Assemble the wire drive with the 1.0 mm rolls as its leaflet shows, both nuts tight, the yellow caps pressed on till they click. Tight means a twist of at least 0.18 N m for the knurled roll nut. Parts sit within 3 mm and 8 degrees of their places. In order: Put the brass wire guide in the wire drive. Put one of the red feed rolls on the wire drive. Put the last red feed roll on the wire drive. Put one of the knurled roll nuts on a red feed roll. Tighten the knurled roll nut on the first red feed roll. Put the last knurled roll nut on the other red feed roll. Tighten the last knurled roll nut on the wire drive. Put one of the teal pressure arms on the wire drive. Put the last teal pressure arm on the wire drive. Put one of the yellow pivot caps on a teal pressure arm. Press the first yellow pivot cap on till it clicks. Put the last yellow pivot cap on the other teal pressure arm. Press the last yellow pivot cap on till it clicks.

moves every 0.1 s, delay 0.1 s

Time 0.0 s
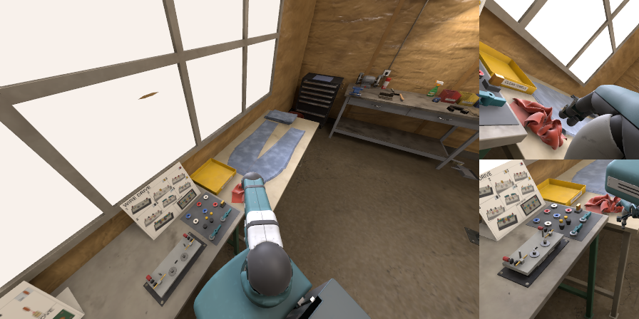C543 R514733347495588547500453588096t515488623i521606624m504606625e517637359 E465543

hold
E510508
E535526
E567549
E591566
E595569
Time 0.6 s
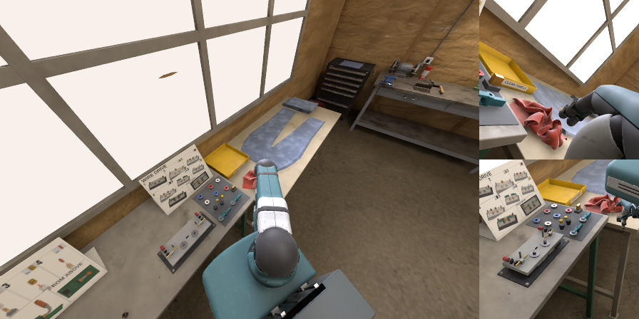C549 R532730345502588547514453587096t515488623i521606624m504606625e538634357 E474549

E576555
hold
hold
hold
hold
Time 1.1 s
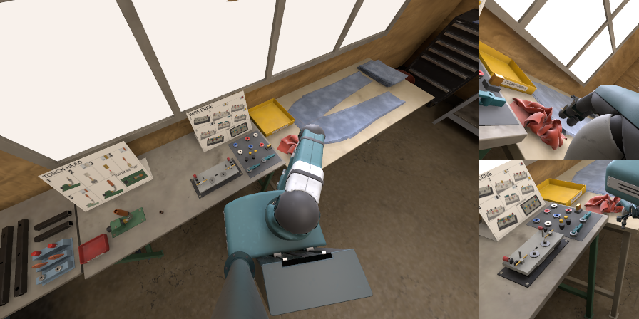C563 R567726334517588544541453578096t515488623i521606624m504606625e576629343 E492562

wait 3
Rm500499500
Ri498500500m500488501
Ri496500500m500457488
Ri495500500m501442464
Rm502457455
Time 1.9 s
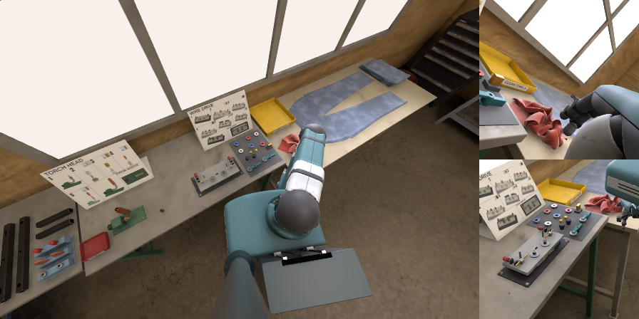C563 R568726334517588544541453578087t515488623i518605624m504575620e577629343 E492562

Ri498500500m502481466
hold
Rm500498493
Rm500500495
R499500503499499499500t500510501i500490501m500500497
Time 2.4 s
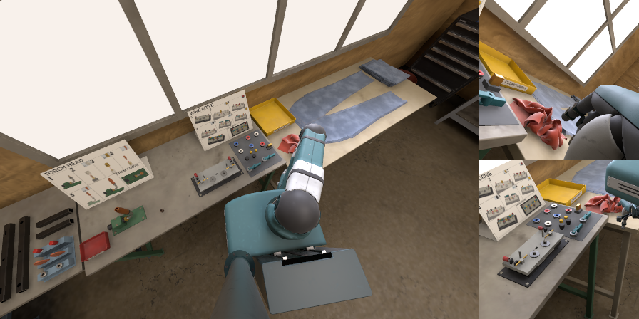C563 R568726334517588544541453578072t515488623i516605624m506543576e577629343 E492562

R498501510497496498500t500512501i500489501
R497501519494492496500t500514501i500487501
R496502527492489494500t500512500i500487500
R495502531491488492500t500513500i500487500
R494502532490487491500t500513500i500488500
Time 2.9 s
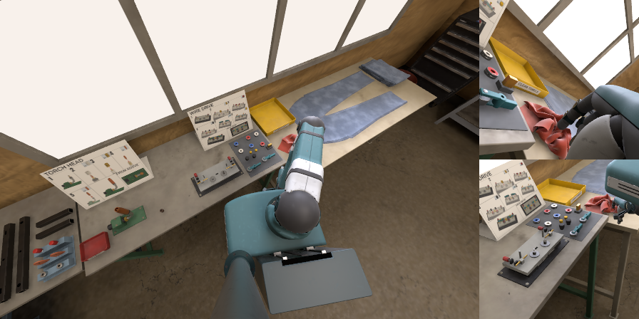C563 R567727342519590538528458586045t515505624i516586625m506543574e573622346 E492562

R494502532491487491500t500512500i500488500
R493502532492487490500t500510500i500488500
R493502532492486490500t500509500i500495500
R493502532493486489500t500499500
R493502532494487489500t500506498i500491498m500500499
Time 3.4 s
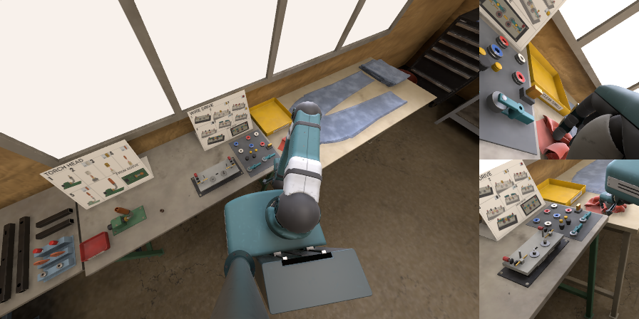C563 R564728358527592530499469595021t515522625i516571625m506543574e564608350 E492562

R493502530495487489500t500502500i499497500m500501500
R493503530495487488500t501511498i501491498m500500499
R493503530496486488500t500501501i500503501m500500501
R493503530497487487500
R493503530498487487500
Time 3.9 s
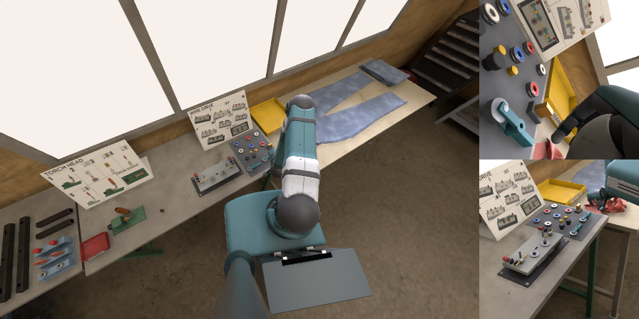C563 R562729374539587530471481594013t516527624i516567625m506543574e557601351 E492562

R493503530499487487500
R493503530499488488500
R494503527499489488500
R494503523500490490500
R495502518501492492500
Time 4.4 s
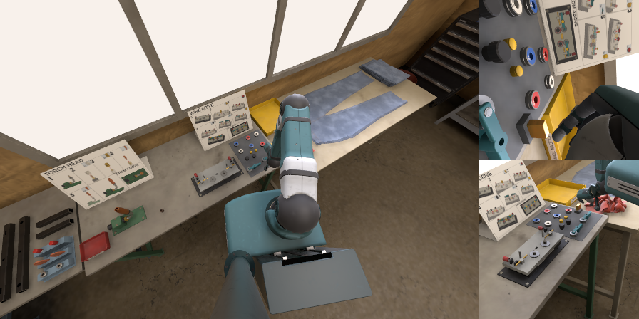C563 R559731389551578538448492585017t515525625i516569626m506544575e552601352 E492562

R497501513501495494500
R498501507500497497500
hold
hold
R499500500
hold
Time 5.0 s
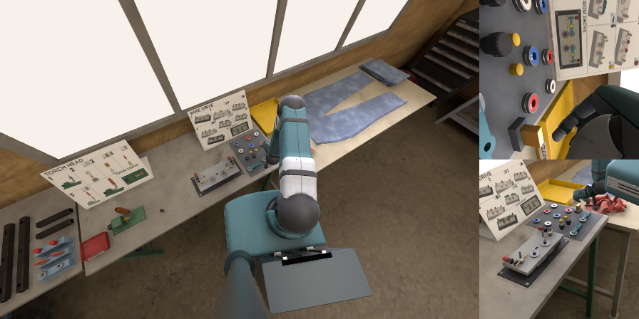C563 R558731394553574542442496582017t515525625i516569626m506544575e550603352 E492562

hold
R499504508498501503500
R498508517496503505500
R498512523495504507500
R498513523495505508500
R499514517497504506500
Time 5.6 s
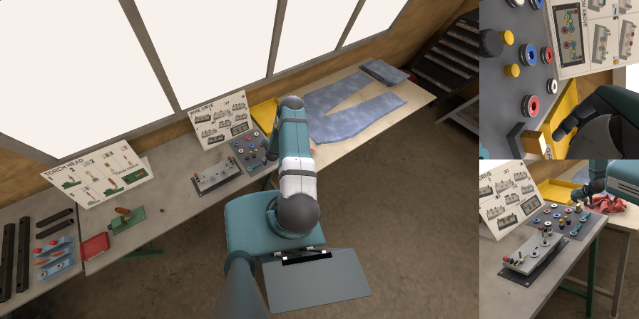C563 R558735400550579536445496584017t515525625i516569626m506544575e549604352 E492562

R500514511498503504500
R501512506
R502509503
hold
R500501500
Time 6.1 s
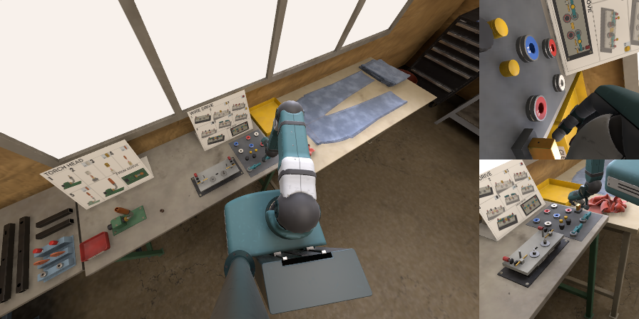C563 R558741405547583531450496587017t515525625i516569626m506544575e550610353 E492562

hold
R500501500500500500500t500506500i500495500
hold
R500500500t500506500i500494500
Rt500505500i500494500
Rt500505500i500494500
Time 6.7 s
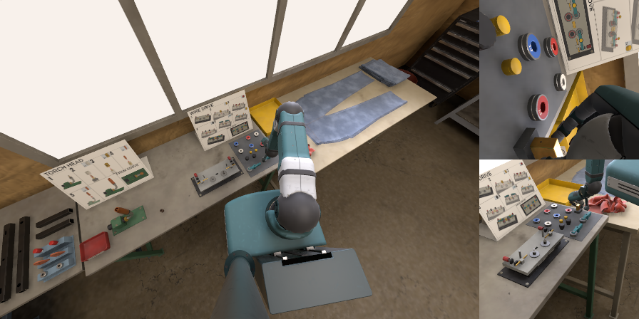C563 R558742405547583531450496587009t515530625i516564626m506544575e550610353 E492562

Rt499505500i500494500
Rt500500499i501494500
Rt500504499i500496499m500500499
Rt501509497i501492497m500500497
Rt501515496i502488495
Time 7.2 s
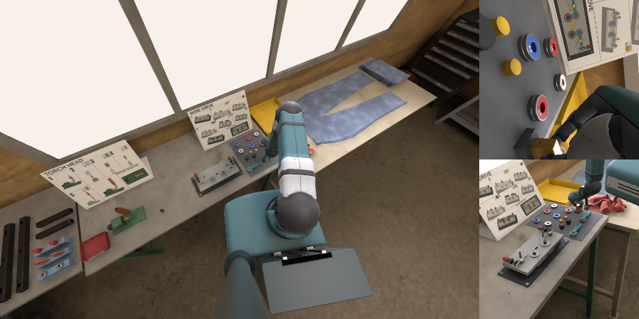C563 R558742405547583531450496586003t515533625i516558626m506544574e550610353 E492562

Rt501515495i502488495m500500497
Rt501515495i502487495m500500497
Rm500500497
Rm500500497
Rm500500497
R500493500
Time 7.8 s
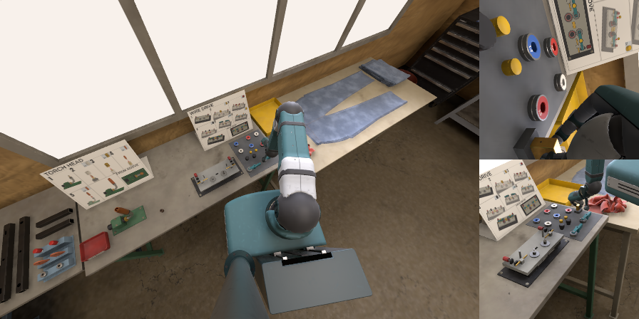C563 R558742405547583531450496586002t515535624i516558625m506544569e550610353 E492562

R500482500m500500497
R493472496500499500500
R481468488500496500500m500500497
R469471480500493500500
R460480475500491500500
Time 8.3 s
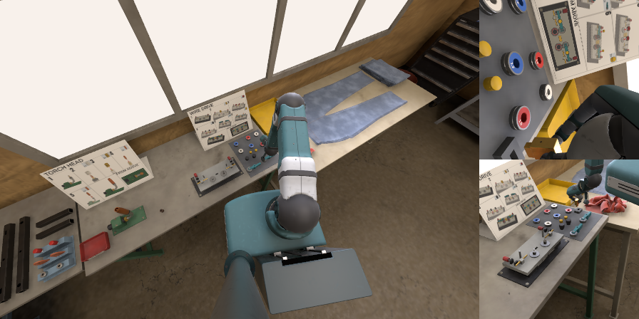C563 R553730402546583533447496585002t515535624i516558625m507544565e547600352 E492562

R455488472500490500500m500501498
R453493471500489500500
R453495471499489500500
R452494471500488500500
R451494471500488501500
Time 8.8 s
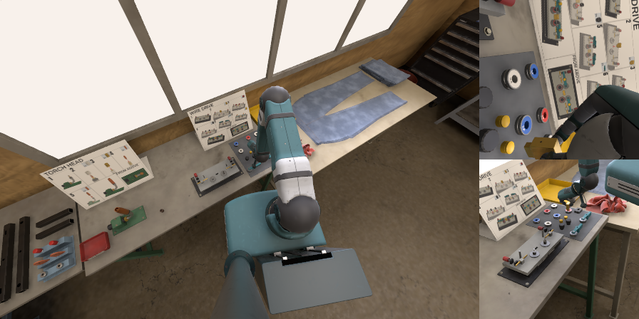C563 R530725388539583541432496573002t515535624i516558625m507545562e533593351 E492562

R451494470500487501500
R451494470499487500500
R451494470500486500500
R452494471500486500500
R451494471500486500500
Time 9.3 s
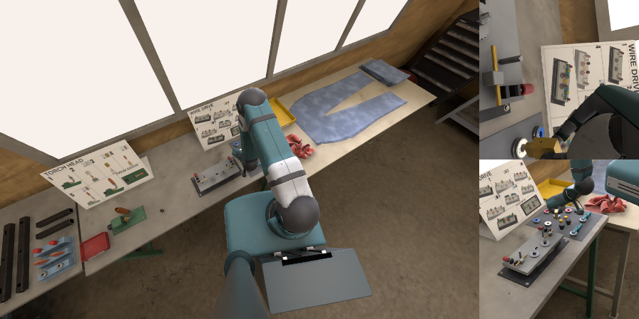C563 R505722374528583549417496555002t515535624i516558625m507545562e514590346 E492562

R451494470499486500500
R452494470499486501500
R452494470500486501500
R452494471500486500500
R456496473500487500500
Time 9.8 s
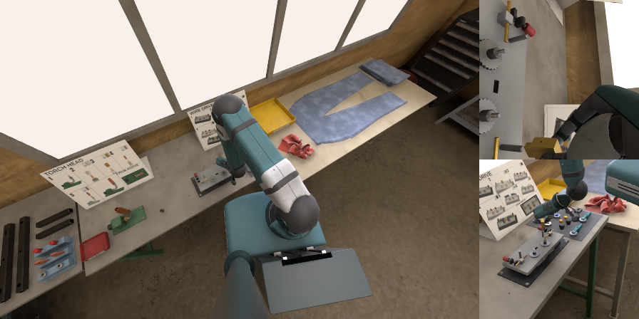C563 R480719360515583554406496533002t515535624i516558625m507545562e495587335 E492562

R462499476500489500500
R472503482500492501500
R483507489500495500500
R492507494
R497504497
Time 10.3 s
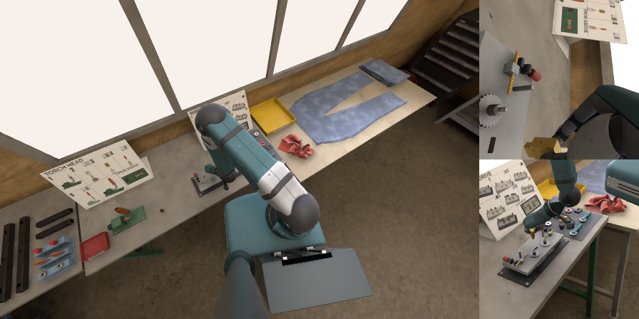C563 R465720351507583555402496518002t515535624i516558625m507545562e485587327 E492562

R498501499500500501500
hold
hold
R501510500t501512497i502488496
R502519500501499500500t502510497i502490497
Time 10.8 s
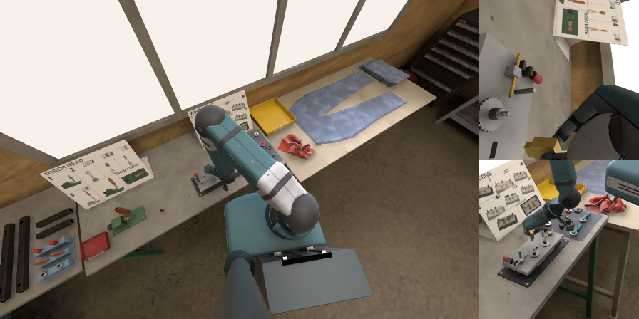C563 R464721351506583555402495518002t515535624i516558625m507545562e484588326 E492562

R502522500t501509497
R501518500501499500500i501491497
R501513500t501508498
R501509499499500500500i501492497
R500504501496503501500m500500501
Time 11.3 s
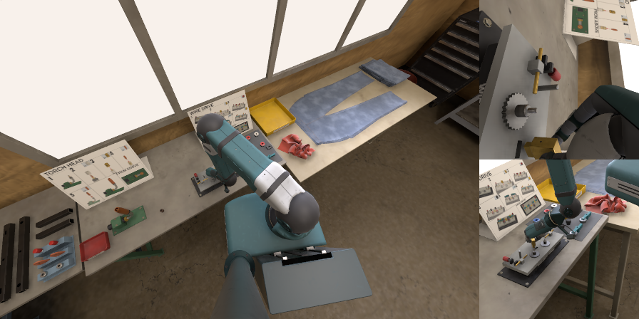C563 R465730351506582557402495517003t516534624i516558626m507545562e482598328 E492562

R500500501492506501500i501493498
R500500502488510502500t501508498
R500500503487512503500
R500500503487513504500
R500500502487514505500t502507498m500500501
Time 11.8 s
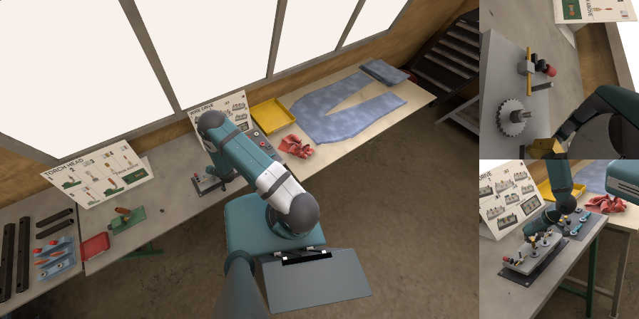C563 R465731351509591541405496532003t514535624i516559626m507545563e484595329 E492562

R500500502487515505500
R500500502488515506500
R501500503489515506500
R501500503490515506500
R501500502491515507500
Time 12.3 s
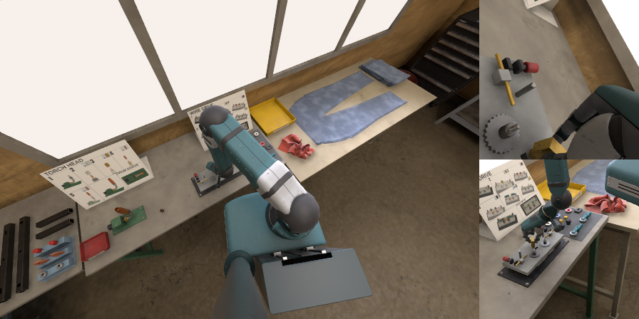C563 R465731351507598519417496556003t515534624i516559626m507545564e486592330 E492562

R502500502491515507500
R502500501491515508500
R501500502492515508500
R502500501493515509500
R502500501493515509500
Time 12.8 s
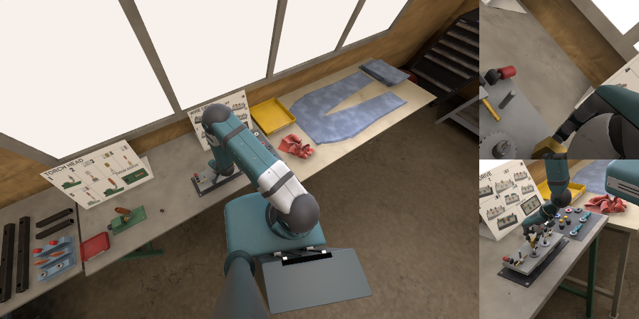C563 R465731352496600503436496577003t515534624i516559626m507545564e487591331 E492562

R503501501493515510500
R503501501494515510500
R503501501495514510500
R502501501495513509500
R502501500496510508500
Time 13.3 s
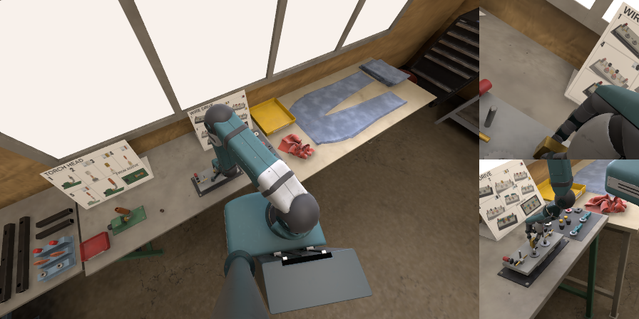C563 R465731352479598495459495591003t515535624i516559626m507545564e489593333 E492562

R501500500498507506500
R500500500500501501500
R499499500502495496500
R499499500503491493500
R499499500503490493500
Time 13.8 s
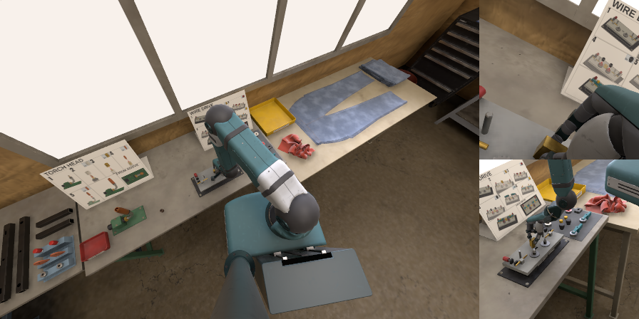C563 R465731352476597495463495593003t516534624i516559626m507545564e489594333 E492562

R499499500503491493500
R499500500503492495500
R499500500502495497500
hold
hold
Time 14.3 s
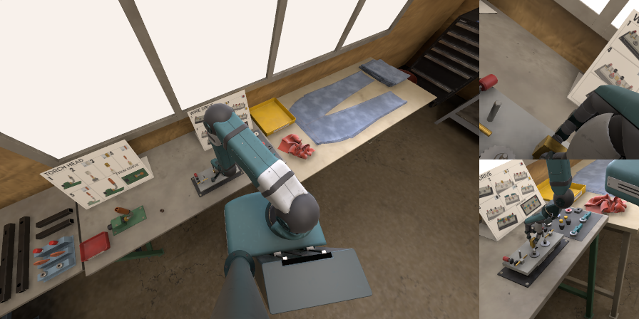C563 R465731352486599497451495587003t516534624i516559626m507545564e489592332 E492562

R502498497t501508498i502491497
R503496495t501510497i502489496
R504497493t501511497i502488496m500500499
R504499493
R503500496
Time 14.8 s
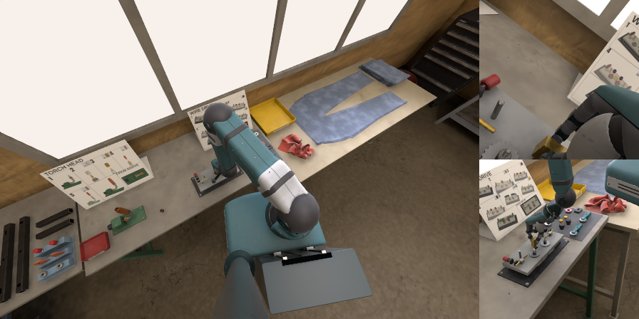C563 R467730350485599497451495587003t516534625i516558625m507545564e489592332 E492562

hold
hold
R501500500499501500500
R502501500499502501500
R502501500
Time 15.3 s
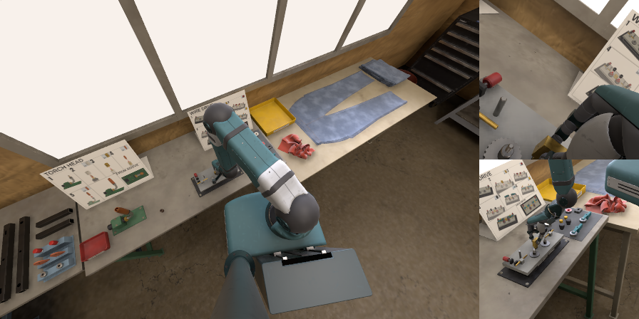C563 R467730349485599496452496588003t516534625i516558625m507545563e489592332 E492562

R501502500
R500502500
R500502500
R500502500
hold
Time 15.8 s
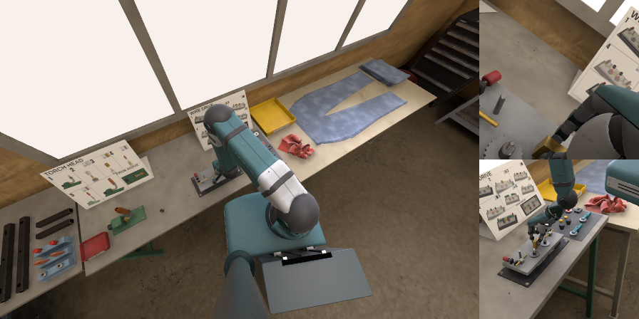C563 R468731349485599496452496588003t516534625i516558625m507545563e489593332 E492562

hold
hold
R501502500
R501503500
R500504500
R500504500
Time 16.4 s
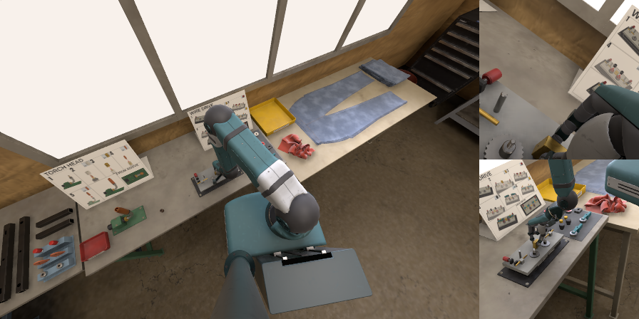C563 R468732349485599496452496588003t516534625i516558625m507545563e489594332 E492562

R500504499
R501503500
hold
hold
hold
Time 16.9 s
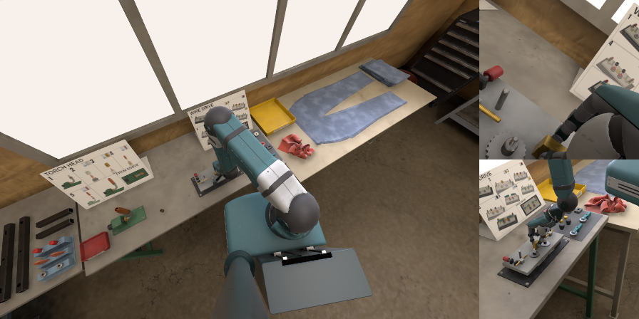C563 R468734349485599496452496588002t517535625i516558625m507545563e488596333 E492562

R500501500t500505498i501494498
Rt500499500i500499500
R501501500t500498500i500502500
Rt500496500i500504500
Rt499492500i499508500m500500502
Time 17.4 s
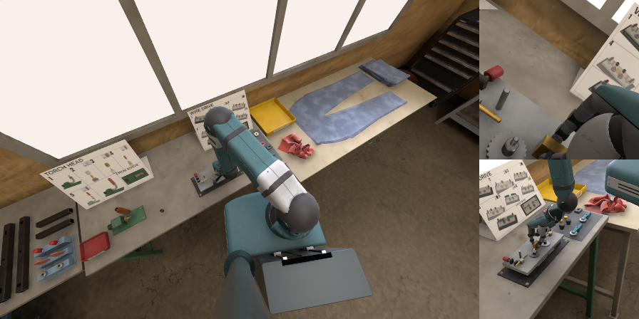C563 R468734349485599496452496588005t517533625i516560626m507545563e488596333 E492562

Rt499493500i499508500m500501504
Rt499496500i499505500m500499504
Ri499501500m500498507
Ri500499500
Rm499501504
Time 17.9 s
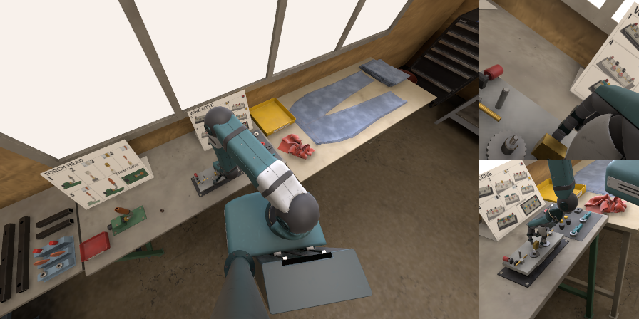C563 R468734349485599496452496588016t516526625i515568626m507544568e488596333 E492562

R500494500m499500502
R500484500m500500502
R504475505500503501500t500490500i500511500m500500502
R511470514499507502500t500489500
R518475525498511502500m500500501
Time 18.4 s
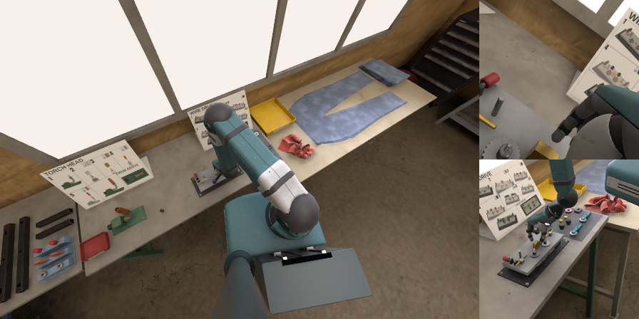C563 R468728350484599497453495588018t516524625i515570626m506543573e490590332 E492562

R524486533498514503500
R528498538498516504500
R530506540498517504500
R532510541498517504500
R533512542499516504500
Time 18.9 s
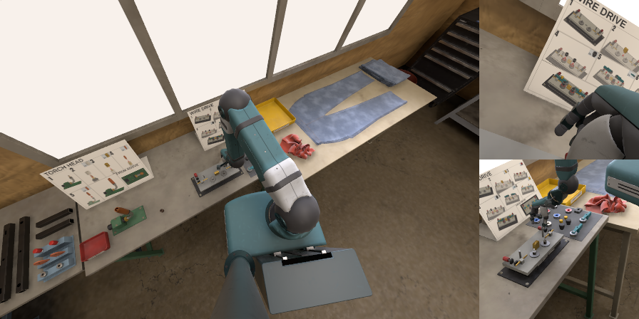C563 R479723366477597498477497597031t516515625i515578626m506544574e502585339 E492562

R533513542499516504500
R532512542499516504500
R533512541500515504500
R533512541500515504500
R533513541500514504500
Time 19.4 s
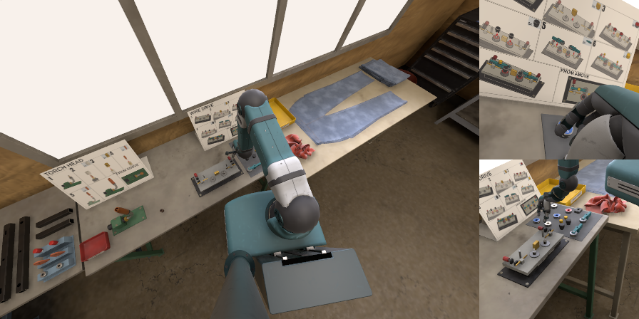C563 R495729387470595503506498600032t516515625i515578626m506544574e516593347 E492562

R532513541501514504500
R532512541501513504500
R531512539501512504500
R529511535501511504500
R525509529501509503500
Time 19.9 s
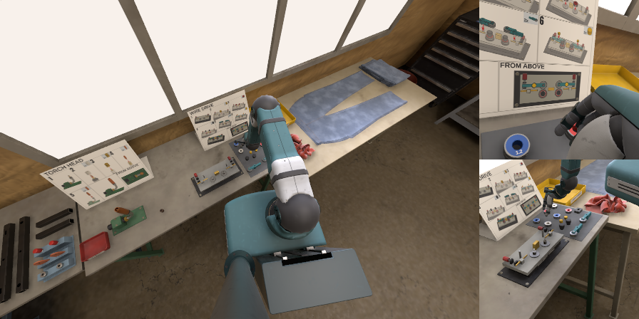C563 R510735408464593511529500596032t516515625i515578626m506544574e527603352 E492562

R519506522501506502500
R513504515501504501500
R509503509501503501500
hold
hold
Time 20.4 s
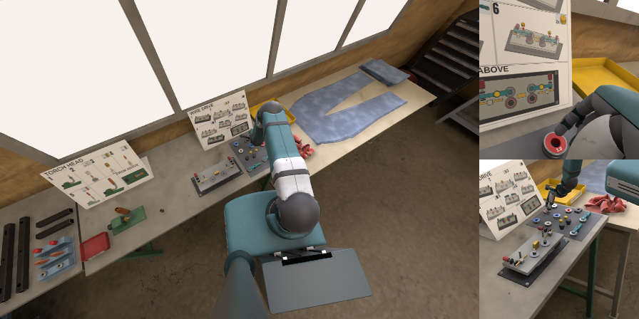C563 R518739419462591516539500592032t516515625i515578626m506544574e533609353 E492562

hold
hold
R503504507
R505509514500501500500
R506513516500502500500
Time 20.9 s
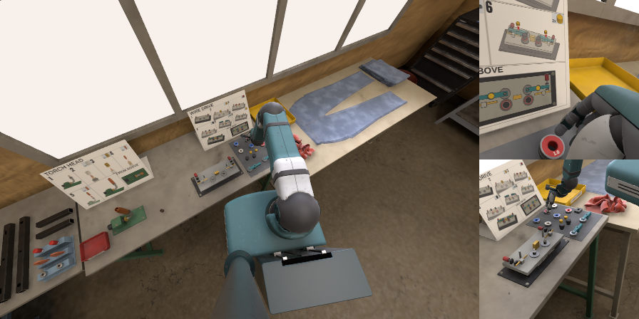C563 R520740421462591517540500592032t516515625i515578626m506543574e534610353 E492562

R506514515
R505513510500501500500
R504512505
R502509502
R501508501
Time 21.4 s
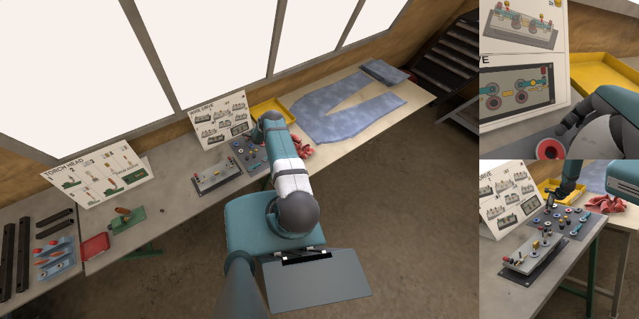C563 R522747426462591517542500591032t516515625i515578626m506544574e535620352 E492562

hold
hold
Rt500506500i500494500
hold
Rt500506500i500494500
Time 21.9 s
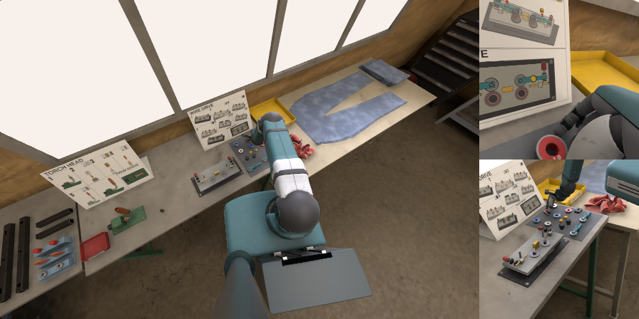C563 R522748426462591517542500591028t516517625i515576626m506543574e535622352 E492562

Rt499505500i500494500
Rt499505500i500493500
Rt499505500i499493500
Rt500502499i500497499
Rt500509498i501490497m500500498
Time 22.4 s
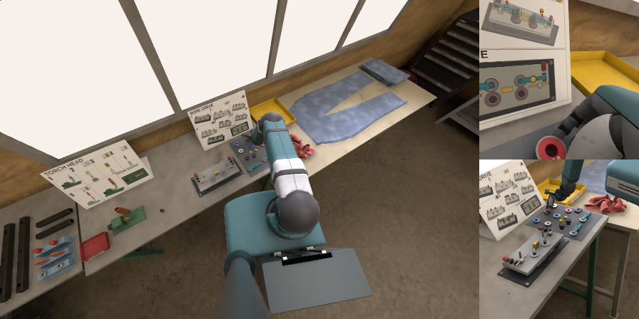C563 R522748426462591517542500591020t515521625i515569626m506543574e535622352 E492562

Rt501518496i502482495m500500497
Rt501523494i503479493m500500497
Rm500500497
Rt501517496i503485496m500500497
Rt500511498i501491498m500500497
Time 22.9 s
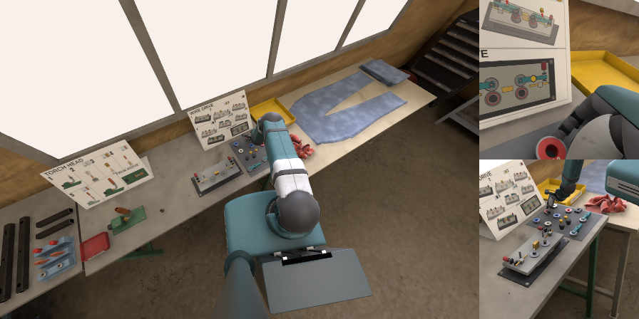C563 R522748426462591517542500591018t516522625i515567625m506544570e535622352 E492562

Rm500500497
Rm500500497
R500498500m500500497
R499488499
R497477495m500500497
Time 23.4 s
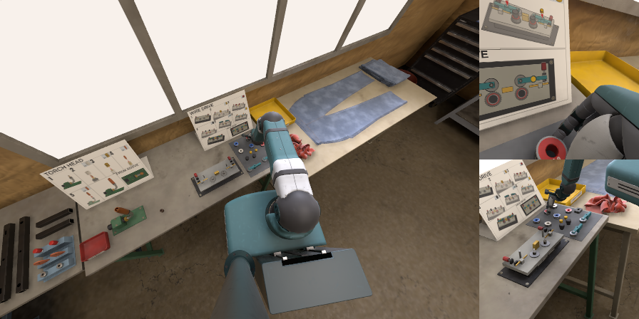C563 R522747426462591517542500591019t515522625i515568625m507544566e535622352 E492562

R489472483500498500500
R480473471500496500500t500512497i502488497m500501498
R473479462500494500500t501514497i503486497
R469485458500493500500t501517496i503484496
R468489456499492500500t501519496i502482495
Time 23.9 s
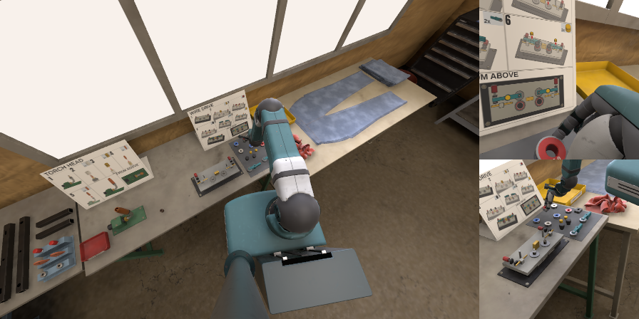C563 R513735414461591516536500593019t515522624i515568626m507545563e531606352 E492562

R467490455499492500500t501521495i502480494
R467491455499491500500t502523494i503478493
R466491455500491500500
R466491456500491500500t502522494
R467491455500490500500
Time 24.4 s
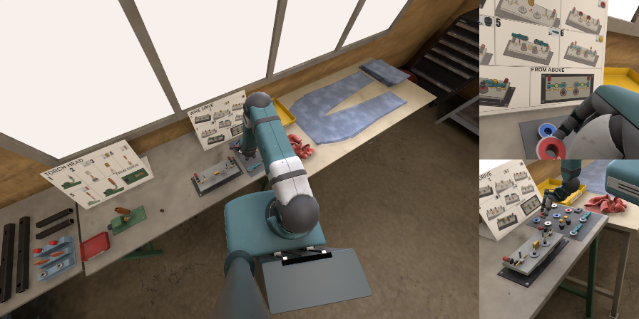C563 R497730391460591509522500598019t515523624i515568626m507545563e520596349 E492562

R467490456500490500500
R467490455499489500500
R467490456499489500500
R467491455500489501500
R466491455500488501500
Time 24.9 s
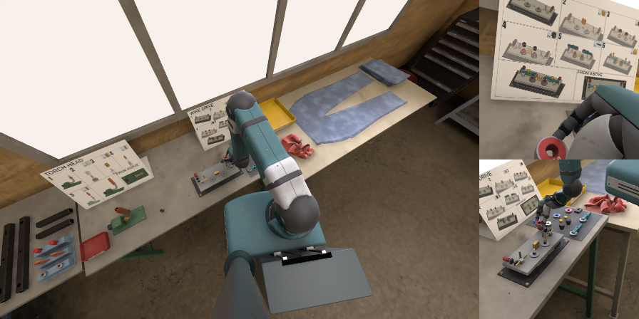C563 R482725368459591501503500600019t515523624i515568626m507545563e506590343 E492562

R467491455500487500500
R467492456499487500500
R469495458499488500500
R473502464500489501500
R479509471500491501500
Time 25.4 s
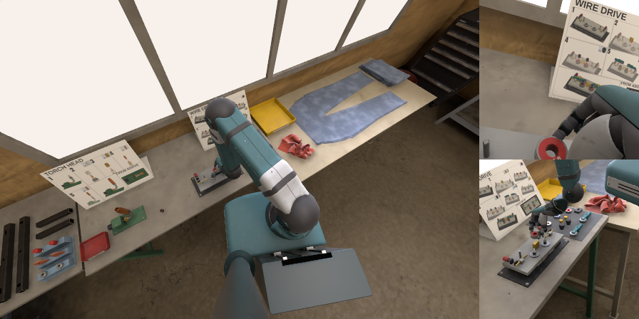C563 R466721347459591492481500598019t515523624i515568626m507545563e491587332 E492562

R487513482t501519495i503481494
R493512491499497500500t500513497i502488497
R497507497500499500500t501510498i502490498
hold
hold
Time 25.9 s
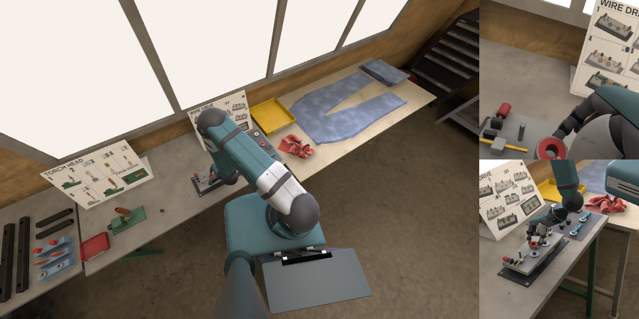C563 R461726340460591489474500597019t515522624i515568626m507545563e484592328 E492562

hold
R500504500500499499500
R500509500
R499510500
R500508500
R501506500
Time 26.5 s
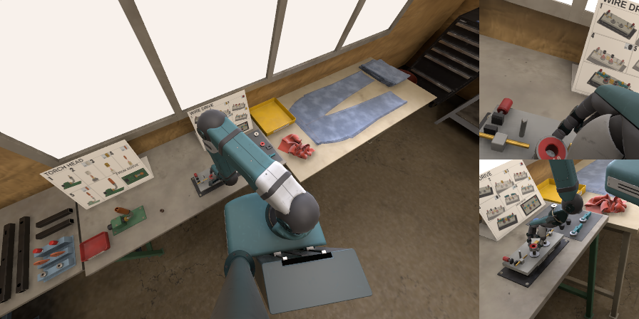C563 R461729340461591489473500596019t515522624i515568626m507545563e483595328 E492562

R500506500
R500506500
R500507500
R501506500
R501506500
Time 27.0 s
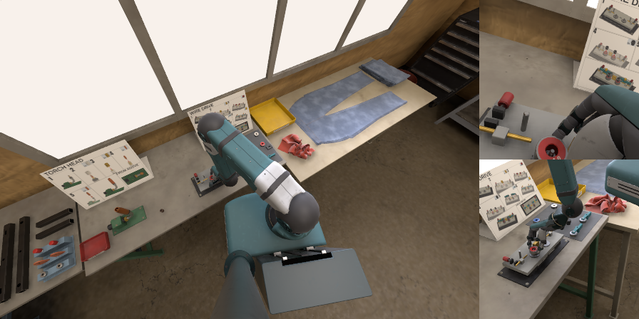C563 R461732340461591489473500596019t515522624i515568626m507545563e483599329 E492562

R500506500
R500505500
R500503500
hold
hold
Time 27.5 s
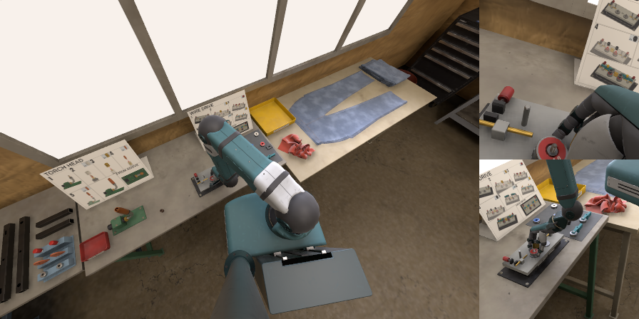C563 R461735340461591489474500596019t515522624i515568626m507545563e483601329 E492562

Rt501508499i501492498
Rt500503500i500497500
Rt500499500i500501500
Rt500497500i500503500
Rt500495500i500505500
Rt500492499i500509499m500499505
Rt500496500i500507500m500498507
Rt500499500i500503500m500498507
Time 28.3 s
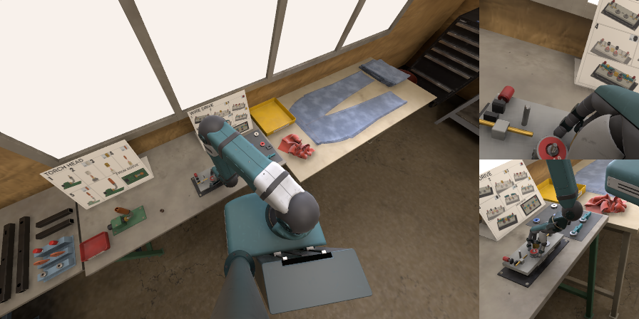C563 R461735340461591489473500596030t515515624i515576626m507544565e483601329 E492562

R500498500m500500506
R501488500m500501505
R503477502t500499500i500501500
R513470510500505501500t500499500
R525471518500510502500
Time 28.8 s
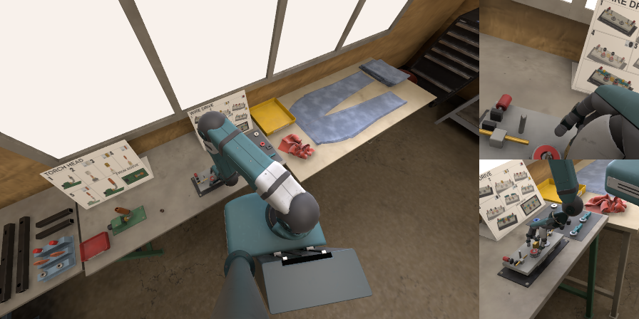C563 R462729341461591490474500597031t515515625i515578626m507543574e484597329 E492562

R535482526499514502500
R541494530499516502500
R543503532500517503500
R544508532501517503500
R545510532501517503500
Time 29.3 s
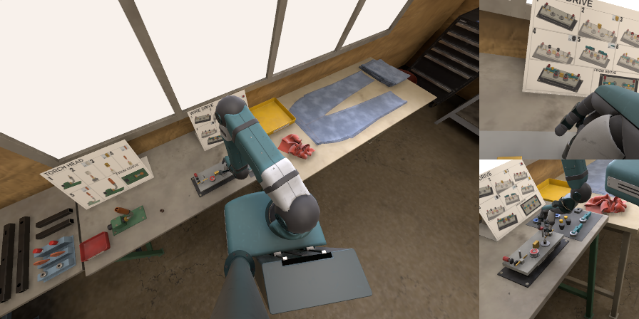C563 R480723355455589500501500600032t515515624i515579626m507544574e498590338 E492562

R546511533500517503500
R545511533500517502500
R545511532501516502500
R545510532501516502500
R546510532501515502500
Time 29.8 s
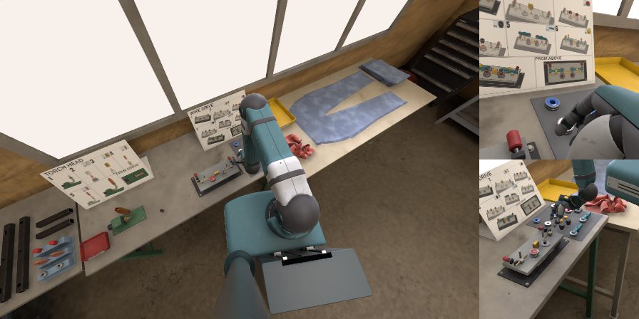C563 R502729371452587514529500596032t515515624i515579626m507544574e516597348 E492562

R546510532502515502500
R545510531502515502500
R545510531502514502500
R545510532502513502500
R544510531501512502500
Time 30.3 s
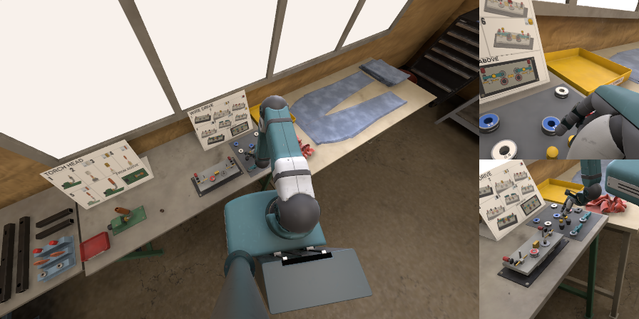C563 R524734388454584529553500585032t515515624i515579626m507544574e534603352 E492562

R542509530501512502500
R537508525502510502500
R531507520502508501500
R523505514501505500500
R516503510501503500500
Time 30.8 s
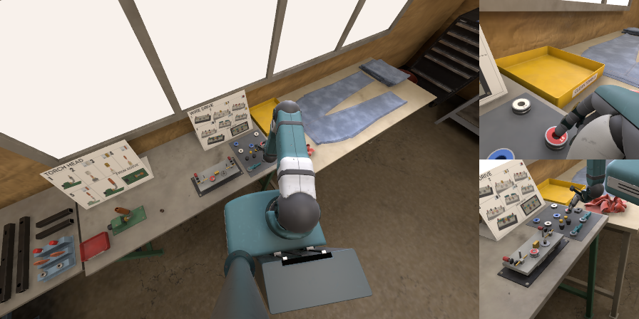C563 R542738401457582538567500575032t515515624i515579626m507544574e547609353 E492562

R509501505500502500500
R504500501500501500500
hold
hold
R503505507
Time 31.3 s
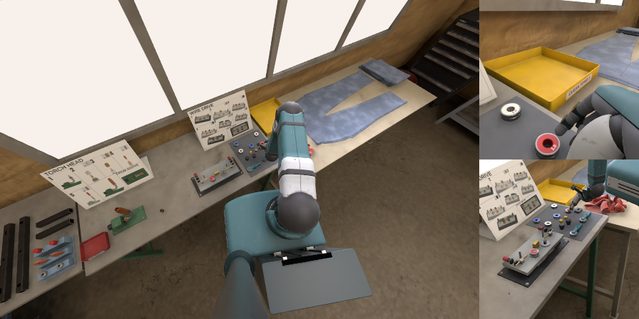C563 R545739403458581540568500573032t515515624i515579626m507544574e550610353 E492562

R506510515500501500500
R507513517
R506513516500501500500
R504513511
R502512506
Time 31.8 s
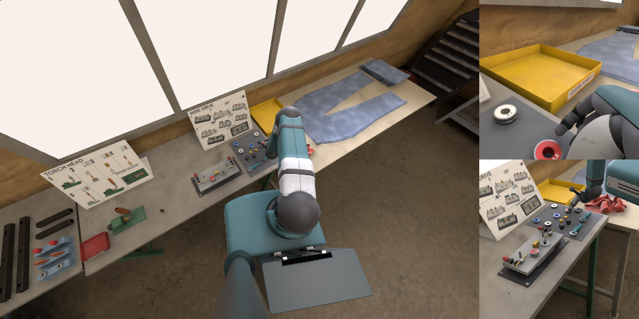C563 R548744410458581540569500572032t515515624i515579626m507544574e550616352 E492562

R500510503
R500508502
R500504501
hold
Rt500505500i500494500
hold
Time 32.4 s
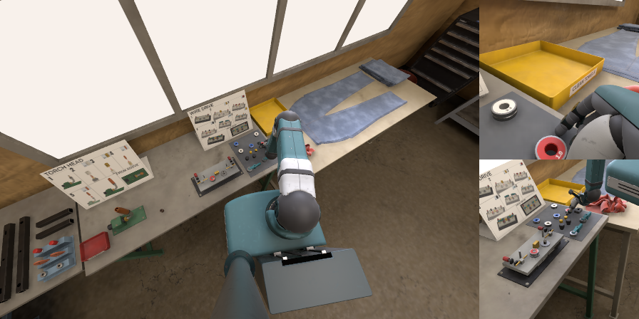C563 R548748412458581540569500572032t515515624i515579626m507544574e550621352 E492562

Rt500505500i500494500
Rt500505500i500493500
Ri500493500
Rt500504500i500492500
Rt499501500i500492499
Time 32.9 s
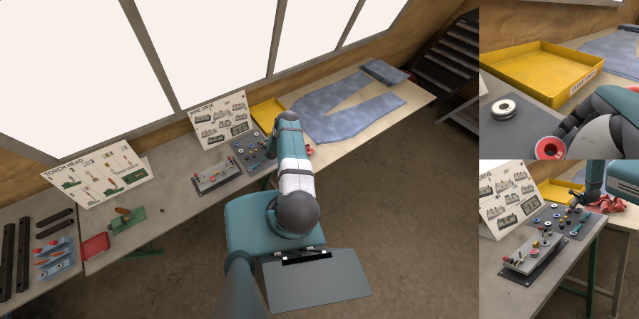C563 R548748412458581540569500572022t516521625i515571626m507544574e551621352 E492562

Rt500504499
Rt501513497i502486496m500500497
Rt501521494i503479493
Rt501522494i503478492m500500497
Rt501515497i502485496m500500497
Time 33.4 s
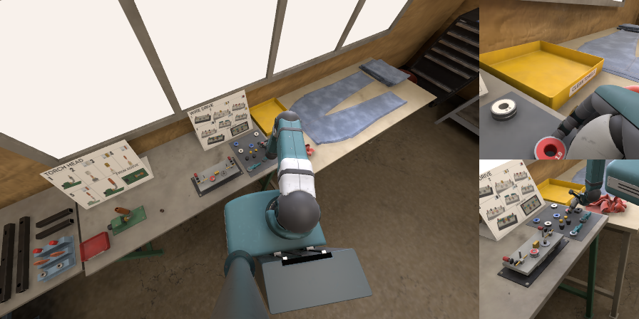C563 R548748411458581540569500572018t515522624i515567626m507544571e551621352 E492562

Rt501513497i502487496m500500497
Rt501515497i502485496m500500497
Rt501513497i502487496m500500497
R500498500t500510498i501490497m500500497
R499489499m500500497
R496478497500499500500i501490498m500500497
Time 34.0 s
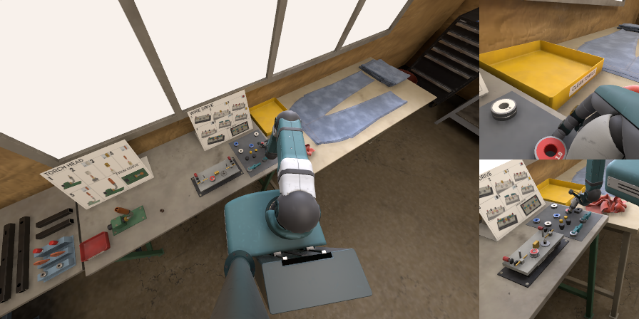C563 R548748411458581540569500572019t515522624i515568625m507544566e551620352 E492562

R486472488500497500500t501510498
R475473478500495500500m500501498
R466479471500493500500t501512498i502487497
R462485468500492500500t501514497i502485496
R460490466500492501500t501516496i502483495
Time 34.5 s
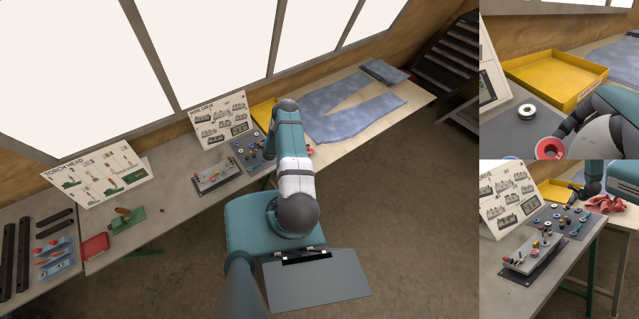C563 R537735401456582537563500577019t515522624i515568626m507545563e546607353 E492562

R459491466500491501500t502518496i503482495
R459492465500490500500t502520495i503480494
R459492465500490500500t502521494i504479493
R459492465500489501500i503479493
R459492466500489501500
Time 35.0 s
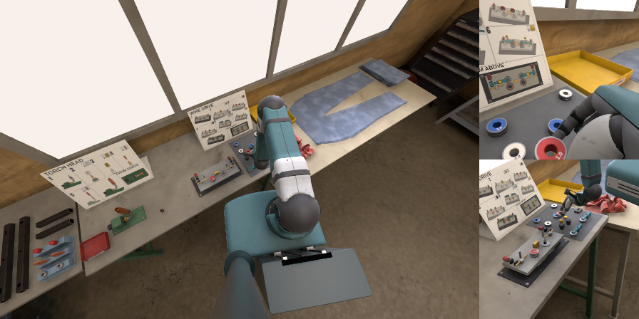C563 R517731383450582529550500587019t515523624i516567626m507545563e532603352 E492562

R459491466500488500500
R459491465500488500500
R459491465500487501500
R459492465500487501500
R460492466500487501500
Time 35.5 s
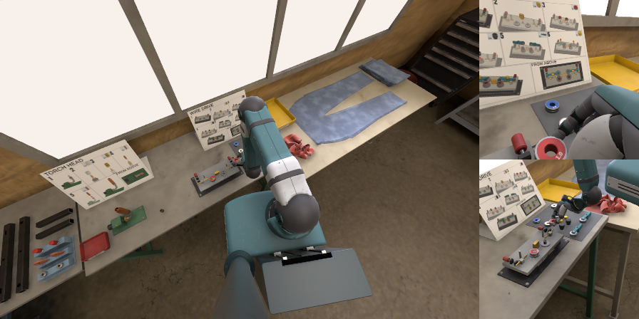C563 R497726366445582518530500595019t515523624i515567625m507545563e515600348 E492562

R462493468500487500500
R467496472500488500500
R473500477500491500500
R482505484499494501500t501518496i503482495
R489507491t501511498i502488497
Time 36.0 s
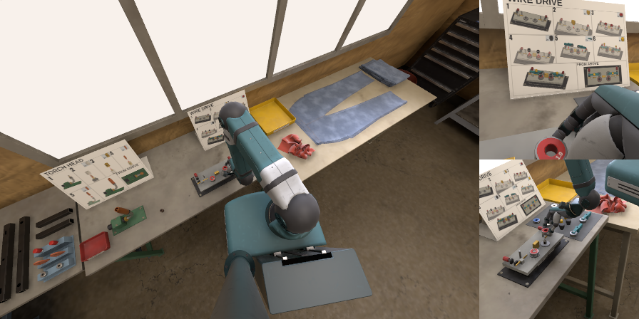C563 R481724351443582507511500599019t515523624i515567625m507545563e499599341 E492562

R495505496500498500500t501509499i502490498
R498502499500499500500
hold
hold
R500504500
R500508500
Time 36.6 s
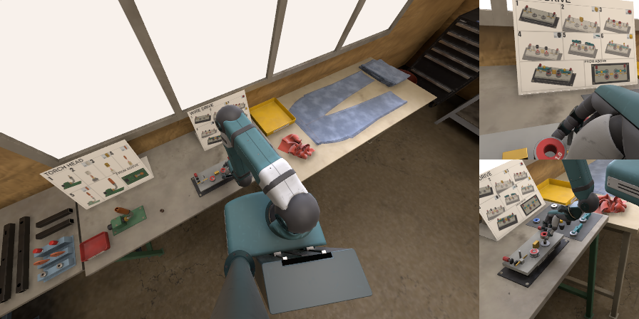C563 R479726350442581505509500600020t515521625i515567626m507545563e496601339 E492562

R501509500
R501508500
R500507501
R500506500
R501506500
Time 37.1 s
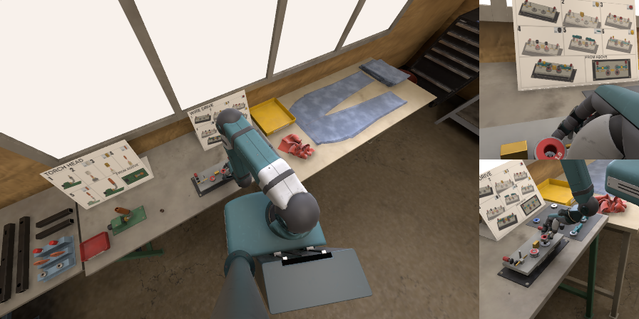C563 R479730350442581505509500600020t515521625i515567626m507545563e496605340 E492562

R501507500
R500507500
R500506500
R500506500
R501505500
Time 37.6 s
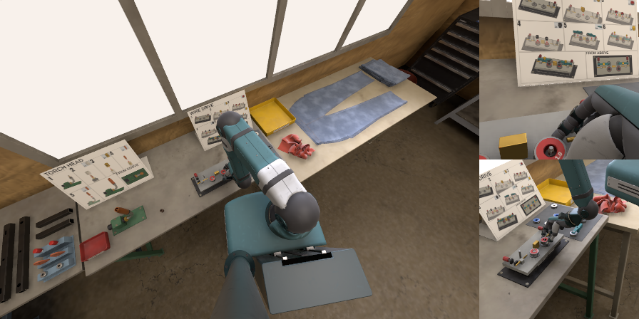C563 R479734350442581505509500600020t515522625i515567626m507545563e496608340 E492562

hold
R500501500
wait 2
Rt501509498i501492498
Rt500503500i500497500
Rt500499500i500501500
Rt500497500i500503500
Rt500495500i500505500
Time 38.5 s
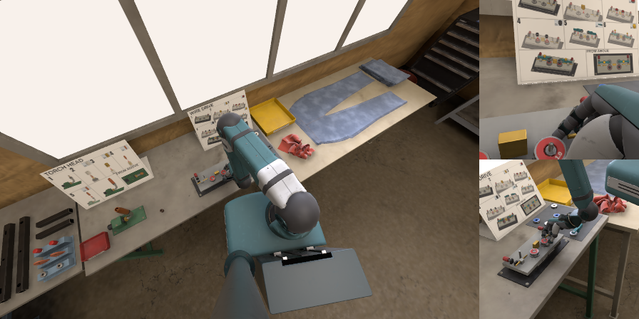C563 R479735350442581505509500600022t516520625i515569626m507545563e496610340 E492562

Rt500492500i500510500m500499505
Rt500497500i500507500m500499506
Rm500500506
Rm499500506
Rm499500505
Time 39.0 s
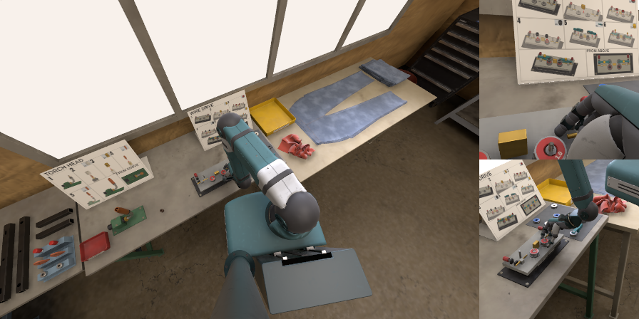C563 R479735350442581505509500600031t516515625i515578626m507544569e496610340 E492562

R501498500t499502500i500498500m500500504
R502487501t500507499i501493499m500500501
R506477503500502500500t500503500i500497500m500500501
R520478512500507500500t500508499i500492499m500499500
R536489520500512500500t499499500i499501500m500500501
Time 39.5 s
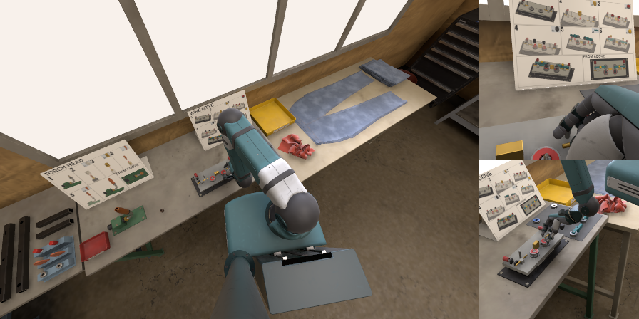C563 R481729351442581506511500599024t516520624i516574626m506544574e497605340 E492562

R545502525500515501500
R548511527500516501500
R548515526501515500500t500499500
R547515526501514499500
R542513523500513500500
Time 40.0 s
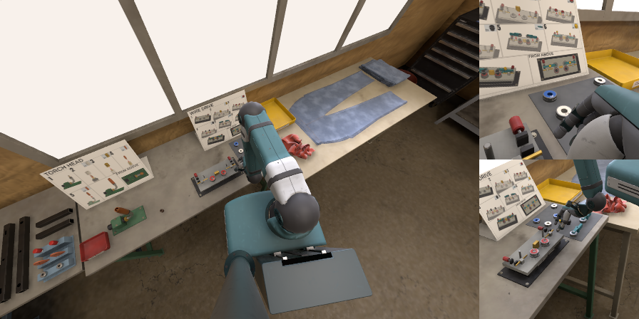C563 R503732364445581521536500593025t515519624i515574625m506544574e515606349 E492562

R536511519500511500500
R527508514500508500500
R518505509500505499500
R510502504
hold
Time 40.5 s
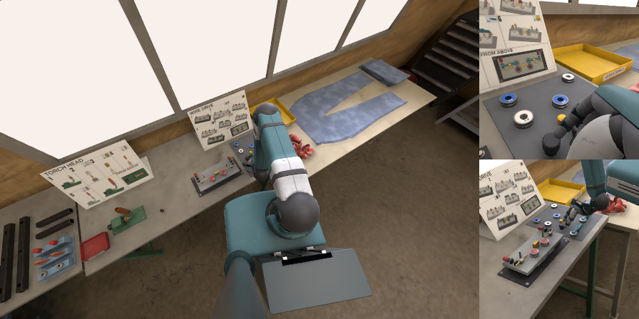C563 R517737372449581529549500587025t515520624i515574625m506544574e529610352 E492562

hold
hold
R502505508500501500500
R503509516
R503513519500502500500
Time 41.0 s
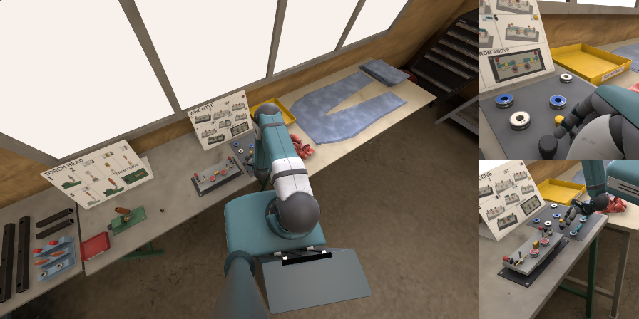C563 R518738374449581529550500586025t515520624i515574625m506544574e530611352 E492562

R503514518
R502514513
R500512508
R499510504
R499508502
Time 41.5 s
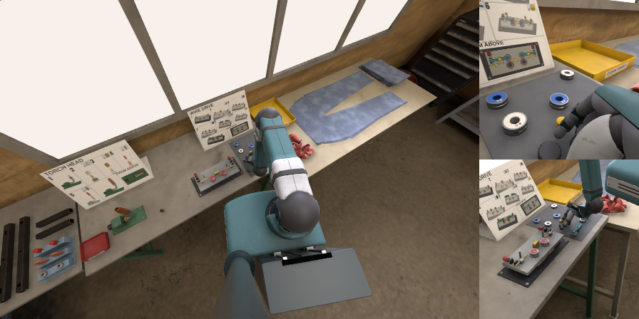C563 R519745381450581530551500586025t515520624i515574625m506544574e531616352 E492562

hold
hold
hold
Rt500505500i500495500
hold
Ri500494500
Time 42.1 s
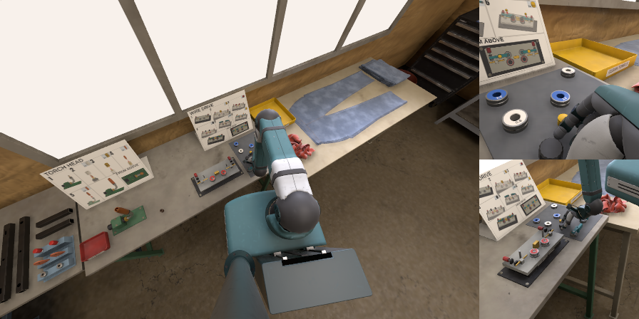C563 R518746381450581530551500586021t515522624i515572626m506544574e531618352 E492562

Rt500503500i500494500
Rt500503500i500494500
Rt500503500i500494500
Rt500504500i500494500
Rt500502500i500496499
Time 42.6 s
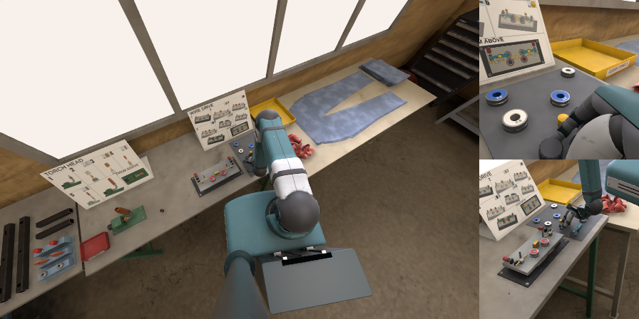C563 R518746381450581530551500586014t515526624i515565626m506544574e531618352 E492562

Rt501508498i502491497m500500498
Rt501514496i502486495m500500497
Rt501516496i502485495m500500497
Rt501517496i502485495m500500497
Rm500500497
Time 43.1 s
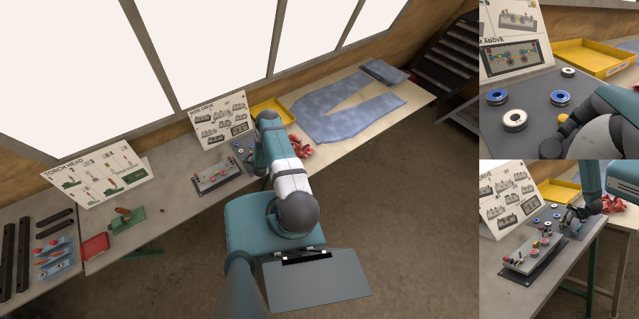C563 R518746381450581530551500586012t515527624i515562625m506544571e531618352 E492562

Rm500500497
Rm500500497
R500493500
R499481500m500500497
R493469498500498500500
R482461494500495500500m500500497
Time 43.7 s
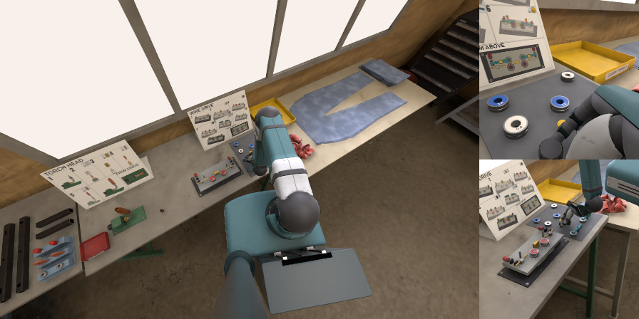C563 R518741381449581530551500586012t515527624i515563625m506544566e531615352 E492562

R470462489500492500500
R460469484500490500500
R454478480500488500500m500501498
R451485476500486500500
R451490473500486500500
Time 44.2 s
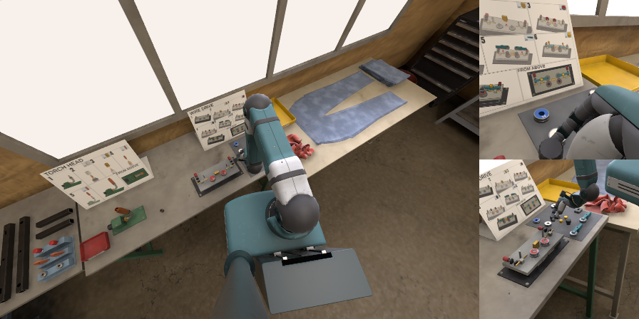C563 R501725374446581521536500593012t515527624i515563625m507545563e519598349 E492562

R452493470500486501500
R453495467500486501500
R454496465500486501500
R457496463500486500500
R459496461500486500500
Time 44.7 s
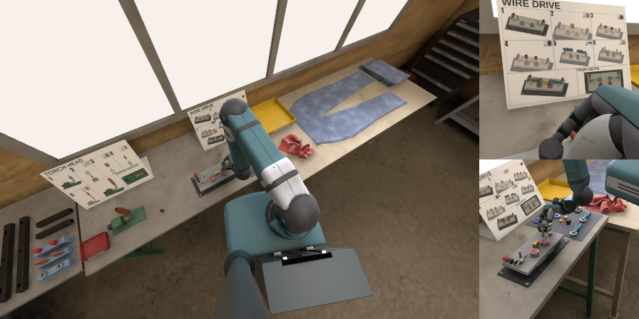C563 R477722357442581507512500599012t515527624i515563625m507545562e500595341 E492562

R464498463500487500500
R471501467500489500500
R479505475500492500500
R487508484500495501500
R493508492
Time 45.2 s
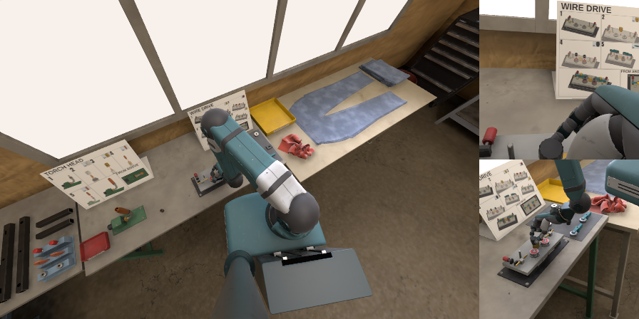C563 R463723342442581496492500600012t515527624i515563625m507545562e486596331 E492562

R498504496499499500500
hold
hold
R500500500
R500503501
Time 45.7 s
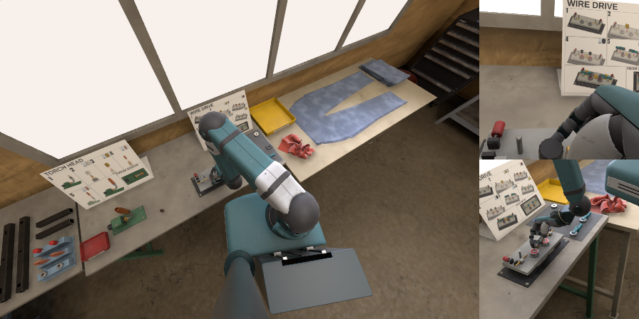C563 R462724340442581494491500600012t515527624i515563625m507545562e484598329 E492562

R500507501500501501500
R500509500
R500508500
R500507500
R500505500
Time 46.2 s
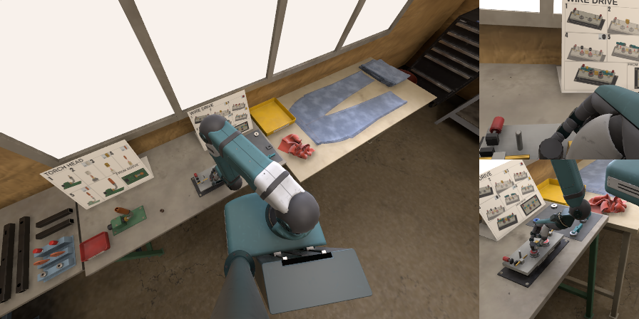C563 R461728340441580495492500600012t515527624i515562625m507545562e484601330 E492562

R500504500
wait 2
Rt502512497i502489497
Rt501504499i501496499
Rt500499500i500501500
Rt500497500i500503500
Rt500495500i500505500
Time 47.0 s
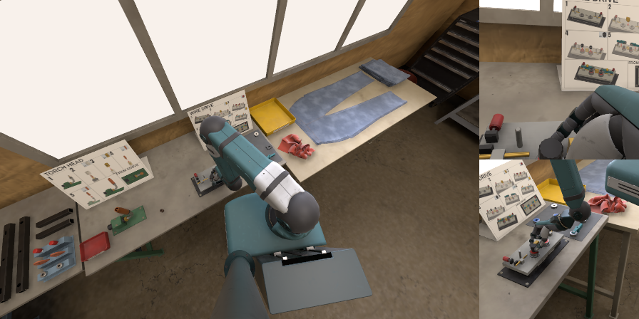C563 R461729340441580495492500600015t515525624i515564626m507545562e483603330 E492562

Rt500490500i500512500m500499505
Rt500493500i500510500m500499506
Rt500497500i500506500m500500506
Rm500500506
Rm500500505
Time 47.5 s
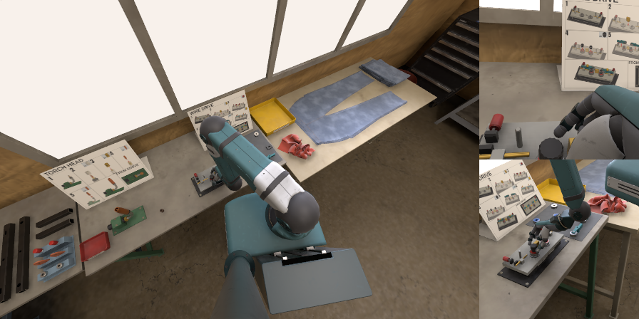C563 R461729340441580495492500600028t515517624i515575626m507544569e483603330 E492562

R500500500500500499500t500495500i500505500m500499504
R500499500500497496500t500492500i500509500
R499498500501494492500
R498498500502491489500m500500501
R498498500502489488500t500498500
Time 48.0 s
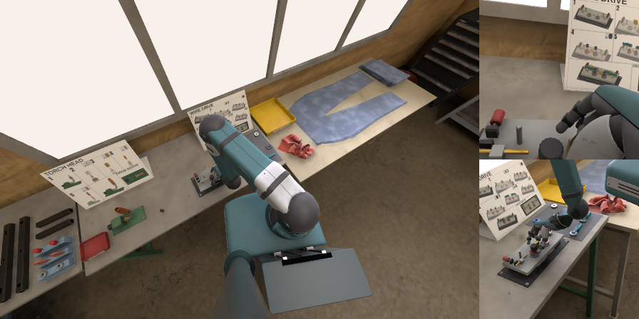C563 R461729340447585492486500599038t515511624i515584626m507543574e483601329 E492562

R498498500503488487500
R498498500503488488500
R498498500504487489500
R499499499504487489500
R499499498504487489500
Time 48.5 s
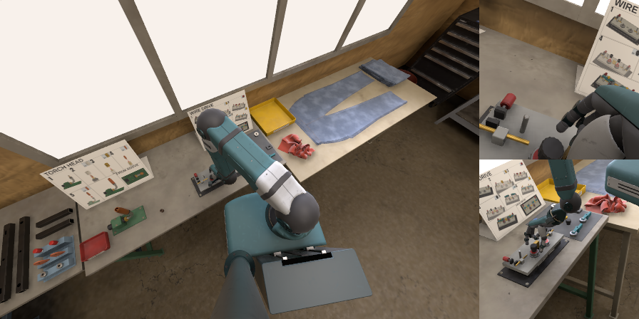C563 R461729340469594489465500594040t515509624i515584626m506543574e484593328 E492562

R500499498505486490500
R500499497505486491500
R500499497505486491500
R501500496505486492500
R502500496506487493500
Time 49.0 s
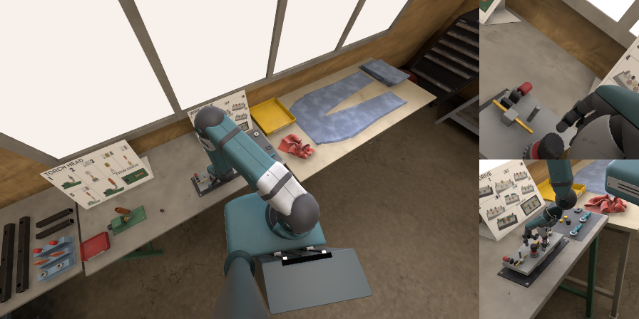C563 R462728339489599492443500582040t515509624i515584626m506543574e483589326 E492562

R502500495505488494500
R502500496505489494500
R501500497504492496500
R501500498503494497500
hold
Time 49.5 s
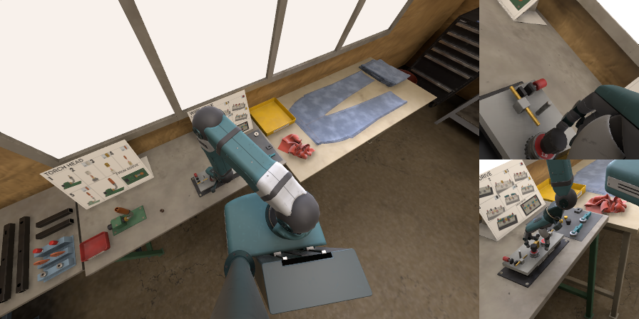C563 R463729337499600499429500570040t515509624i515584626m506543574e482588325 E492562

hold
hold
R506500501500502500500
R511500502500503500500
R514500500
R513500496500502500500
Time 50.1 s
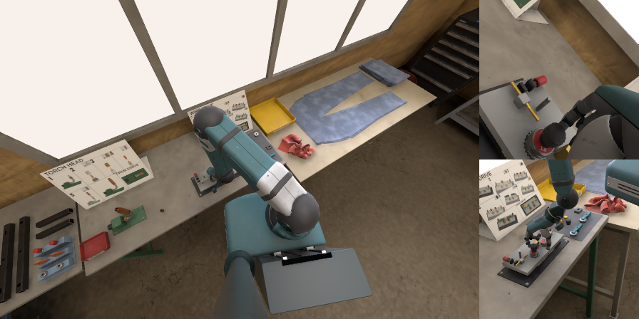C563 R465729338500600500429500570040t515509624i515585626m506543574e483588326 E492562

R511500494
R509500493i500496500
R506500491500499500500i500494500
R503500489500498500500i501493500
R499500488500497500500i502492500
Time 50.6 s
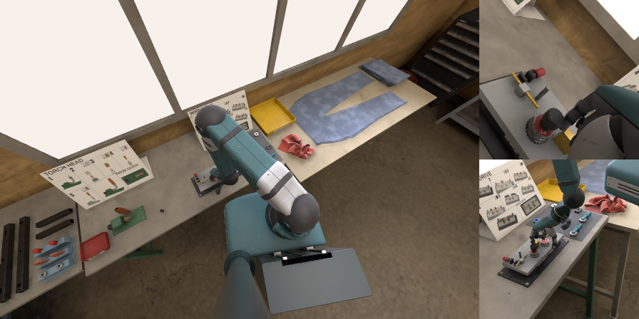C563 R470729335500600500430500572042t515509624i513589625m506543574e484589326 E492562

R496501487500496499500i504491501
R491501487500495499500
R485501486500495499500i505493501
R482501491500495500500i504501500
R484502497500496500500i503507500
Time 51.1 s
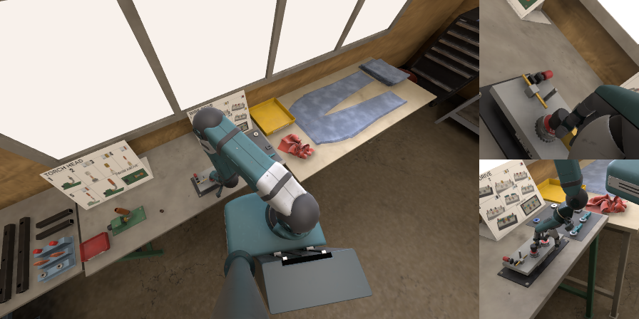C563 R469728331500600500428500569035t515509624i515574625m507543574e481589325 E492562

R489501503i501510500
R492500506i500511501
R494500509500501500500i500511500
R497500510i498510500
R501500512500502500500i497509499
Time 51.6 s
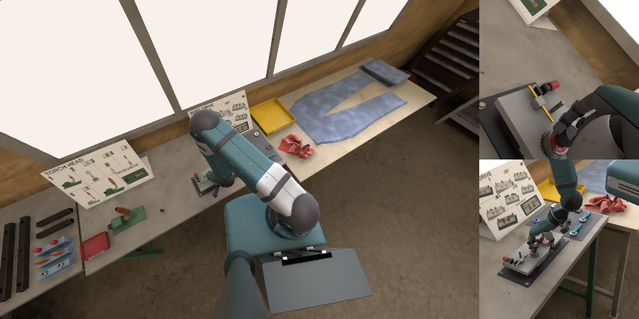C563 R464729332500600500426500567038t515509624i519580626m507543574e480589323 E492562

R504500513500503500500i495507500
R508500510500504500500
R510500507500503500500i497498500
R510500504500503500500i499496500
R510500501i499495500
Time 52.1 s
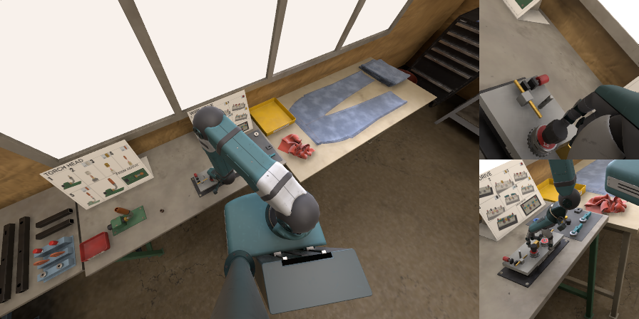C563 R466729336500600500428500570043t515509624i515591625m507543574e483588325 E492562

R509500498i500495500
R508500495i500494500
R505500492i501494500
R503500490500499500500i502493500
R499500489500498500500i503493500
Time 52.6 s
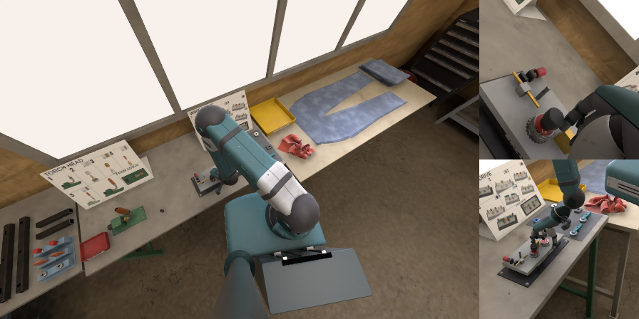C563 R470729335500600500430500571042t515509624i512588625m507543574e484589326 E492562

R495500488500496500500i504493501
R490501487500495499500i504494501
R485501488500495499500
R484502494500496500500i503505501
R486501500500497500500i502509501
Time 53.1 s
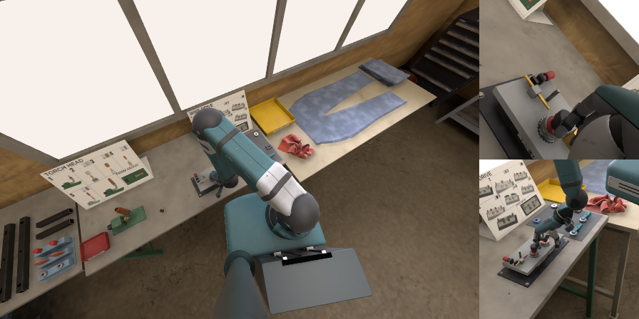C563 R469729331500600500427500569035t515509624i515574625m507543574e481589325 E492562

R489501504i501511501
R490501506i500512500
R493500509i500513499
R497500511500502500500i499511499
R501500512i497508499
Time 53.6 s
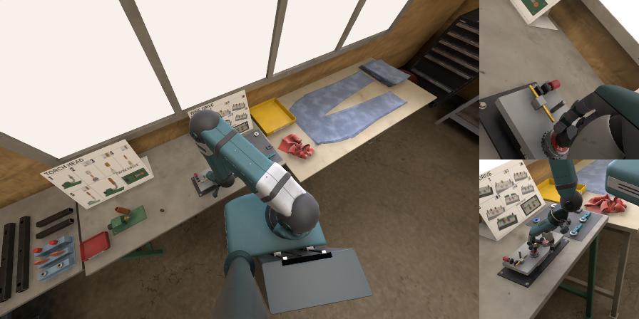C563 R465729332500600500425500567039t515510624i519582626m507543574e480589323 E492562

R504500511500503500500
R507500509500503500500i498500500
R509499507500503500500i498498500
R510500504500503500500i498496500
R510500501i498495500
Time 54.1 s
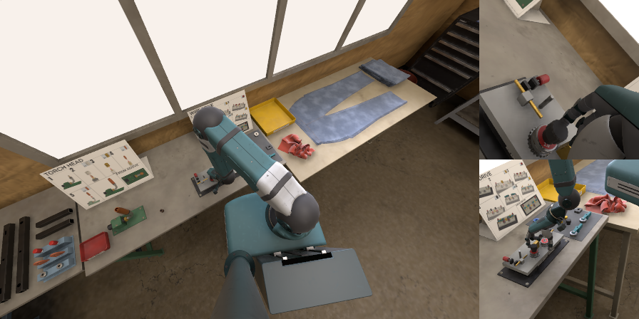C563 R466729336500600500428500570043t515509624i516591625m507543574e483589325 E492562

R509500497500501500500i499494501
R508500495i500494501
R506500492i501494501
R503500490500499500500i502493500
R499500489500497500500i503492500
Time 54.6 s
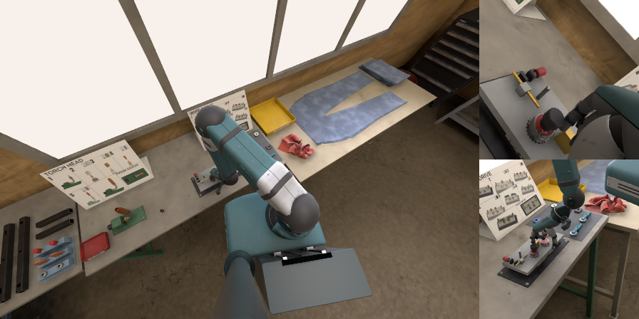C563 R470729335500600500430500572042t515509624i512588625m507543574e484589327 E492562

R495501488500496500500i504492500
R490501488500495500500
R486501489500495499500i504500501
R485501495500496499500i503506501
R486501500500497500500i502510501
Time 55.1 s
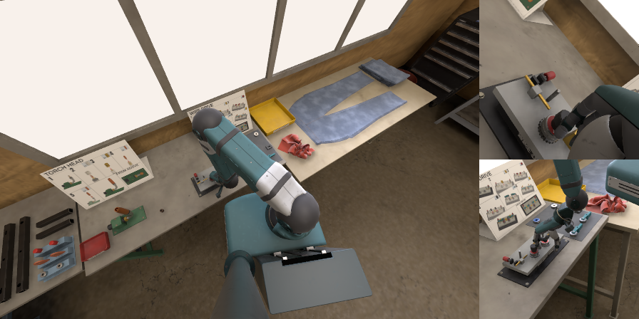C563 R469729331500600500427500568035t515509624i516574625m507543574e481590325 E492562

R488501503i500512501
R490501506i500513500
R493500509i499512500
R497500511500502500500i499510499
R501499512500503500500i497507499
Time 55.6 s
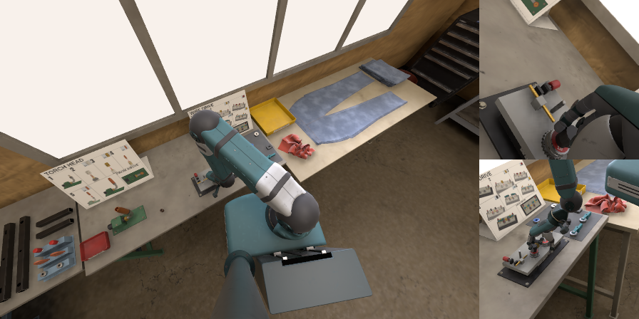C563 R464729332500600500425500566039t515510624i518584626m507543574e480589323 E492562

R504500511500503500500
Ri498499500
R502500502i498497500
Ri499496500
Ri499495500
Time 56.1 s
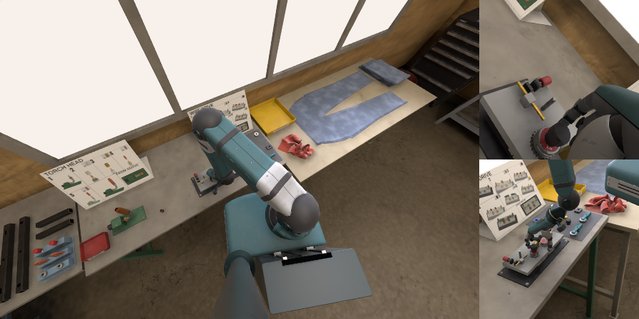C563 R465729335500600500427500569043t515509624i515590625m507543574e482589325 E492562

Ri500494500
R505500502500501500500i500494500
R508500504500503500500i500493500
R511500503i500492500
R512500501500502500500
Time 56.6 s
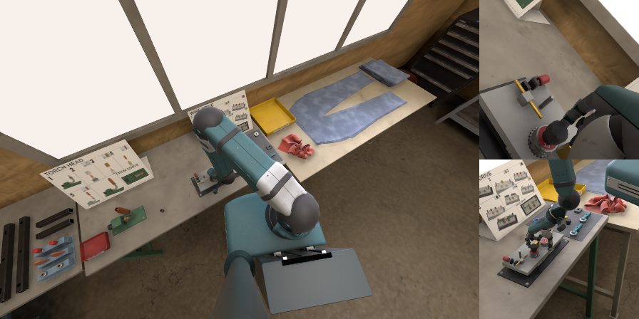C563 R466729336500600500429500570042t515509624i515589625m507543574e483589326 E492562

R511500497i500491501
R508500494
R505500491i501492501
R503500490500499500500
R499500488500497500500i503493500
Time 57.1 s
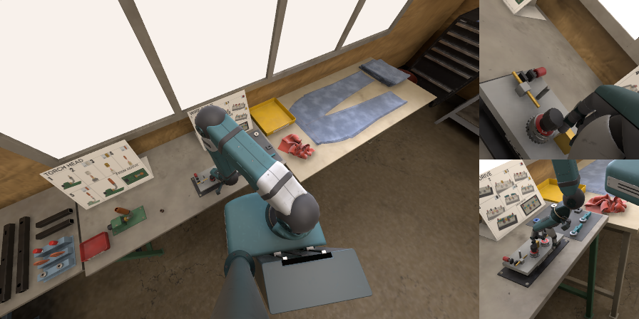C563 R470729335500600500430500571040t515509624i513585625m507543574e484589327 E492562

R495500487500496499500
R490501488500496499500i503498500
R488501492500496500500i503503500
R487501496500496500500i502507501
R487501499i502510501
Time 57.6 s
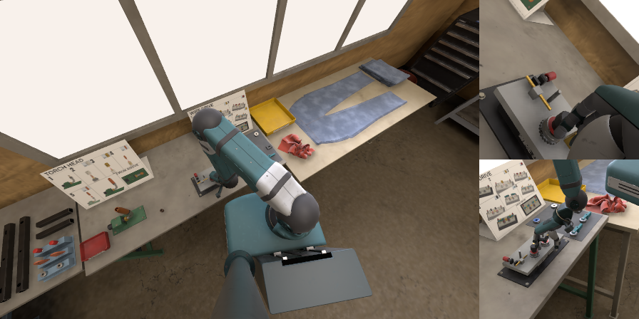C563 R469729331500600500427500568034t515509624i516573625m507543574e481590325 E492562

R488501503i501512500
R490500506i500513500
R493500509i499512500
R497500510500501500500i499509500
R501500511500503500500i499507499
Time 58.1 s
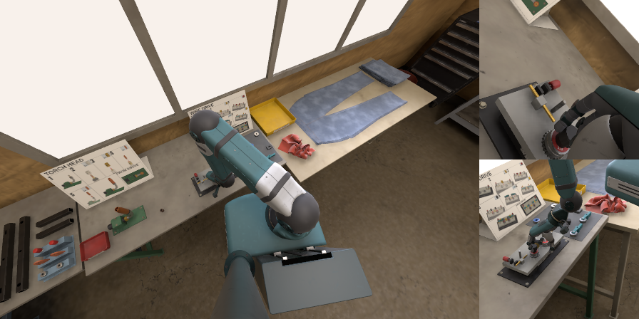C563 R464729332500600500425500567039t515510624i518584626m507543574e480589323 E492562

R504500512500503500500i497504499
R507500510500503500500i498500499
R509499507500503500500i497497500
R510499503500503500500i498496500
R511500501500502500500i498495500
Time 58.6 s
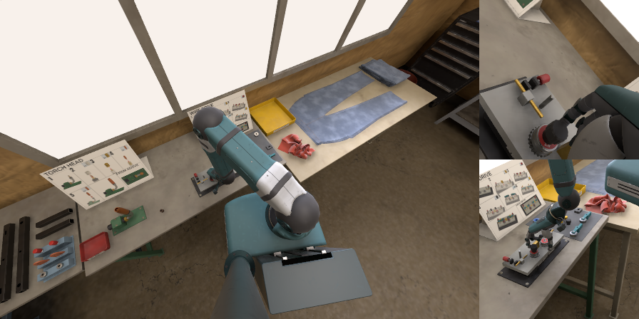C563 R466729336500600500429500570043t515509624i515591625m507543574e483589325 E492562

R510501498i500494500
R508500496i500494501
R505500493i501494501
R503499490500499500500i502494501
R505497489i503492501
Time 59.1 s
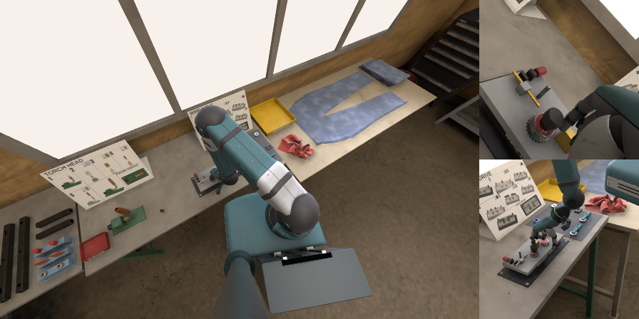C563 R470729335500600500430500571042t515509624i513588625m507543574e484589327 E492562

R508495490
R505496497500501500500i504491500
R499498509500502500500i501499500
R494500515i500503500
R491500515i499504500
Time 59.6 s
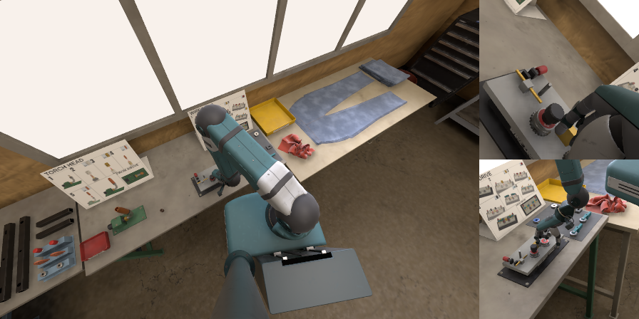C563 R472728334500600500431500572038t515509624i516580625m507543574e485588328 E492562

R487500510
R485500507501498500500t500505500i499494500
R486500503502494499500t500501500i500499500
R488500502504491497500t501511499i501490499m500500499
R488501500506487495500t500504500i500495500m499500500
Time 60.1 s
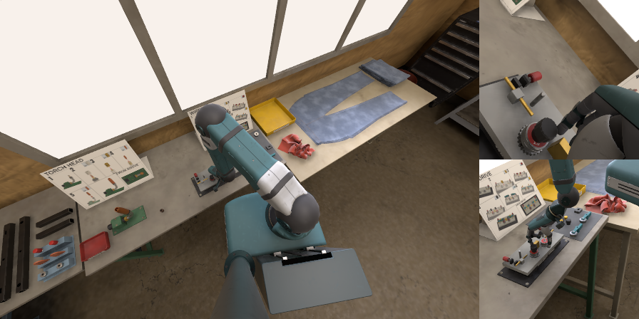C563 R466728339501600501429500570035t515512624i515580626m507543574e484588326 E492562

R487501499507485495500t500504500i500495500
R488501499508485495500t500503500i500501500
R491501499508485495500
R494501498509485495500t500504500m501500500
R497501498510485495500t501513498i502484498m501500499
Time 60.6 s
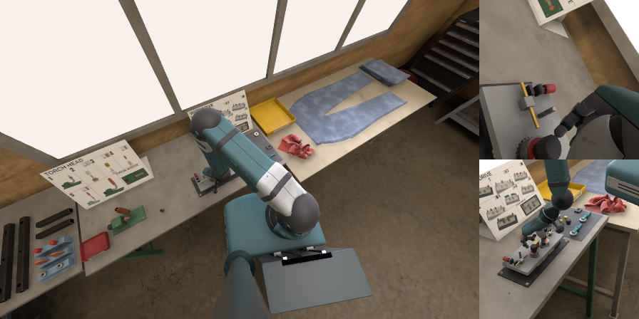C563 R461729340508599514413500550026t515519624i515576625m506543574e481588323 E492562

R499502497510485496500t500501500i500496500m501500500
R500502497511486496500t501512498i501489498m500500499
R500501497510487497500t499495501i499505501m500500501
R500501498509489498500
R500501499508492498500t499493501i499506501
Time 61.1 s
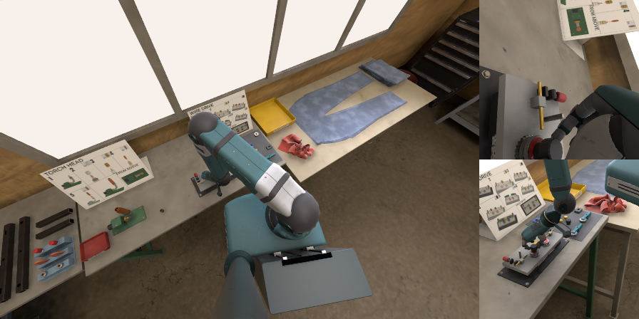C563 R460729339509593534404500526014t516527624i516567624m507543574e479591322 E492562

R501501499506494499500t500497500
hold
R500500499501499500500t500501500
hold
R500500500
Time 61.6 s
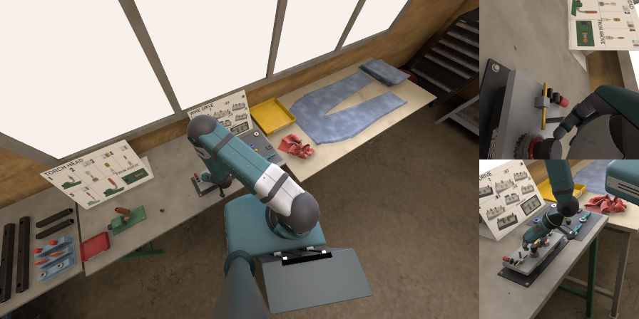C563 R460729339507590543401500517022t515521624i515573625m507543575e478593321 E492562

Rt500505500i500495500
Rt500505500
Rt500505500i500495500
Rt500504500i500495500
Rt500499500i500495500
Rt500499500i500495500
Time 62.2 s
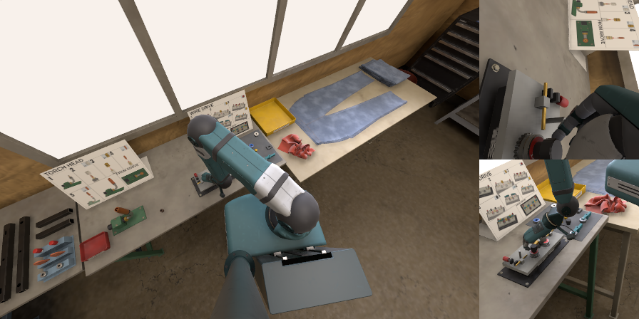C563 R460729339507590543401500517014t515526625i515567625m507543575e478593321 E492562

Rt501508498i501494498m500500499
Rt502523493i503480492m500500497
Rt504536486i506468485
Rt504538483i507465482m500500497
R500499500499501500500i507465482m500500497
R500499501496504501500t504537483m500500497
R499499502492508502500m500500497
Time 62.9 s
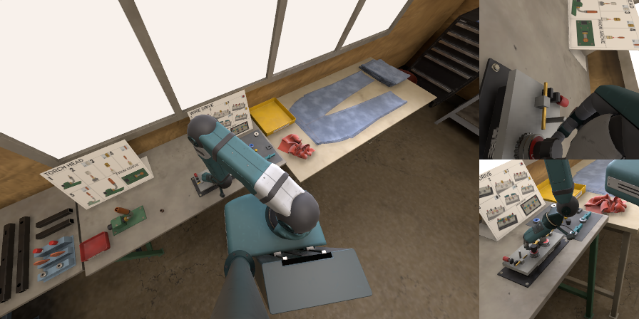C563 R460729339508590543402500518010t516529624i515563625m507544571e478593321 E492562

R499499502490511502500m500500497
R499499503489513503500
R500499503490514504500m500500497
R500499503490514504500
R500499503490514504500t507538482m500500497
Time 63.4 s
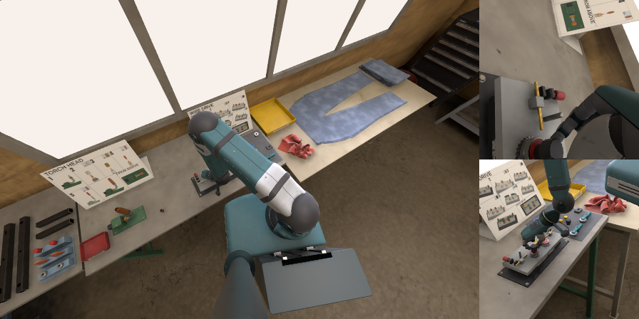C563 R460729340510596526407500536010t513529624i516563625m507544566e479590322 E492562

R501499503491514505500
R501499503491514505500
R501499503492514505500m500501499
R501499503493512505500
R501499502494510504500
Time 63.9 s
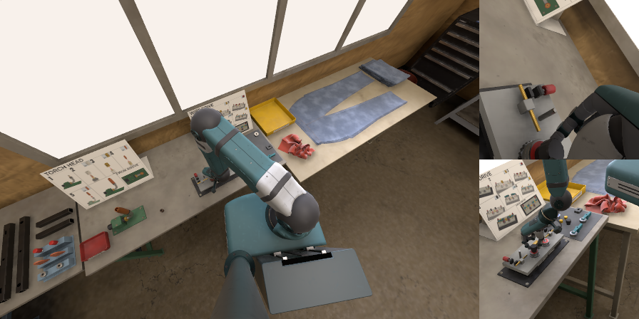C563 R460729340506600508418500558010t512529624i516562625m507544563e481589324 E492562

R501499502497506502500
Rt511538482
hold
hold
R500500501497505502500
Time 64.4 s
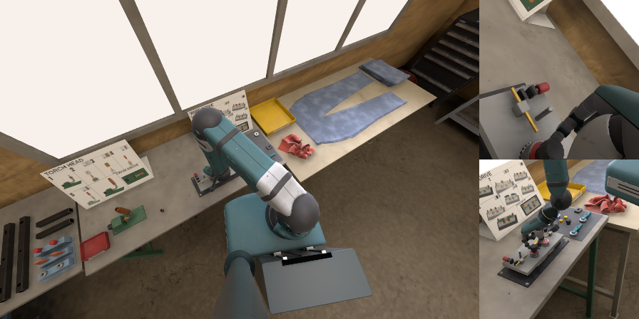C563 R460729340503600503424500565010t512529624i516562625m507545563e482588325 E492562

R500500501495509505500
R501499501494512506500
R501500501494512506500
R501500501495511506500t512538482i506466483
R501500501496509505500
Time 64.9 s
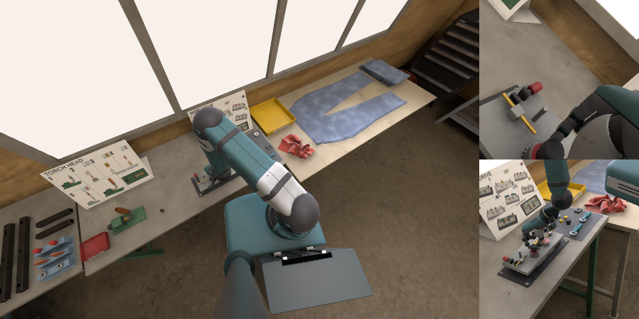C563 R460729340495600496434500575010t511529624i516562625m507545563e482589325 E492562

R501500501
R501500501499502501500t514538482
hold
hold
hold
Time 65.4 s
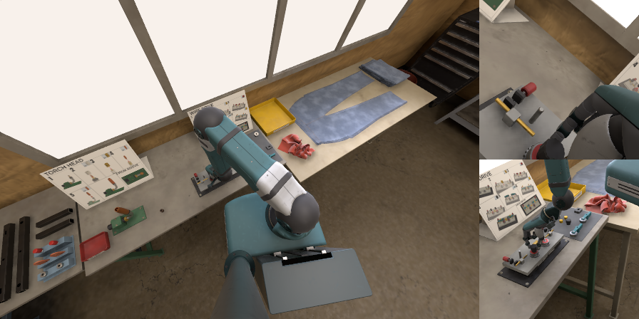C563 R460729340491599493440500580010t511529624i516562625m507545563e483589326 E492562

hold
Rt514539481i506467483
hold
hold
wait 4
Rt515539481
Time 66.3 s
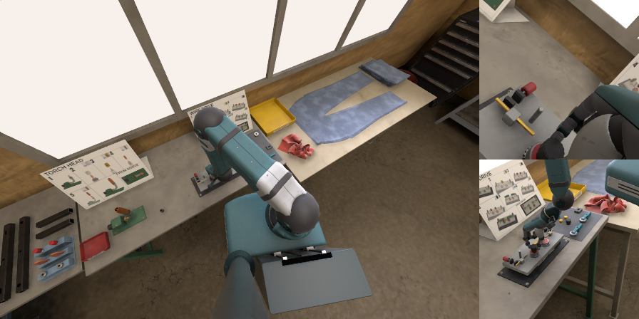C563 R460729340491599493440500580010t512529624i516563625m507545563e483589326 E492562

Rt510525491i503479492
Rt501504499i500496499
Rt500498500i500502500
Rt500497500i500504500
R500500500t501492500i500508500m500500502
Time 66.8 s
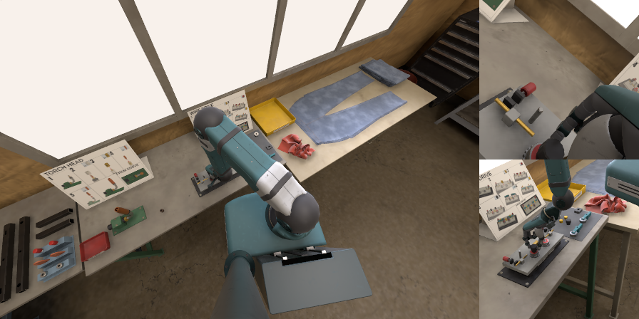C563 R460729340491599493440500580014t512526624i516565625m507545563e483589326 E492562

Rt502490500i499512500m500499506
Rt502493500i499507500
Rt502498500m499500506
R500496500t501501500m499500506
R501486500
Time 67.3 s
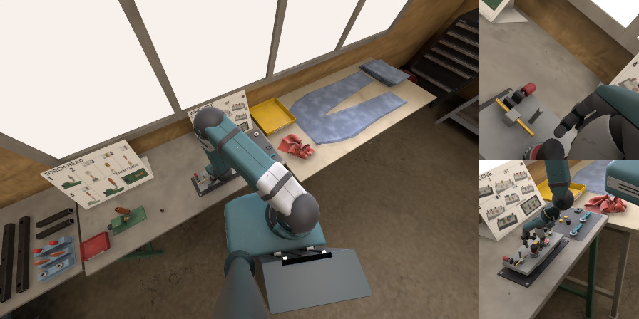C563 R460729340490599493440500580027t515518624i515575625m506544570e483589326 E492562

R503477503499503501500
R509476510498508503500m500500501
R516482517498512504500
R522492522497515504500m500500501
R524500523497516505500
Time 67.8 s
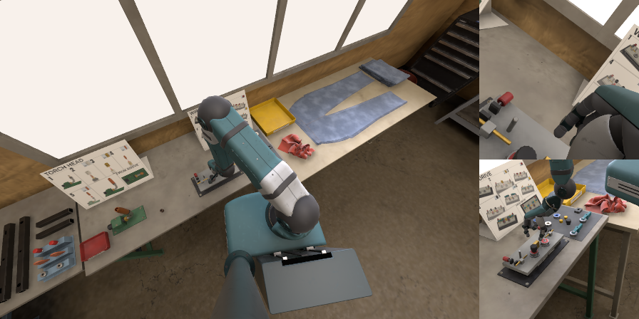C563 R465720345485599492451500587026t515519624i515575625m506544574e487581327 E492562

R526506523498517506500
R527508523498517506500
R529509523498517505500
R530508522499516506500
R532509521499517506500
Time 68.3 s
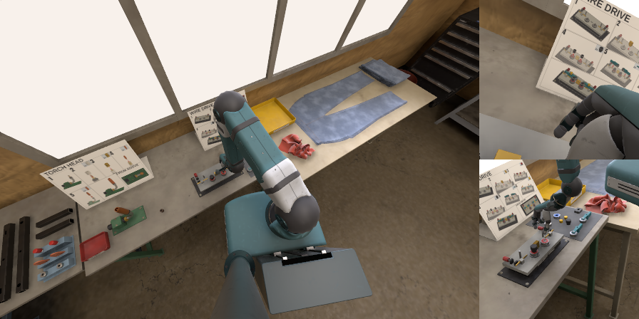C563 R477723356473596494479500598026t515519624i515575625m506544574e497584336 E492562

R533509520500517506500
R534509519500517506500
R535509518500517506500
R536509518501517506500
R536509516501516506500
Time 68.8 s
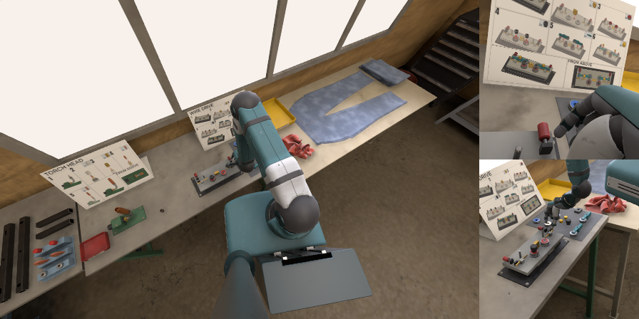C563 R493727366462592503509501600026t515519624i515575625m506544574e509592344 E492562

R537509515502517506500
R538510513502517506500
R540510512502517506500
R540510511503516506500
R539510509503516506500
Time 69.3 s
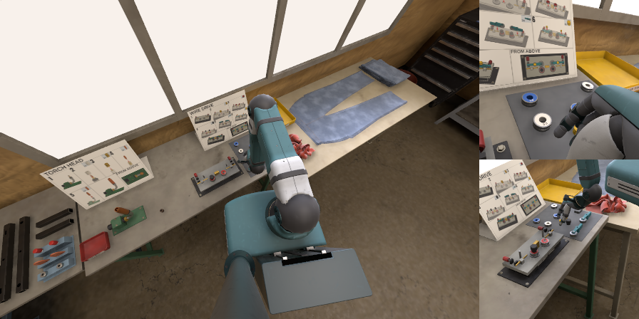C563 R512732373454587518537500593026t515519624i515575625m506544574e523600350 E492562

R536510507503515506500
R531509505503513505500
R525507503503510503500
R518504502502507502500
R512503501501504501500
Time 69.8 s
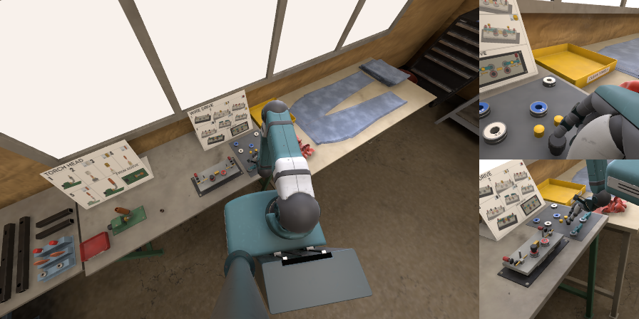C563 R527736376452582533557500582026t515519624i515575625m506544574e536609353 E492562

hold
hold
R501500500
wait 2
R503504508500501500500
R505509516500502500500
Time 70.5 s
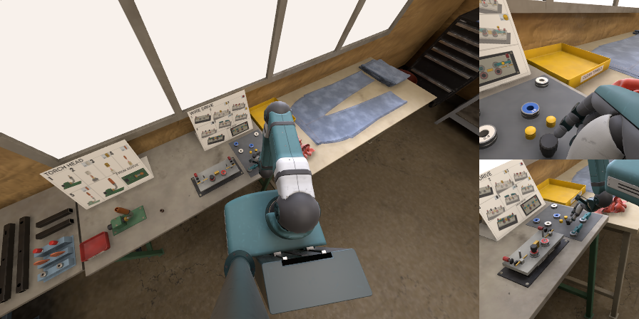C563 R529737377453581534559500581026t515519624i515575625m506544574e539610353 E492562

R505513519
R505513517500501500500
R503513512
R502512507
R500510504
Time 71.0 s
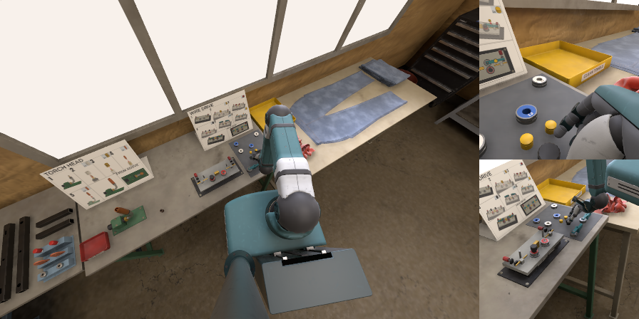C563 R531743385453581535561500580026t515519624i515575625m506544574e541615353 E492562

R500508502
hold
hold
hold
R500500500t501505500i500496500
hold
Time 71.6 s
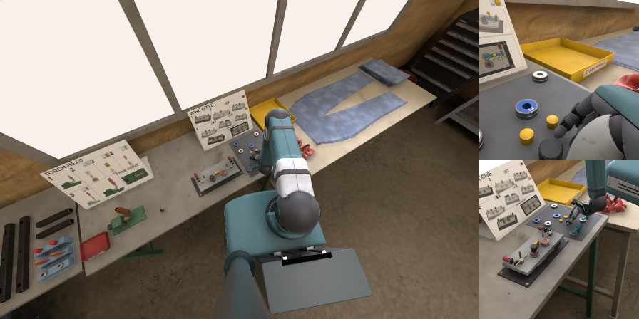C563 R531746386453581535561500580026t515519624i515575625m506544574e540618353 E492562

Ri499496500
Rt500504500i500496500
Ri500496500
Rt500504500i500496500
Rt500504500i500496500
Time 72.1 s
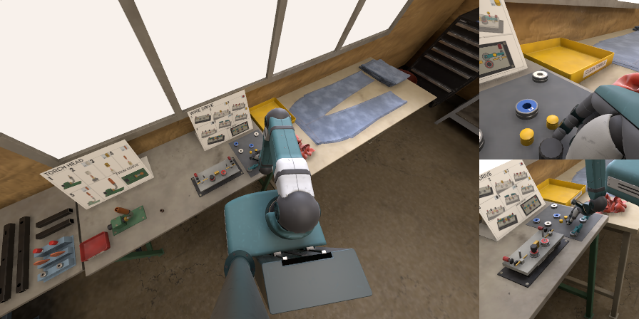C563 R531746386453581535560500580017t515525624i515569625m506544574e540618353 E492562

Rt500504500i500496500
Rt500499500i500498500
Rt500505499i500495499m500500499
Rt500511497i501489497m500500497
Rt501516495i502485495
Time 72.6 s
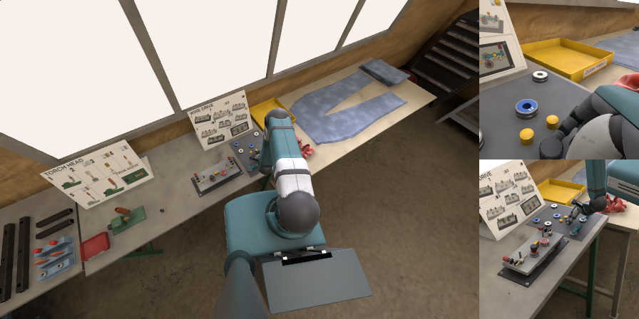C563 R531746386453581535560500580013t515527624i515566626m506543574e540618353 E492562

Rm500500497
Rt502515496i502485496m500500497
Rm500500497
Rm500500497
Rm500500497
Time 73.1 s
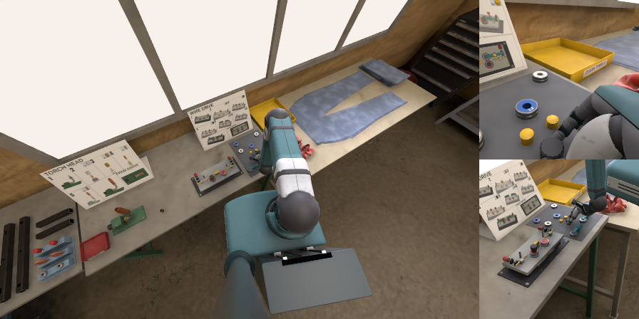C563 R531746386453581535560500580011t515529624i515565625m506544569e540618353 E492562

R500493500
R499481499m500500497
R492471495500498500500
R480466486500495500500
R468468479500492500500m500501498
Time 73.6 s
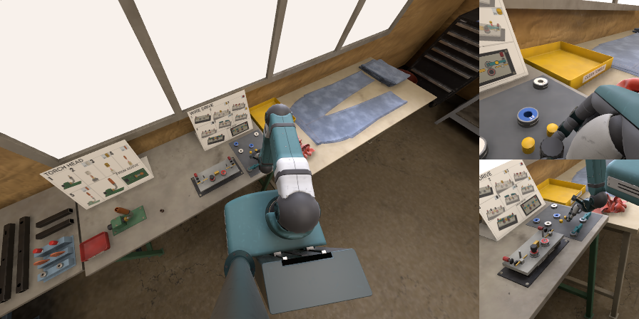C563 R530739385453581535560500580011t515529624i515565625m506544565e540611353 E492562

R460476473500489500500
R456485470500488500500
R453490469500487501500
R452493469500486501500
R452494468500485501500
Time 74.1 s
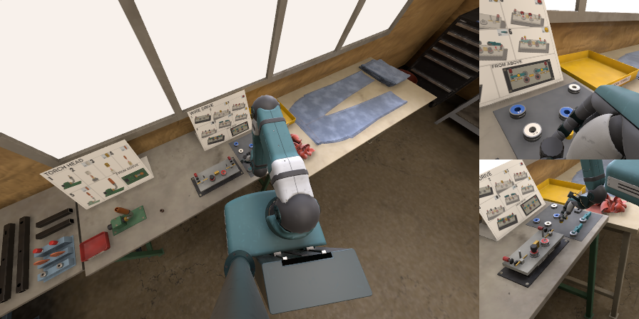C563 R511728371447581526544500590011t515529624i515565625m506545563e524602351 E492562

R453495468500485500500
R454495469500485500500
R457495472500486501500
R463495475500488501500
R471497481500491501500
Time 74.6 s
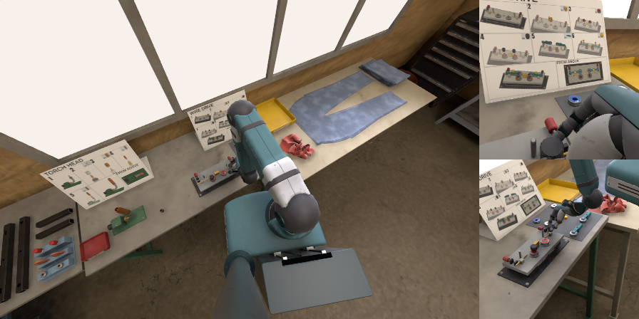C563 R488725356443581512520500598011t515529624i515565625m506545563e504600344 E492562

R480498486500493500500
R488499491
hold
hold
R499500500500500500500
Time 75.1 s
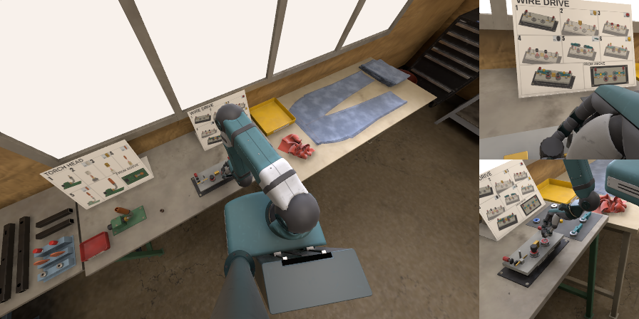C563 R479724350441581506509500600011t515529624i515565625m506545563e496599339 E492562

hold
R500502500
R500506500499500500500
R500509500
R500508500
R500506500
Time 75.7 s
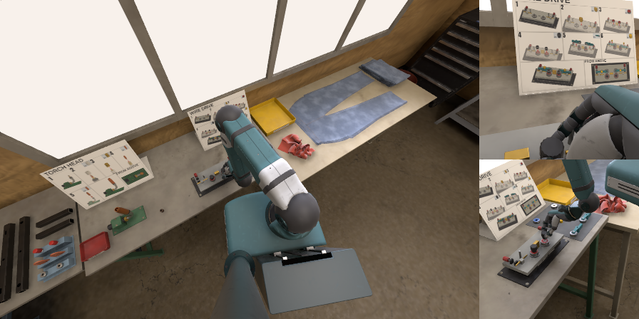C563 R479726349441581505509501600011t515529624i515565625m506545563e496601339 E492562

R500506500
hold
R501502500
hold
hold
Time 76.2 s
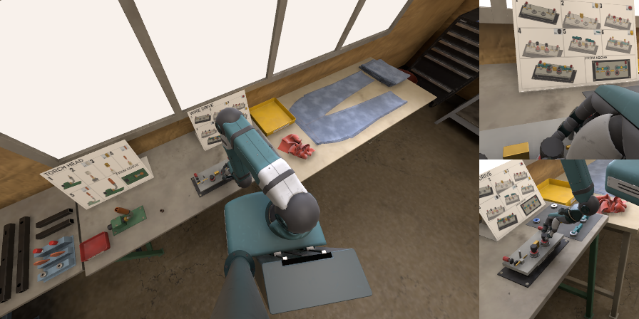C563 R479729349441581505509500600011t515529624i515565625m506545563e496604339 E492562

R500500500t501511497i502488496
Rt501504499i501496499
Rt500499500i500501500
Rt500497500i500503500
Rt500495500i500505500
Rt500490500i500510500m500499505
Rt500492500i500508500m500498507
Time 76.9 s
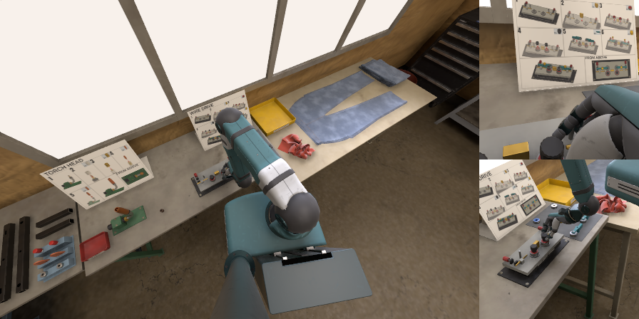C563 R479729349442581505509501600018t515525624i515570625m506545563e496604339 E492562

Rt500495500i500504500m500498507
Rm500500506
Rm500501504
Rt500494500i500505500m500501503
R499499501500497496500t500491500i500509500
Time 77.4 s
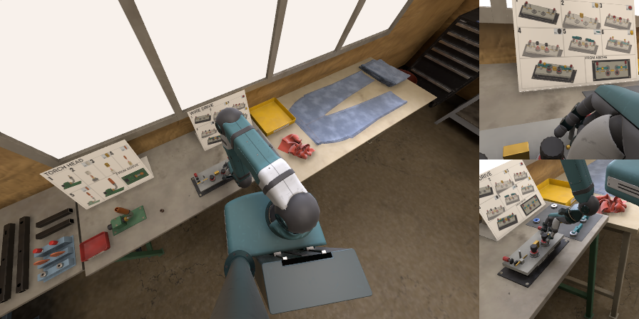C563 R479729349441581505509501600027t515518624i515576625m506543573e496604339 E492562

R499499501500494492500
R498498501500491489500i500504500
R498498501500490488500
R498498501500489487500
R498498501501488487500
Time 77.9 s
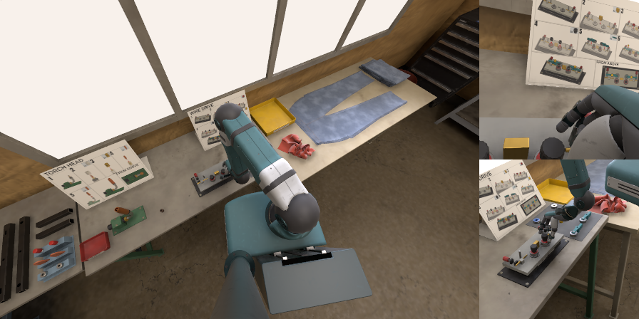C563 R478729350455589498496500600040t515509624i515584625m506544574e496598339 E492562

R498498500502487488500
R499499500502487488500
R499499499502487489500
R499499498503486489500
R500500497503486490500
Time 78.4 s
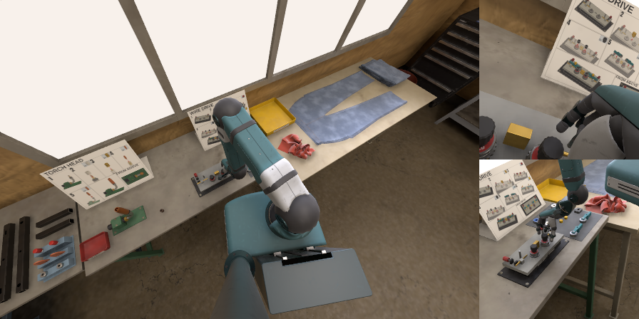C563 R478728349476597493473500596040t515509624i515584625m506544574e495591337 E492562

R500500497504486490500
R500499496504487491500
R501500495504487492500
R501500496504488493500
R501500496504490494500
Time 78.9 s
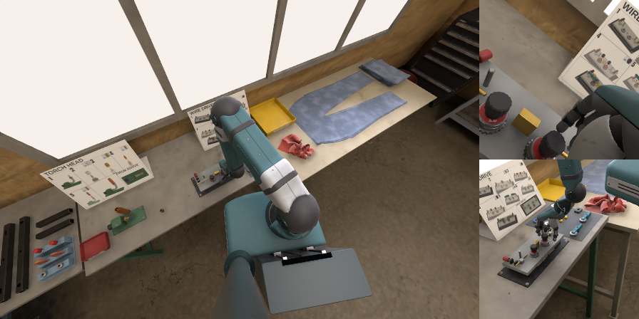C563 R480728348493600497451500587040t515509624i515584625m506544574e494589335 E492562

R501500497503492495500
R501500497502494497500
R500500499501497498500
hold
R500500500
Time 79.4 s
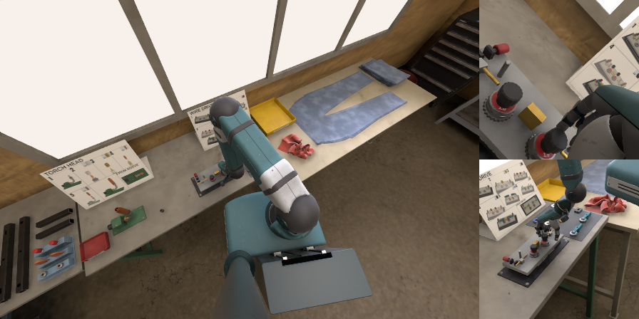C563 R480728347500600500441500581040t515509624i515584625m506544574e493588335 E492562

hold
R501500500
R506500500500501500500
R511500499500503500500
R513500497
R513500494500502500500
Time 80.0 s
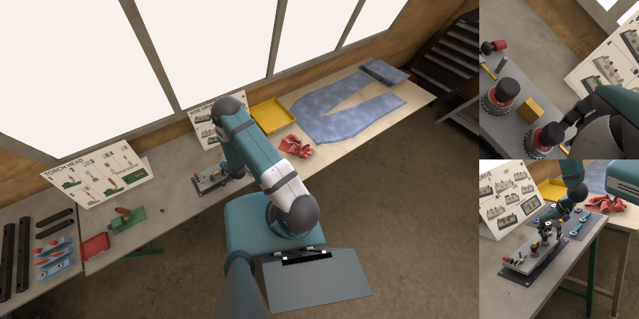C563 R483728346500600500443500582040t515509624i515585625m506544574e495589335 E492562

R510500492
R507501491i500497500
R504501491i501494500
R501500489500498500500i501492500
R497500488500497500500i502491500
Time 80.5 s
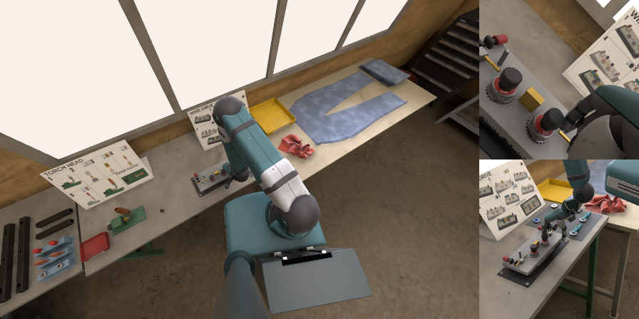C563 R486729343500600500445500583043t515509624i513589625m506544574e495590336 E492562

R493500488500496500500i504491501
R488500489500495499500i504490501
R483501490500494499500i505492501
R481502494500495499500i504500500
R484502500500496500500i503507501
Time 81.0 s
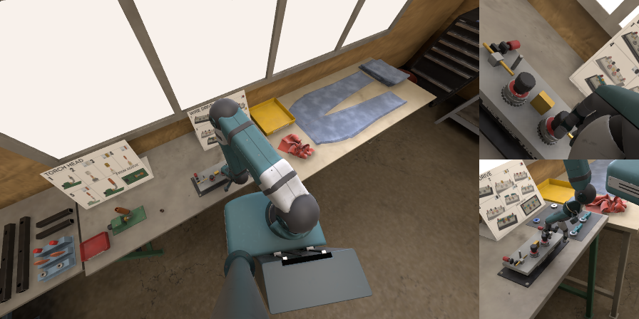C563 R484728340500600500441500581035t515509624i516573625m506544574e493590336 E492562

R489501506i501509501
R492500508i500511500
R495500509500501500500i500512500
R498500511i499511500
R503500512500502500500i499509500
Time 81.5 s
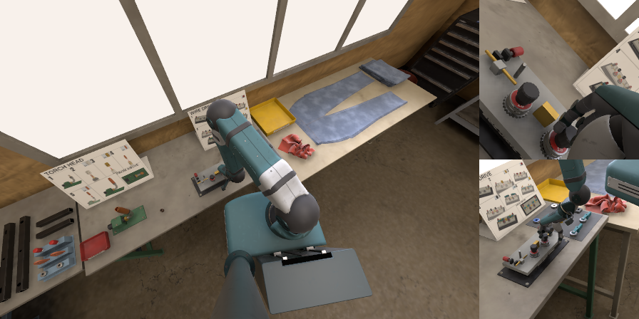C563 R480729342500600500439500579039t515509624i519581626m506544574e491589334 E492562

R507500511500503500500i497506499
R509500507500504500500
R510500504500503500500i497498500
R510500502500503500500i497496500
R510500500i497494500
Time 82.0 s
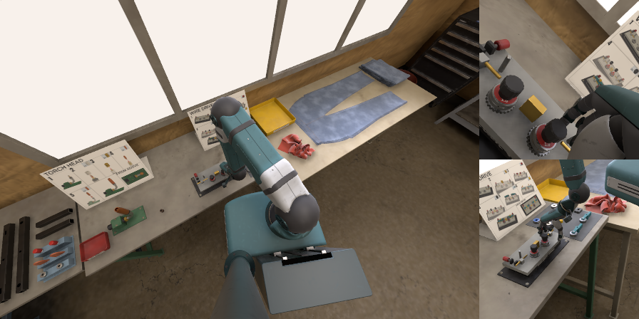C563 R483729345500600500443500582044t515509624i516591625m506544574e494589336 E492562

R509500496i498494500
R507500493i500494500
R504500492
R500500490500499500500i502494501
R497500489500497500500i503493501
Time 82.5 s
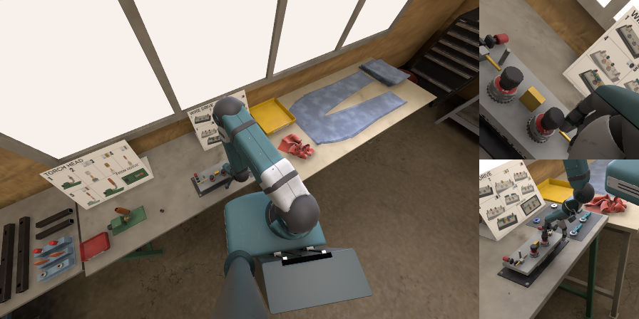C563 R487729343500600500444500583042t515509624i512588624m506544574e496590336 E492562

R493500488500496499500
R488500489500495499500i504490501
R483500490500494499500
R480501494i504500500
R483502500500496500500i503506501
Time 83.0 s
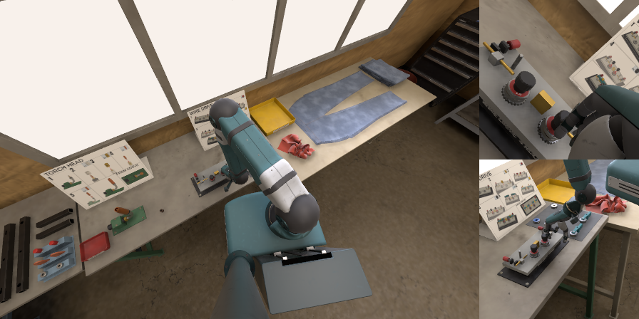C563 R484728340500600500441500581035t515509624i515574625m506544574e493590336 E492562

R488501506i501509501
R492500508i500510500
R495500510500500500500i500511500
R498500511500502500500i499511500
R503500512500503500500i497511499
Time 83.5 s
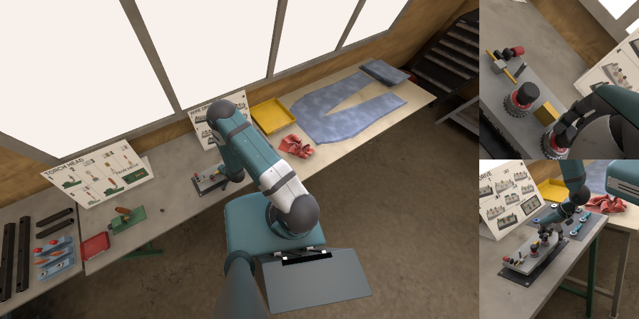C563 R480729342500600500439500579038t515509624i519579626m506544574e491590334 E492562

R507500511500503500500
R509500509500503500500i496503499
R510500506500503500500i497499500
R511500502500503500500i498497500
R511500499500503500500i499495500
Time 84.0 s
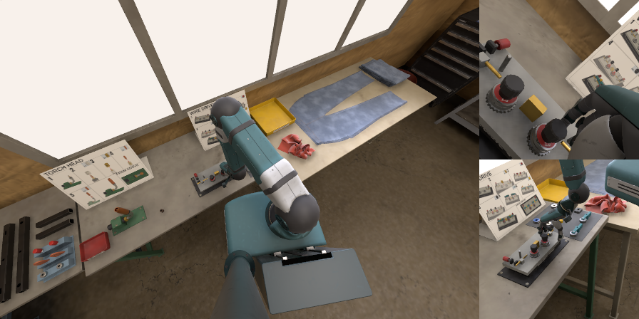C563 R483729345500600500443500582044t515509624i515591625m506544574e494589335 E492562

R509500496i500494501
R506500494i500494501
R503500492500499500500i501494501
R500500490500498500500i501492500
R497500489500497500500i503492501
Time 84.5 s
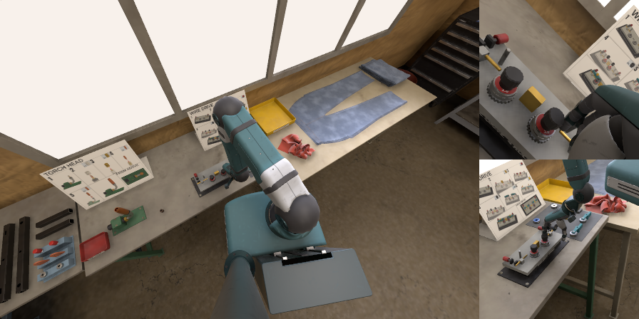C563 R487729343500600500444500583043t515509624i512589625m506544574e495590336 E492562

R493500488500496500500i504490501
R488500488500495500500
R483500490500494499500i505492500
R481501495500494499500i504500500
R484501501i502506500
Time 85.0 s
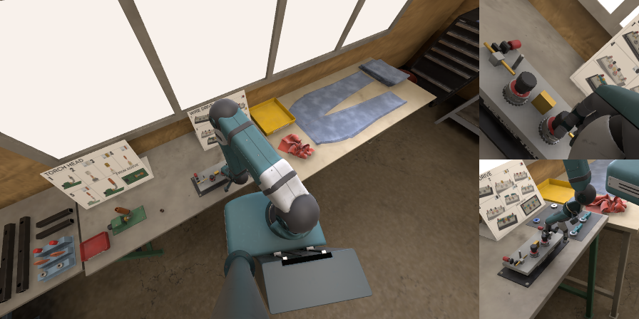C563 R484729340500600500441500580035t515509624i516573625m506544574e493590336 E492562

R489501506i501509500
R492500507i500510500
R495500509i499512500
R498500511500502500500i499510500
R503500512500503500500i499509500
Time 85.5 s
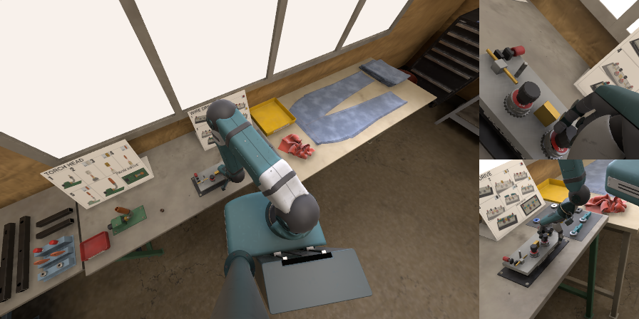C563 R480729342501600500439500579039t515509624i519581625m506544574e491590334 E492562

R506499511500503500500i496507500
R506499507i496502500
R503500503i497498500
Ri498496500
Ri498495500
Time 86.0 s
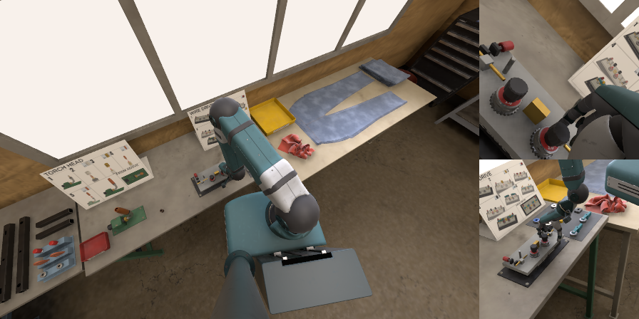C563 R481729345500600500441500581043t515509624i515591625m506544574e493589335 E492562

Ri499494500
R505500502500502501500i500493500
R509500503500503500500
R511500501500503500500i500492500
R511499499i500492501
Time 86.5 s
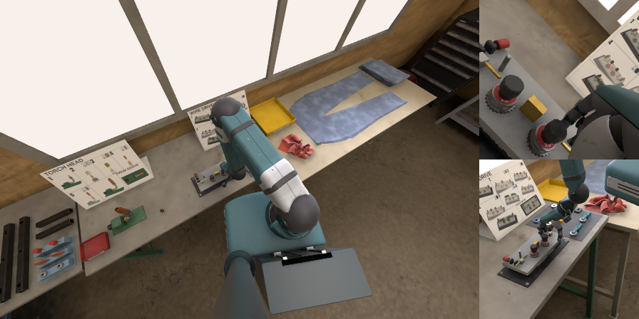C563 R483729345500600500443500582042t515509624i514588625m506544574e494589335 E492562

R509500495500501500500i500492501
R507500493i501492501
R505500491i502492500
R502500490500499500500
R497500489500497500500i503493500
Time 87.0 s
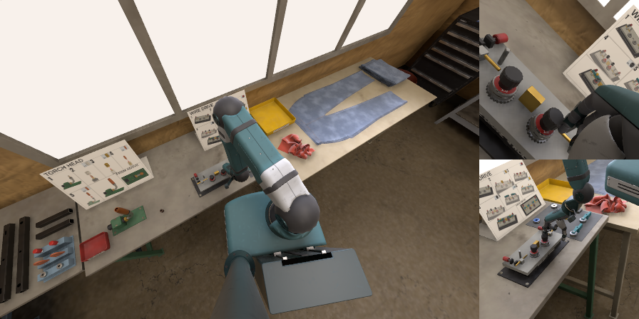C563 R487729343500600500445500583040t515509624i513584625m506544574e495590336 E492562

R493500488500496500500i504495500
R489501490500495500500
R486501494500495499500i503503500
R486501498i502507501
R487501502500497500500i501511501
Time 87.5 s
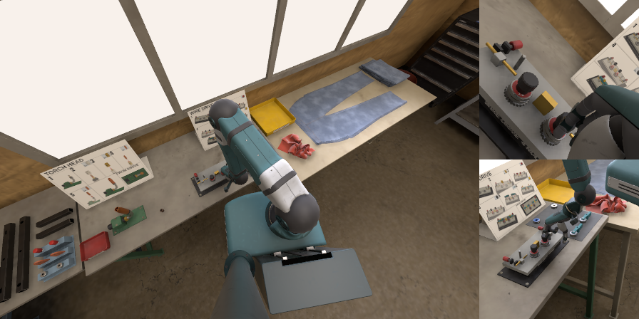C563 R484729339500600500440500580034t515509624i517573625m506544574e493591335 E492562

R489501505i500513501
R491500507i499514500
R494500509i499513499
R498500511500502500500i499510499
R502499511
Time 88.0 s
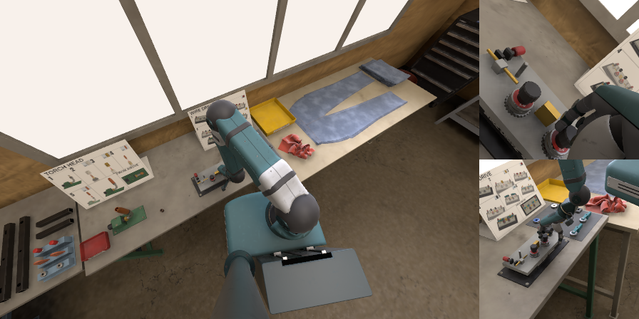C563 R480729341500600500439500579041t515509624i518586625m506544574e491590333 E492562

R505499510500503500500i498504500
R508500508500503500500i498500500
R509500506500504500500i497497500
R510500503500503500500i498495500
R510500501500503500500i498494500
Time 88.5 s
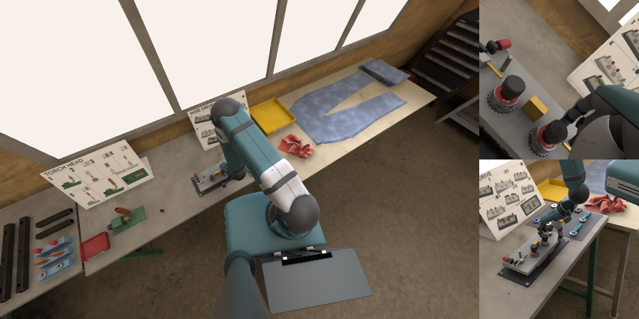C563 R483729345500600500443500582044t515509624i515591625m506544574e494590335 E492562

R510500498i500494500
R508500495i500494500
R505500492i501495500
R502500490500499500500i501494501
R499500489500498500500i502494501
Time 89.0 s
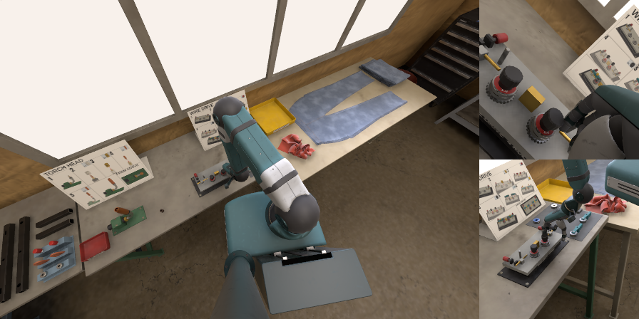C563 R487729343500600500445500583042t515509624i513588625m506544574e496590337 E492562

R496500488500497500500i503492501
R497497486i504492501
R498496486500497499500
R500496495500499499500i504495500
R504498508500502500500i501501500
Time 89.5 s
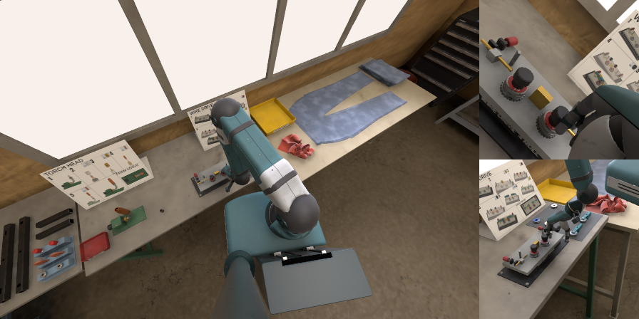C563 R487728339500600500443500582038t515509624i516580626m506544574e494590336 E492562

R504500518500503500500i499504500
R498500520500502500500
R489500517
R485500513500498500500t501507500i500494499
R486500509502494498500t500512500i500489499
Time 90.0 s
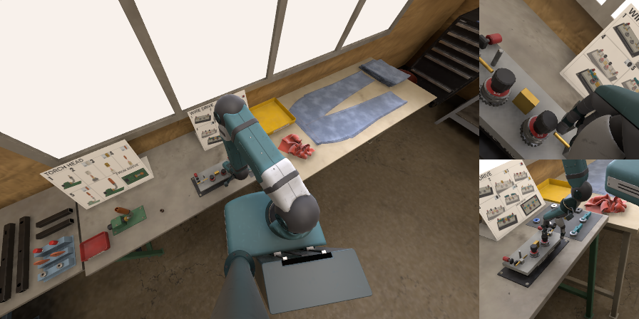C563 R486728347500600500446500584039t515509624i515583626m506544574e497588337 E492562

R488500505503490496500t500504500i500497500
R488501502505487495500t501515498i501487498m500500498
R487501501506485494500t502526494i503475494m500500497
R488501501507484493500t504538487i505463487m500500497
R491501499507484493500t503525491i505472490m500500497
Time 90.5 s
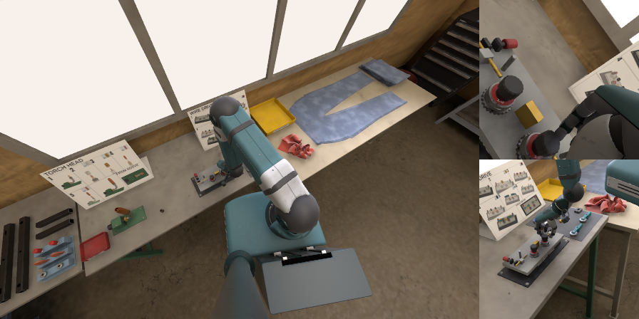C563 R480728350508599508430500571008t516533622i515567624m506543572e494588334 E492562

R493501496508484493500t500487503i500508502m500500502
R494502495508485494500t501485503i499510502m500500502
R495502495509485494500t503484503i498511502m500500504
R498502496510485494500t501494501i499504500
R501501498510487495500t500501500i499499500
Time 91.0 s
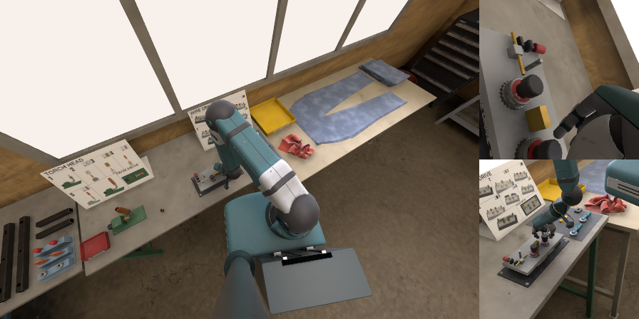C563 R478729350515595526413500550027t515518625i515575626m506543573e491590333 E492562

R501501498509489496500t500504499
R499501498507492497500i500498500
R499501498505494498500
R500500499503497499500
R501500500
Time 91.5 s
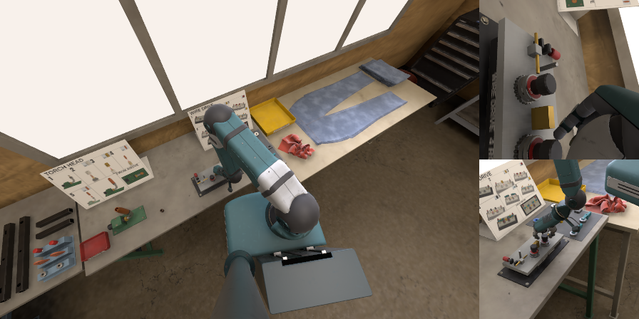C563 R477729349515590541406500535022t515521624i515573626m506543574e489593332 E492562

hold
hold
Rt500504500i500494500
hold
Ri500494500
Rt499504500i500494500
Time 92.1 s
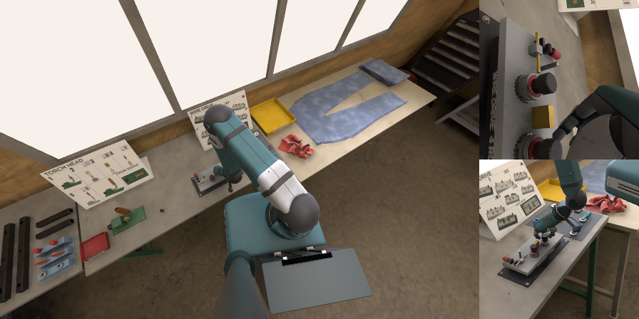C563 R477729349515590541406500535018t515524624i515569626m506543574e488593332 E492562

Ri500494500
Rt500504500i501493500
Rt501506499i502491498
Rt502521493i504477491m500500497
Rt504534486i507466482
Rt504537483i507463479m500500497
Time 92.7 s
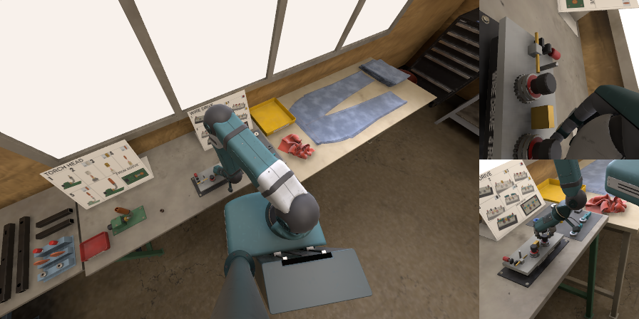C563 R477729349515590541406500535011t515527624i516562626m506544573e488593332 E492562

Rt504538483i508462480m500500497
R500499500496504501500m500500497
R500499501492509503500m500500497
R500499502491512505500i508462479m500500497
R500499502490513505500
R501499503490513505500m500500497
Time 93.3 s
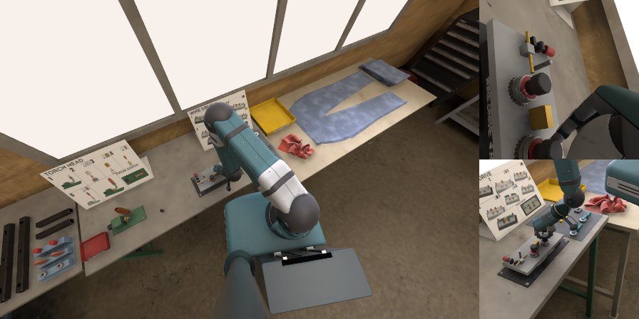C563 R477729349515594532410500544010t514528624i515562626m507544568e489591332 E492562

R501499503491514505500
R501499503491514506500t508538483m500500497
R502499503492514506500
R502499502492514507500
R502499502493514507500t508539482i507463480m500501499
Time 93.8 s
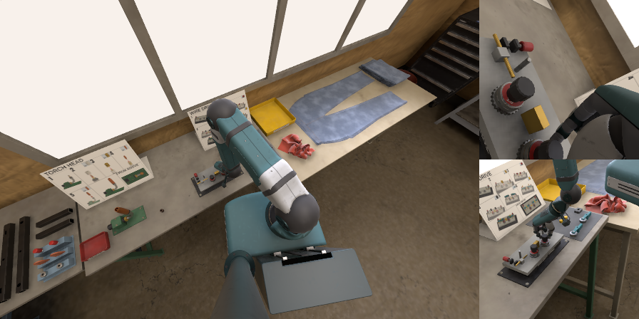C563 R477729350511599513424500564010t513528624i516562625m507544564e492589333 E492562

R502499502494512506500
R502499501495510505500
R501500501
R501500500499502501500t511538482
hold
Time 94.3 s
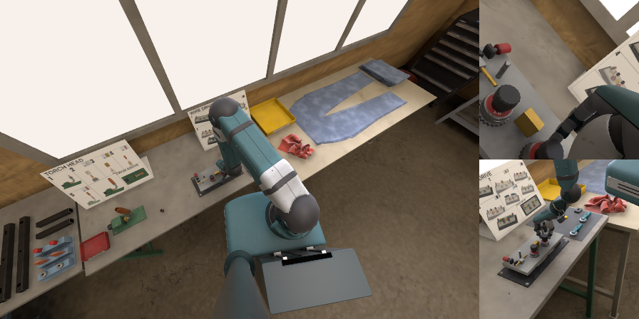C563 R478729350503600503437500578010t511528624i516562626m507545563e493589334 E492562

hold
R500500500498504502500
R500500500496508504500
R501500500496509505500
R501500500497508505500
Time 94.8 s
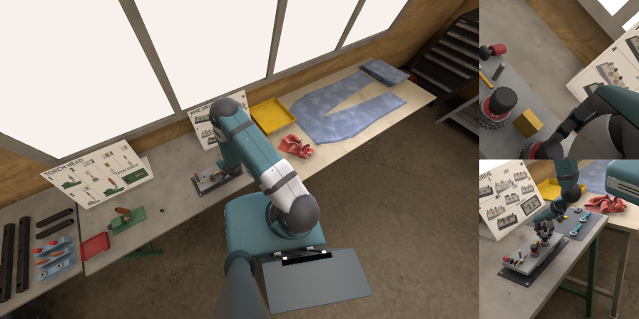C563 R478729350500600500441500581011t512528624i516562626m507545563e493589335 E492562

R500500500498505503500t512539482
hold
hold
hold
hold
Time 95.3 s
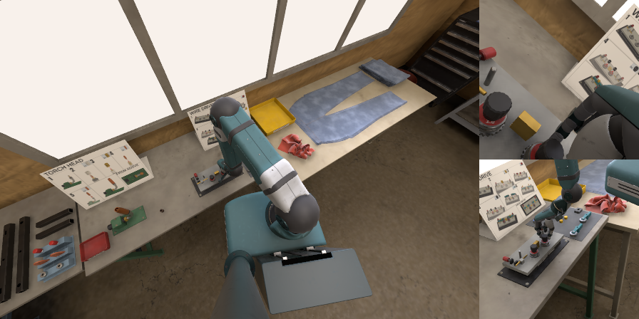C563 R478729350496600498447500585011t512528624i516562626m507545563e494589335 E492562

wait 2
Rt513539482i507464481
hold
R500500500498505503500
R501500500497509505500
R501500500496511507500
R501500500496512508500
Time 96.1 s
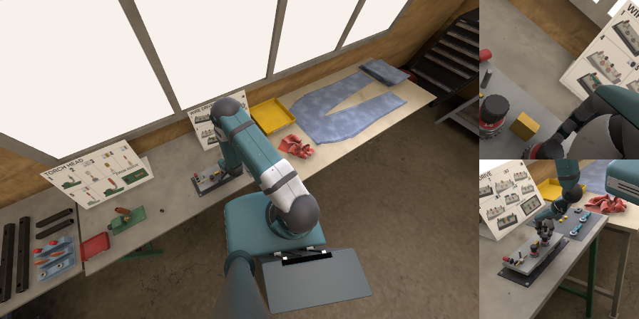C563 R478729350492600496452500588011t513528624i515562625m507545563e494589335 E492562

R502500500497511507500t513539481
R501500500497509506500
R501500500498506504500
hold
hold
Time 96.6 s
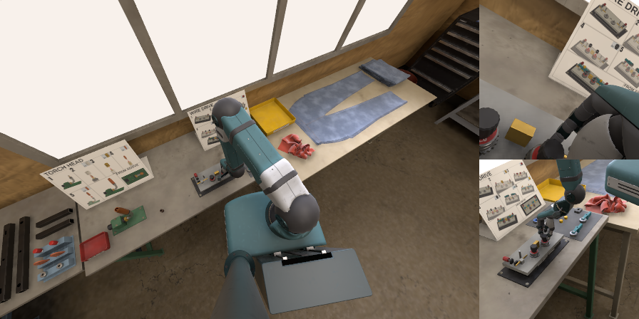C563 R478729350481598493467500594011t513528624i515562625m507545563e495591336 E492562

hold
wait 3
Rt514539481i508464481
hold
hold
hold
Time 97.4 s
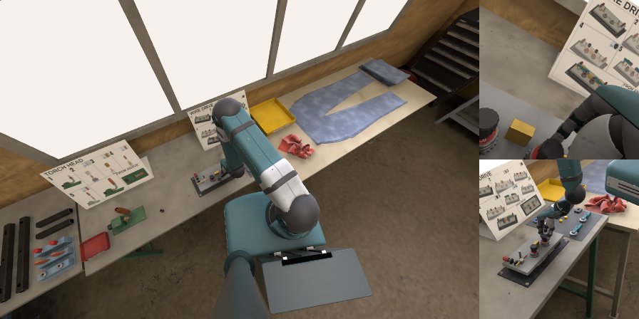C563 R478729350481598493467500594011t514528624i515562625m507545563e495591336 E492562

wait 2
R500500499499505503500
R501500499498509506500
R502500500498511508500
R502500499498511508500
R502500499498510508500
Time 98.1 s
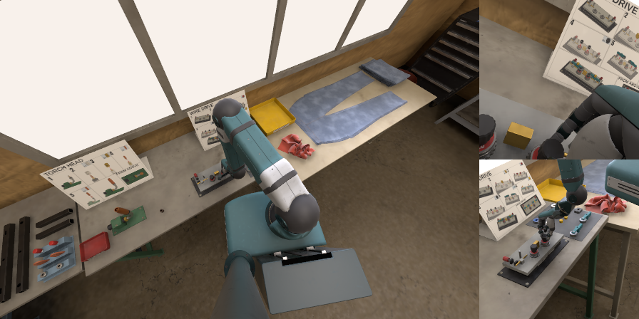C563 R478729350474596494475500597011t514528624i515562626m507545563e495592337 E492562

R501500500498508507500
R501500500499505504500
hold
hold
hold
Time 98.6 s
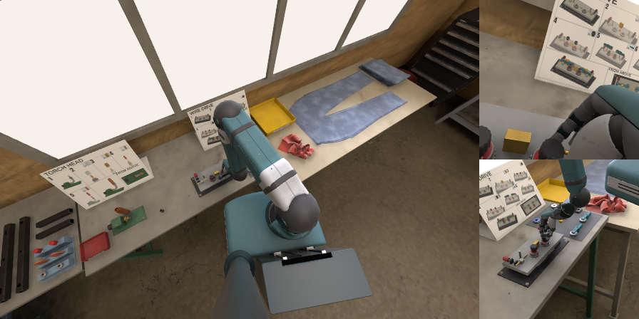C563 R478729350465594495485500599010t513528624i515562626m507545563e495595338 E492562

Rt515539481i508464482
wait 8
Rt514534485i507468485
Rt507515496i502486496
Rt500499500i500501500
Rt500497500i500503500
Rt501496500i500504500
Rt502490500i500512499m500499504
Ri500510499
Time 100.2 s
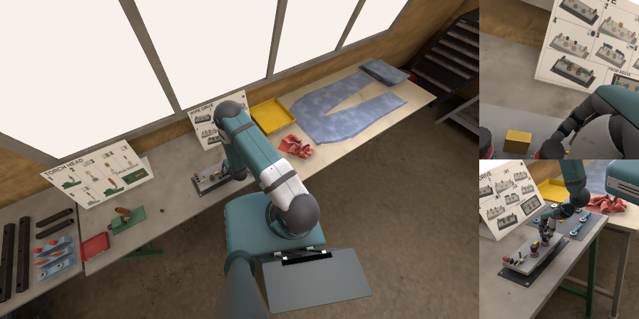C563 R478729350465593495486500599017t513524624i515567626m507545563e495595338 E492562

Rt501495500i500506499m500500506
Rt501500500i500501500m499500506
R501491500m499500506
R501480500t500505500i500497500m500500505
R505479502499500498500t500505500i500495500m500500503
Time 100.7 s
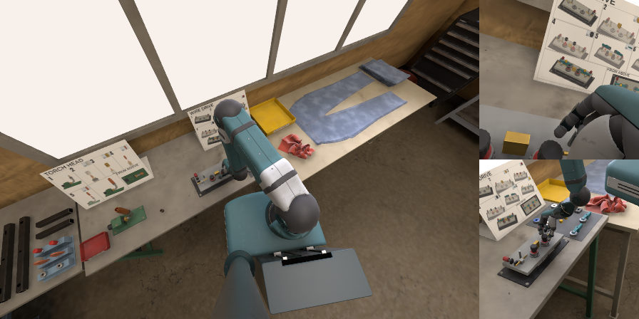C563 R478727350465593495486500599026t515519624i515575625m506544572e496593338 E492562

R511487503496501495500
R512495504493505497500
R510500505490510499500t501513497i501487497m500500498
R509502505488513501500t500502500i500497500m501500500
R508503504487514501500t501511498i502489497m500500498
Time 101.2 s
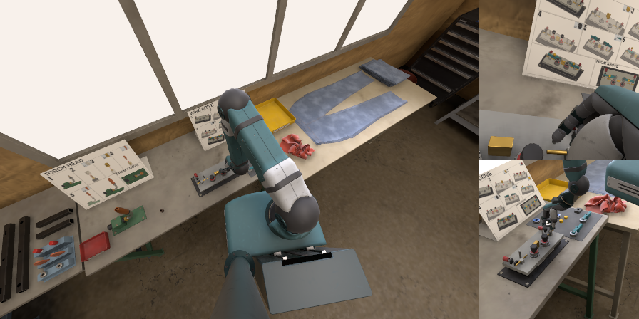C563 R483722351467593488496512599011t515529623i516564624m506544573e500584337 E492562

R508503503488514501500t499495501i499506501m500500501
R509503504488514501500t500495501
R509503504489515501500
R509503503489515501500t500497501
R509503503489515500500
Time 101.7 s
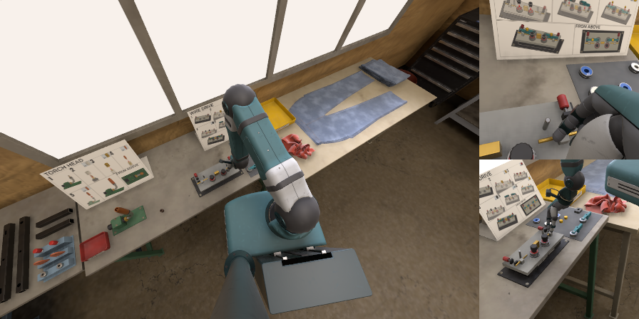C563 R487724352460589478520532592016t515525624i515569625m506544574e504581338 E492562

R509503503489515500500
R509503503490515500500
R510503503490516500500
R510503503490516499500
R509503503490516499500
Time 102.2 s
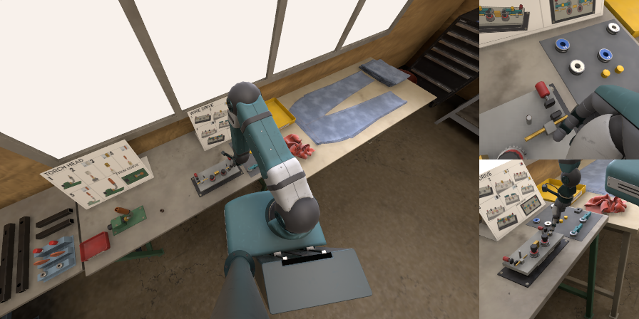C563 R491726354452584474544549575017t515524625i515569625m506544574e507580340 E492562

R509503503490516499500
R509503503491516498500
R509503503491516498500
R509503503491516498500
R509503502491516497500
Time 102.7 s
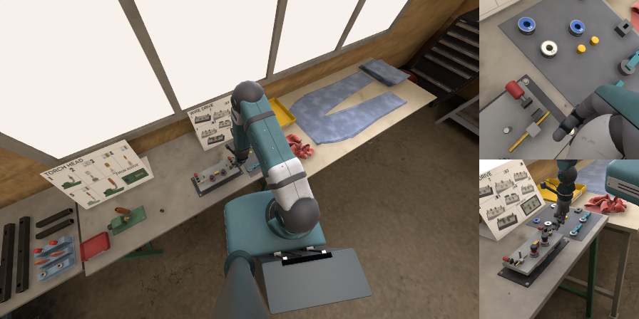C563 R495727355447581475564558550017t515524625i515569625m506544574e510581341 E492562

R508503502491516497500
R508503502491516497500
R508503502492516496500
R508503502492516496500
R508503502492516496500
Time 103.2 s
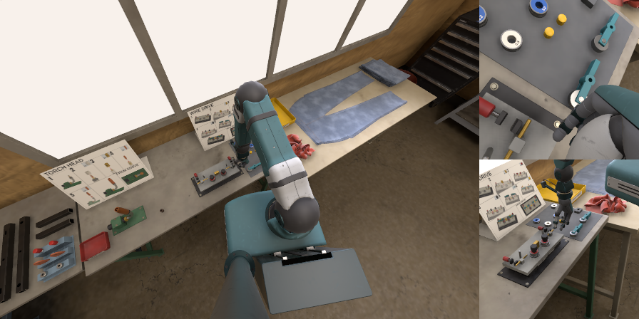C563 R499729356444580478578560520017t515524625i515569625m506544574e512582343 E492562

R507503502492516495500
R507503502491516495500
R507503502491515494500
R507503502492515494500
R506502502492515493500
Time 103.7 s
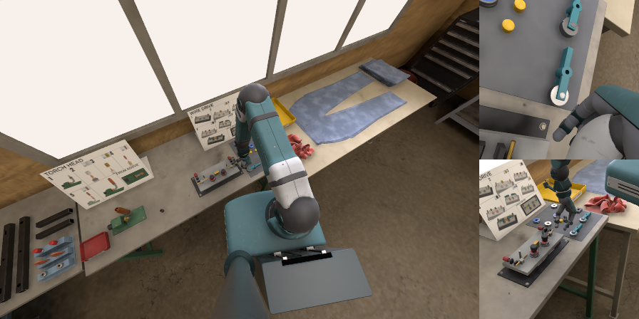C563 R503730357446582482584553489017t515524625i515569625m506544574e514585345 E492562

R506502501492515493500
R507503502492515492500
R507503502492515492500
R507503502492515491500
R506502502493514491500
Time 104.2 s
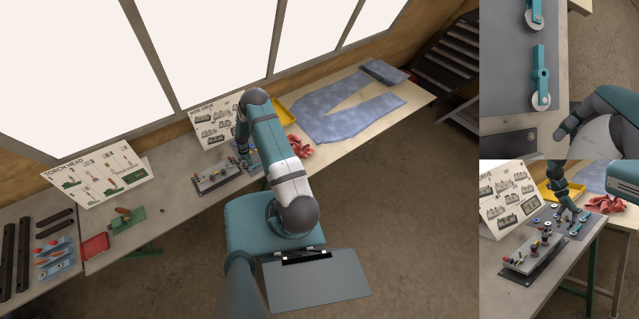C563 R507732358453587484583537459017t515524625i515569625m506544574e516590347 E492562

R506502502492514491500
R506503502492513490500
R506503502492513490500
R506503503492513489500
R505503503492512489500
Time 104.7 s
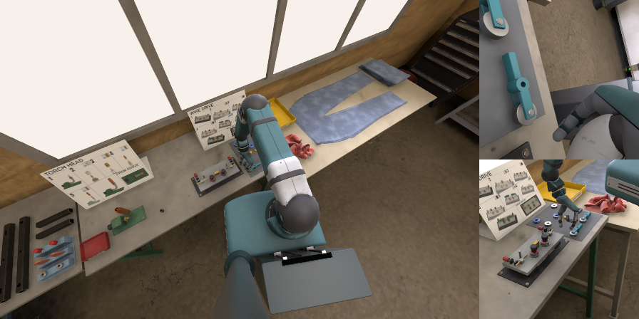C563 R511733359464592481575516435017t515524625i515569625m506544574e517598348 E492562

R505503503493512489500
R506503503494509491500
R508503503494506494500
R508503503495503498500
R508503502496500501500
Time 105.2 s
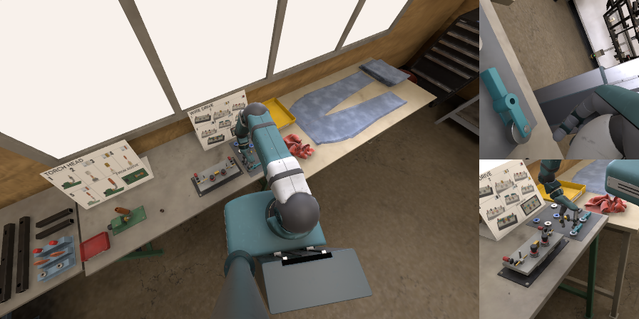C563 R515735361475594475564497423017t515524625i515569625m506544574e518608350 E492562

R506502502498499502500
hold
hold
R500500499500500500500
R500501500
R506503501501503499500
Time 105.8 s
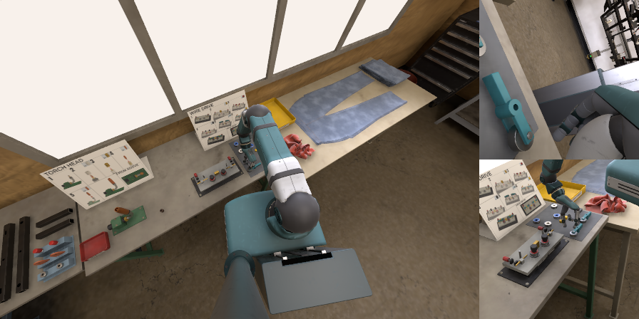C563 R516735361473592472564496423017t515524625i515569625m506544574e521611350 E492562

R514507502501506498500
R520511503501508498500
R522513504502509498500
R518514504502508498500
R512513504501505499500
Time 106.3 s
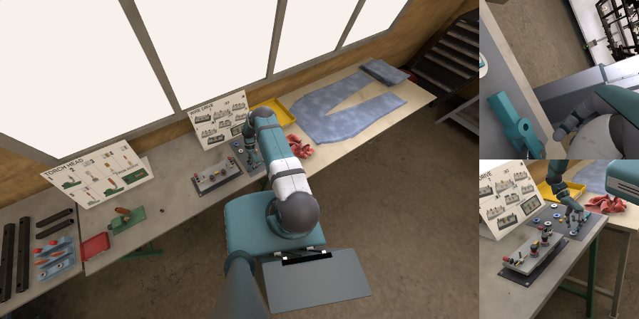C563 R524740362473594477556495417017t515524625i515569625m506544574e526614352 E492562

R507511503
R505508503500502500500
R503505502
hold
hold
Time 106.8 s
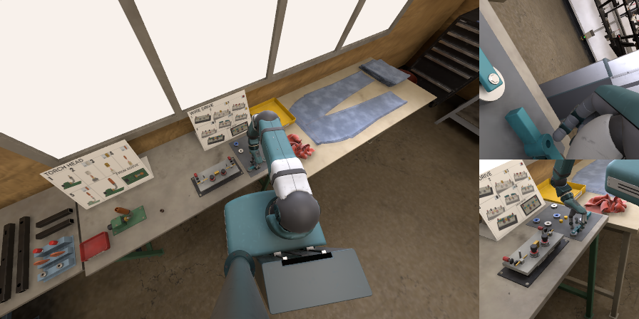C563 R528745364473594479551495414017t515524625i515569625m506544574e530620352 E492562

Rt500505500i500498501
Rt500506500i500496501
Rt500506500i500495500
Rt500505500i501493500
Rt500504500i501493500
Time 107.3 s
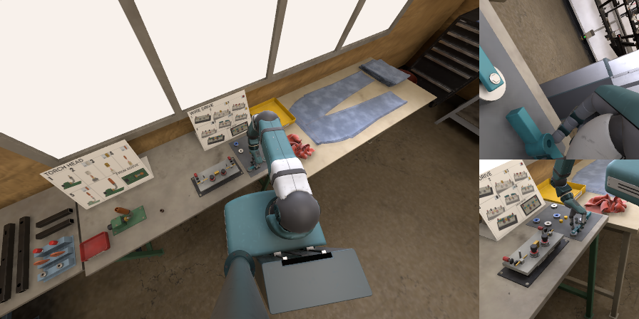C563 R528745364473594479551495414011t515530625i515566626m506544574e530620352 E492562

Rt500505500i501494500
Rt500500499i501493500
Rt500504499i500495499
Rt501509497i501490496m500500498
Rt501514496i502487495m500500497
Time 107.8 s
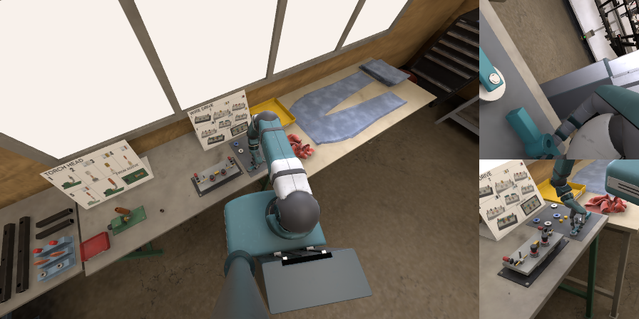C563 R528745364473594479551495414005t515532625i516559626m506544574e530620352 E492562

Rt501514496i502487495m500500497
Rt501514496m500500497
Rm500500497
Rm500500497
Rm500500497
R500499499
R499490500m500500497
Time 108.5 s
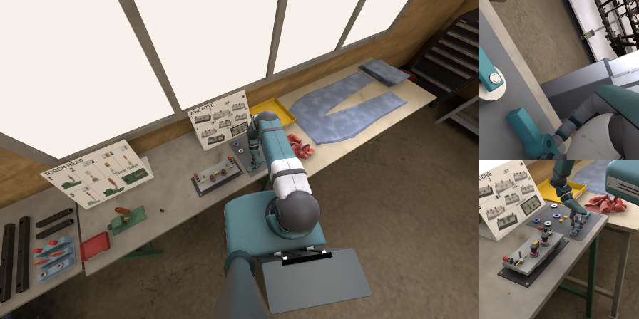C563 R528745364473594479551495414004t515533624i516559626m507544567e530620352 E492562

R498478500500499500500
R496475501502496504500m500500497
R495480500504491508500
R494485501506488511500
R493486501506486512500m500501499
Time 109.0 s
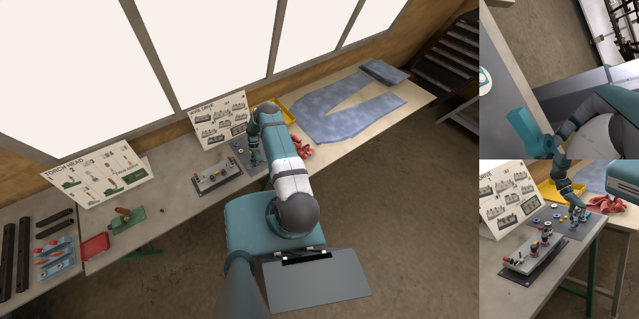C563 R526736364468593480558503419004t515533624i516559626m507544564e530609352 E492562

R491487501506486511500
R490489501505486510500
R489490502505485510500
R489491502506485510500
R489491502506485509500
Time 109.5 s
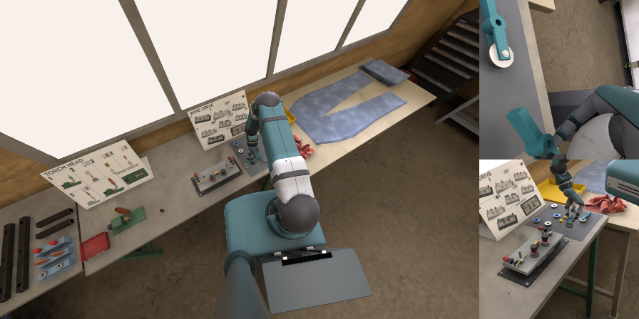C563 R520730365455587480575524438004t515533624i516559626m507545563e528598351 E492562

R489492501506485509500
R488493501506484509500
R487494501506484508500
R487494501505484508500
R487494501505484507500
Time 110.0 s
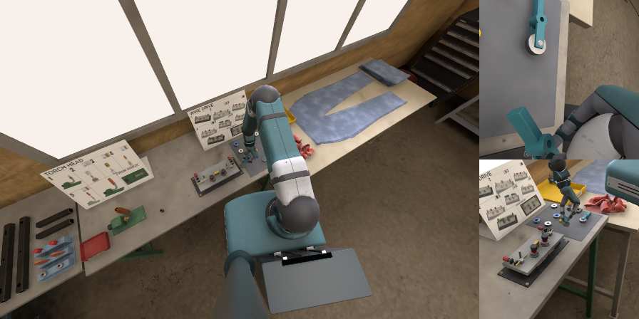C563 R513726366449582475583541464004t515533624i516559626m507545563e524590349 E492562

R488495501505484507500
R488496501506484507500
R487496501506484507500
R487496500506483507500
R487496500506483506500
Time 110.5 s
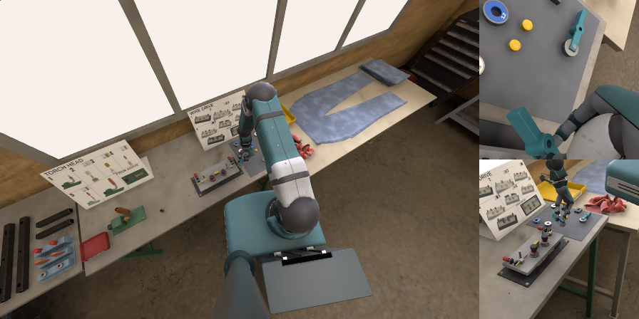C563 R506724366447579468584554493004t515533624i516559626m507545563e520586346 E492562

R487496500505484506500
R487496500505484505500
R487496500506483505500
R486497499506483505500
R486497499506483505500
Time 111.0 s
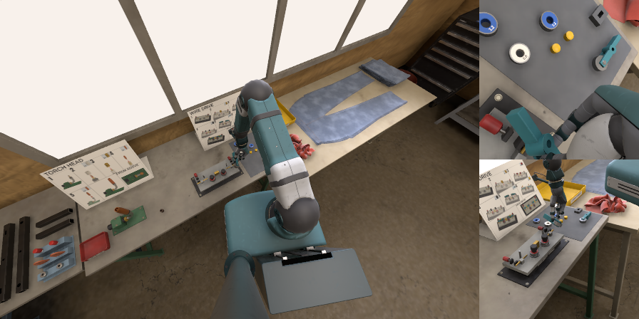C563 R499722365451577460576561524004t515533624i516559626m507545563e516582344 E492562

R487497499506483504500
R487497499505483504500
R487497498505483504500
R486497498506483504500
R486497498506483504500
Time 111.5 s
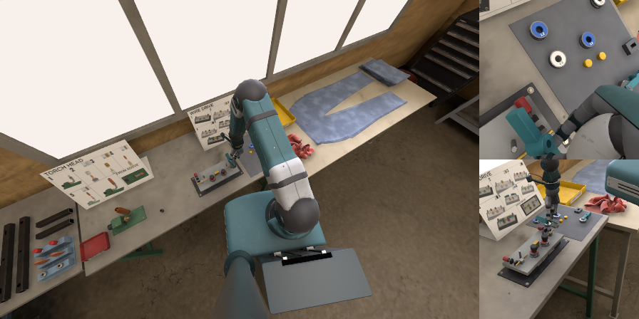C563 R492721364458578453559562551004t515533624i516559626m507545563e512580342 E492562

R486498497506483503500
R486498497506482503500
R486498497506482503500
R486497497506483503500
R486497496507483502500
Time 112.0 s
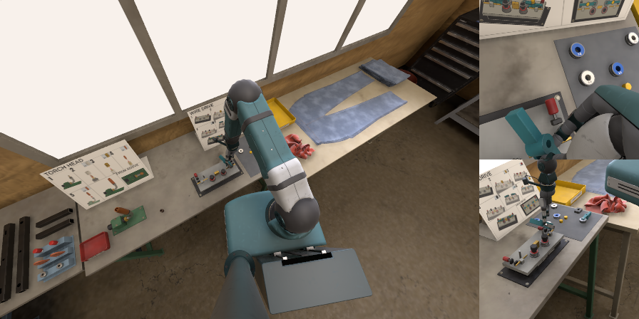C563 R485720363470582451536558573004t515533624i516559626m507545563e507578339 E492562

R486497496507483502500
R486497496507483502500
R486497495507483502500
R486498495507483501500
R486498495507483501500
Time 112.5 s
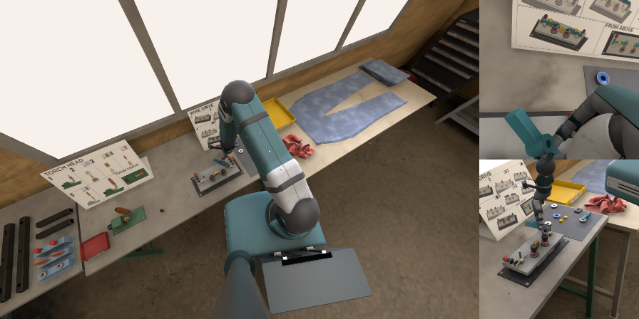C563 R478719361482587454509548587004t515533624i516559626m507545563e503576336 E492562

R485497494507483501500
R485497493507483501500
R486497494507483501500
R486497494507483501500
R486497493508483501500
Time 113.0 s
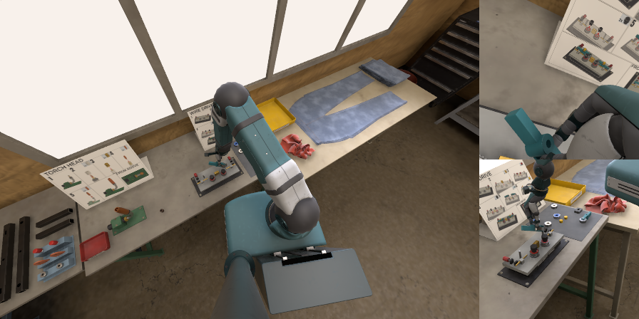C563 R472718359494592462481537591004t515533624i516559626m507545563e499575333 E492562

R486497492508484501500
R486497493508484500500
R486497492508483500500
R487498492508484500500
R491498494506489500500
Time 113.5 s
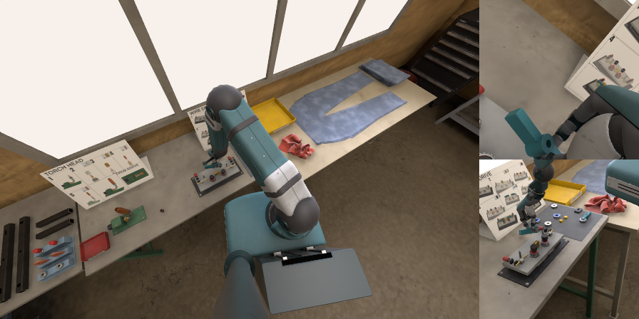C563 R465717356504597475454524585004t515533624i516559626m507545563e494574329 E492562

hold
hold
hold
R494499496503493500500
R489498493507487500500
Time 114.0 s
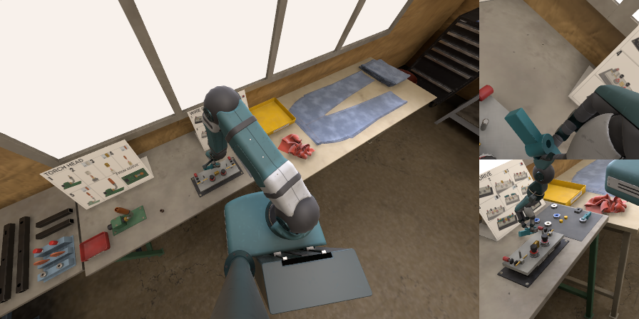C563 R463717355505598479447520583004t515533624i516559626m507545563e493574327 E492562

R487498491509484500500
R488498492509484500500
R488498491509484499500
R488498491510484499500
R487498490510484500500
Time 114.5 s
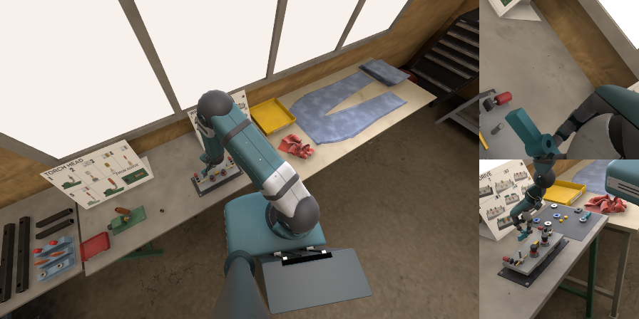C563 R457716352510599498426509567004t515533624i516559626m507545563e489574324 E492562

R487499490510484500500
R488500490510484500500
R489501491510486500500
R493501493506491500500
hold
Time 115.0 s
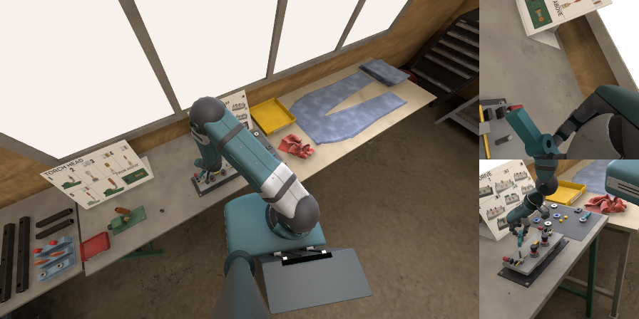C563 R451716348509598518411499545004t515533624i516559626m507545563e484576320 E492562

R500500499
hold
R499500499501499500500
R496502496504494500500
R493504493508489499500
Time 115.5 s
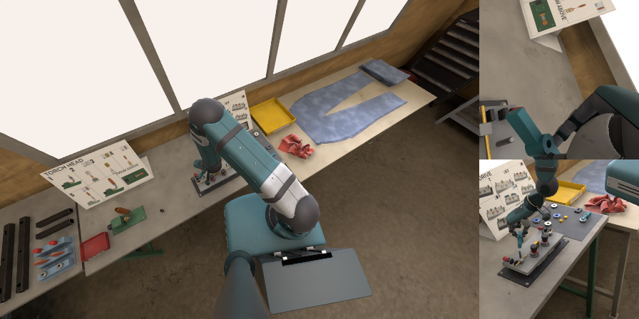C563 R451716347509598520410499543004t515533624i516559626m507545563e483577320 E492562

R493505493509489499500
R494506495508491500500
R496510496505494500500
R497511497
R498507498
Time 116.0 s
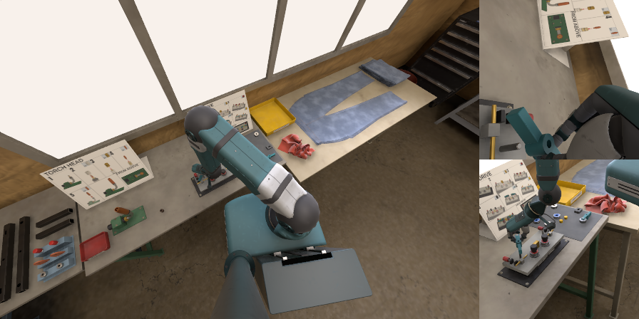C563 R448720345506594533404496528004t515533624i516559626m507545563e479582319 E492562

R499502499
hold
hold
R501504500501499500500
R501508499
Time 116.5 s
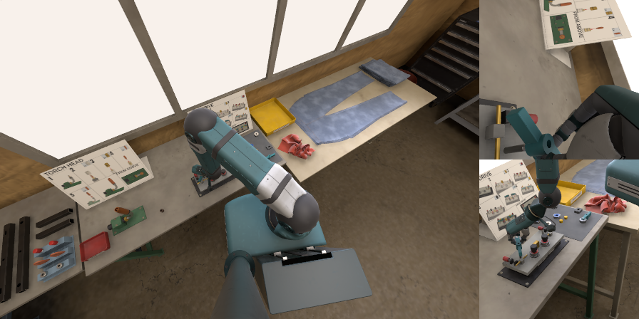C563 R447721345505594533404496528004t515533624i516559626m507545563e479584319 E492562

R501508499501499500500
R500506500
R500505500
R500506500
R500506500
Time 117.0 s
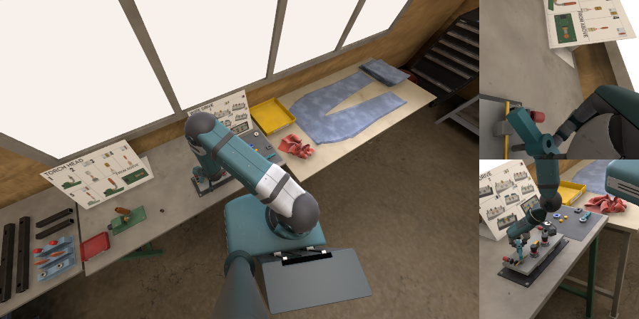C563 R447725345505594534404495527004t515533624i516559626m507545563e478588319 E492562

R500506500
R501503500497503500500
R501500501495506501500
R501499501493509503500
R502499501491511503500
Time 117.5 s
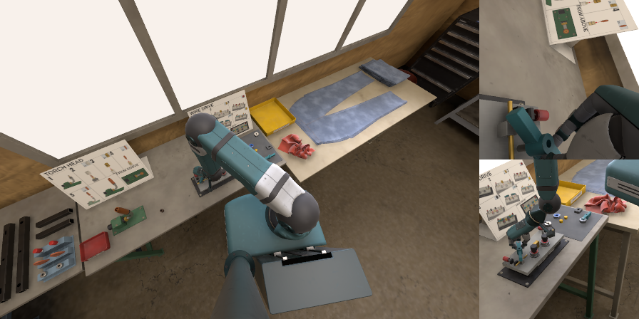C563 R448727345506595530405496532004t515533624i516559626m507545563e478589320 E492562

R502499501491512504500
R502499501491512504500
R502499500491512505500
R502499500491513505500
R502499501492513505500
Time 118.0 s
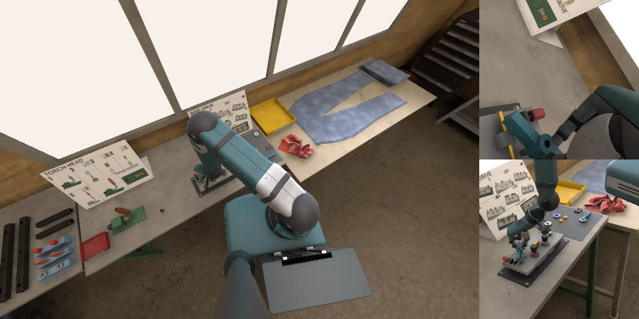C563 R448727345503599513415495552004t515534624i516559626m507545563e479588321 E492562

R502499501492512505500
R502499500493512506500
R503499500493513507500
R503500500493513507500
R503500499493512507500
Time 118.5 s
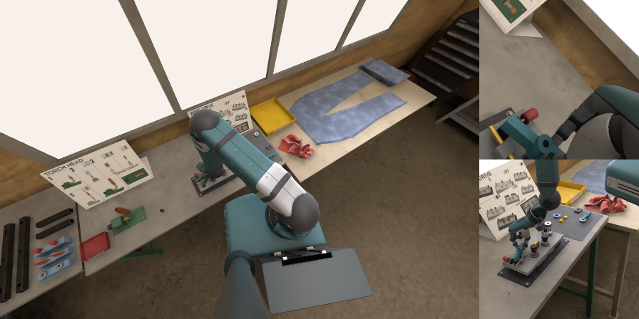C563 R449727345493600500430495571004t515534624i516559626m507545563e480588322 E492562

R503500499494512507500
R503500499494512508500
R502500499494511507500
R502500499495510507500
R502500499497508506500
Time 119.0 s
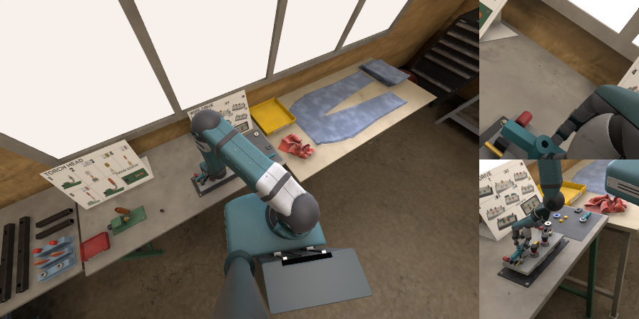C563 R449727344480598492447496585004t515534624i516559626m507545563e481590324 E492562

R502500499498505504500
R501499499499503502500
hold
R500500499500500500500
hold
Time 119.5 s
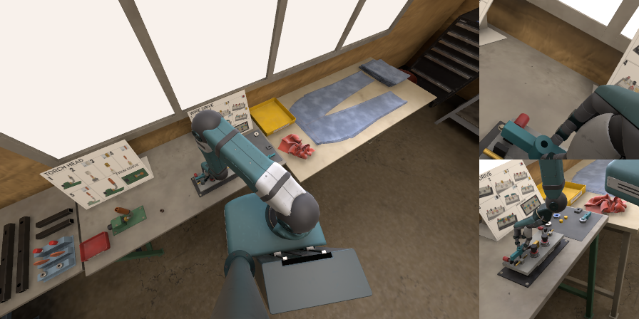C563 R450727344474596491453495588004t515534624i516560626m507545563e481591324 E492562

hold
R500500500500499499500
R499502500501498498500
R499504499
R500506499
R500508499
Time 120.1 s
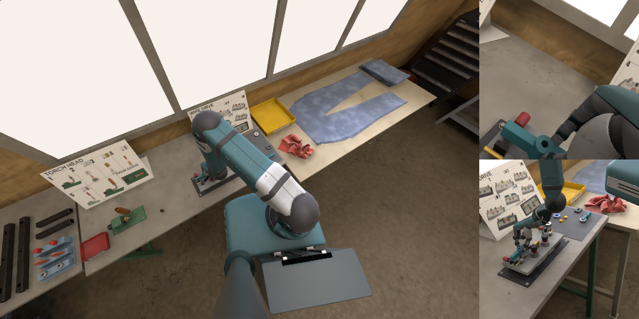C563 R449728344475597491451496587004t515534624i516560626m507545563e481592324 E492562

R500509499
R500509499
R500508499
R500505499
hold
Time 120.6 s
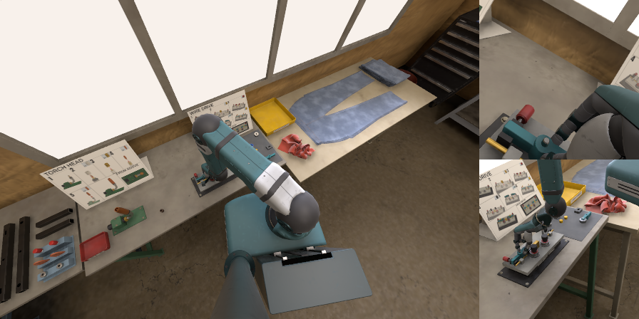C563 R450733344476597491451496587004t515534624i516560626m507545563e480596325 E492562

hold
R500501500t500506498i501493498
Rt500499500i500499500
Rt500498500i500502500
Rt500496500i500504500
Rt500494500i500506499m500500502
Rt500493500m500501504
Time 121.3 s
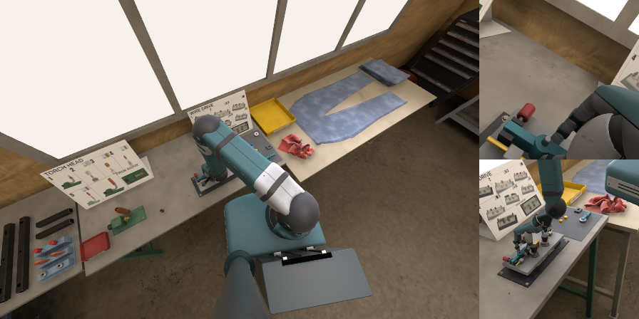C563 R449733344475597491451496587007t515532624i516563626m507545563e480597325 E492562

Rt500493501i500502500m500499504
Rt500493501m499498507
R501493499t500488501i500503500m499499506
R502481500t500487501m500501504
R509474508502499497500m500500502
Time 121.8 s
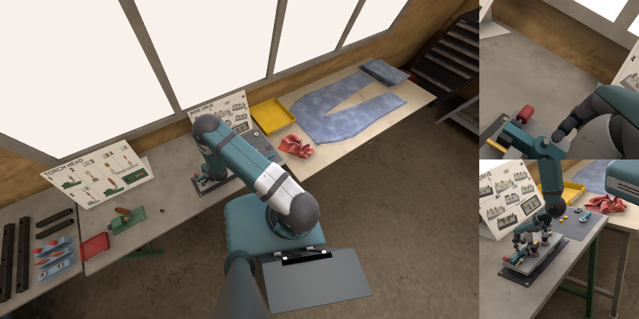C563 R450731344476597491451496587017t515524624i516568625m506544572e480596325 E492562

R520476521504498493500t500501500m500500502
R531485531505498491500t500505500
R538495535506498490500
R542502535506498489500m500500501
R545505534507498490500
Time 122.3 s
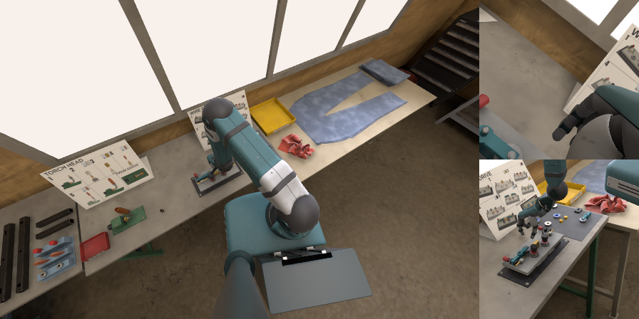C563 R463724357489599498448496585019t515523624i516570625m506544574e489585330 E492562

R547505532507499490500
R550505530506499490500
R551504527506499490500
R552505524506499490500
R553505521506500491500i500499500
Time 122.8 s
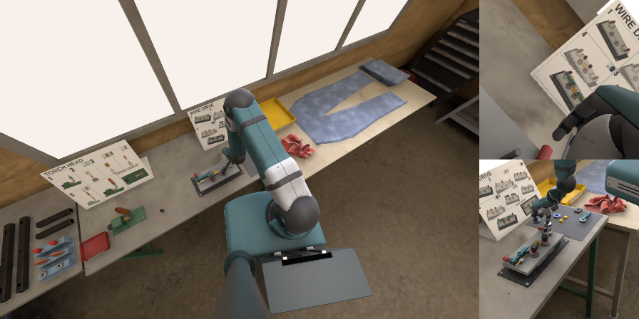C563 R488726372506599509445496584018t515524624i516570625m506544574e504586340 E492562

R554505519507501491500
R556505516507501491500
R556505513506501490500
R557505510506501490500
R557505508507502490500
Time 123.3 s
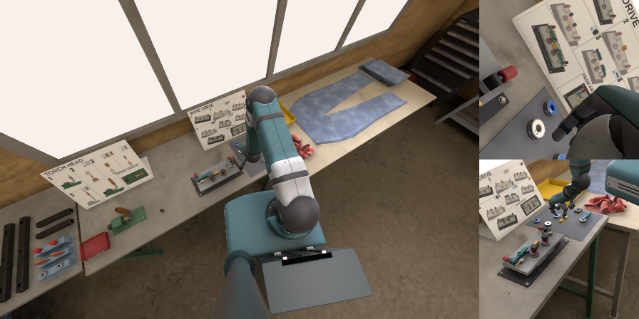C563 R516729380522596519445496584018t515524624i516569625m506544574e521590348 E492562

R557505504507502490500
R556506501506503490500
R551506499506503491500
R544508498505502492500
R532510498504502493500
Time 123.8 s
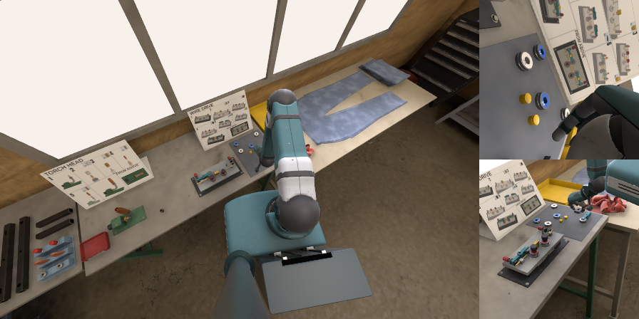C563 R543731381538588528448495585018t515524624i516569625m506544574e539596352 E492562

R519512498
R509510499501501498500
R504505499
hold
hold
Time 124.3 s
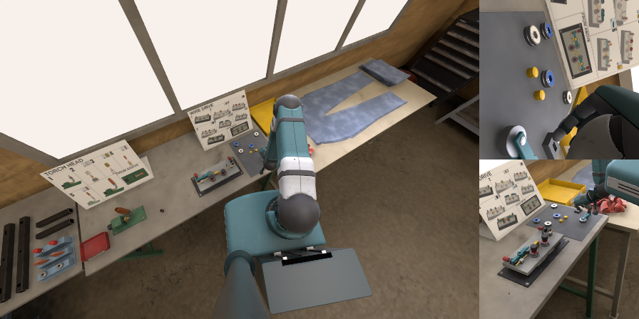C563 R551736381543585530449496586018t515524624i516569625m506544574e546602353 E492562

hold
R503508503
R506516505500501500500
R507519505500502500500
R505517503
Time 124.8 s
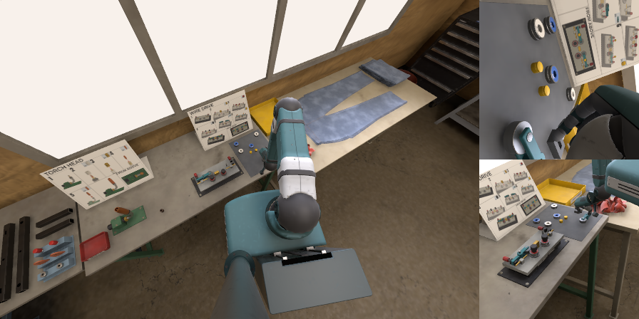C563 R552740382544585529450496587018t515524624i516569625m506544574e547606353 E492562

R503513502
R502509501
hold
hold
R500500500
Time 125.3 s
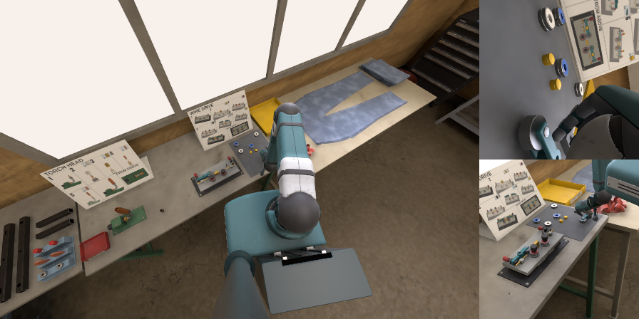C563 R554745383544585529451496587018t515524624i516569625m506544574e548612353 E492562

Rt500505500i500495500
hold
Rt500505500i500495500
Rt500505500i500495500
Ri500495500
Rt499504500i500495500
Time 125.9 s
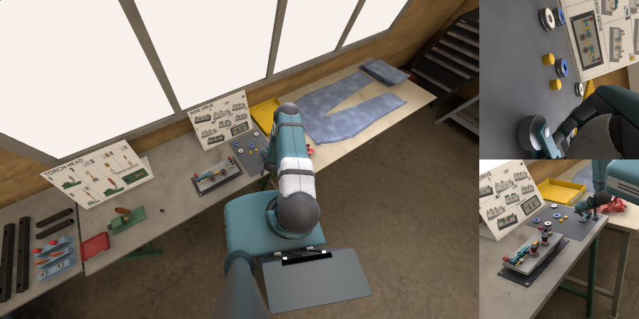C563 R554745383544585529451496587009t516530625i516563626m506544574e548612353 E492562

Rt499500500i500495500
Rt500501500i500499500
Rt501506498i501494498m500500499
Rt501512496i502490496m500500497
Rt501514495i502487495
Rm500500497
Rt501513496m500500497
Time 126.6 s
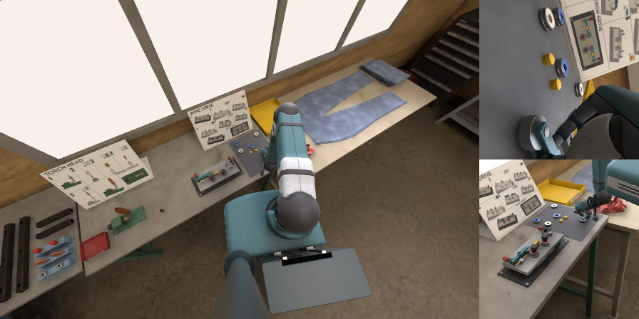C563 R554745383544585529451496587004t515533624i516559625m506544572e548612353 E492562

Rm500500497
Rm500500497
hold
Rm500500497
R501499501499502502500
R501499501498504504500
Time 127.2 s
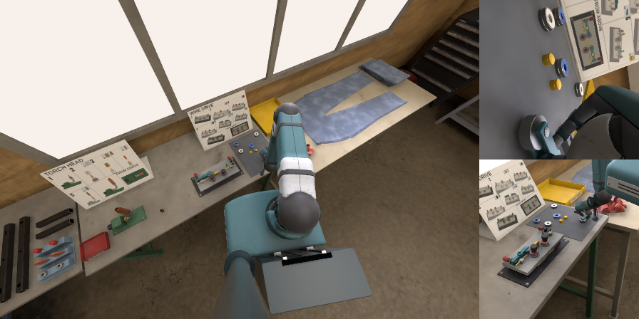C563 R554745383544585529451496587004t515533624i516558625m506544567e548612353 E492562

R501498501497507507500m500500497
R501498501496509509500
R502498501495511511500
R502499502495512511500
R502499502496513512500
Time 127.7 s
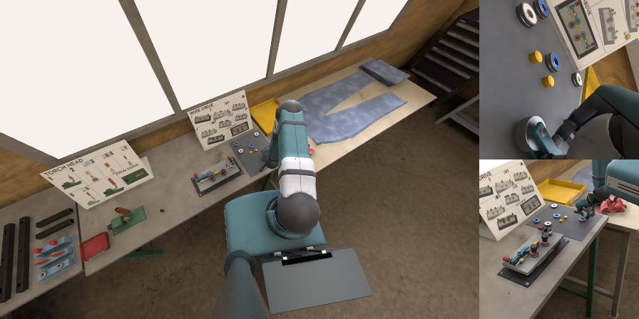C563 R554745383534592517466495594004t515533624i516558625m507544564e550608353 E492562

R502499501497513511500
R502499501497513511500
R502499501498514511500
R502499501499514511500
R503499500499514511500
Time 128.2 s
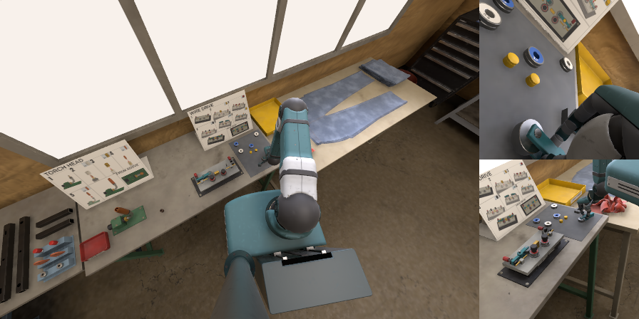C563 R554745383518598506490495599004t515533624i516558625m507544563e552606352 E492562

R503499500499514511500
R502499500500514511500
R502500500501514510500
R502500499502514510500
R503500499502514510500
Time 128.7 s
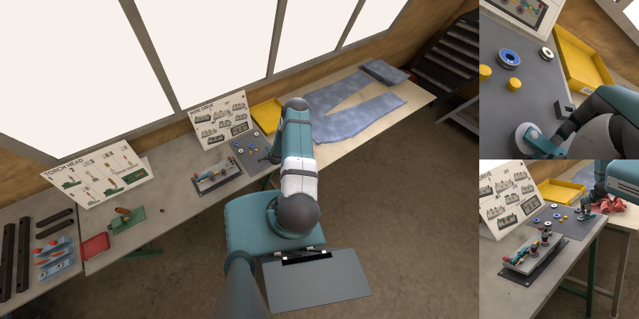C563 R555745383500600504516496599004t515533624i516558625m507544563e554605352 E492562

R502500499502514510500
R502500499503513510500
R502500499504512509500
R502500498503511508500
R501500499503509507500
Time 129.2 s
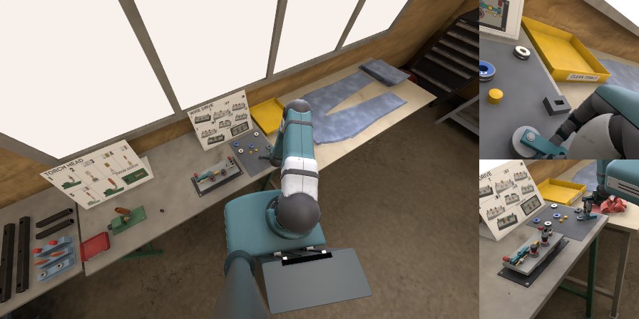C563 R555745383484598512539495592004t514533624i516558625m507544563e556607352 E492562

R499494499502505504500t503513497m500501499
R497483499
R487474500500496499500
R472471502499490498500
R458474501498485497500
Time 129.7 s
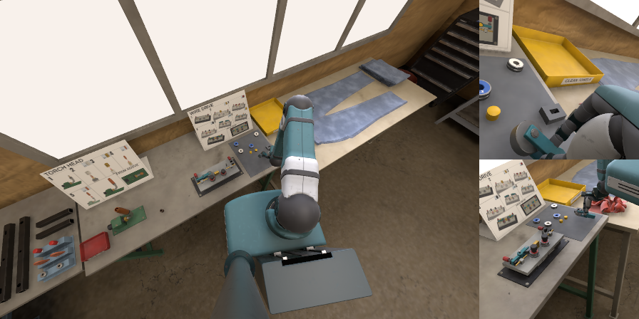C563 R551737383481597514541495591004t515533625i516558625m507545563e554602352 E492562

R450481499498483496500
R448486497499482496500
R447488495499482496500
R447488492499482497500
R447489489500482497500
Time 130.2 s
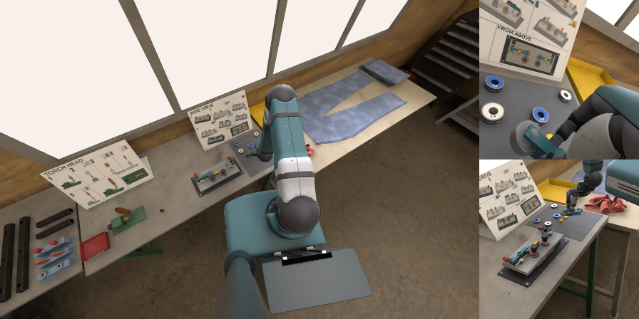C563 R527729381485599506512496599004t516533625i516558625m507545563e537591351 E492562

R447489487500482497500
R449489484500482497500
R449489483500482497500
R451489480501482497500
R452489478501482497500
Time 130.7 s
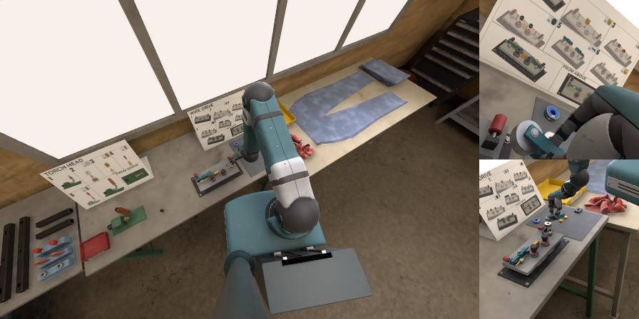C563 R502723374491600503480496598004t516533625i516558625m507545563e518585346 E492562

R455489477501483497500
R460491478501484497500
R467495479501487498500
R475501484501490498500
R485505490500494499500
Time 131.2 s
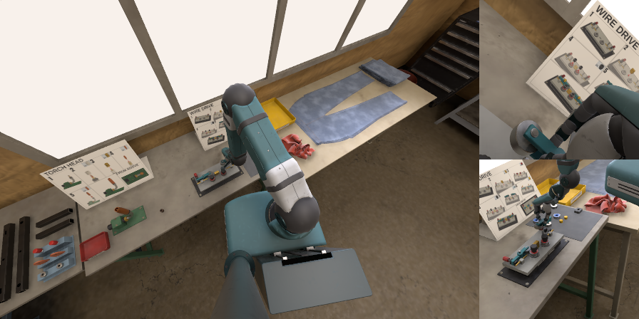C563 R483719364496600503454495589004t516533625i516558625m507545563e503580338 E492562

R492506495
hold
R499501499
hold
hold
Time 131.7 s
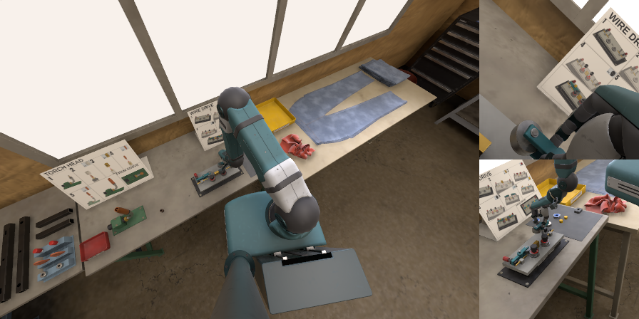C563 R480721362496600503451496587004t516533625i516558625m507545563e500582337 E492562

R501504500500501501500
R502507500
R502508500500501501500
R501506500
R500506499
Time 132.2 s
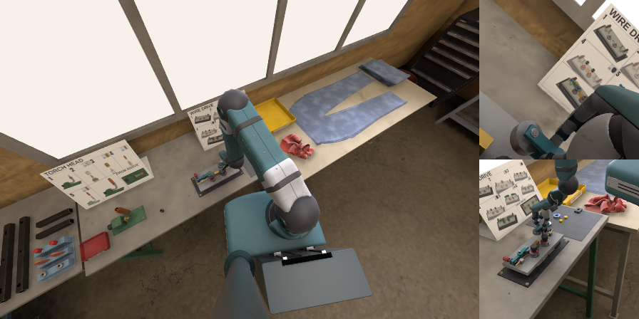C563 R480724362495600503452495588004t516533625i516558625m507545563e500585337 E492562

R499506500
R499506500
R499506499
hold
hold
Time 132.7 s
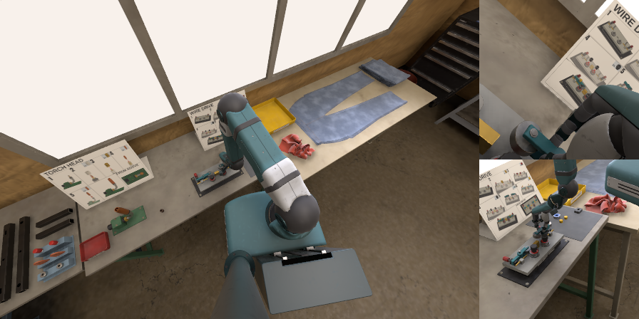C563 R480728362495600503452495587004t516533625i516558625m507545563e499588338 E492562

hold
R500502500500499499500
R500504500
R500505500
R500506500
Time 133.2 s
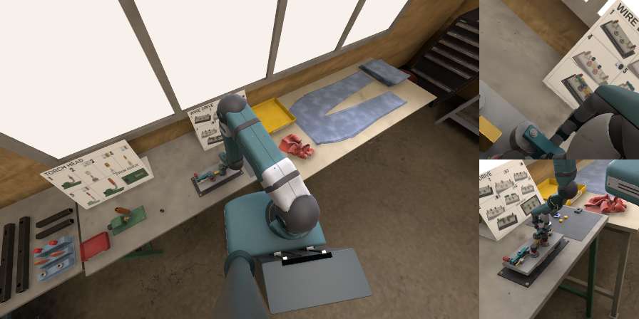C563 R480729362496600502451496587004t516533625i516558625m507545563e499589338 E492562

R500507500
R500508500
R500508500
R500506500
R500503500
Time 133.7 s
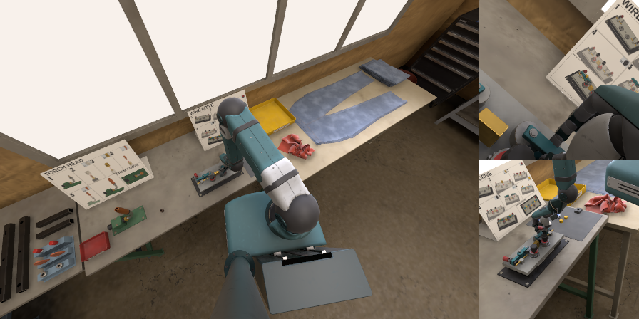C563 R480733362496600502451496587004t516533625i516558625m507545563e498593339 E492562

hold
hold
Rt500507498i501494498
Rt500499500i500499500
Rt500498500i500502500
R500501500t500496500i500504500
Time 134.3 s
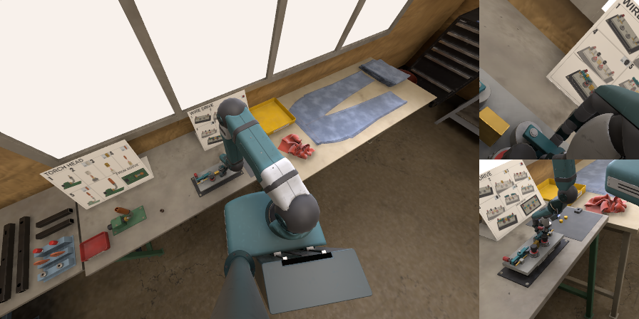C563 R480733362496600502451496587006t516532625i516560626m507545563e498594339 E492562

Rt500495500i500505500m500500502
Ri499505500m500498506
Rt499495500m500499504
Rt499495500m500499506
R501494499t499494501m500501504
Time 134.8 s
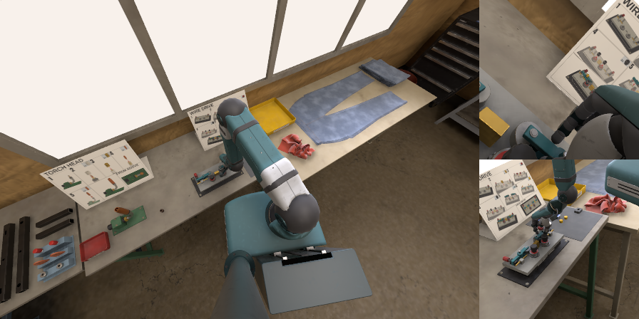C563 R479733362496600502451496587010t516530624i515566625m507544567e498594339 E492562

R501483499t499494501m500501504
R505477503499504502500t499492501i500502500m500500502
R511480508498510504500t500498500m499500502
R517488511497514506500t500501500
R519496512496515507500m500500502
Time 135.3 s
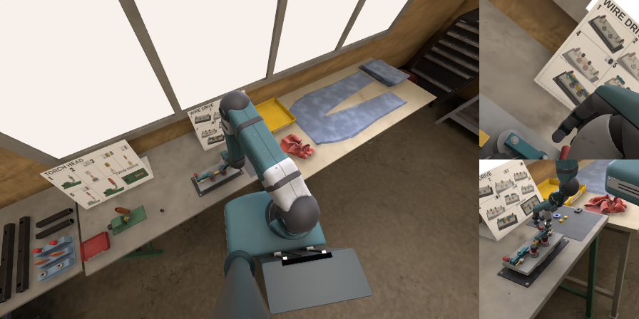C563 R482725364492600501459496591019t515523625i515568625m506544572e501587339 E492562

R520502512497516507500
R520505513497516507500
R521507513498516508500
R521508512498516508500
R522508512499516508500
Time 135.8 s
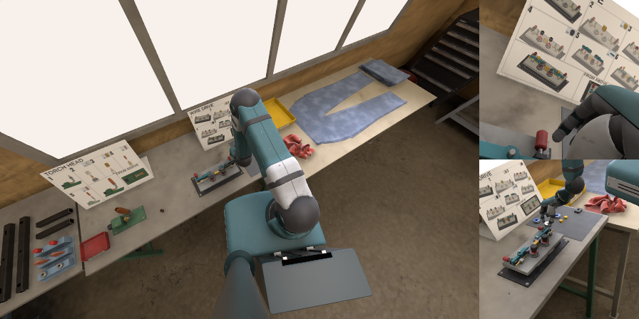C563 R492727370478598500487497599017t515525625i515569625m507544574e509588343 E492562

R522508513500516508500
R522508513500515508500
R523509513500515508500
R523509513501516509500
R523509512501516509500
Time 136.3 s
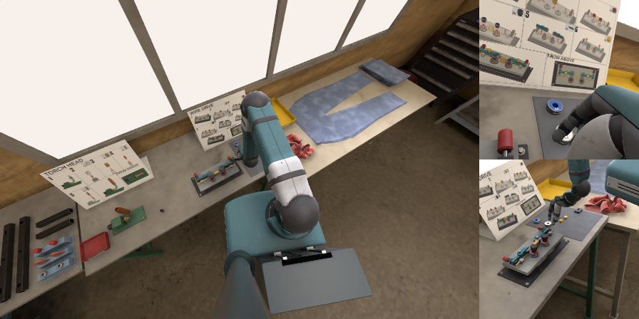C563 R502731376465593507515498599017t515525625i515569625m507544574e517595348 E492562

R523509513502515509500
R524510514502515509500
R525510513503515509500
R525509513504514509500
R523509511504512508500
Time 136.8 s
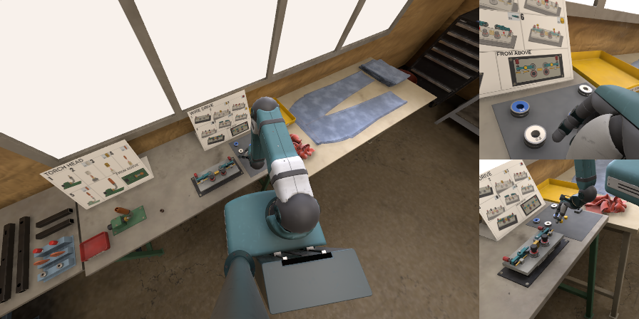C563 R513736383453586522541499591017t515525625i515569625m507544574e526604351 E492562

R520508510503511507500
R515506509502508505500
R511504506502505503500
R507502503502503502500
R504501501
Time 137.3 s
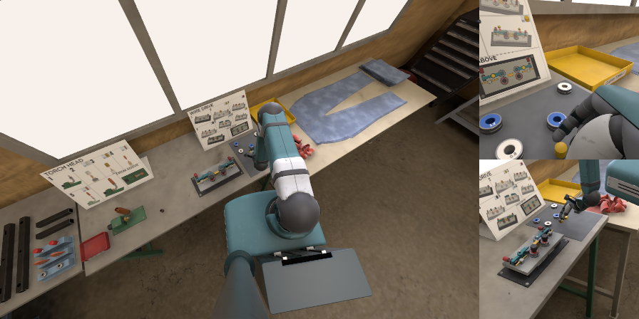C563 R521739388450580533554500584017t515525625i515569625m507544574e533611353 E492562

hold
hold
hold
R504505506500501500500
R508509512500502500500
R510513514500503500500
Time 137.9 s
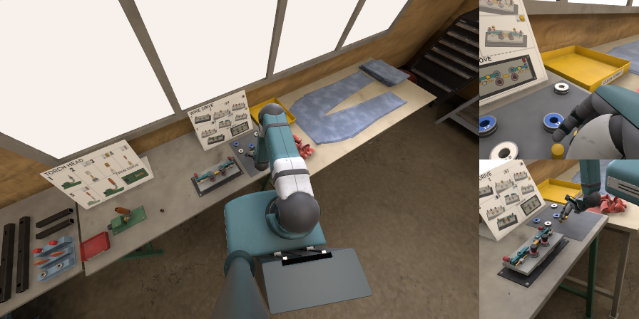C563 R522740390450579534556500583017t515525625i515569625m507544574e534612353 E492562

R509514512
R506513508
R504512504500501500500
R502510502
R501508501
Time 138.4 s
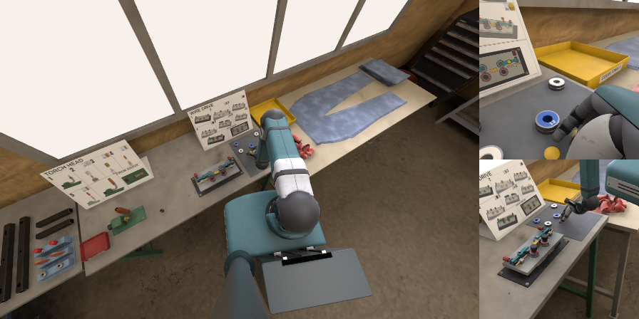C563 R525747394451579536558500581017t515525625i515569625m507544574e537618353 E492562

hold
hold
Rt500506500i500495500
hold
Rt500506500i500494500
Rt500505500i501494500
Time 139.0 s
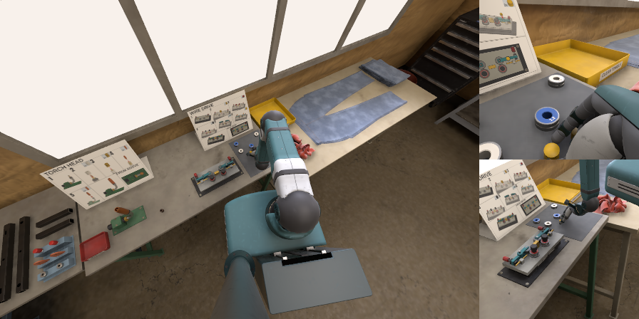C563 R525748395451579536558500581012t515528625i515565626m507544574e537620352 E492562

Rt500505500i501494500
Rt499506500
Rt499505498i500496498
Rt500508497i501492497m500500498
Rt501511496i502489496m500500497
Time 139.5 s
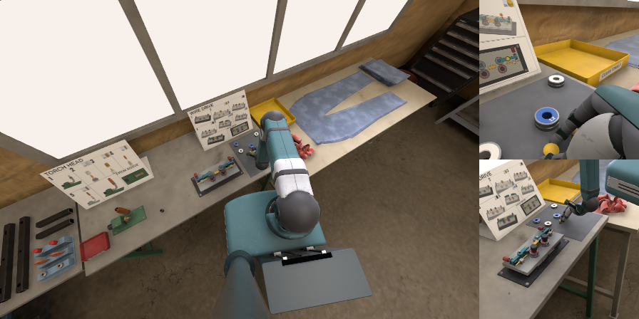C563 R525748395451579536558500581006t516532625i516561626m507544574e537620352 E492562

Rt500508498i501493498m500500497
Rt500505499i500496499m500500497
Rm500500497
Ri501495499m500500497
R500498499m500500497
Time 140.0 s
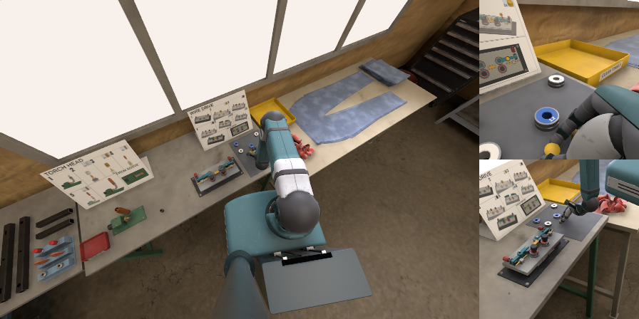C563 R525748395451579536558500581006t515532625i515561626m507544569e537620352 E492562

R500488499
R498475498500499500500
R489465493500497500500
R479461487500495500500
R468465480500492500500t501507498i501493498
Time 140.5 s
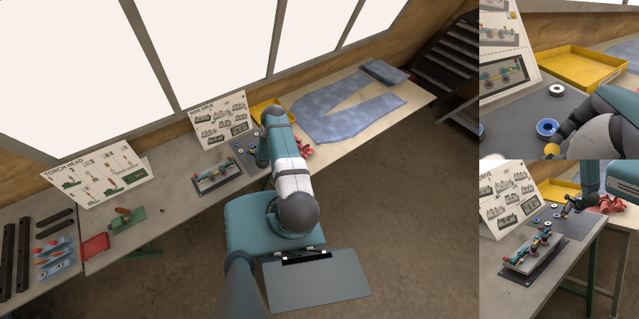C563 R524739393450579535557500582006t515532625i516561626m507544567e535612353 E492562

R461473475500490500500t501508498i501492498m500500498
R456482471500489500500t501509497i501491497
R453488470499488501500t501510497i501490497m500500497
R452492470500487501500i501489496
R452494470500487500500
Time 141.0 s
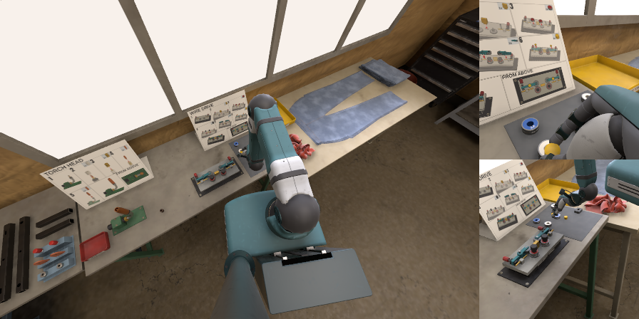C563 R505726380445580526542500591005t515532624i515560626m507544565e521599350 E492562

R452495469500486500500m500501499
R452495469500486500500t502511497i502490497
R452496469500486501500
R451496469500486501500
R452497469499486500500
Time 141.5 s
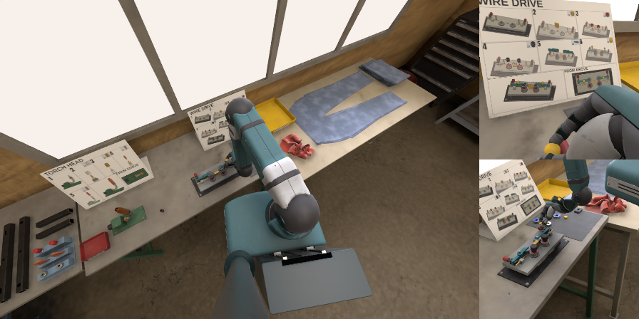C563 R481724365441580512519499598006t516532624i516560625m507545563e503597342 E492562

R453496469499486500500
R453496469500486500500
R455496470500487501500
R461499474500489501500
R468503479500491500500
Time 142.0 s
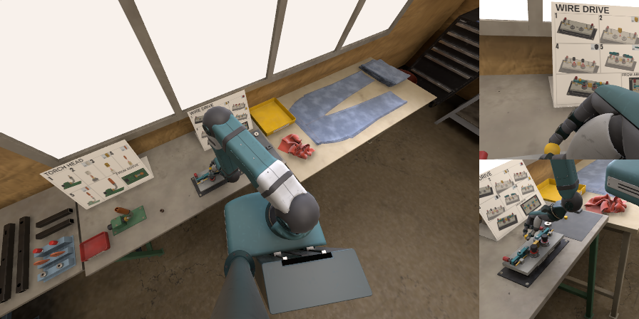C563 R457722349440580497495500600006t516532624i516560625m507545563e486595331 E492562

R479507485500494500500
R488508492500497500500t500507498i500493498
R495506496t500505499i500496499m500499501
Rm500499502
R500500499500500500500m500499503
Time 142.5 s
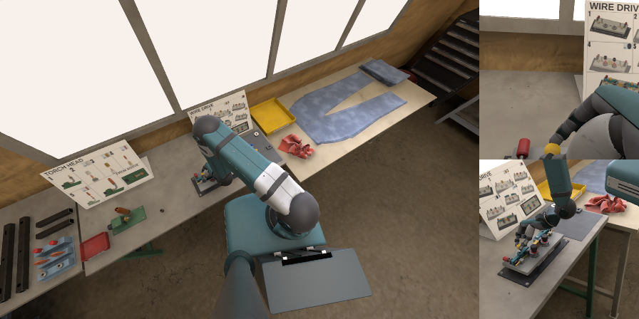C563 R447725343440580491485500599006t516532624i515560626m507545563e480597325 E492562

hold
R500501500
R500504501
R500508501
R500509501
R500508500
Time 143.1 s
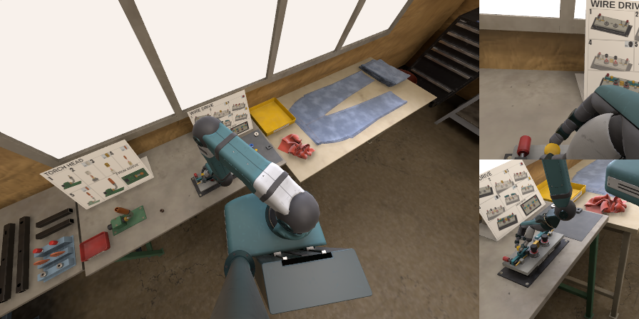C563 R447726343440580491485500599006t516532625i516561626m507544566e480599325 E492562

R500506500
R500504500
R500502500
R501501500
hold
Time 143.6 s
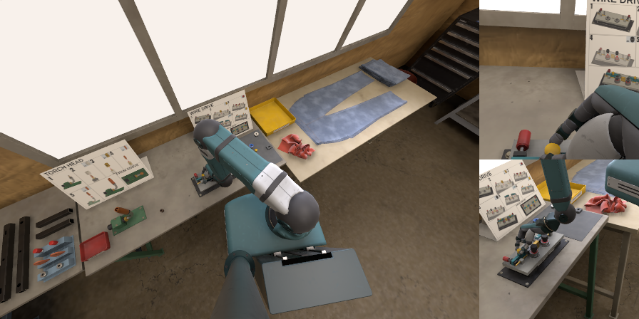C563 R447729343440580491485500599006t516532625i516561626m507544566e479602325 E492562

hold
R500500500t500504499i501496499m500500501
Rt500501500i500499500
Rt500499500i500501500m500500499
Rt500497500i499503500m500500499
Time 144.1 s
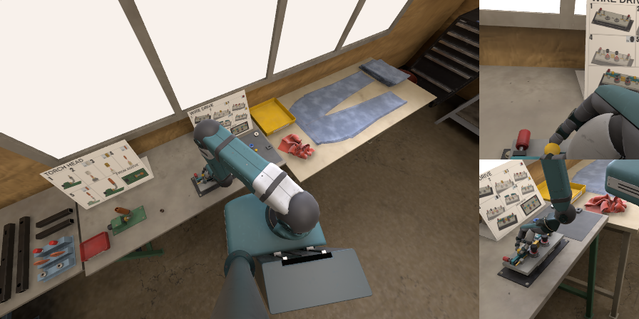C563 R447729343440580491485500599006t516532625i516561626m507544566e479602325 E492562

Rt500495500i499505500
Rt500494500i500507500m500500502
Rt499496500i500504500m499500504
Rm499500504
Rm500501504
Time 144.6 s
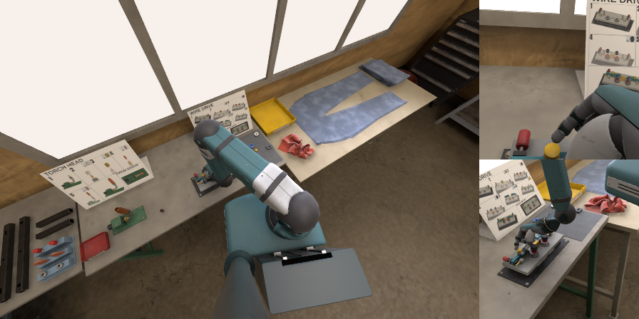C563 R447729343440580491485500599016t516525625i515568626m507544567e479602325 E492562

Rm500501503
R500499500t500507500i500493500m500499505
R500491500500499499500
R500484500501498497500t500507499i501492499
R499486500502494493500t500506499i501493499
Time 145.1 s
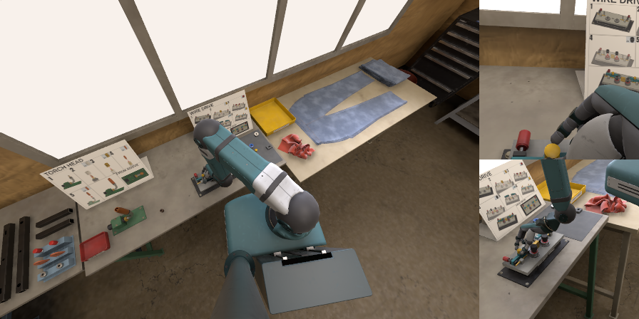C563 R447728343441580491485500599009t515530625i515563626m506543574e479601325 E492562

R498493500503490488500t500505500i501494500
R497497500504488486500i500496500
R497498501505487487500t499504500i500495500
R498498501506487488500t500505500i501495500
R498499500506486488500t500505500
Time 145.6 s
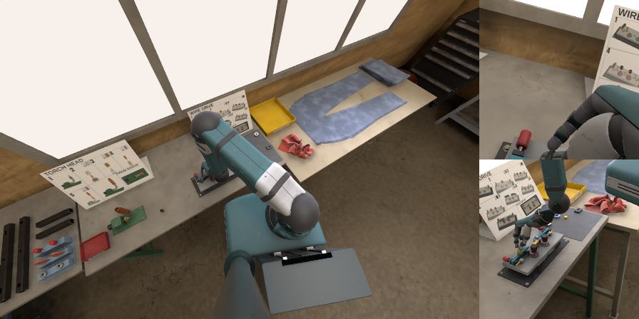C563 R447725343458590488469498595000t515537625i516555626m506543575e480591324 E492562

R498499500506486488500t500505500
R498499500506486489500t501510497i502489496m500500499
R498499500507486490500t502522490i504476489m500500497
R497499499507485491500t501516493i502483493
R498500499508485491500t501507497i501492497m500500497
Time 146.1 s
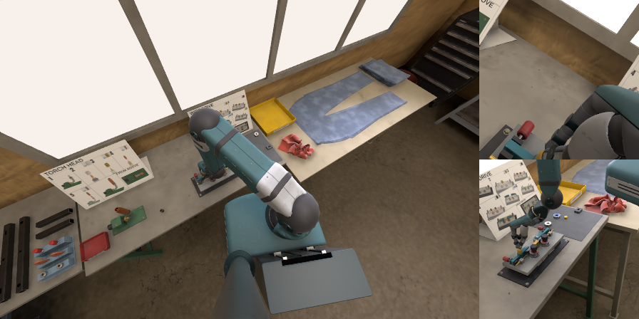C563 R447725343480598491446497584000t515542624i518551625m506543573e480587322 E492562

R498500499508486492500t501502499i500497499m500500497
R499500499507488493500t501501499m500500497
R499499499506490495500m500500497
R500499499504492496500i500497499m500501498
R500500499503495497500
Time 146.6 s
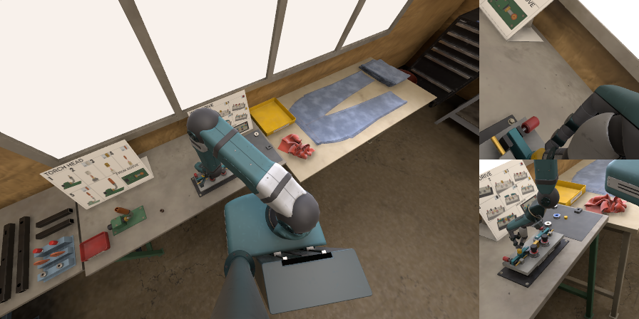C563 R447725343494600501427496568000t514540624i518551626m506543569e480586321 E492562

hold
hold
hold
R500502500500500500500
R499505500
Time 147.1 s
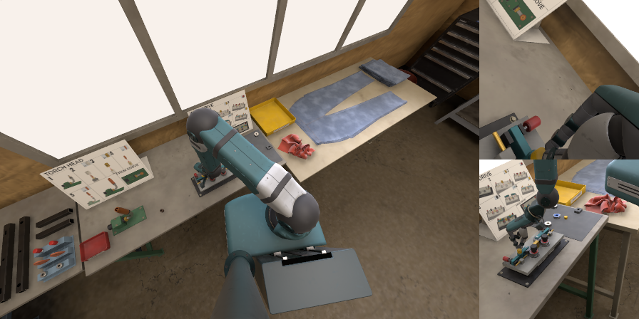C563 R447725343497600503424496565000t514540624i518551626m506544567e479586321 E492562

R499505500
R500504500m500500501
R500504500t501506498i501494498
R500505500i501493497m500500502
R500506500t501507498
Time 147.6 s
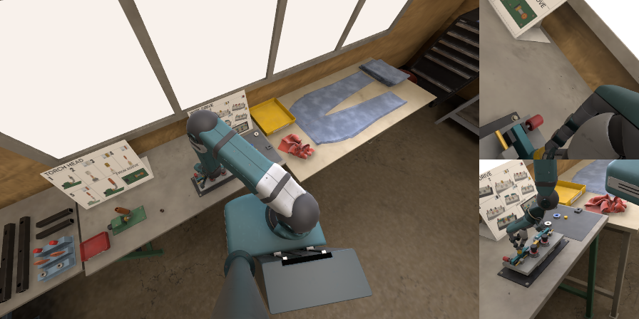C563 R446726343497600503424496564000t514540624i518550625m506544568e479587321 E492562

R500507500m500500502
R500508500
hold
R500505500t502508499i500493498
R500502500
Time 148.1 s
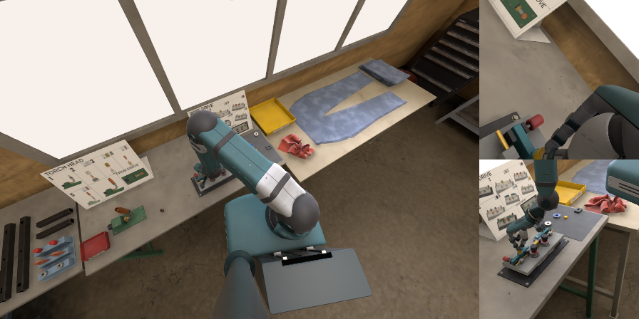C563 R446727344497600503424496564000t514540624i518550625m506544570e478588321 E492562

R500499500t502502499i500498499m500499501
R500497500t501492500i498510501m500499503
Rt501486500i498518501m500500503
Rt501488500i498517500
R500503500i499511499m500500501
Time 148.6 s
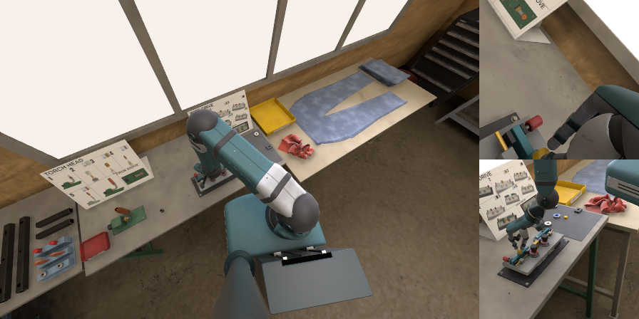C563 R446725343497600503424496564006t515531625i516561627m506543573e479586321 E492562

R500507500
R500509500i500502500
R500508501
hold
R500502500
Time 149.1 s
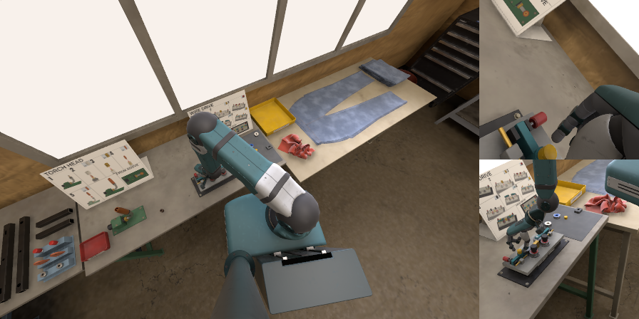C563 R446729343497600503424496564015t515526624i515568626m506543574e478590321 E492562

R500500500
Rt500505500i500494500
hold
Rt500505500i500494500
Rt500503499i500496499
Rt501511497i502489496m500500498
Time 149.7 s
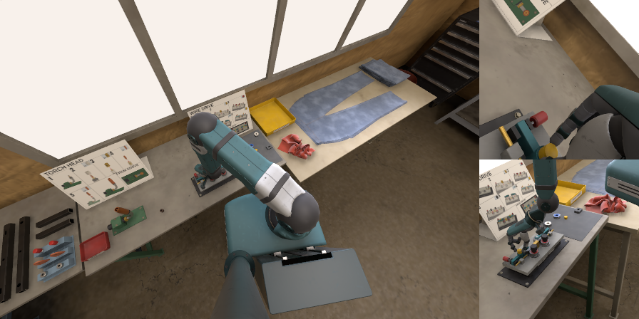C563 R446729343497600503424496564008t515530625i516561626m506543574e478590321 E492562

Rt501512497i502489496m500500497
R500499500t501514496i502488496m500500497
R500498500t501518494i502485494m500500497
R500497500m500500497
R500496500m500500497
R499496500t501516495i502485495m500500497
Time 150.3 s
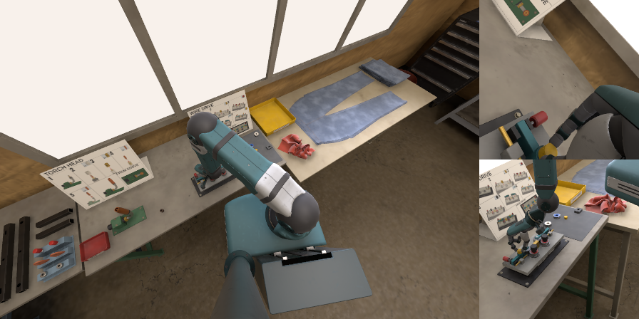C563 R447729343497600503424496564005t515532624i516559625m506544569e478590321 E492562

R499496500t501515495i502486495m500500497
Ri502487496m500500497
Rt501513496i502490496m500500497
Rt501510497i501492497
R500497500t501505499i501496499
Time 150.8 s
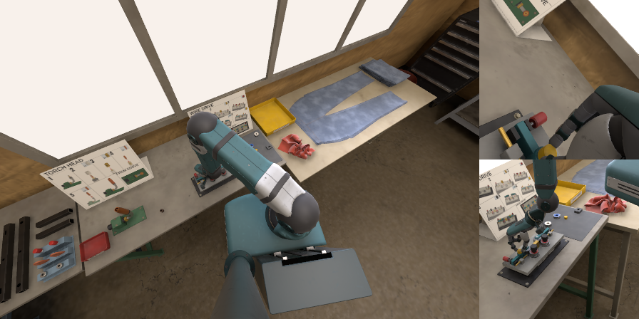C563 R446729343497600503424496564006t515531624i516559625m507544565e479589321 E492562

R500499500t500501500i500500501m500500502
Rt500499500i500502500m500500502
Rt500497500i499504500
R501494500t500495499i499507499m500500502
R502483500m500500502
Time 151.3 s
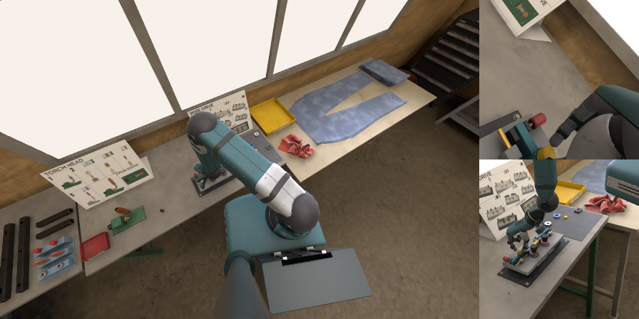C563 R446728343497600503424496564011t515527625i516562625m507544566e478589321 E492562

R508477504499504501500t500498500i500505500m500500502
R518479511497510503500m500500502
R527487516495515504500t500501500m500500502
R530495518495516504500t500501500m500500502
R531502519495517504500m500500502
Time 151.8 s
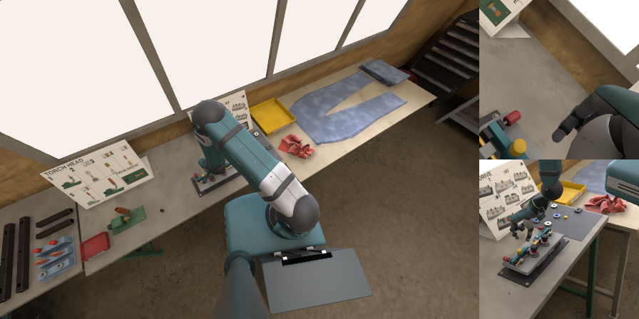C563 R454719347492600499435496576016t515525624i515568625m507544569e484581323 E492562

R531505519496517505500m500500502
R532506519496517505500m500500502
R532507519497517505500m499500502
R532507518497517506500m499500502
R531506518498517506500m500500502
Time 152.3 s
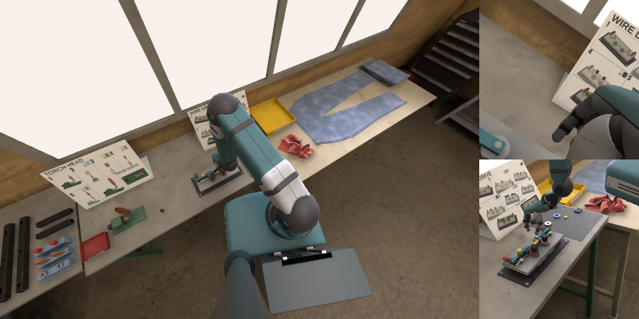C563 R469722357482598496461497592016t515525624i515568625m506543572e493583332 E492562

R532506518498517506500
R532507519498517506500
R533507519499517506500
R533507519499517506500
R533506519499517507500
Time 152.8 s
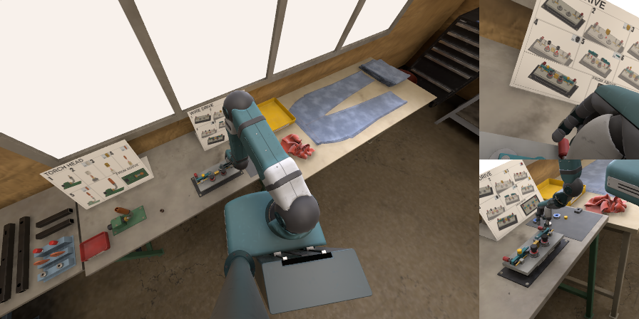C563 R484725366470595499490498599016t515525624i515568625m507543574e503588341 E492562

R534507518500517507500
R535507518500517507500
R535508519501517507500
R535507520501516507500
R536508519501516507500
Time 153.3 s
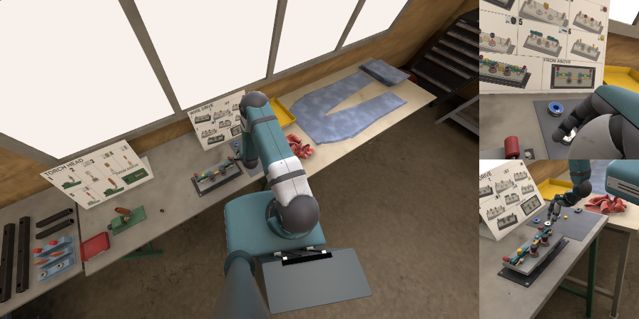C563 R501729375459591510521499598016t515525624i515568625m507543574e516594348 E492562

R537507520502516507500
R538508520503516507500
R538508520503516507500
R538509520503516507500
R535509519504514507500
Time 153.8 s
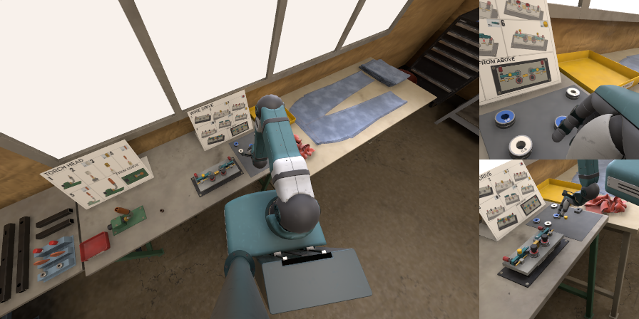C563 R519733386453584526548500588016t515525624i515568625m507543574e530602352 E492562

R531511515504512505500
R524512511503509504500
R515512507
R507509503501502501500
R503504501500501500500
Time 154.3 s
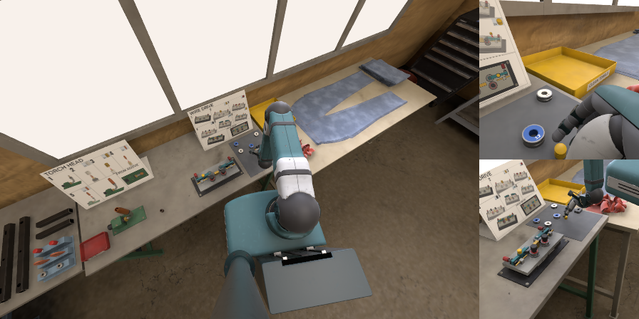C563 R530738393452579538561500579016t515525624i515568625m507543574e540610353 E492562

hold
hold
hold
R505505506500501500500
R509510511500502500500
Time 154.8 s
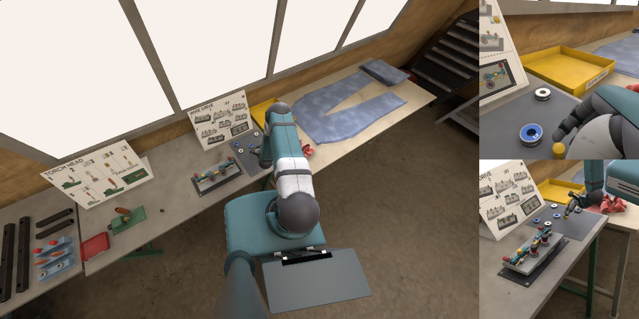C563 R531739393452579538562500579016t515525624i515568625m507543574e540611353 E492562

R511513513500503500500
R510513511
R507513508
R505512504500501500500
R503510502
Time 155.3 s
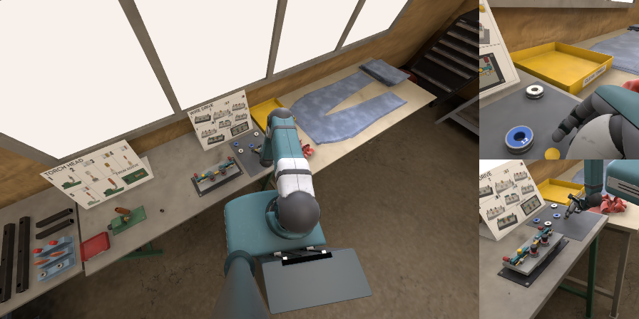C563 R535746398453579539564500577016t515525624i515568625m507543574e543617353 E492562

R502507501
R501504500
hold
hold
R500500500t500505500i500496500
hold
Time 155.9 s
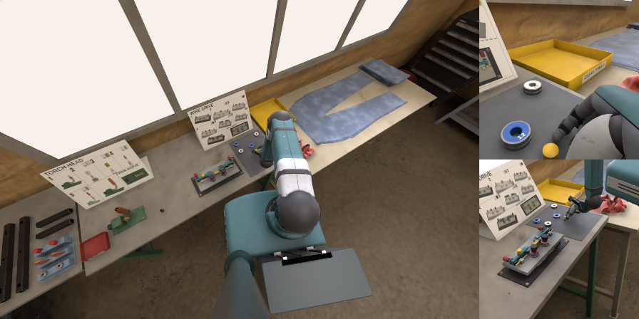C563 R535748399453579540565500576016t515525624i515568625m507543574e543620352 E492562

Rt500505500i500496500
Rt500504500i500496500
Rt500504500i500496500
Rt499504500i500496500
Rt500501500i500499500
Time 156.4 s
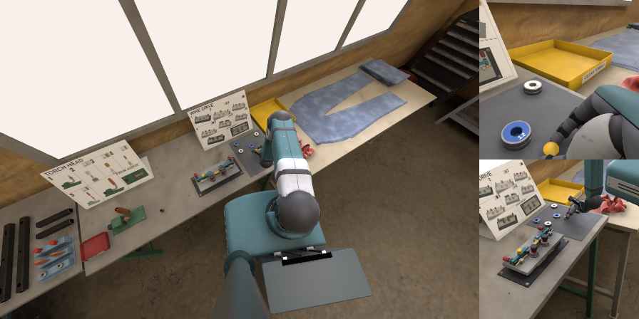C563 R535748399453579540565500576006t516532625i515562626m507543574e543620353 E492562

Rt500504498i501496498m500500499
Rt500508497i501492497m500500497
Rt500510497i501490497
Rt500506499i500494499m500500497
Rt500503499i500497499m500500497
Rm500500497
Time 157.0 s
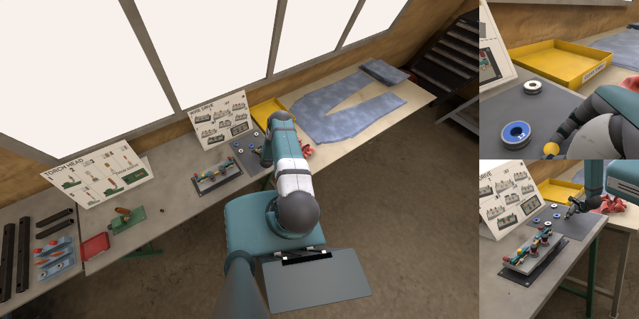C563 R535748399453579540565500576005t515533624i515561625m507543571e543620352 E492562

Rm500500497
Rt501504499
R500498500
R499487499
R496475497500499500500
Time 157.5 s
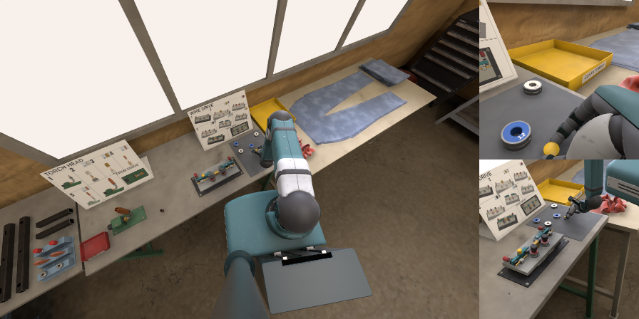C563 R535748399453579540565500576006t515532624i515561625m507544567e543620352 E492562

R486467491500497500500
R475466483500494500500
R465471477500492500500t501506499i501495499m500501499
R458479473500490500500t501507499i501494499m500501498
R454487470500489500500t501508498i501493498m500501498
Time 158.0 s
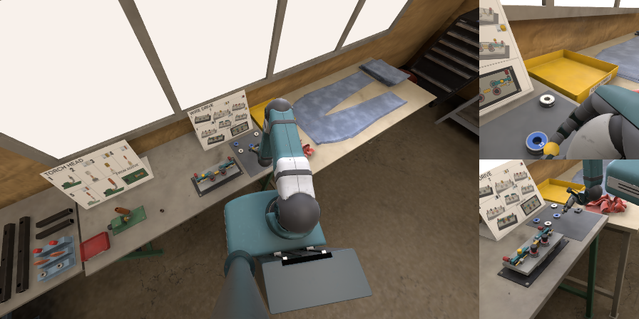C563 R527733392451579536559500581006t516532624i515561625m507544567e538605353 E492562

R453491469500488500500i501492498m500500498
R452493469500487501500t501509497i501491497m500500498
R452493469500487501500
R453493469500487501500t501510497i502490497
R455494470500487500500
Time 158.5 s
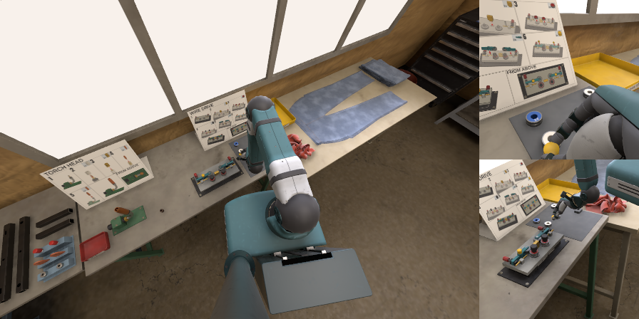C563 R504728377444579525541500591005t516533624i515561625m507545564e520601350 E492562

R460495474500488500500
R467496478500490500500
R475496484500493501500t501508498i501491498m500500499
R484497489500495501500t500505499i500495499
R491499494t500504499i500496499m500500501
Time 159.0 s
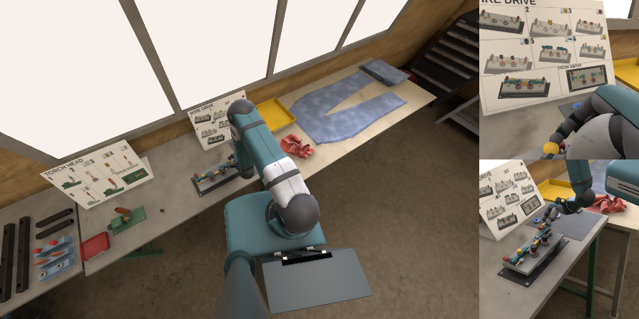C563 R486725364441579514523500597005t516533624i516561625m507545563e505599344 E492562

Rm500500503
hold
Rt501504499
hold
R500504500
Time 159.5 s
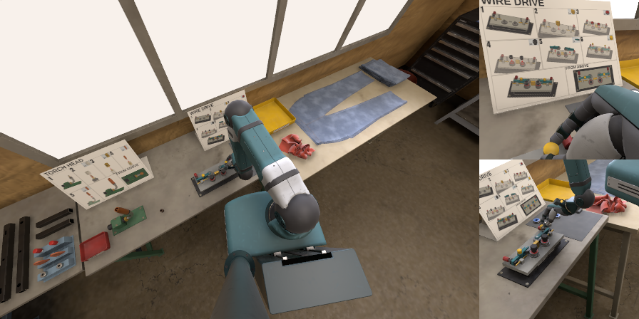C563 R483725363440579513521500598006t516533624i515562625m507545565e503599343 E492562

R500508500499500500500m499499501
R501509500
R500507500
R500506500
R500505500
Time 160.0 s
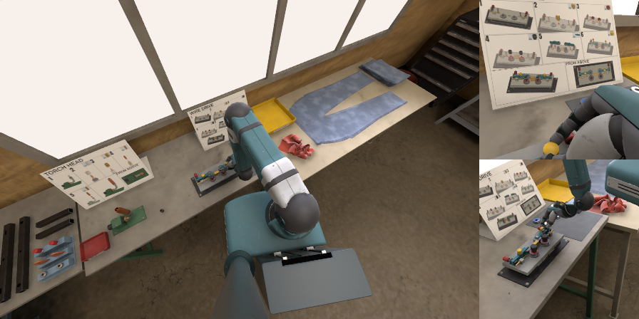C563 R483728363440579513521501598005t516532624i516561625m506544566e503602343 E492562

R501503500
hold
hold
Rt500503499i500497499
Rt500501500i500499500
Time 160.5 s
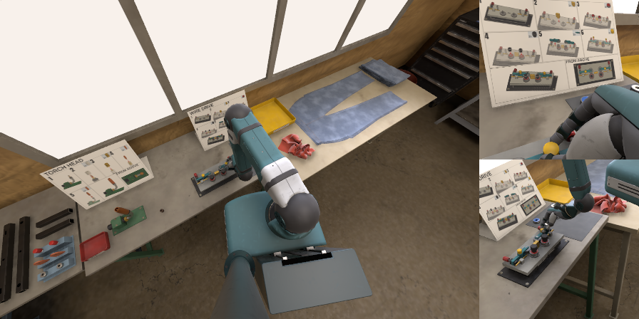C563 R483729363440579513521501598005t516533624i516562625m506544566e503604344 E492562

Rt500499500i500501500
Rt500497500i500503500
Rt500495500i500505500
Rt500495500i500505500m500500502
Rm500501504
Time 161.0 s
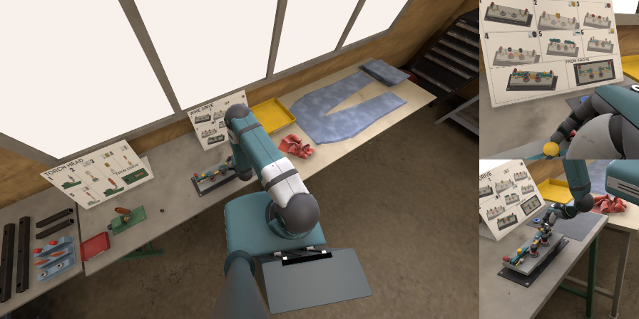C563 R483729363440579513521501598010t516529624i516565625m506544566e503603344 E492562

Rm500501504
R500498500t500506500i500495500m500500506
R500491500500499499500t500505500
R500484501500497496500t500505500i500494500
R499486501499494492500t499504500i500494500
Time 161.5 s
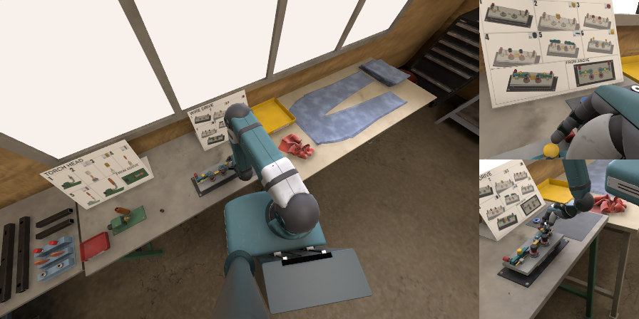C563 R483728363440579512521500598009t516530624i516564626m506544573e503602343 E492562

R498493501499491488500t499504500i500494500
R497498501499488486500t499504500i500494500
R497499502500487486500t500504500i501494500
R498499501501486486500t500504500i501494500
R498499501501486486500t500504500i501494499
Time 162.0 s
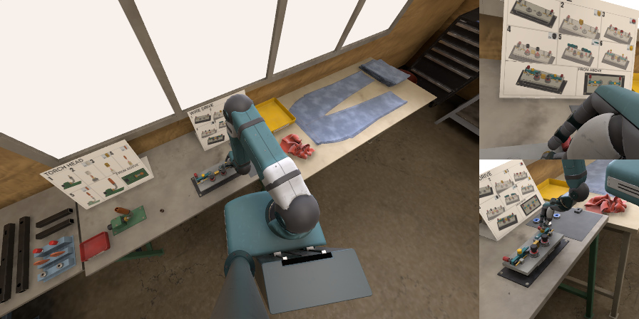C563 R483725363456590503504499600000t515536624i516556626m506544574e503592342 E492562

R498498501502486487500t500504500
R498499501502486488500t500505500
R498499500503485488500t501504499i501496499
R497499501504485488500t501508497i501491497m500500497
R497499500504485489500t501504498i501494498
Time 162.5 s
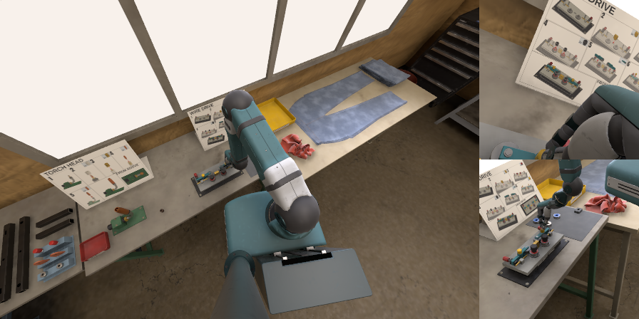C563 R483725363478598498478497598000t515540625i517552626m506544574e503587340 E492562

R498500500504485490500t500504499m500500497
R498500500504487492500m500500497
R498500500504489493500m500500497
R499500499503492495500i500496499
R500500499502495497500
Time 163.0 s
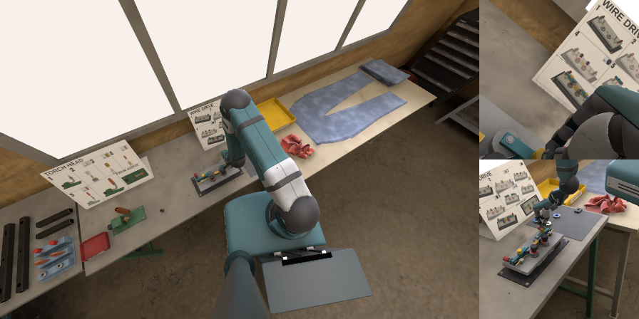C563 R482725364495600502454496589000t515540625i517551625m506544569e501585339 E492562

Rt501504498
hold
Ri501496499
Rt500504499
Ri501497499
R500502500t500504499
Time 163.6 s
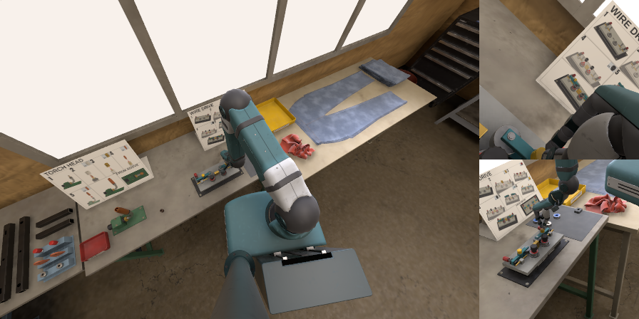C563 R482725364498600504451496587000t515539624i517551625m506544568e501585339 E492562

R499504500
R499504500t500503499i500499500m500500501
R500504500i500500499m500500502
R500504500t500504498i500499499
R500505500t501507497i501493497
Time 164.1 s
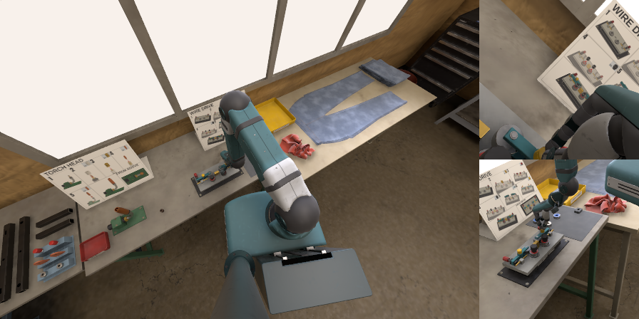C563 R482726364498600504451496587000t515539624i517551625m506544570e501587339 E492562

R500506501t501507498
R500507501t501508498i501492497
R500507500
hold
R500504501t501508498i501491497
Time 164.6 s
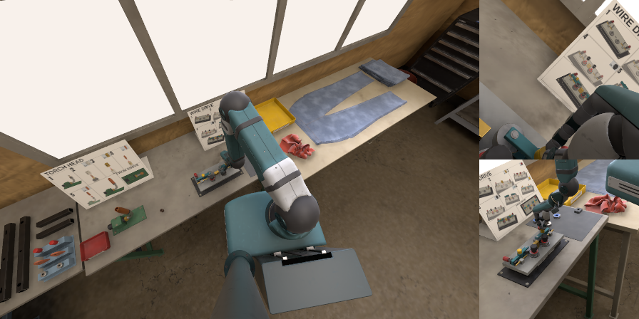C563 R482727364498600504451495587000t514540624i517551625m506544570e500587340 E492562

R500501501
R500498500t501503499i500497499m500500501
R500496499t501493500i499509501m500500503
Rt501487500i498517500m500500504
Rt501487500
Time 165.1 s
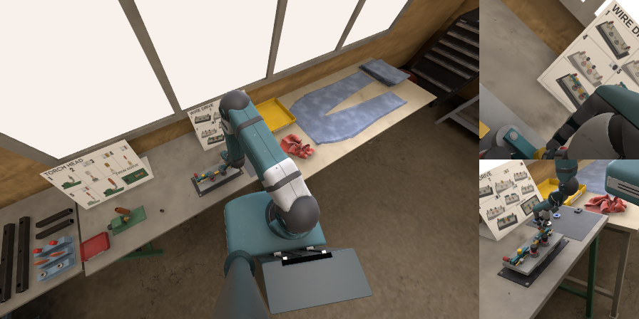C563 R482725363498600504450496587000t515537624i516554625m506544572e501586339 E492562

R500504500i499510500
R500508501
R500509501
R500507501i500501500
R500504500
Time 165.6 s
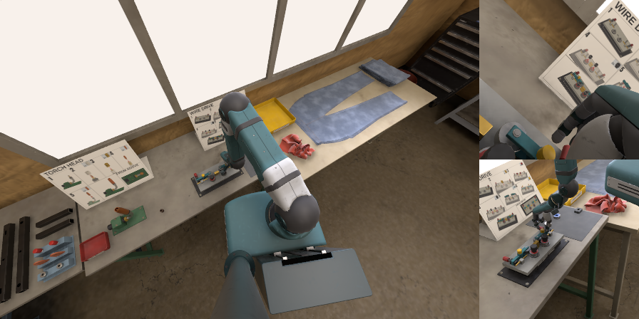C563 R482728364498600504450496587015t515526624i515567625m506544574e501588339 E492562

R500502500
hold
Rt500504500i500495500
hold
Ri500495500
Rt499503500i500497500
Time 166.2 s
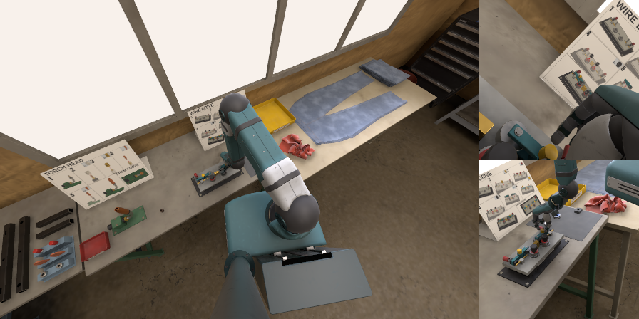C563 R482729364498600504450496587011t516528624i515564626m506544574e500590339 E492562

Rt500499500i500499500
Rt500507498i501492497m500500499
Rt502517495i503483494m500500497
Rt503526490i505476489
Rt503528489i505474488m500500497
R500499500m500500497
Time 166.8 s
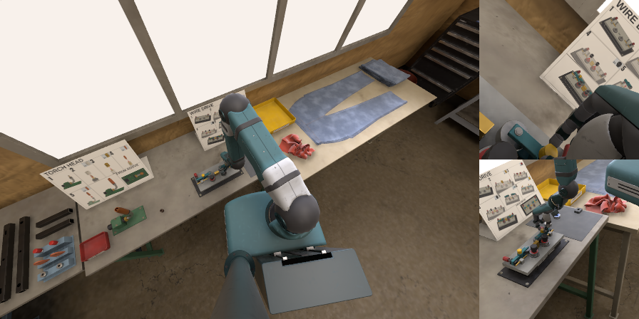C563 R482729364498600504450496587005t516532623i516558624m506544572e500590339 E492562

R500497500t503526490i505476489m500500497
R500496500t502524491i504478490m500500497
R500496500t502520493i504481492m500500497
Rt501517494i502485494m500500497
Rt501514495i500488495m500500497
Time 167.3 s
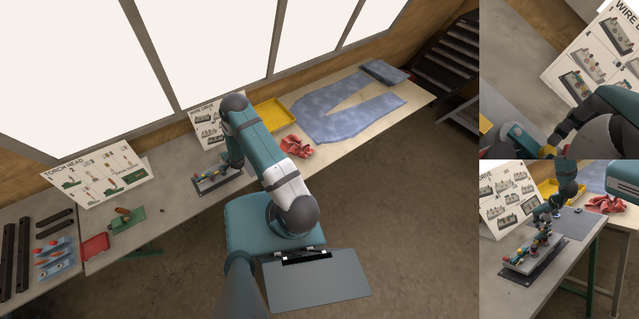C563 R482729363498600503451496587005t516531624i520558625m506544567e501589339 E492562

Rt501512496i499490496m500500497
Rt501511497i501491497
Rt501508498i501494498
R500499500t500503499i500498499m500500501
R500501500t500499500i500501500
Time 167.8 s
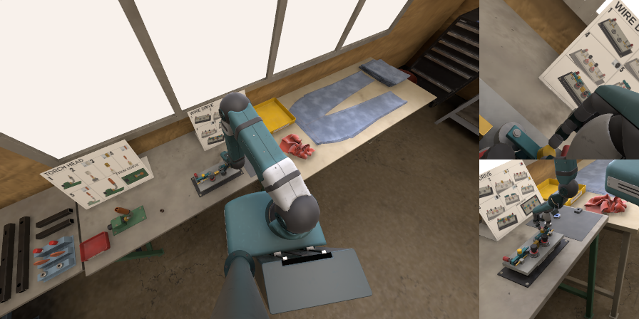C563 R482728364498600504450496587006t516531624i516558624m506544564e500589339 E492562

R500502500t500497500i500504500
R501500500t500495500i500505500
R501489499
R501476498499501501500t500494500i499507501m500500502
R500467493497505504500t500488500i499515501m500498504
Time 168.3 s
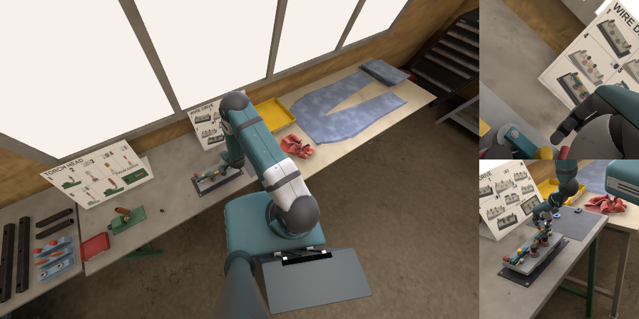C563 R482725363498600504451496587014t515525624i516563624m506544565e501587339 E492562

R501467487495510507500i499514501m500498504
R501472483494513510500m500500506
R501479482494514511500i500504500m500501505
R501484481494513511500m500501504
R501487481495513511500
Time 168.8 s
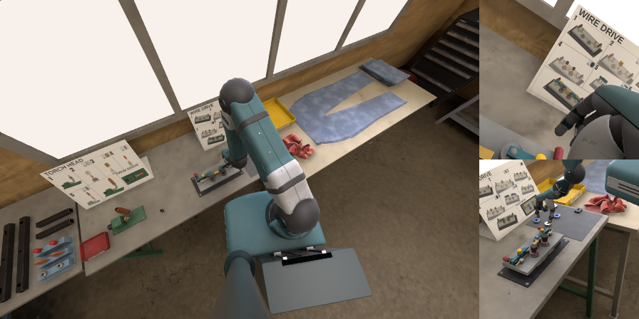C563 R482711356483598497469497595032t515514624i515579626m506543573e502573334 E492562

R501489483496511510500
R501491486497509508500
R501493490497506506500
R500495493498504504500
R500498497499502502500
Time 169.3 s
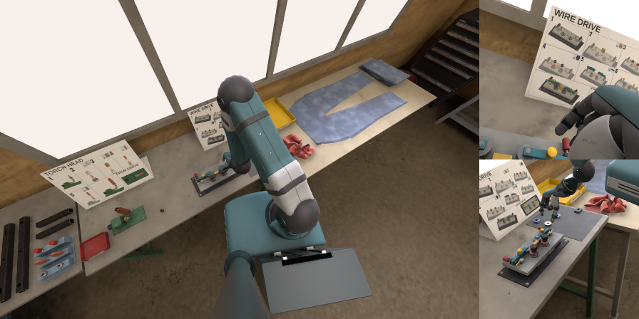C563 R482706349468594495485500599033t515514624i515579626m506543574e502570331 E492562

R500500499500501501500
hold
hold
hold
hold
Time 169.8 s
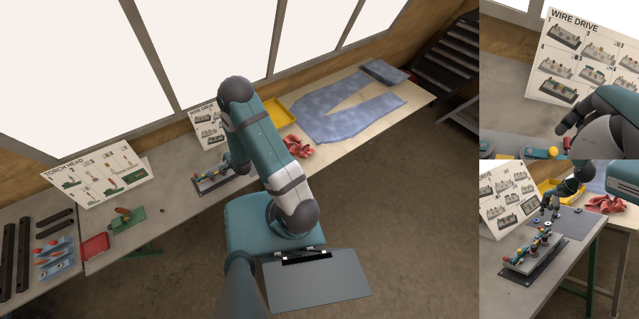C563 R482706348466594495486500599033t515514624i515579626m506543574e502570331 E492562

hold
hold
hold
hold
hold
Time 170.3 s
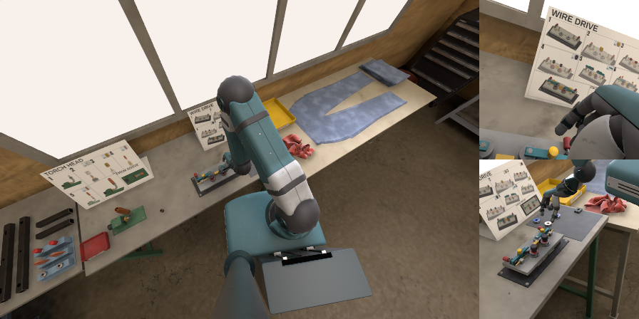C563 R482706348466594495486500599033t515514624i515579626m506543574e502570331 E492562

done
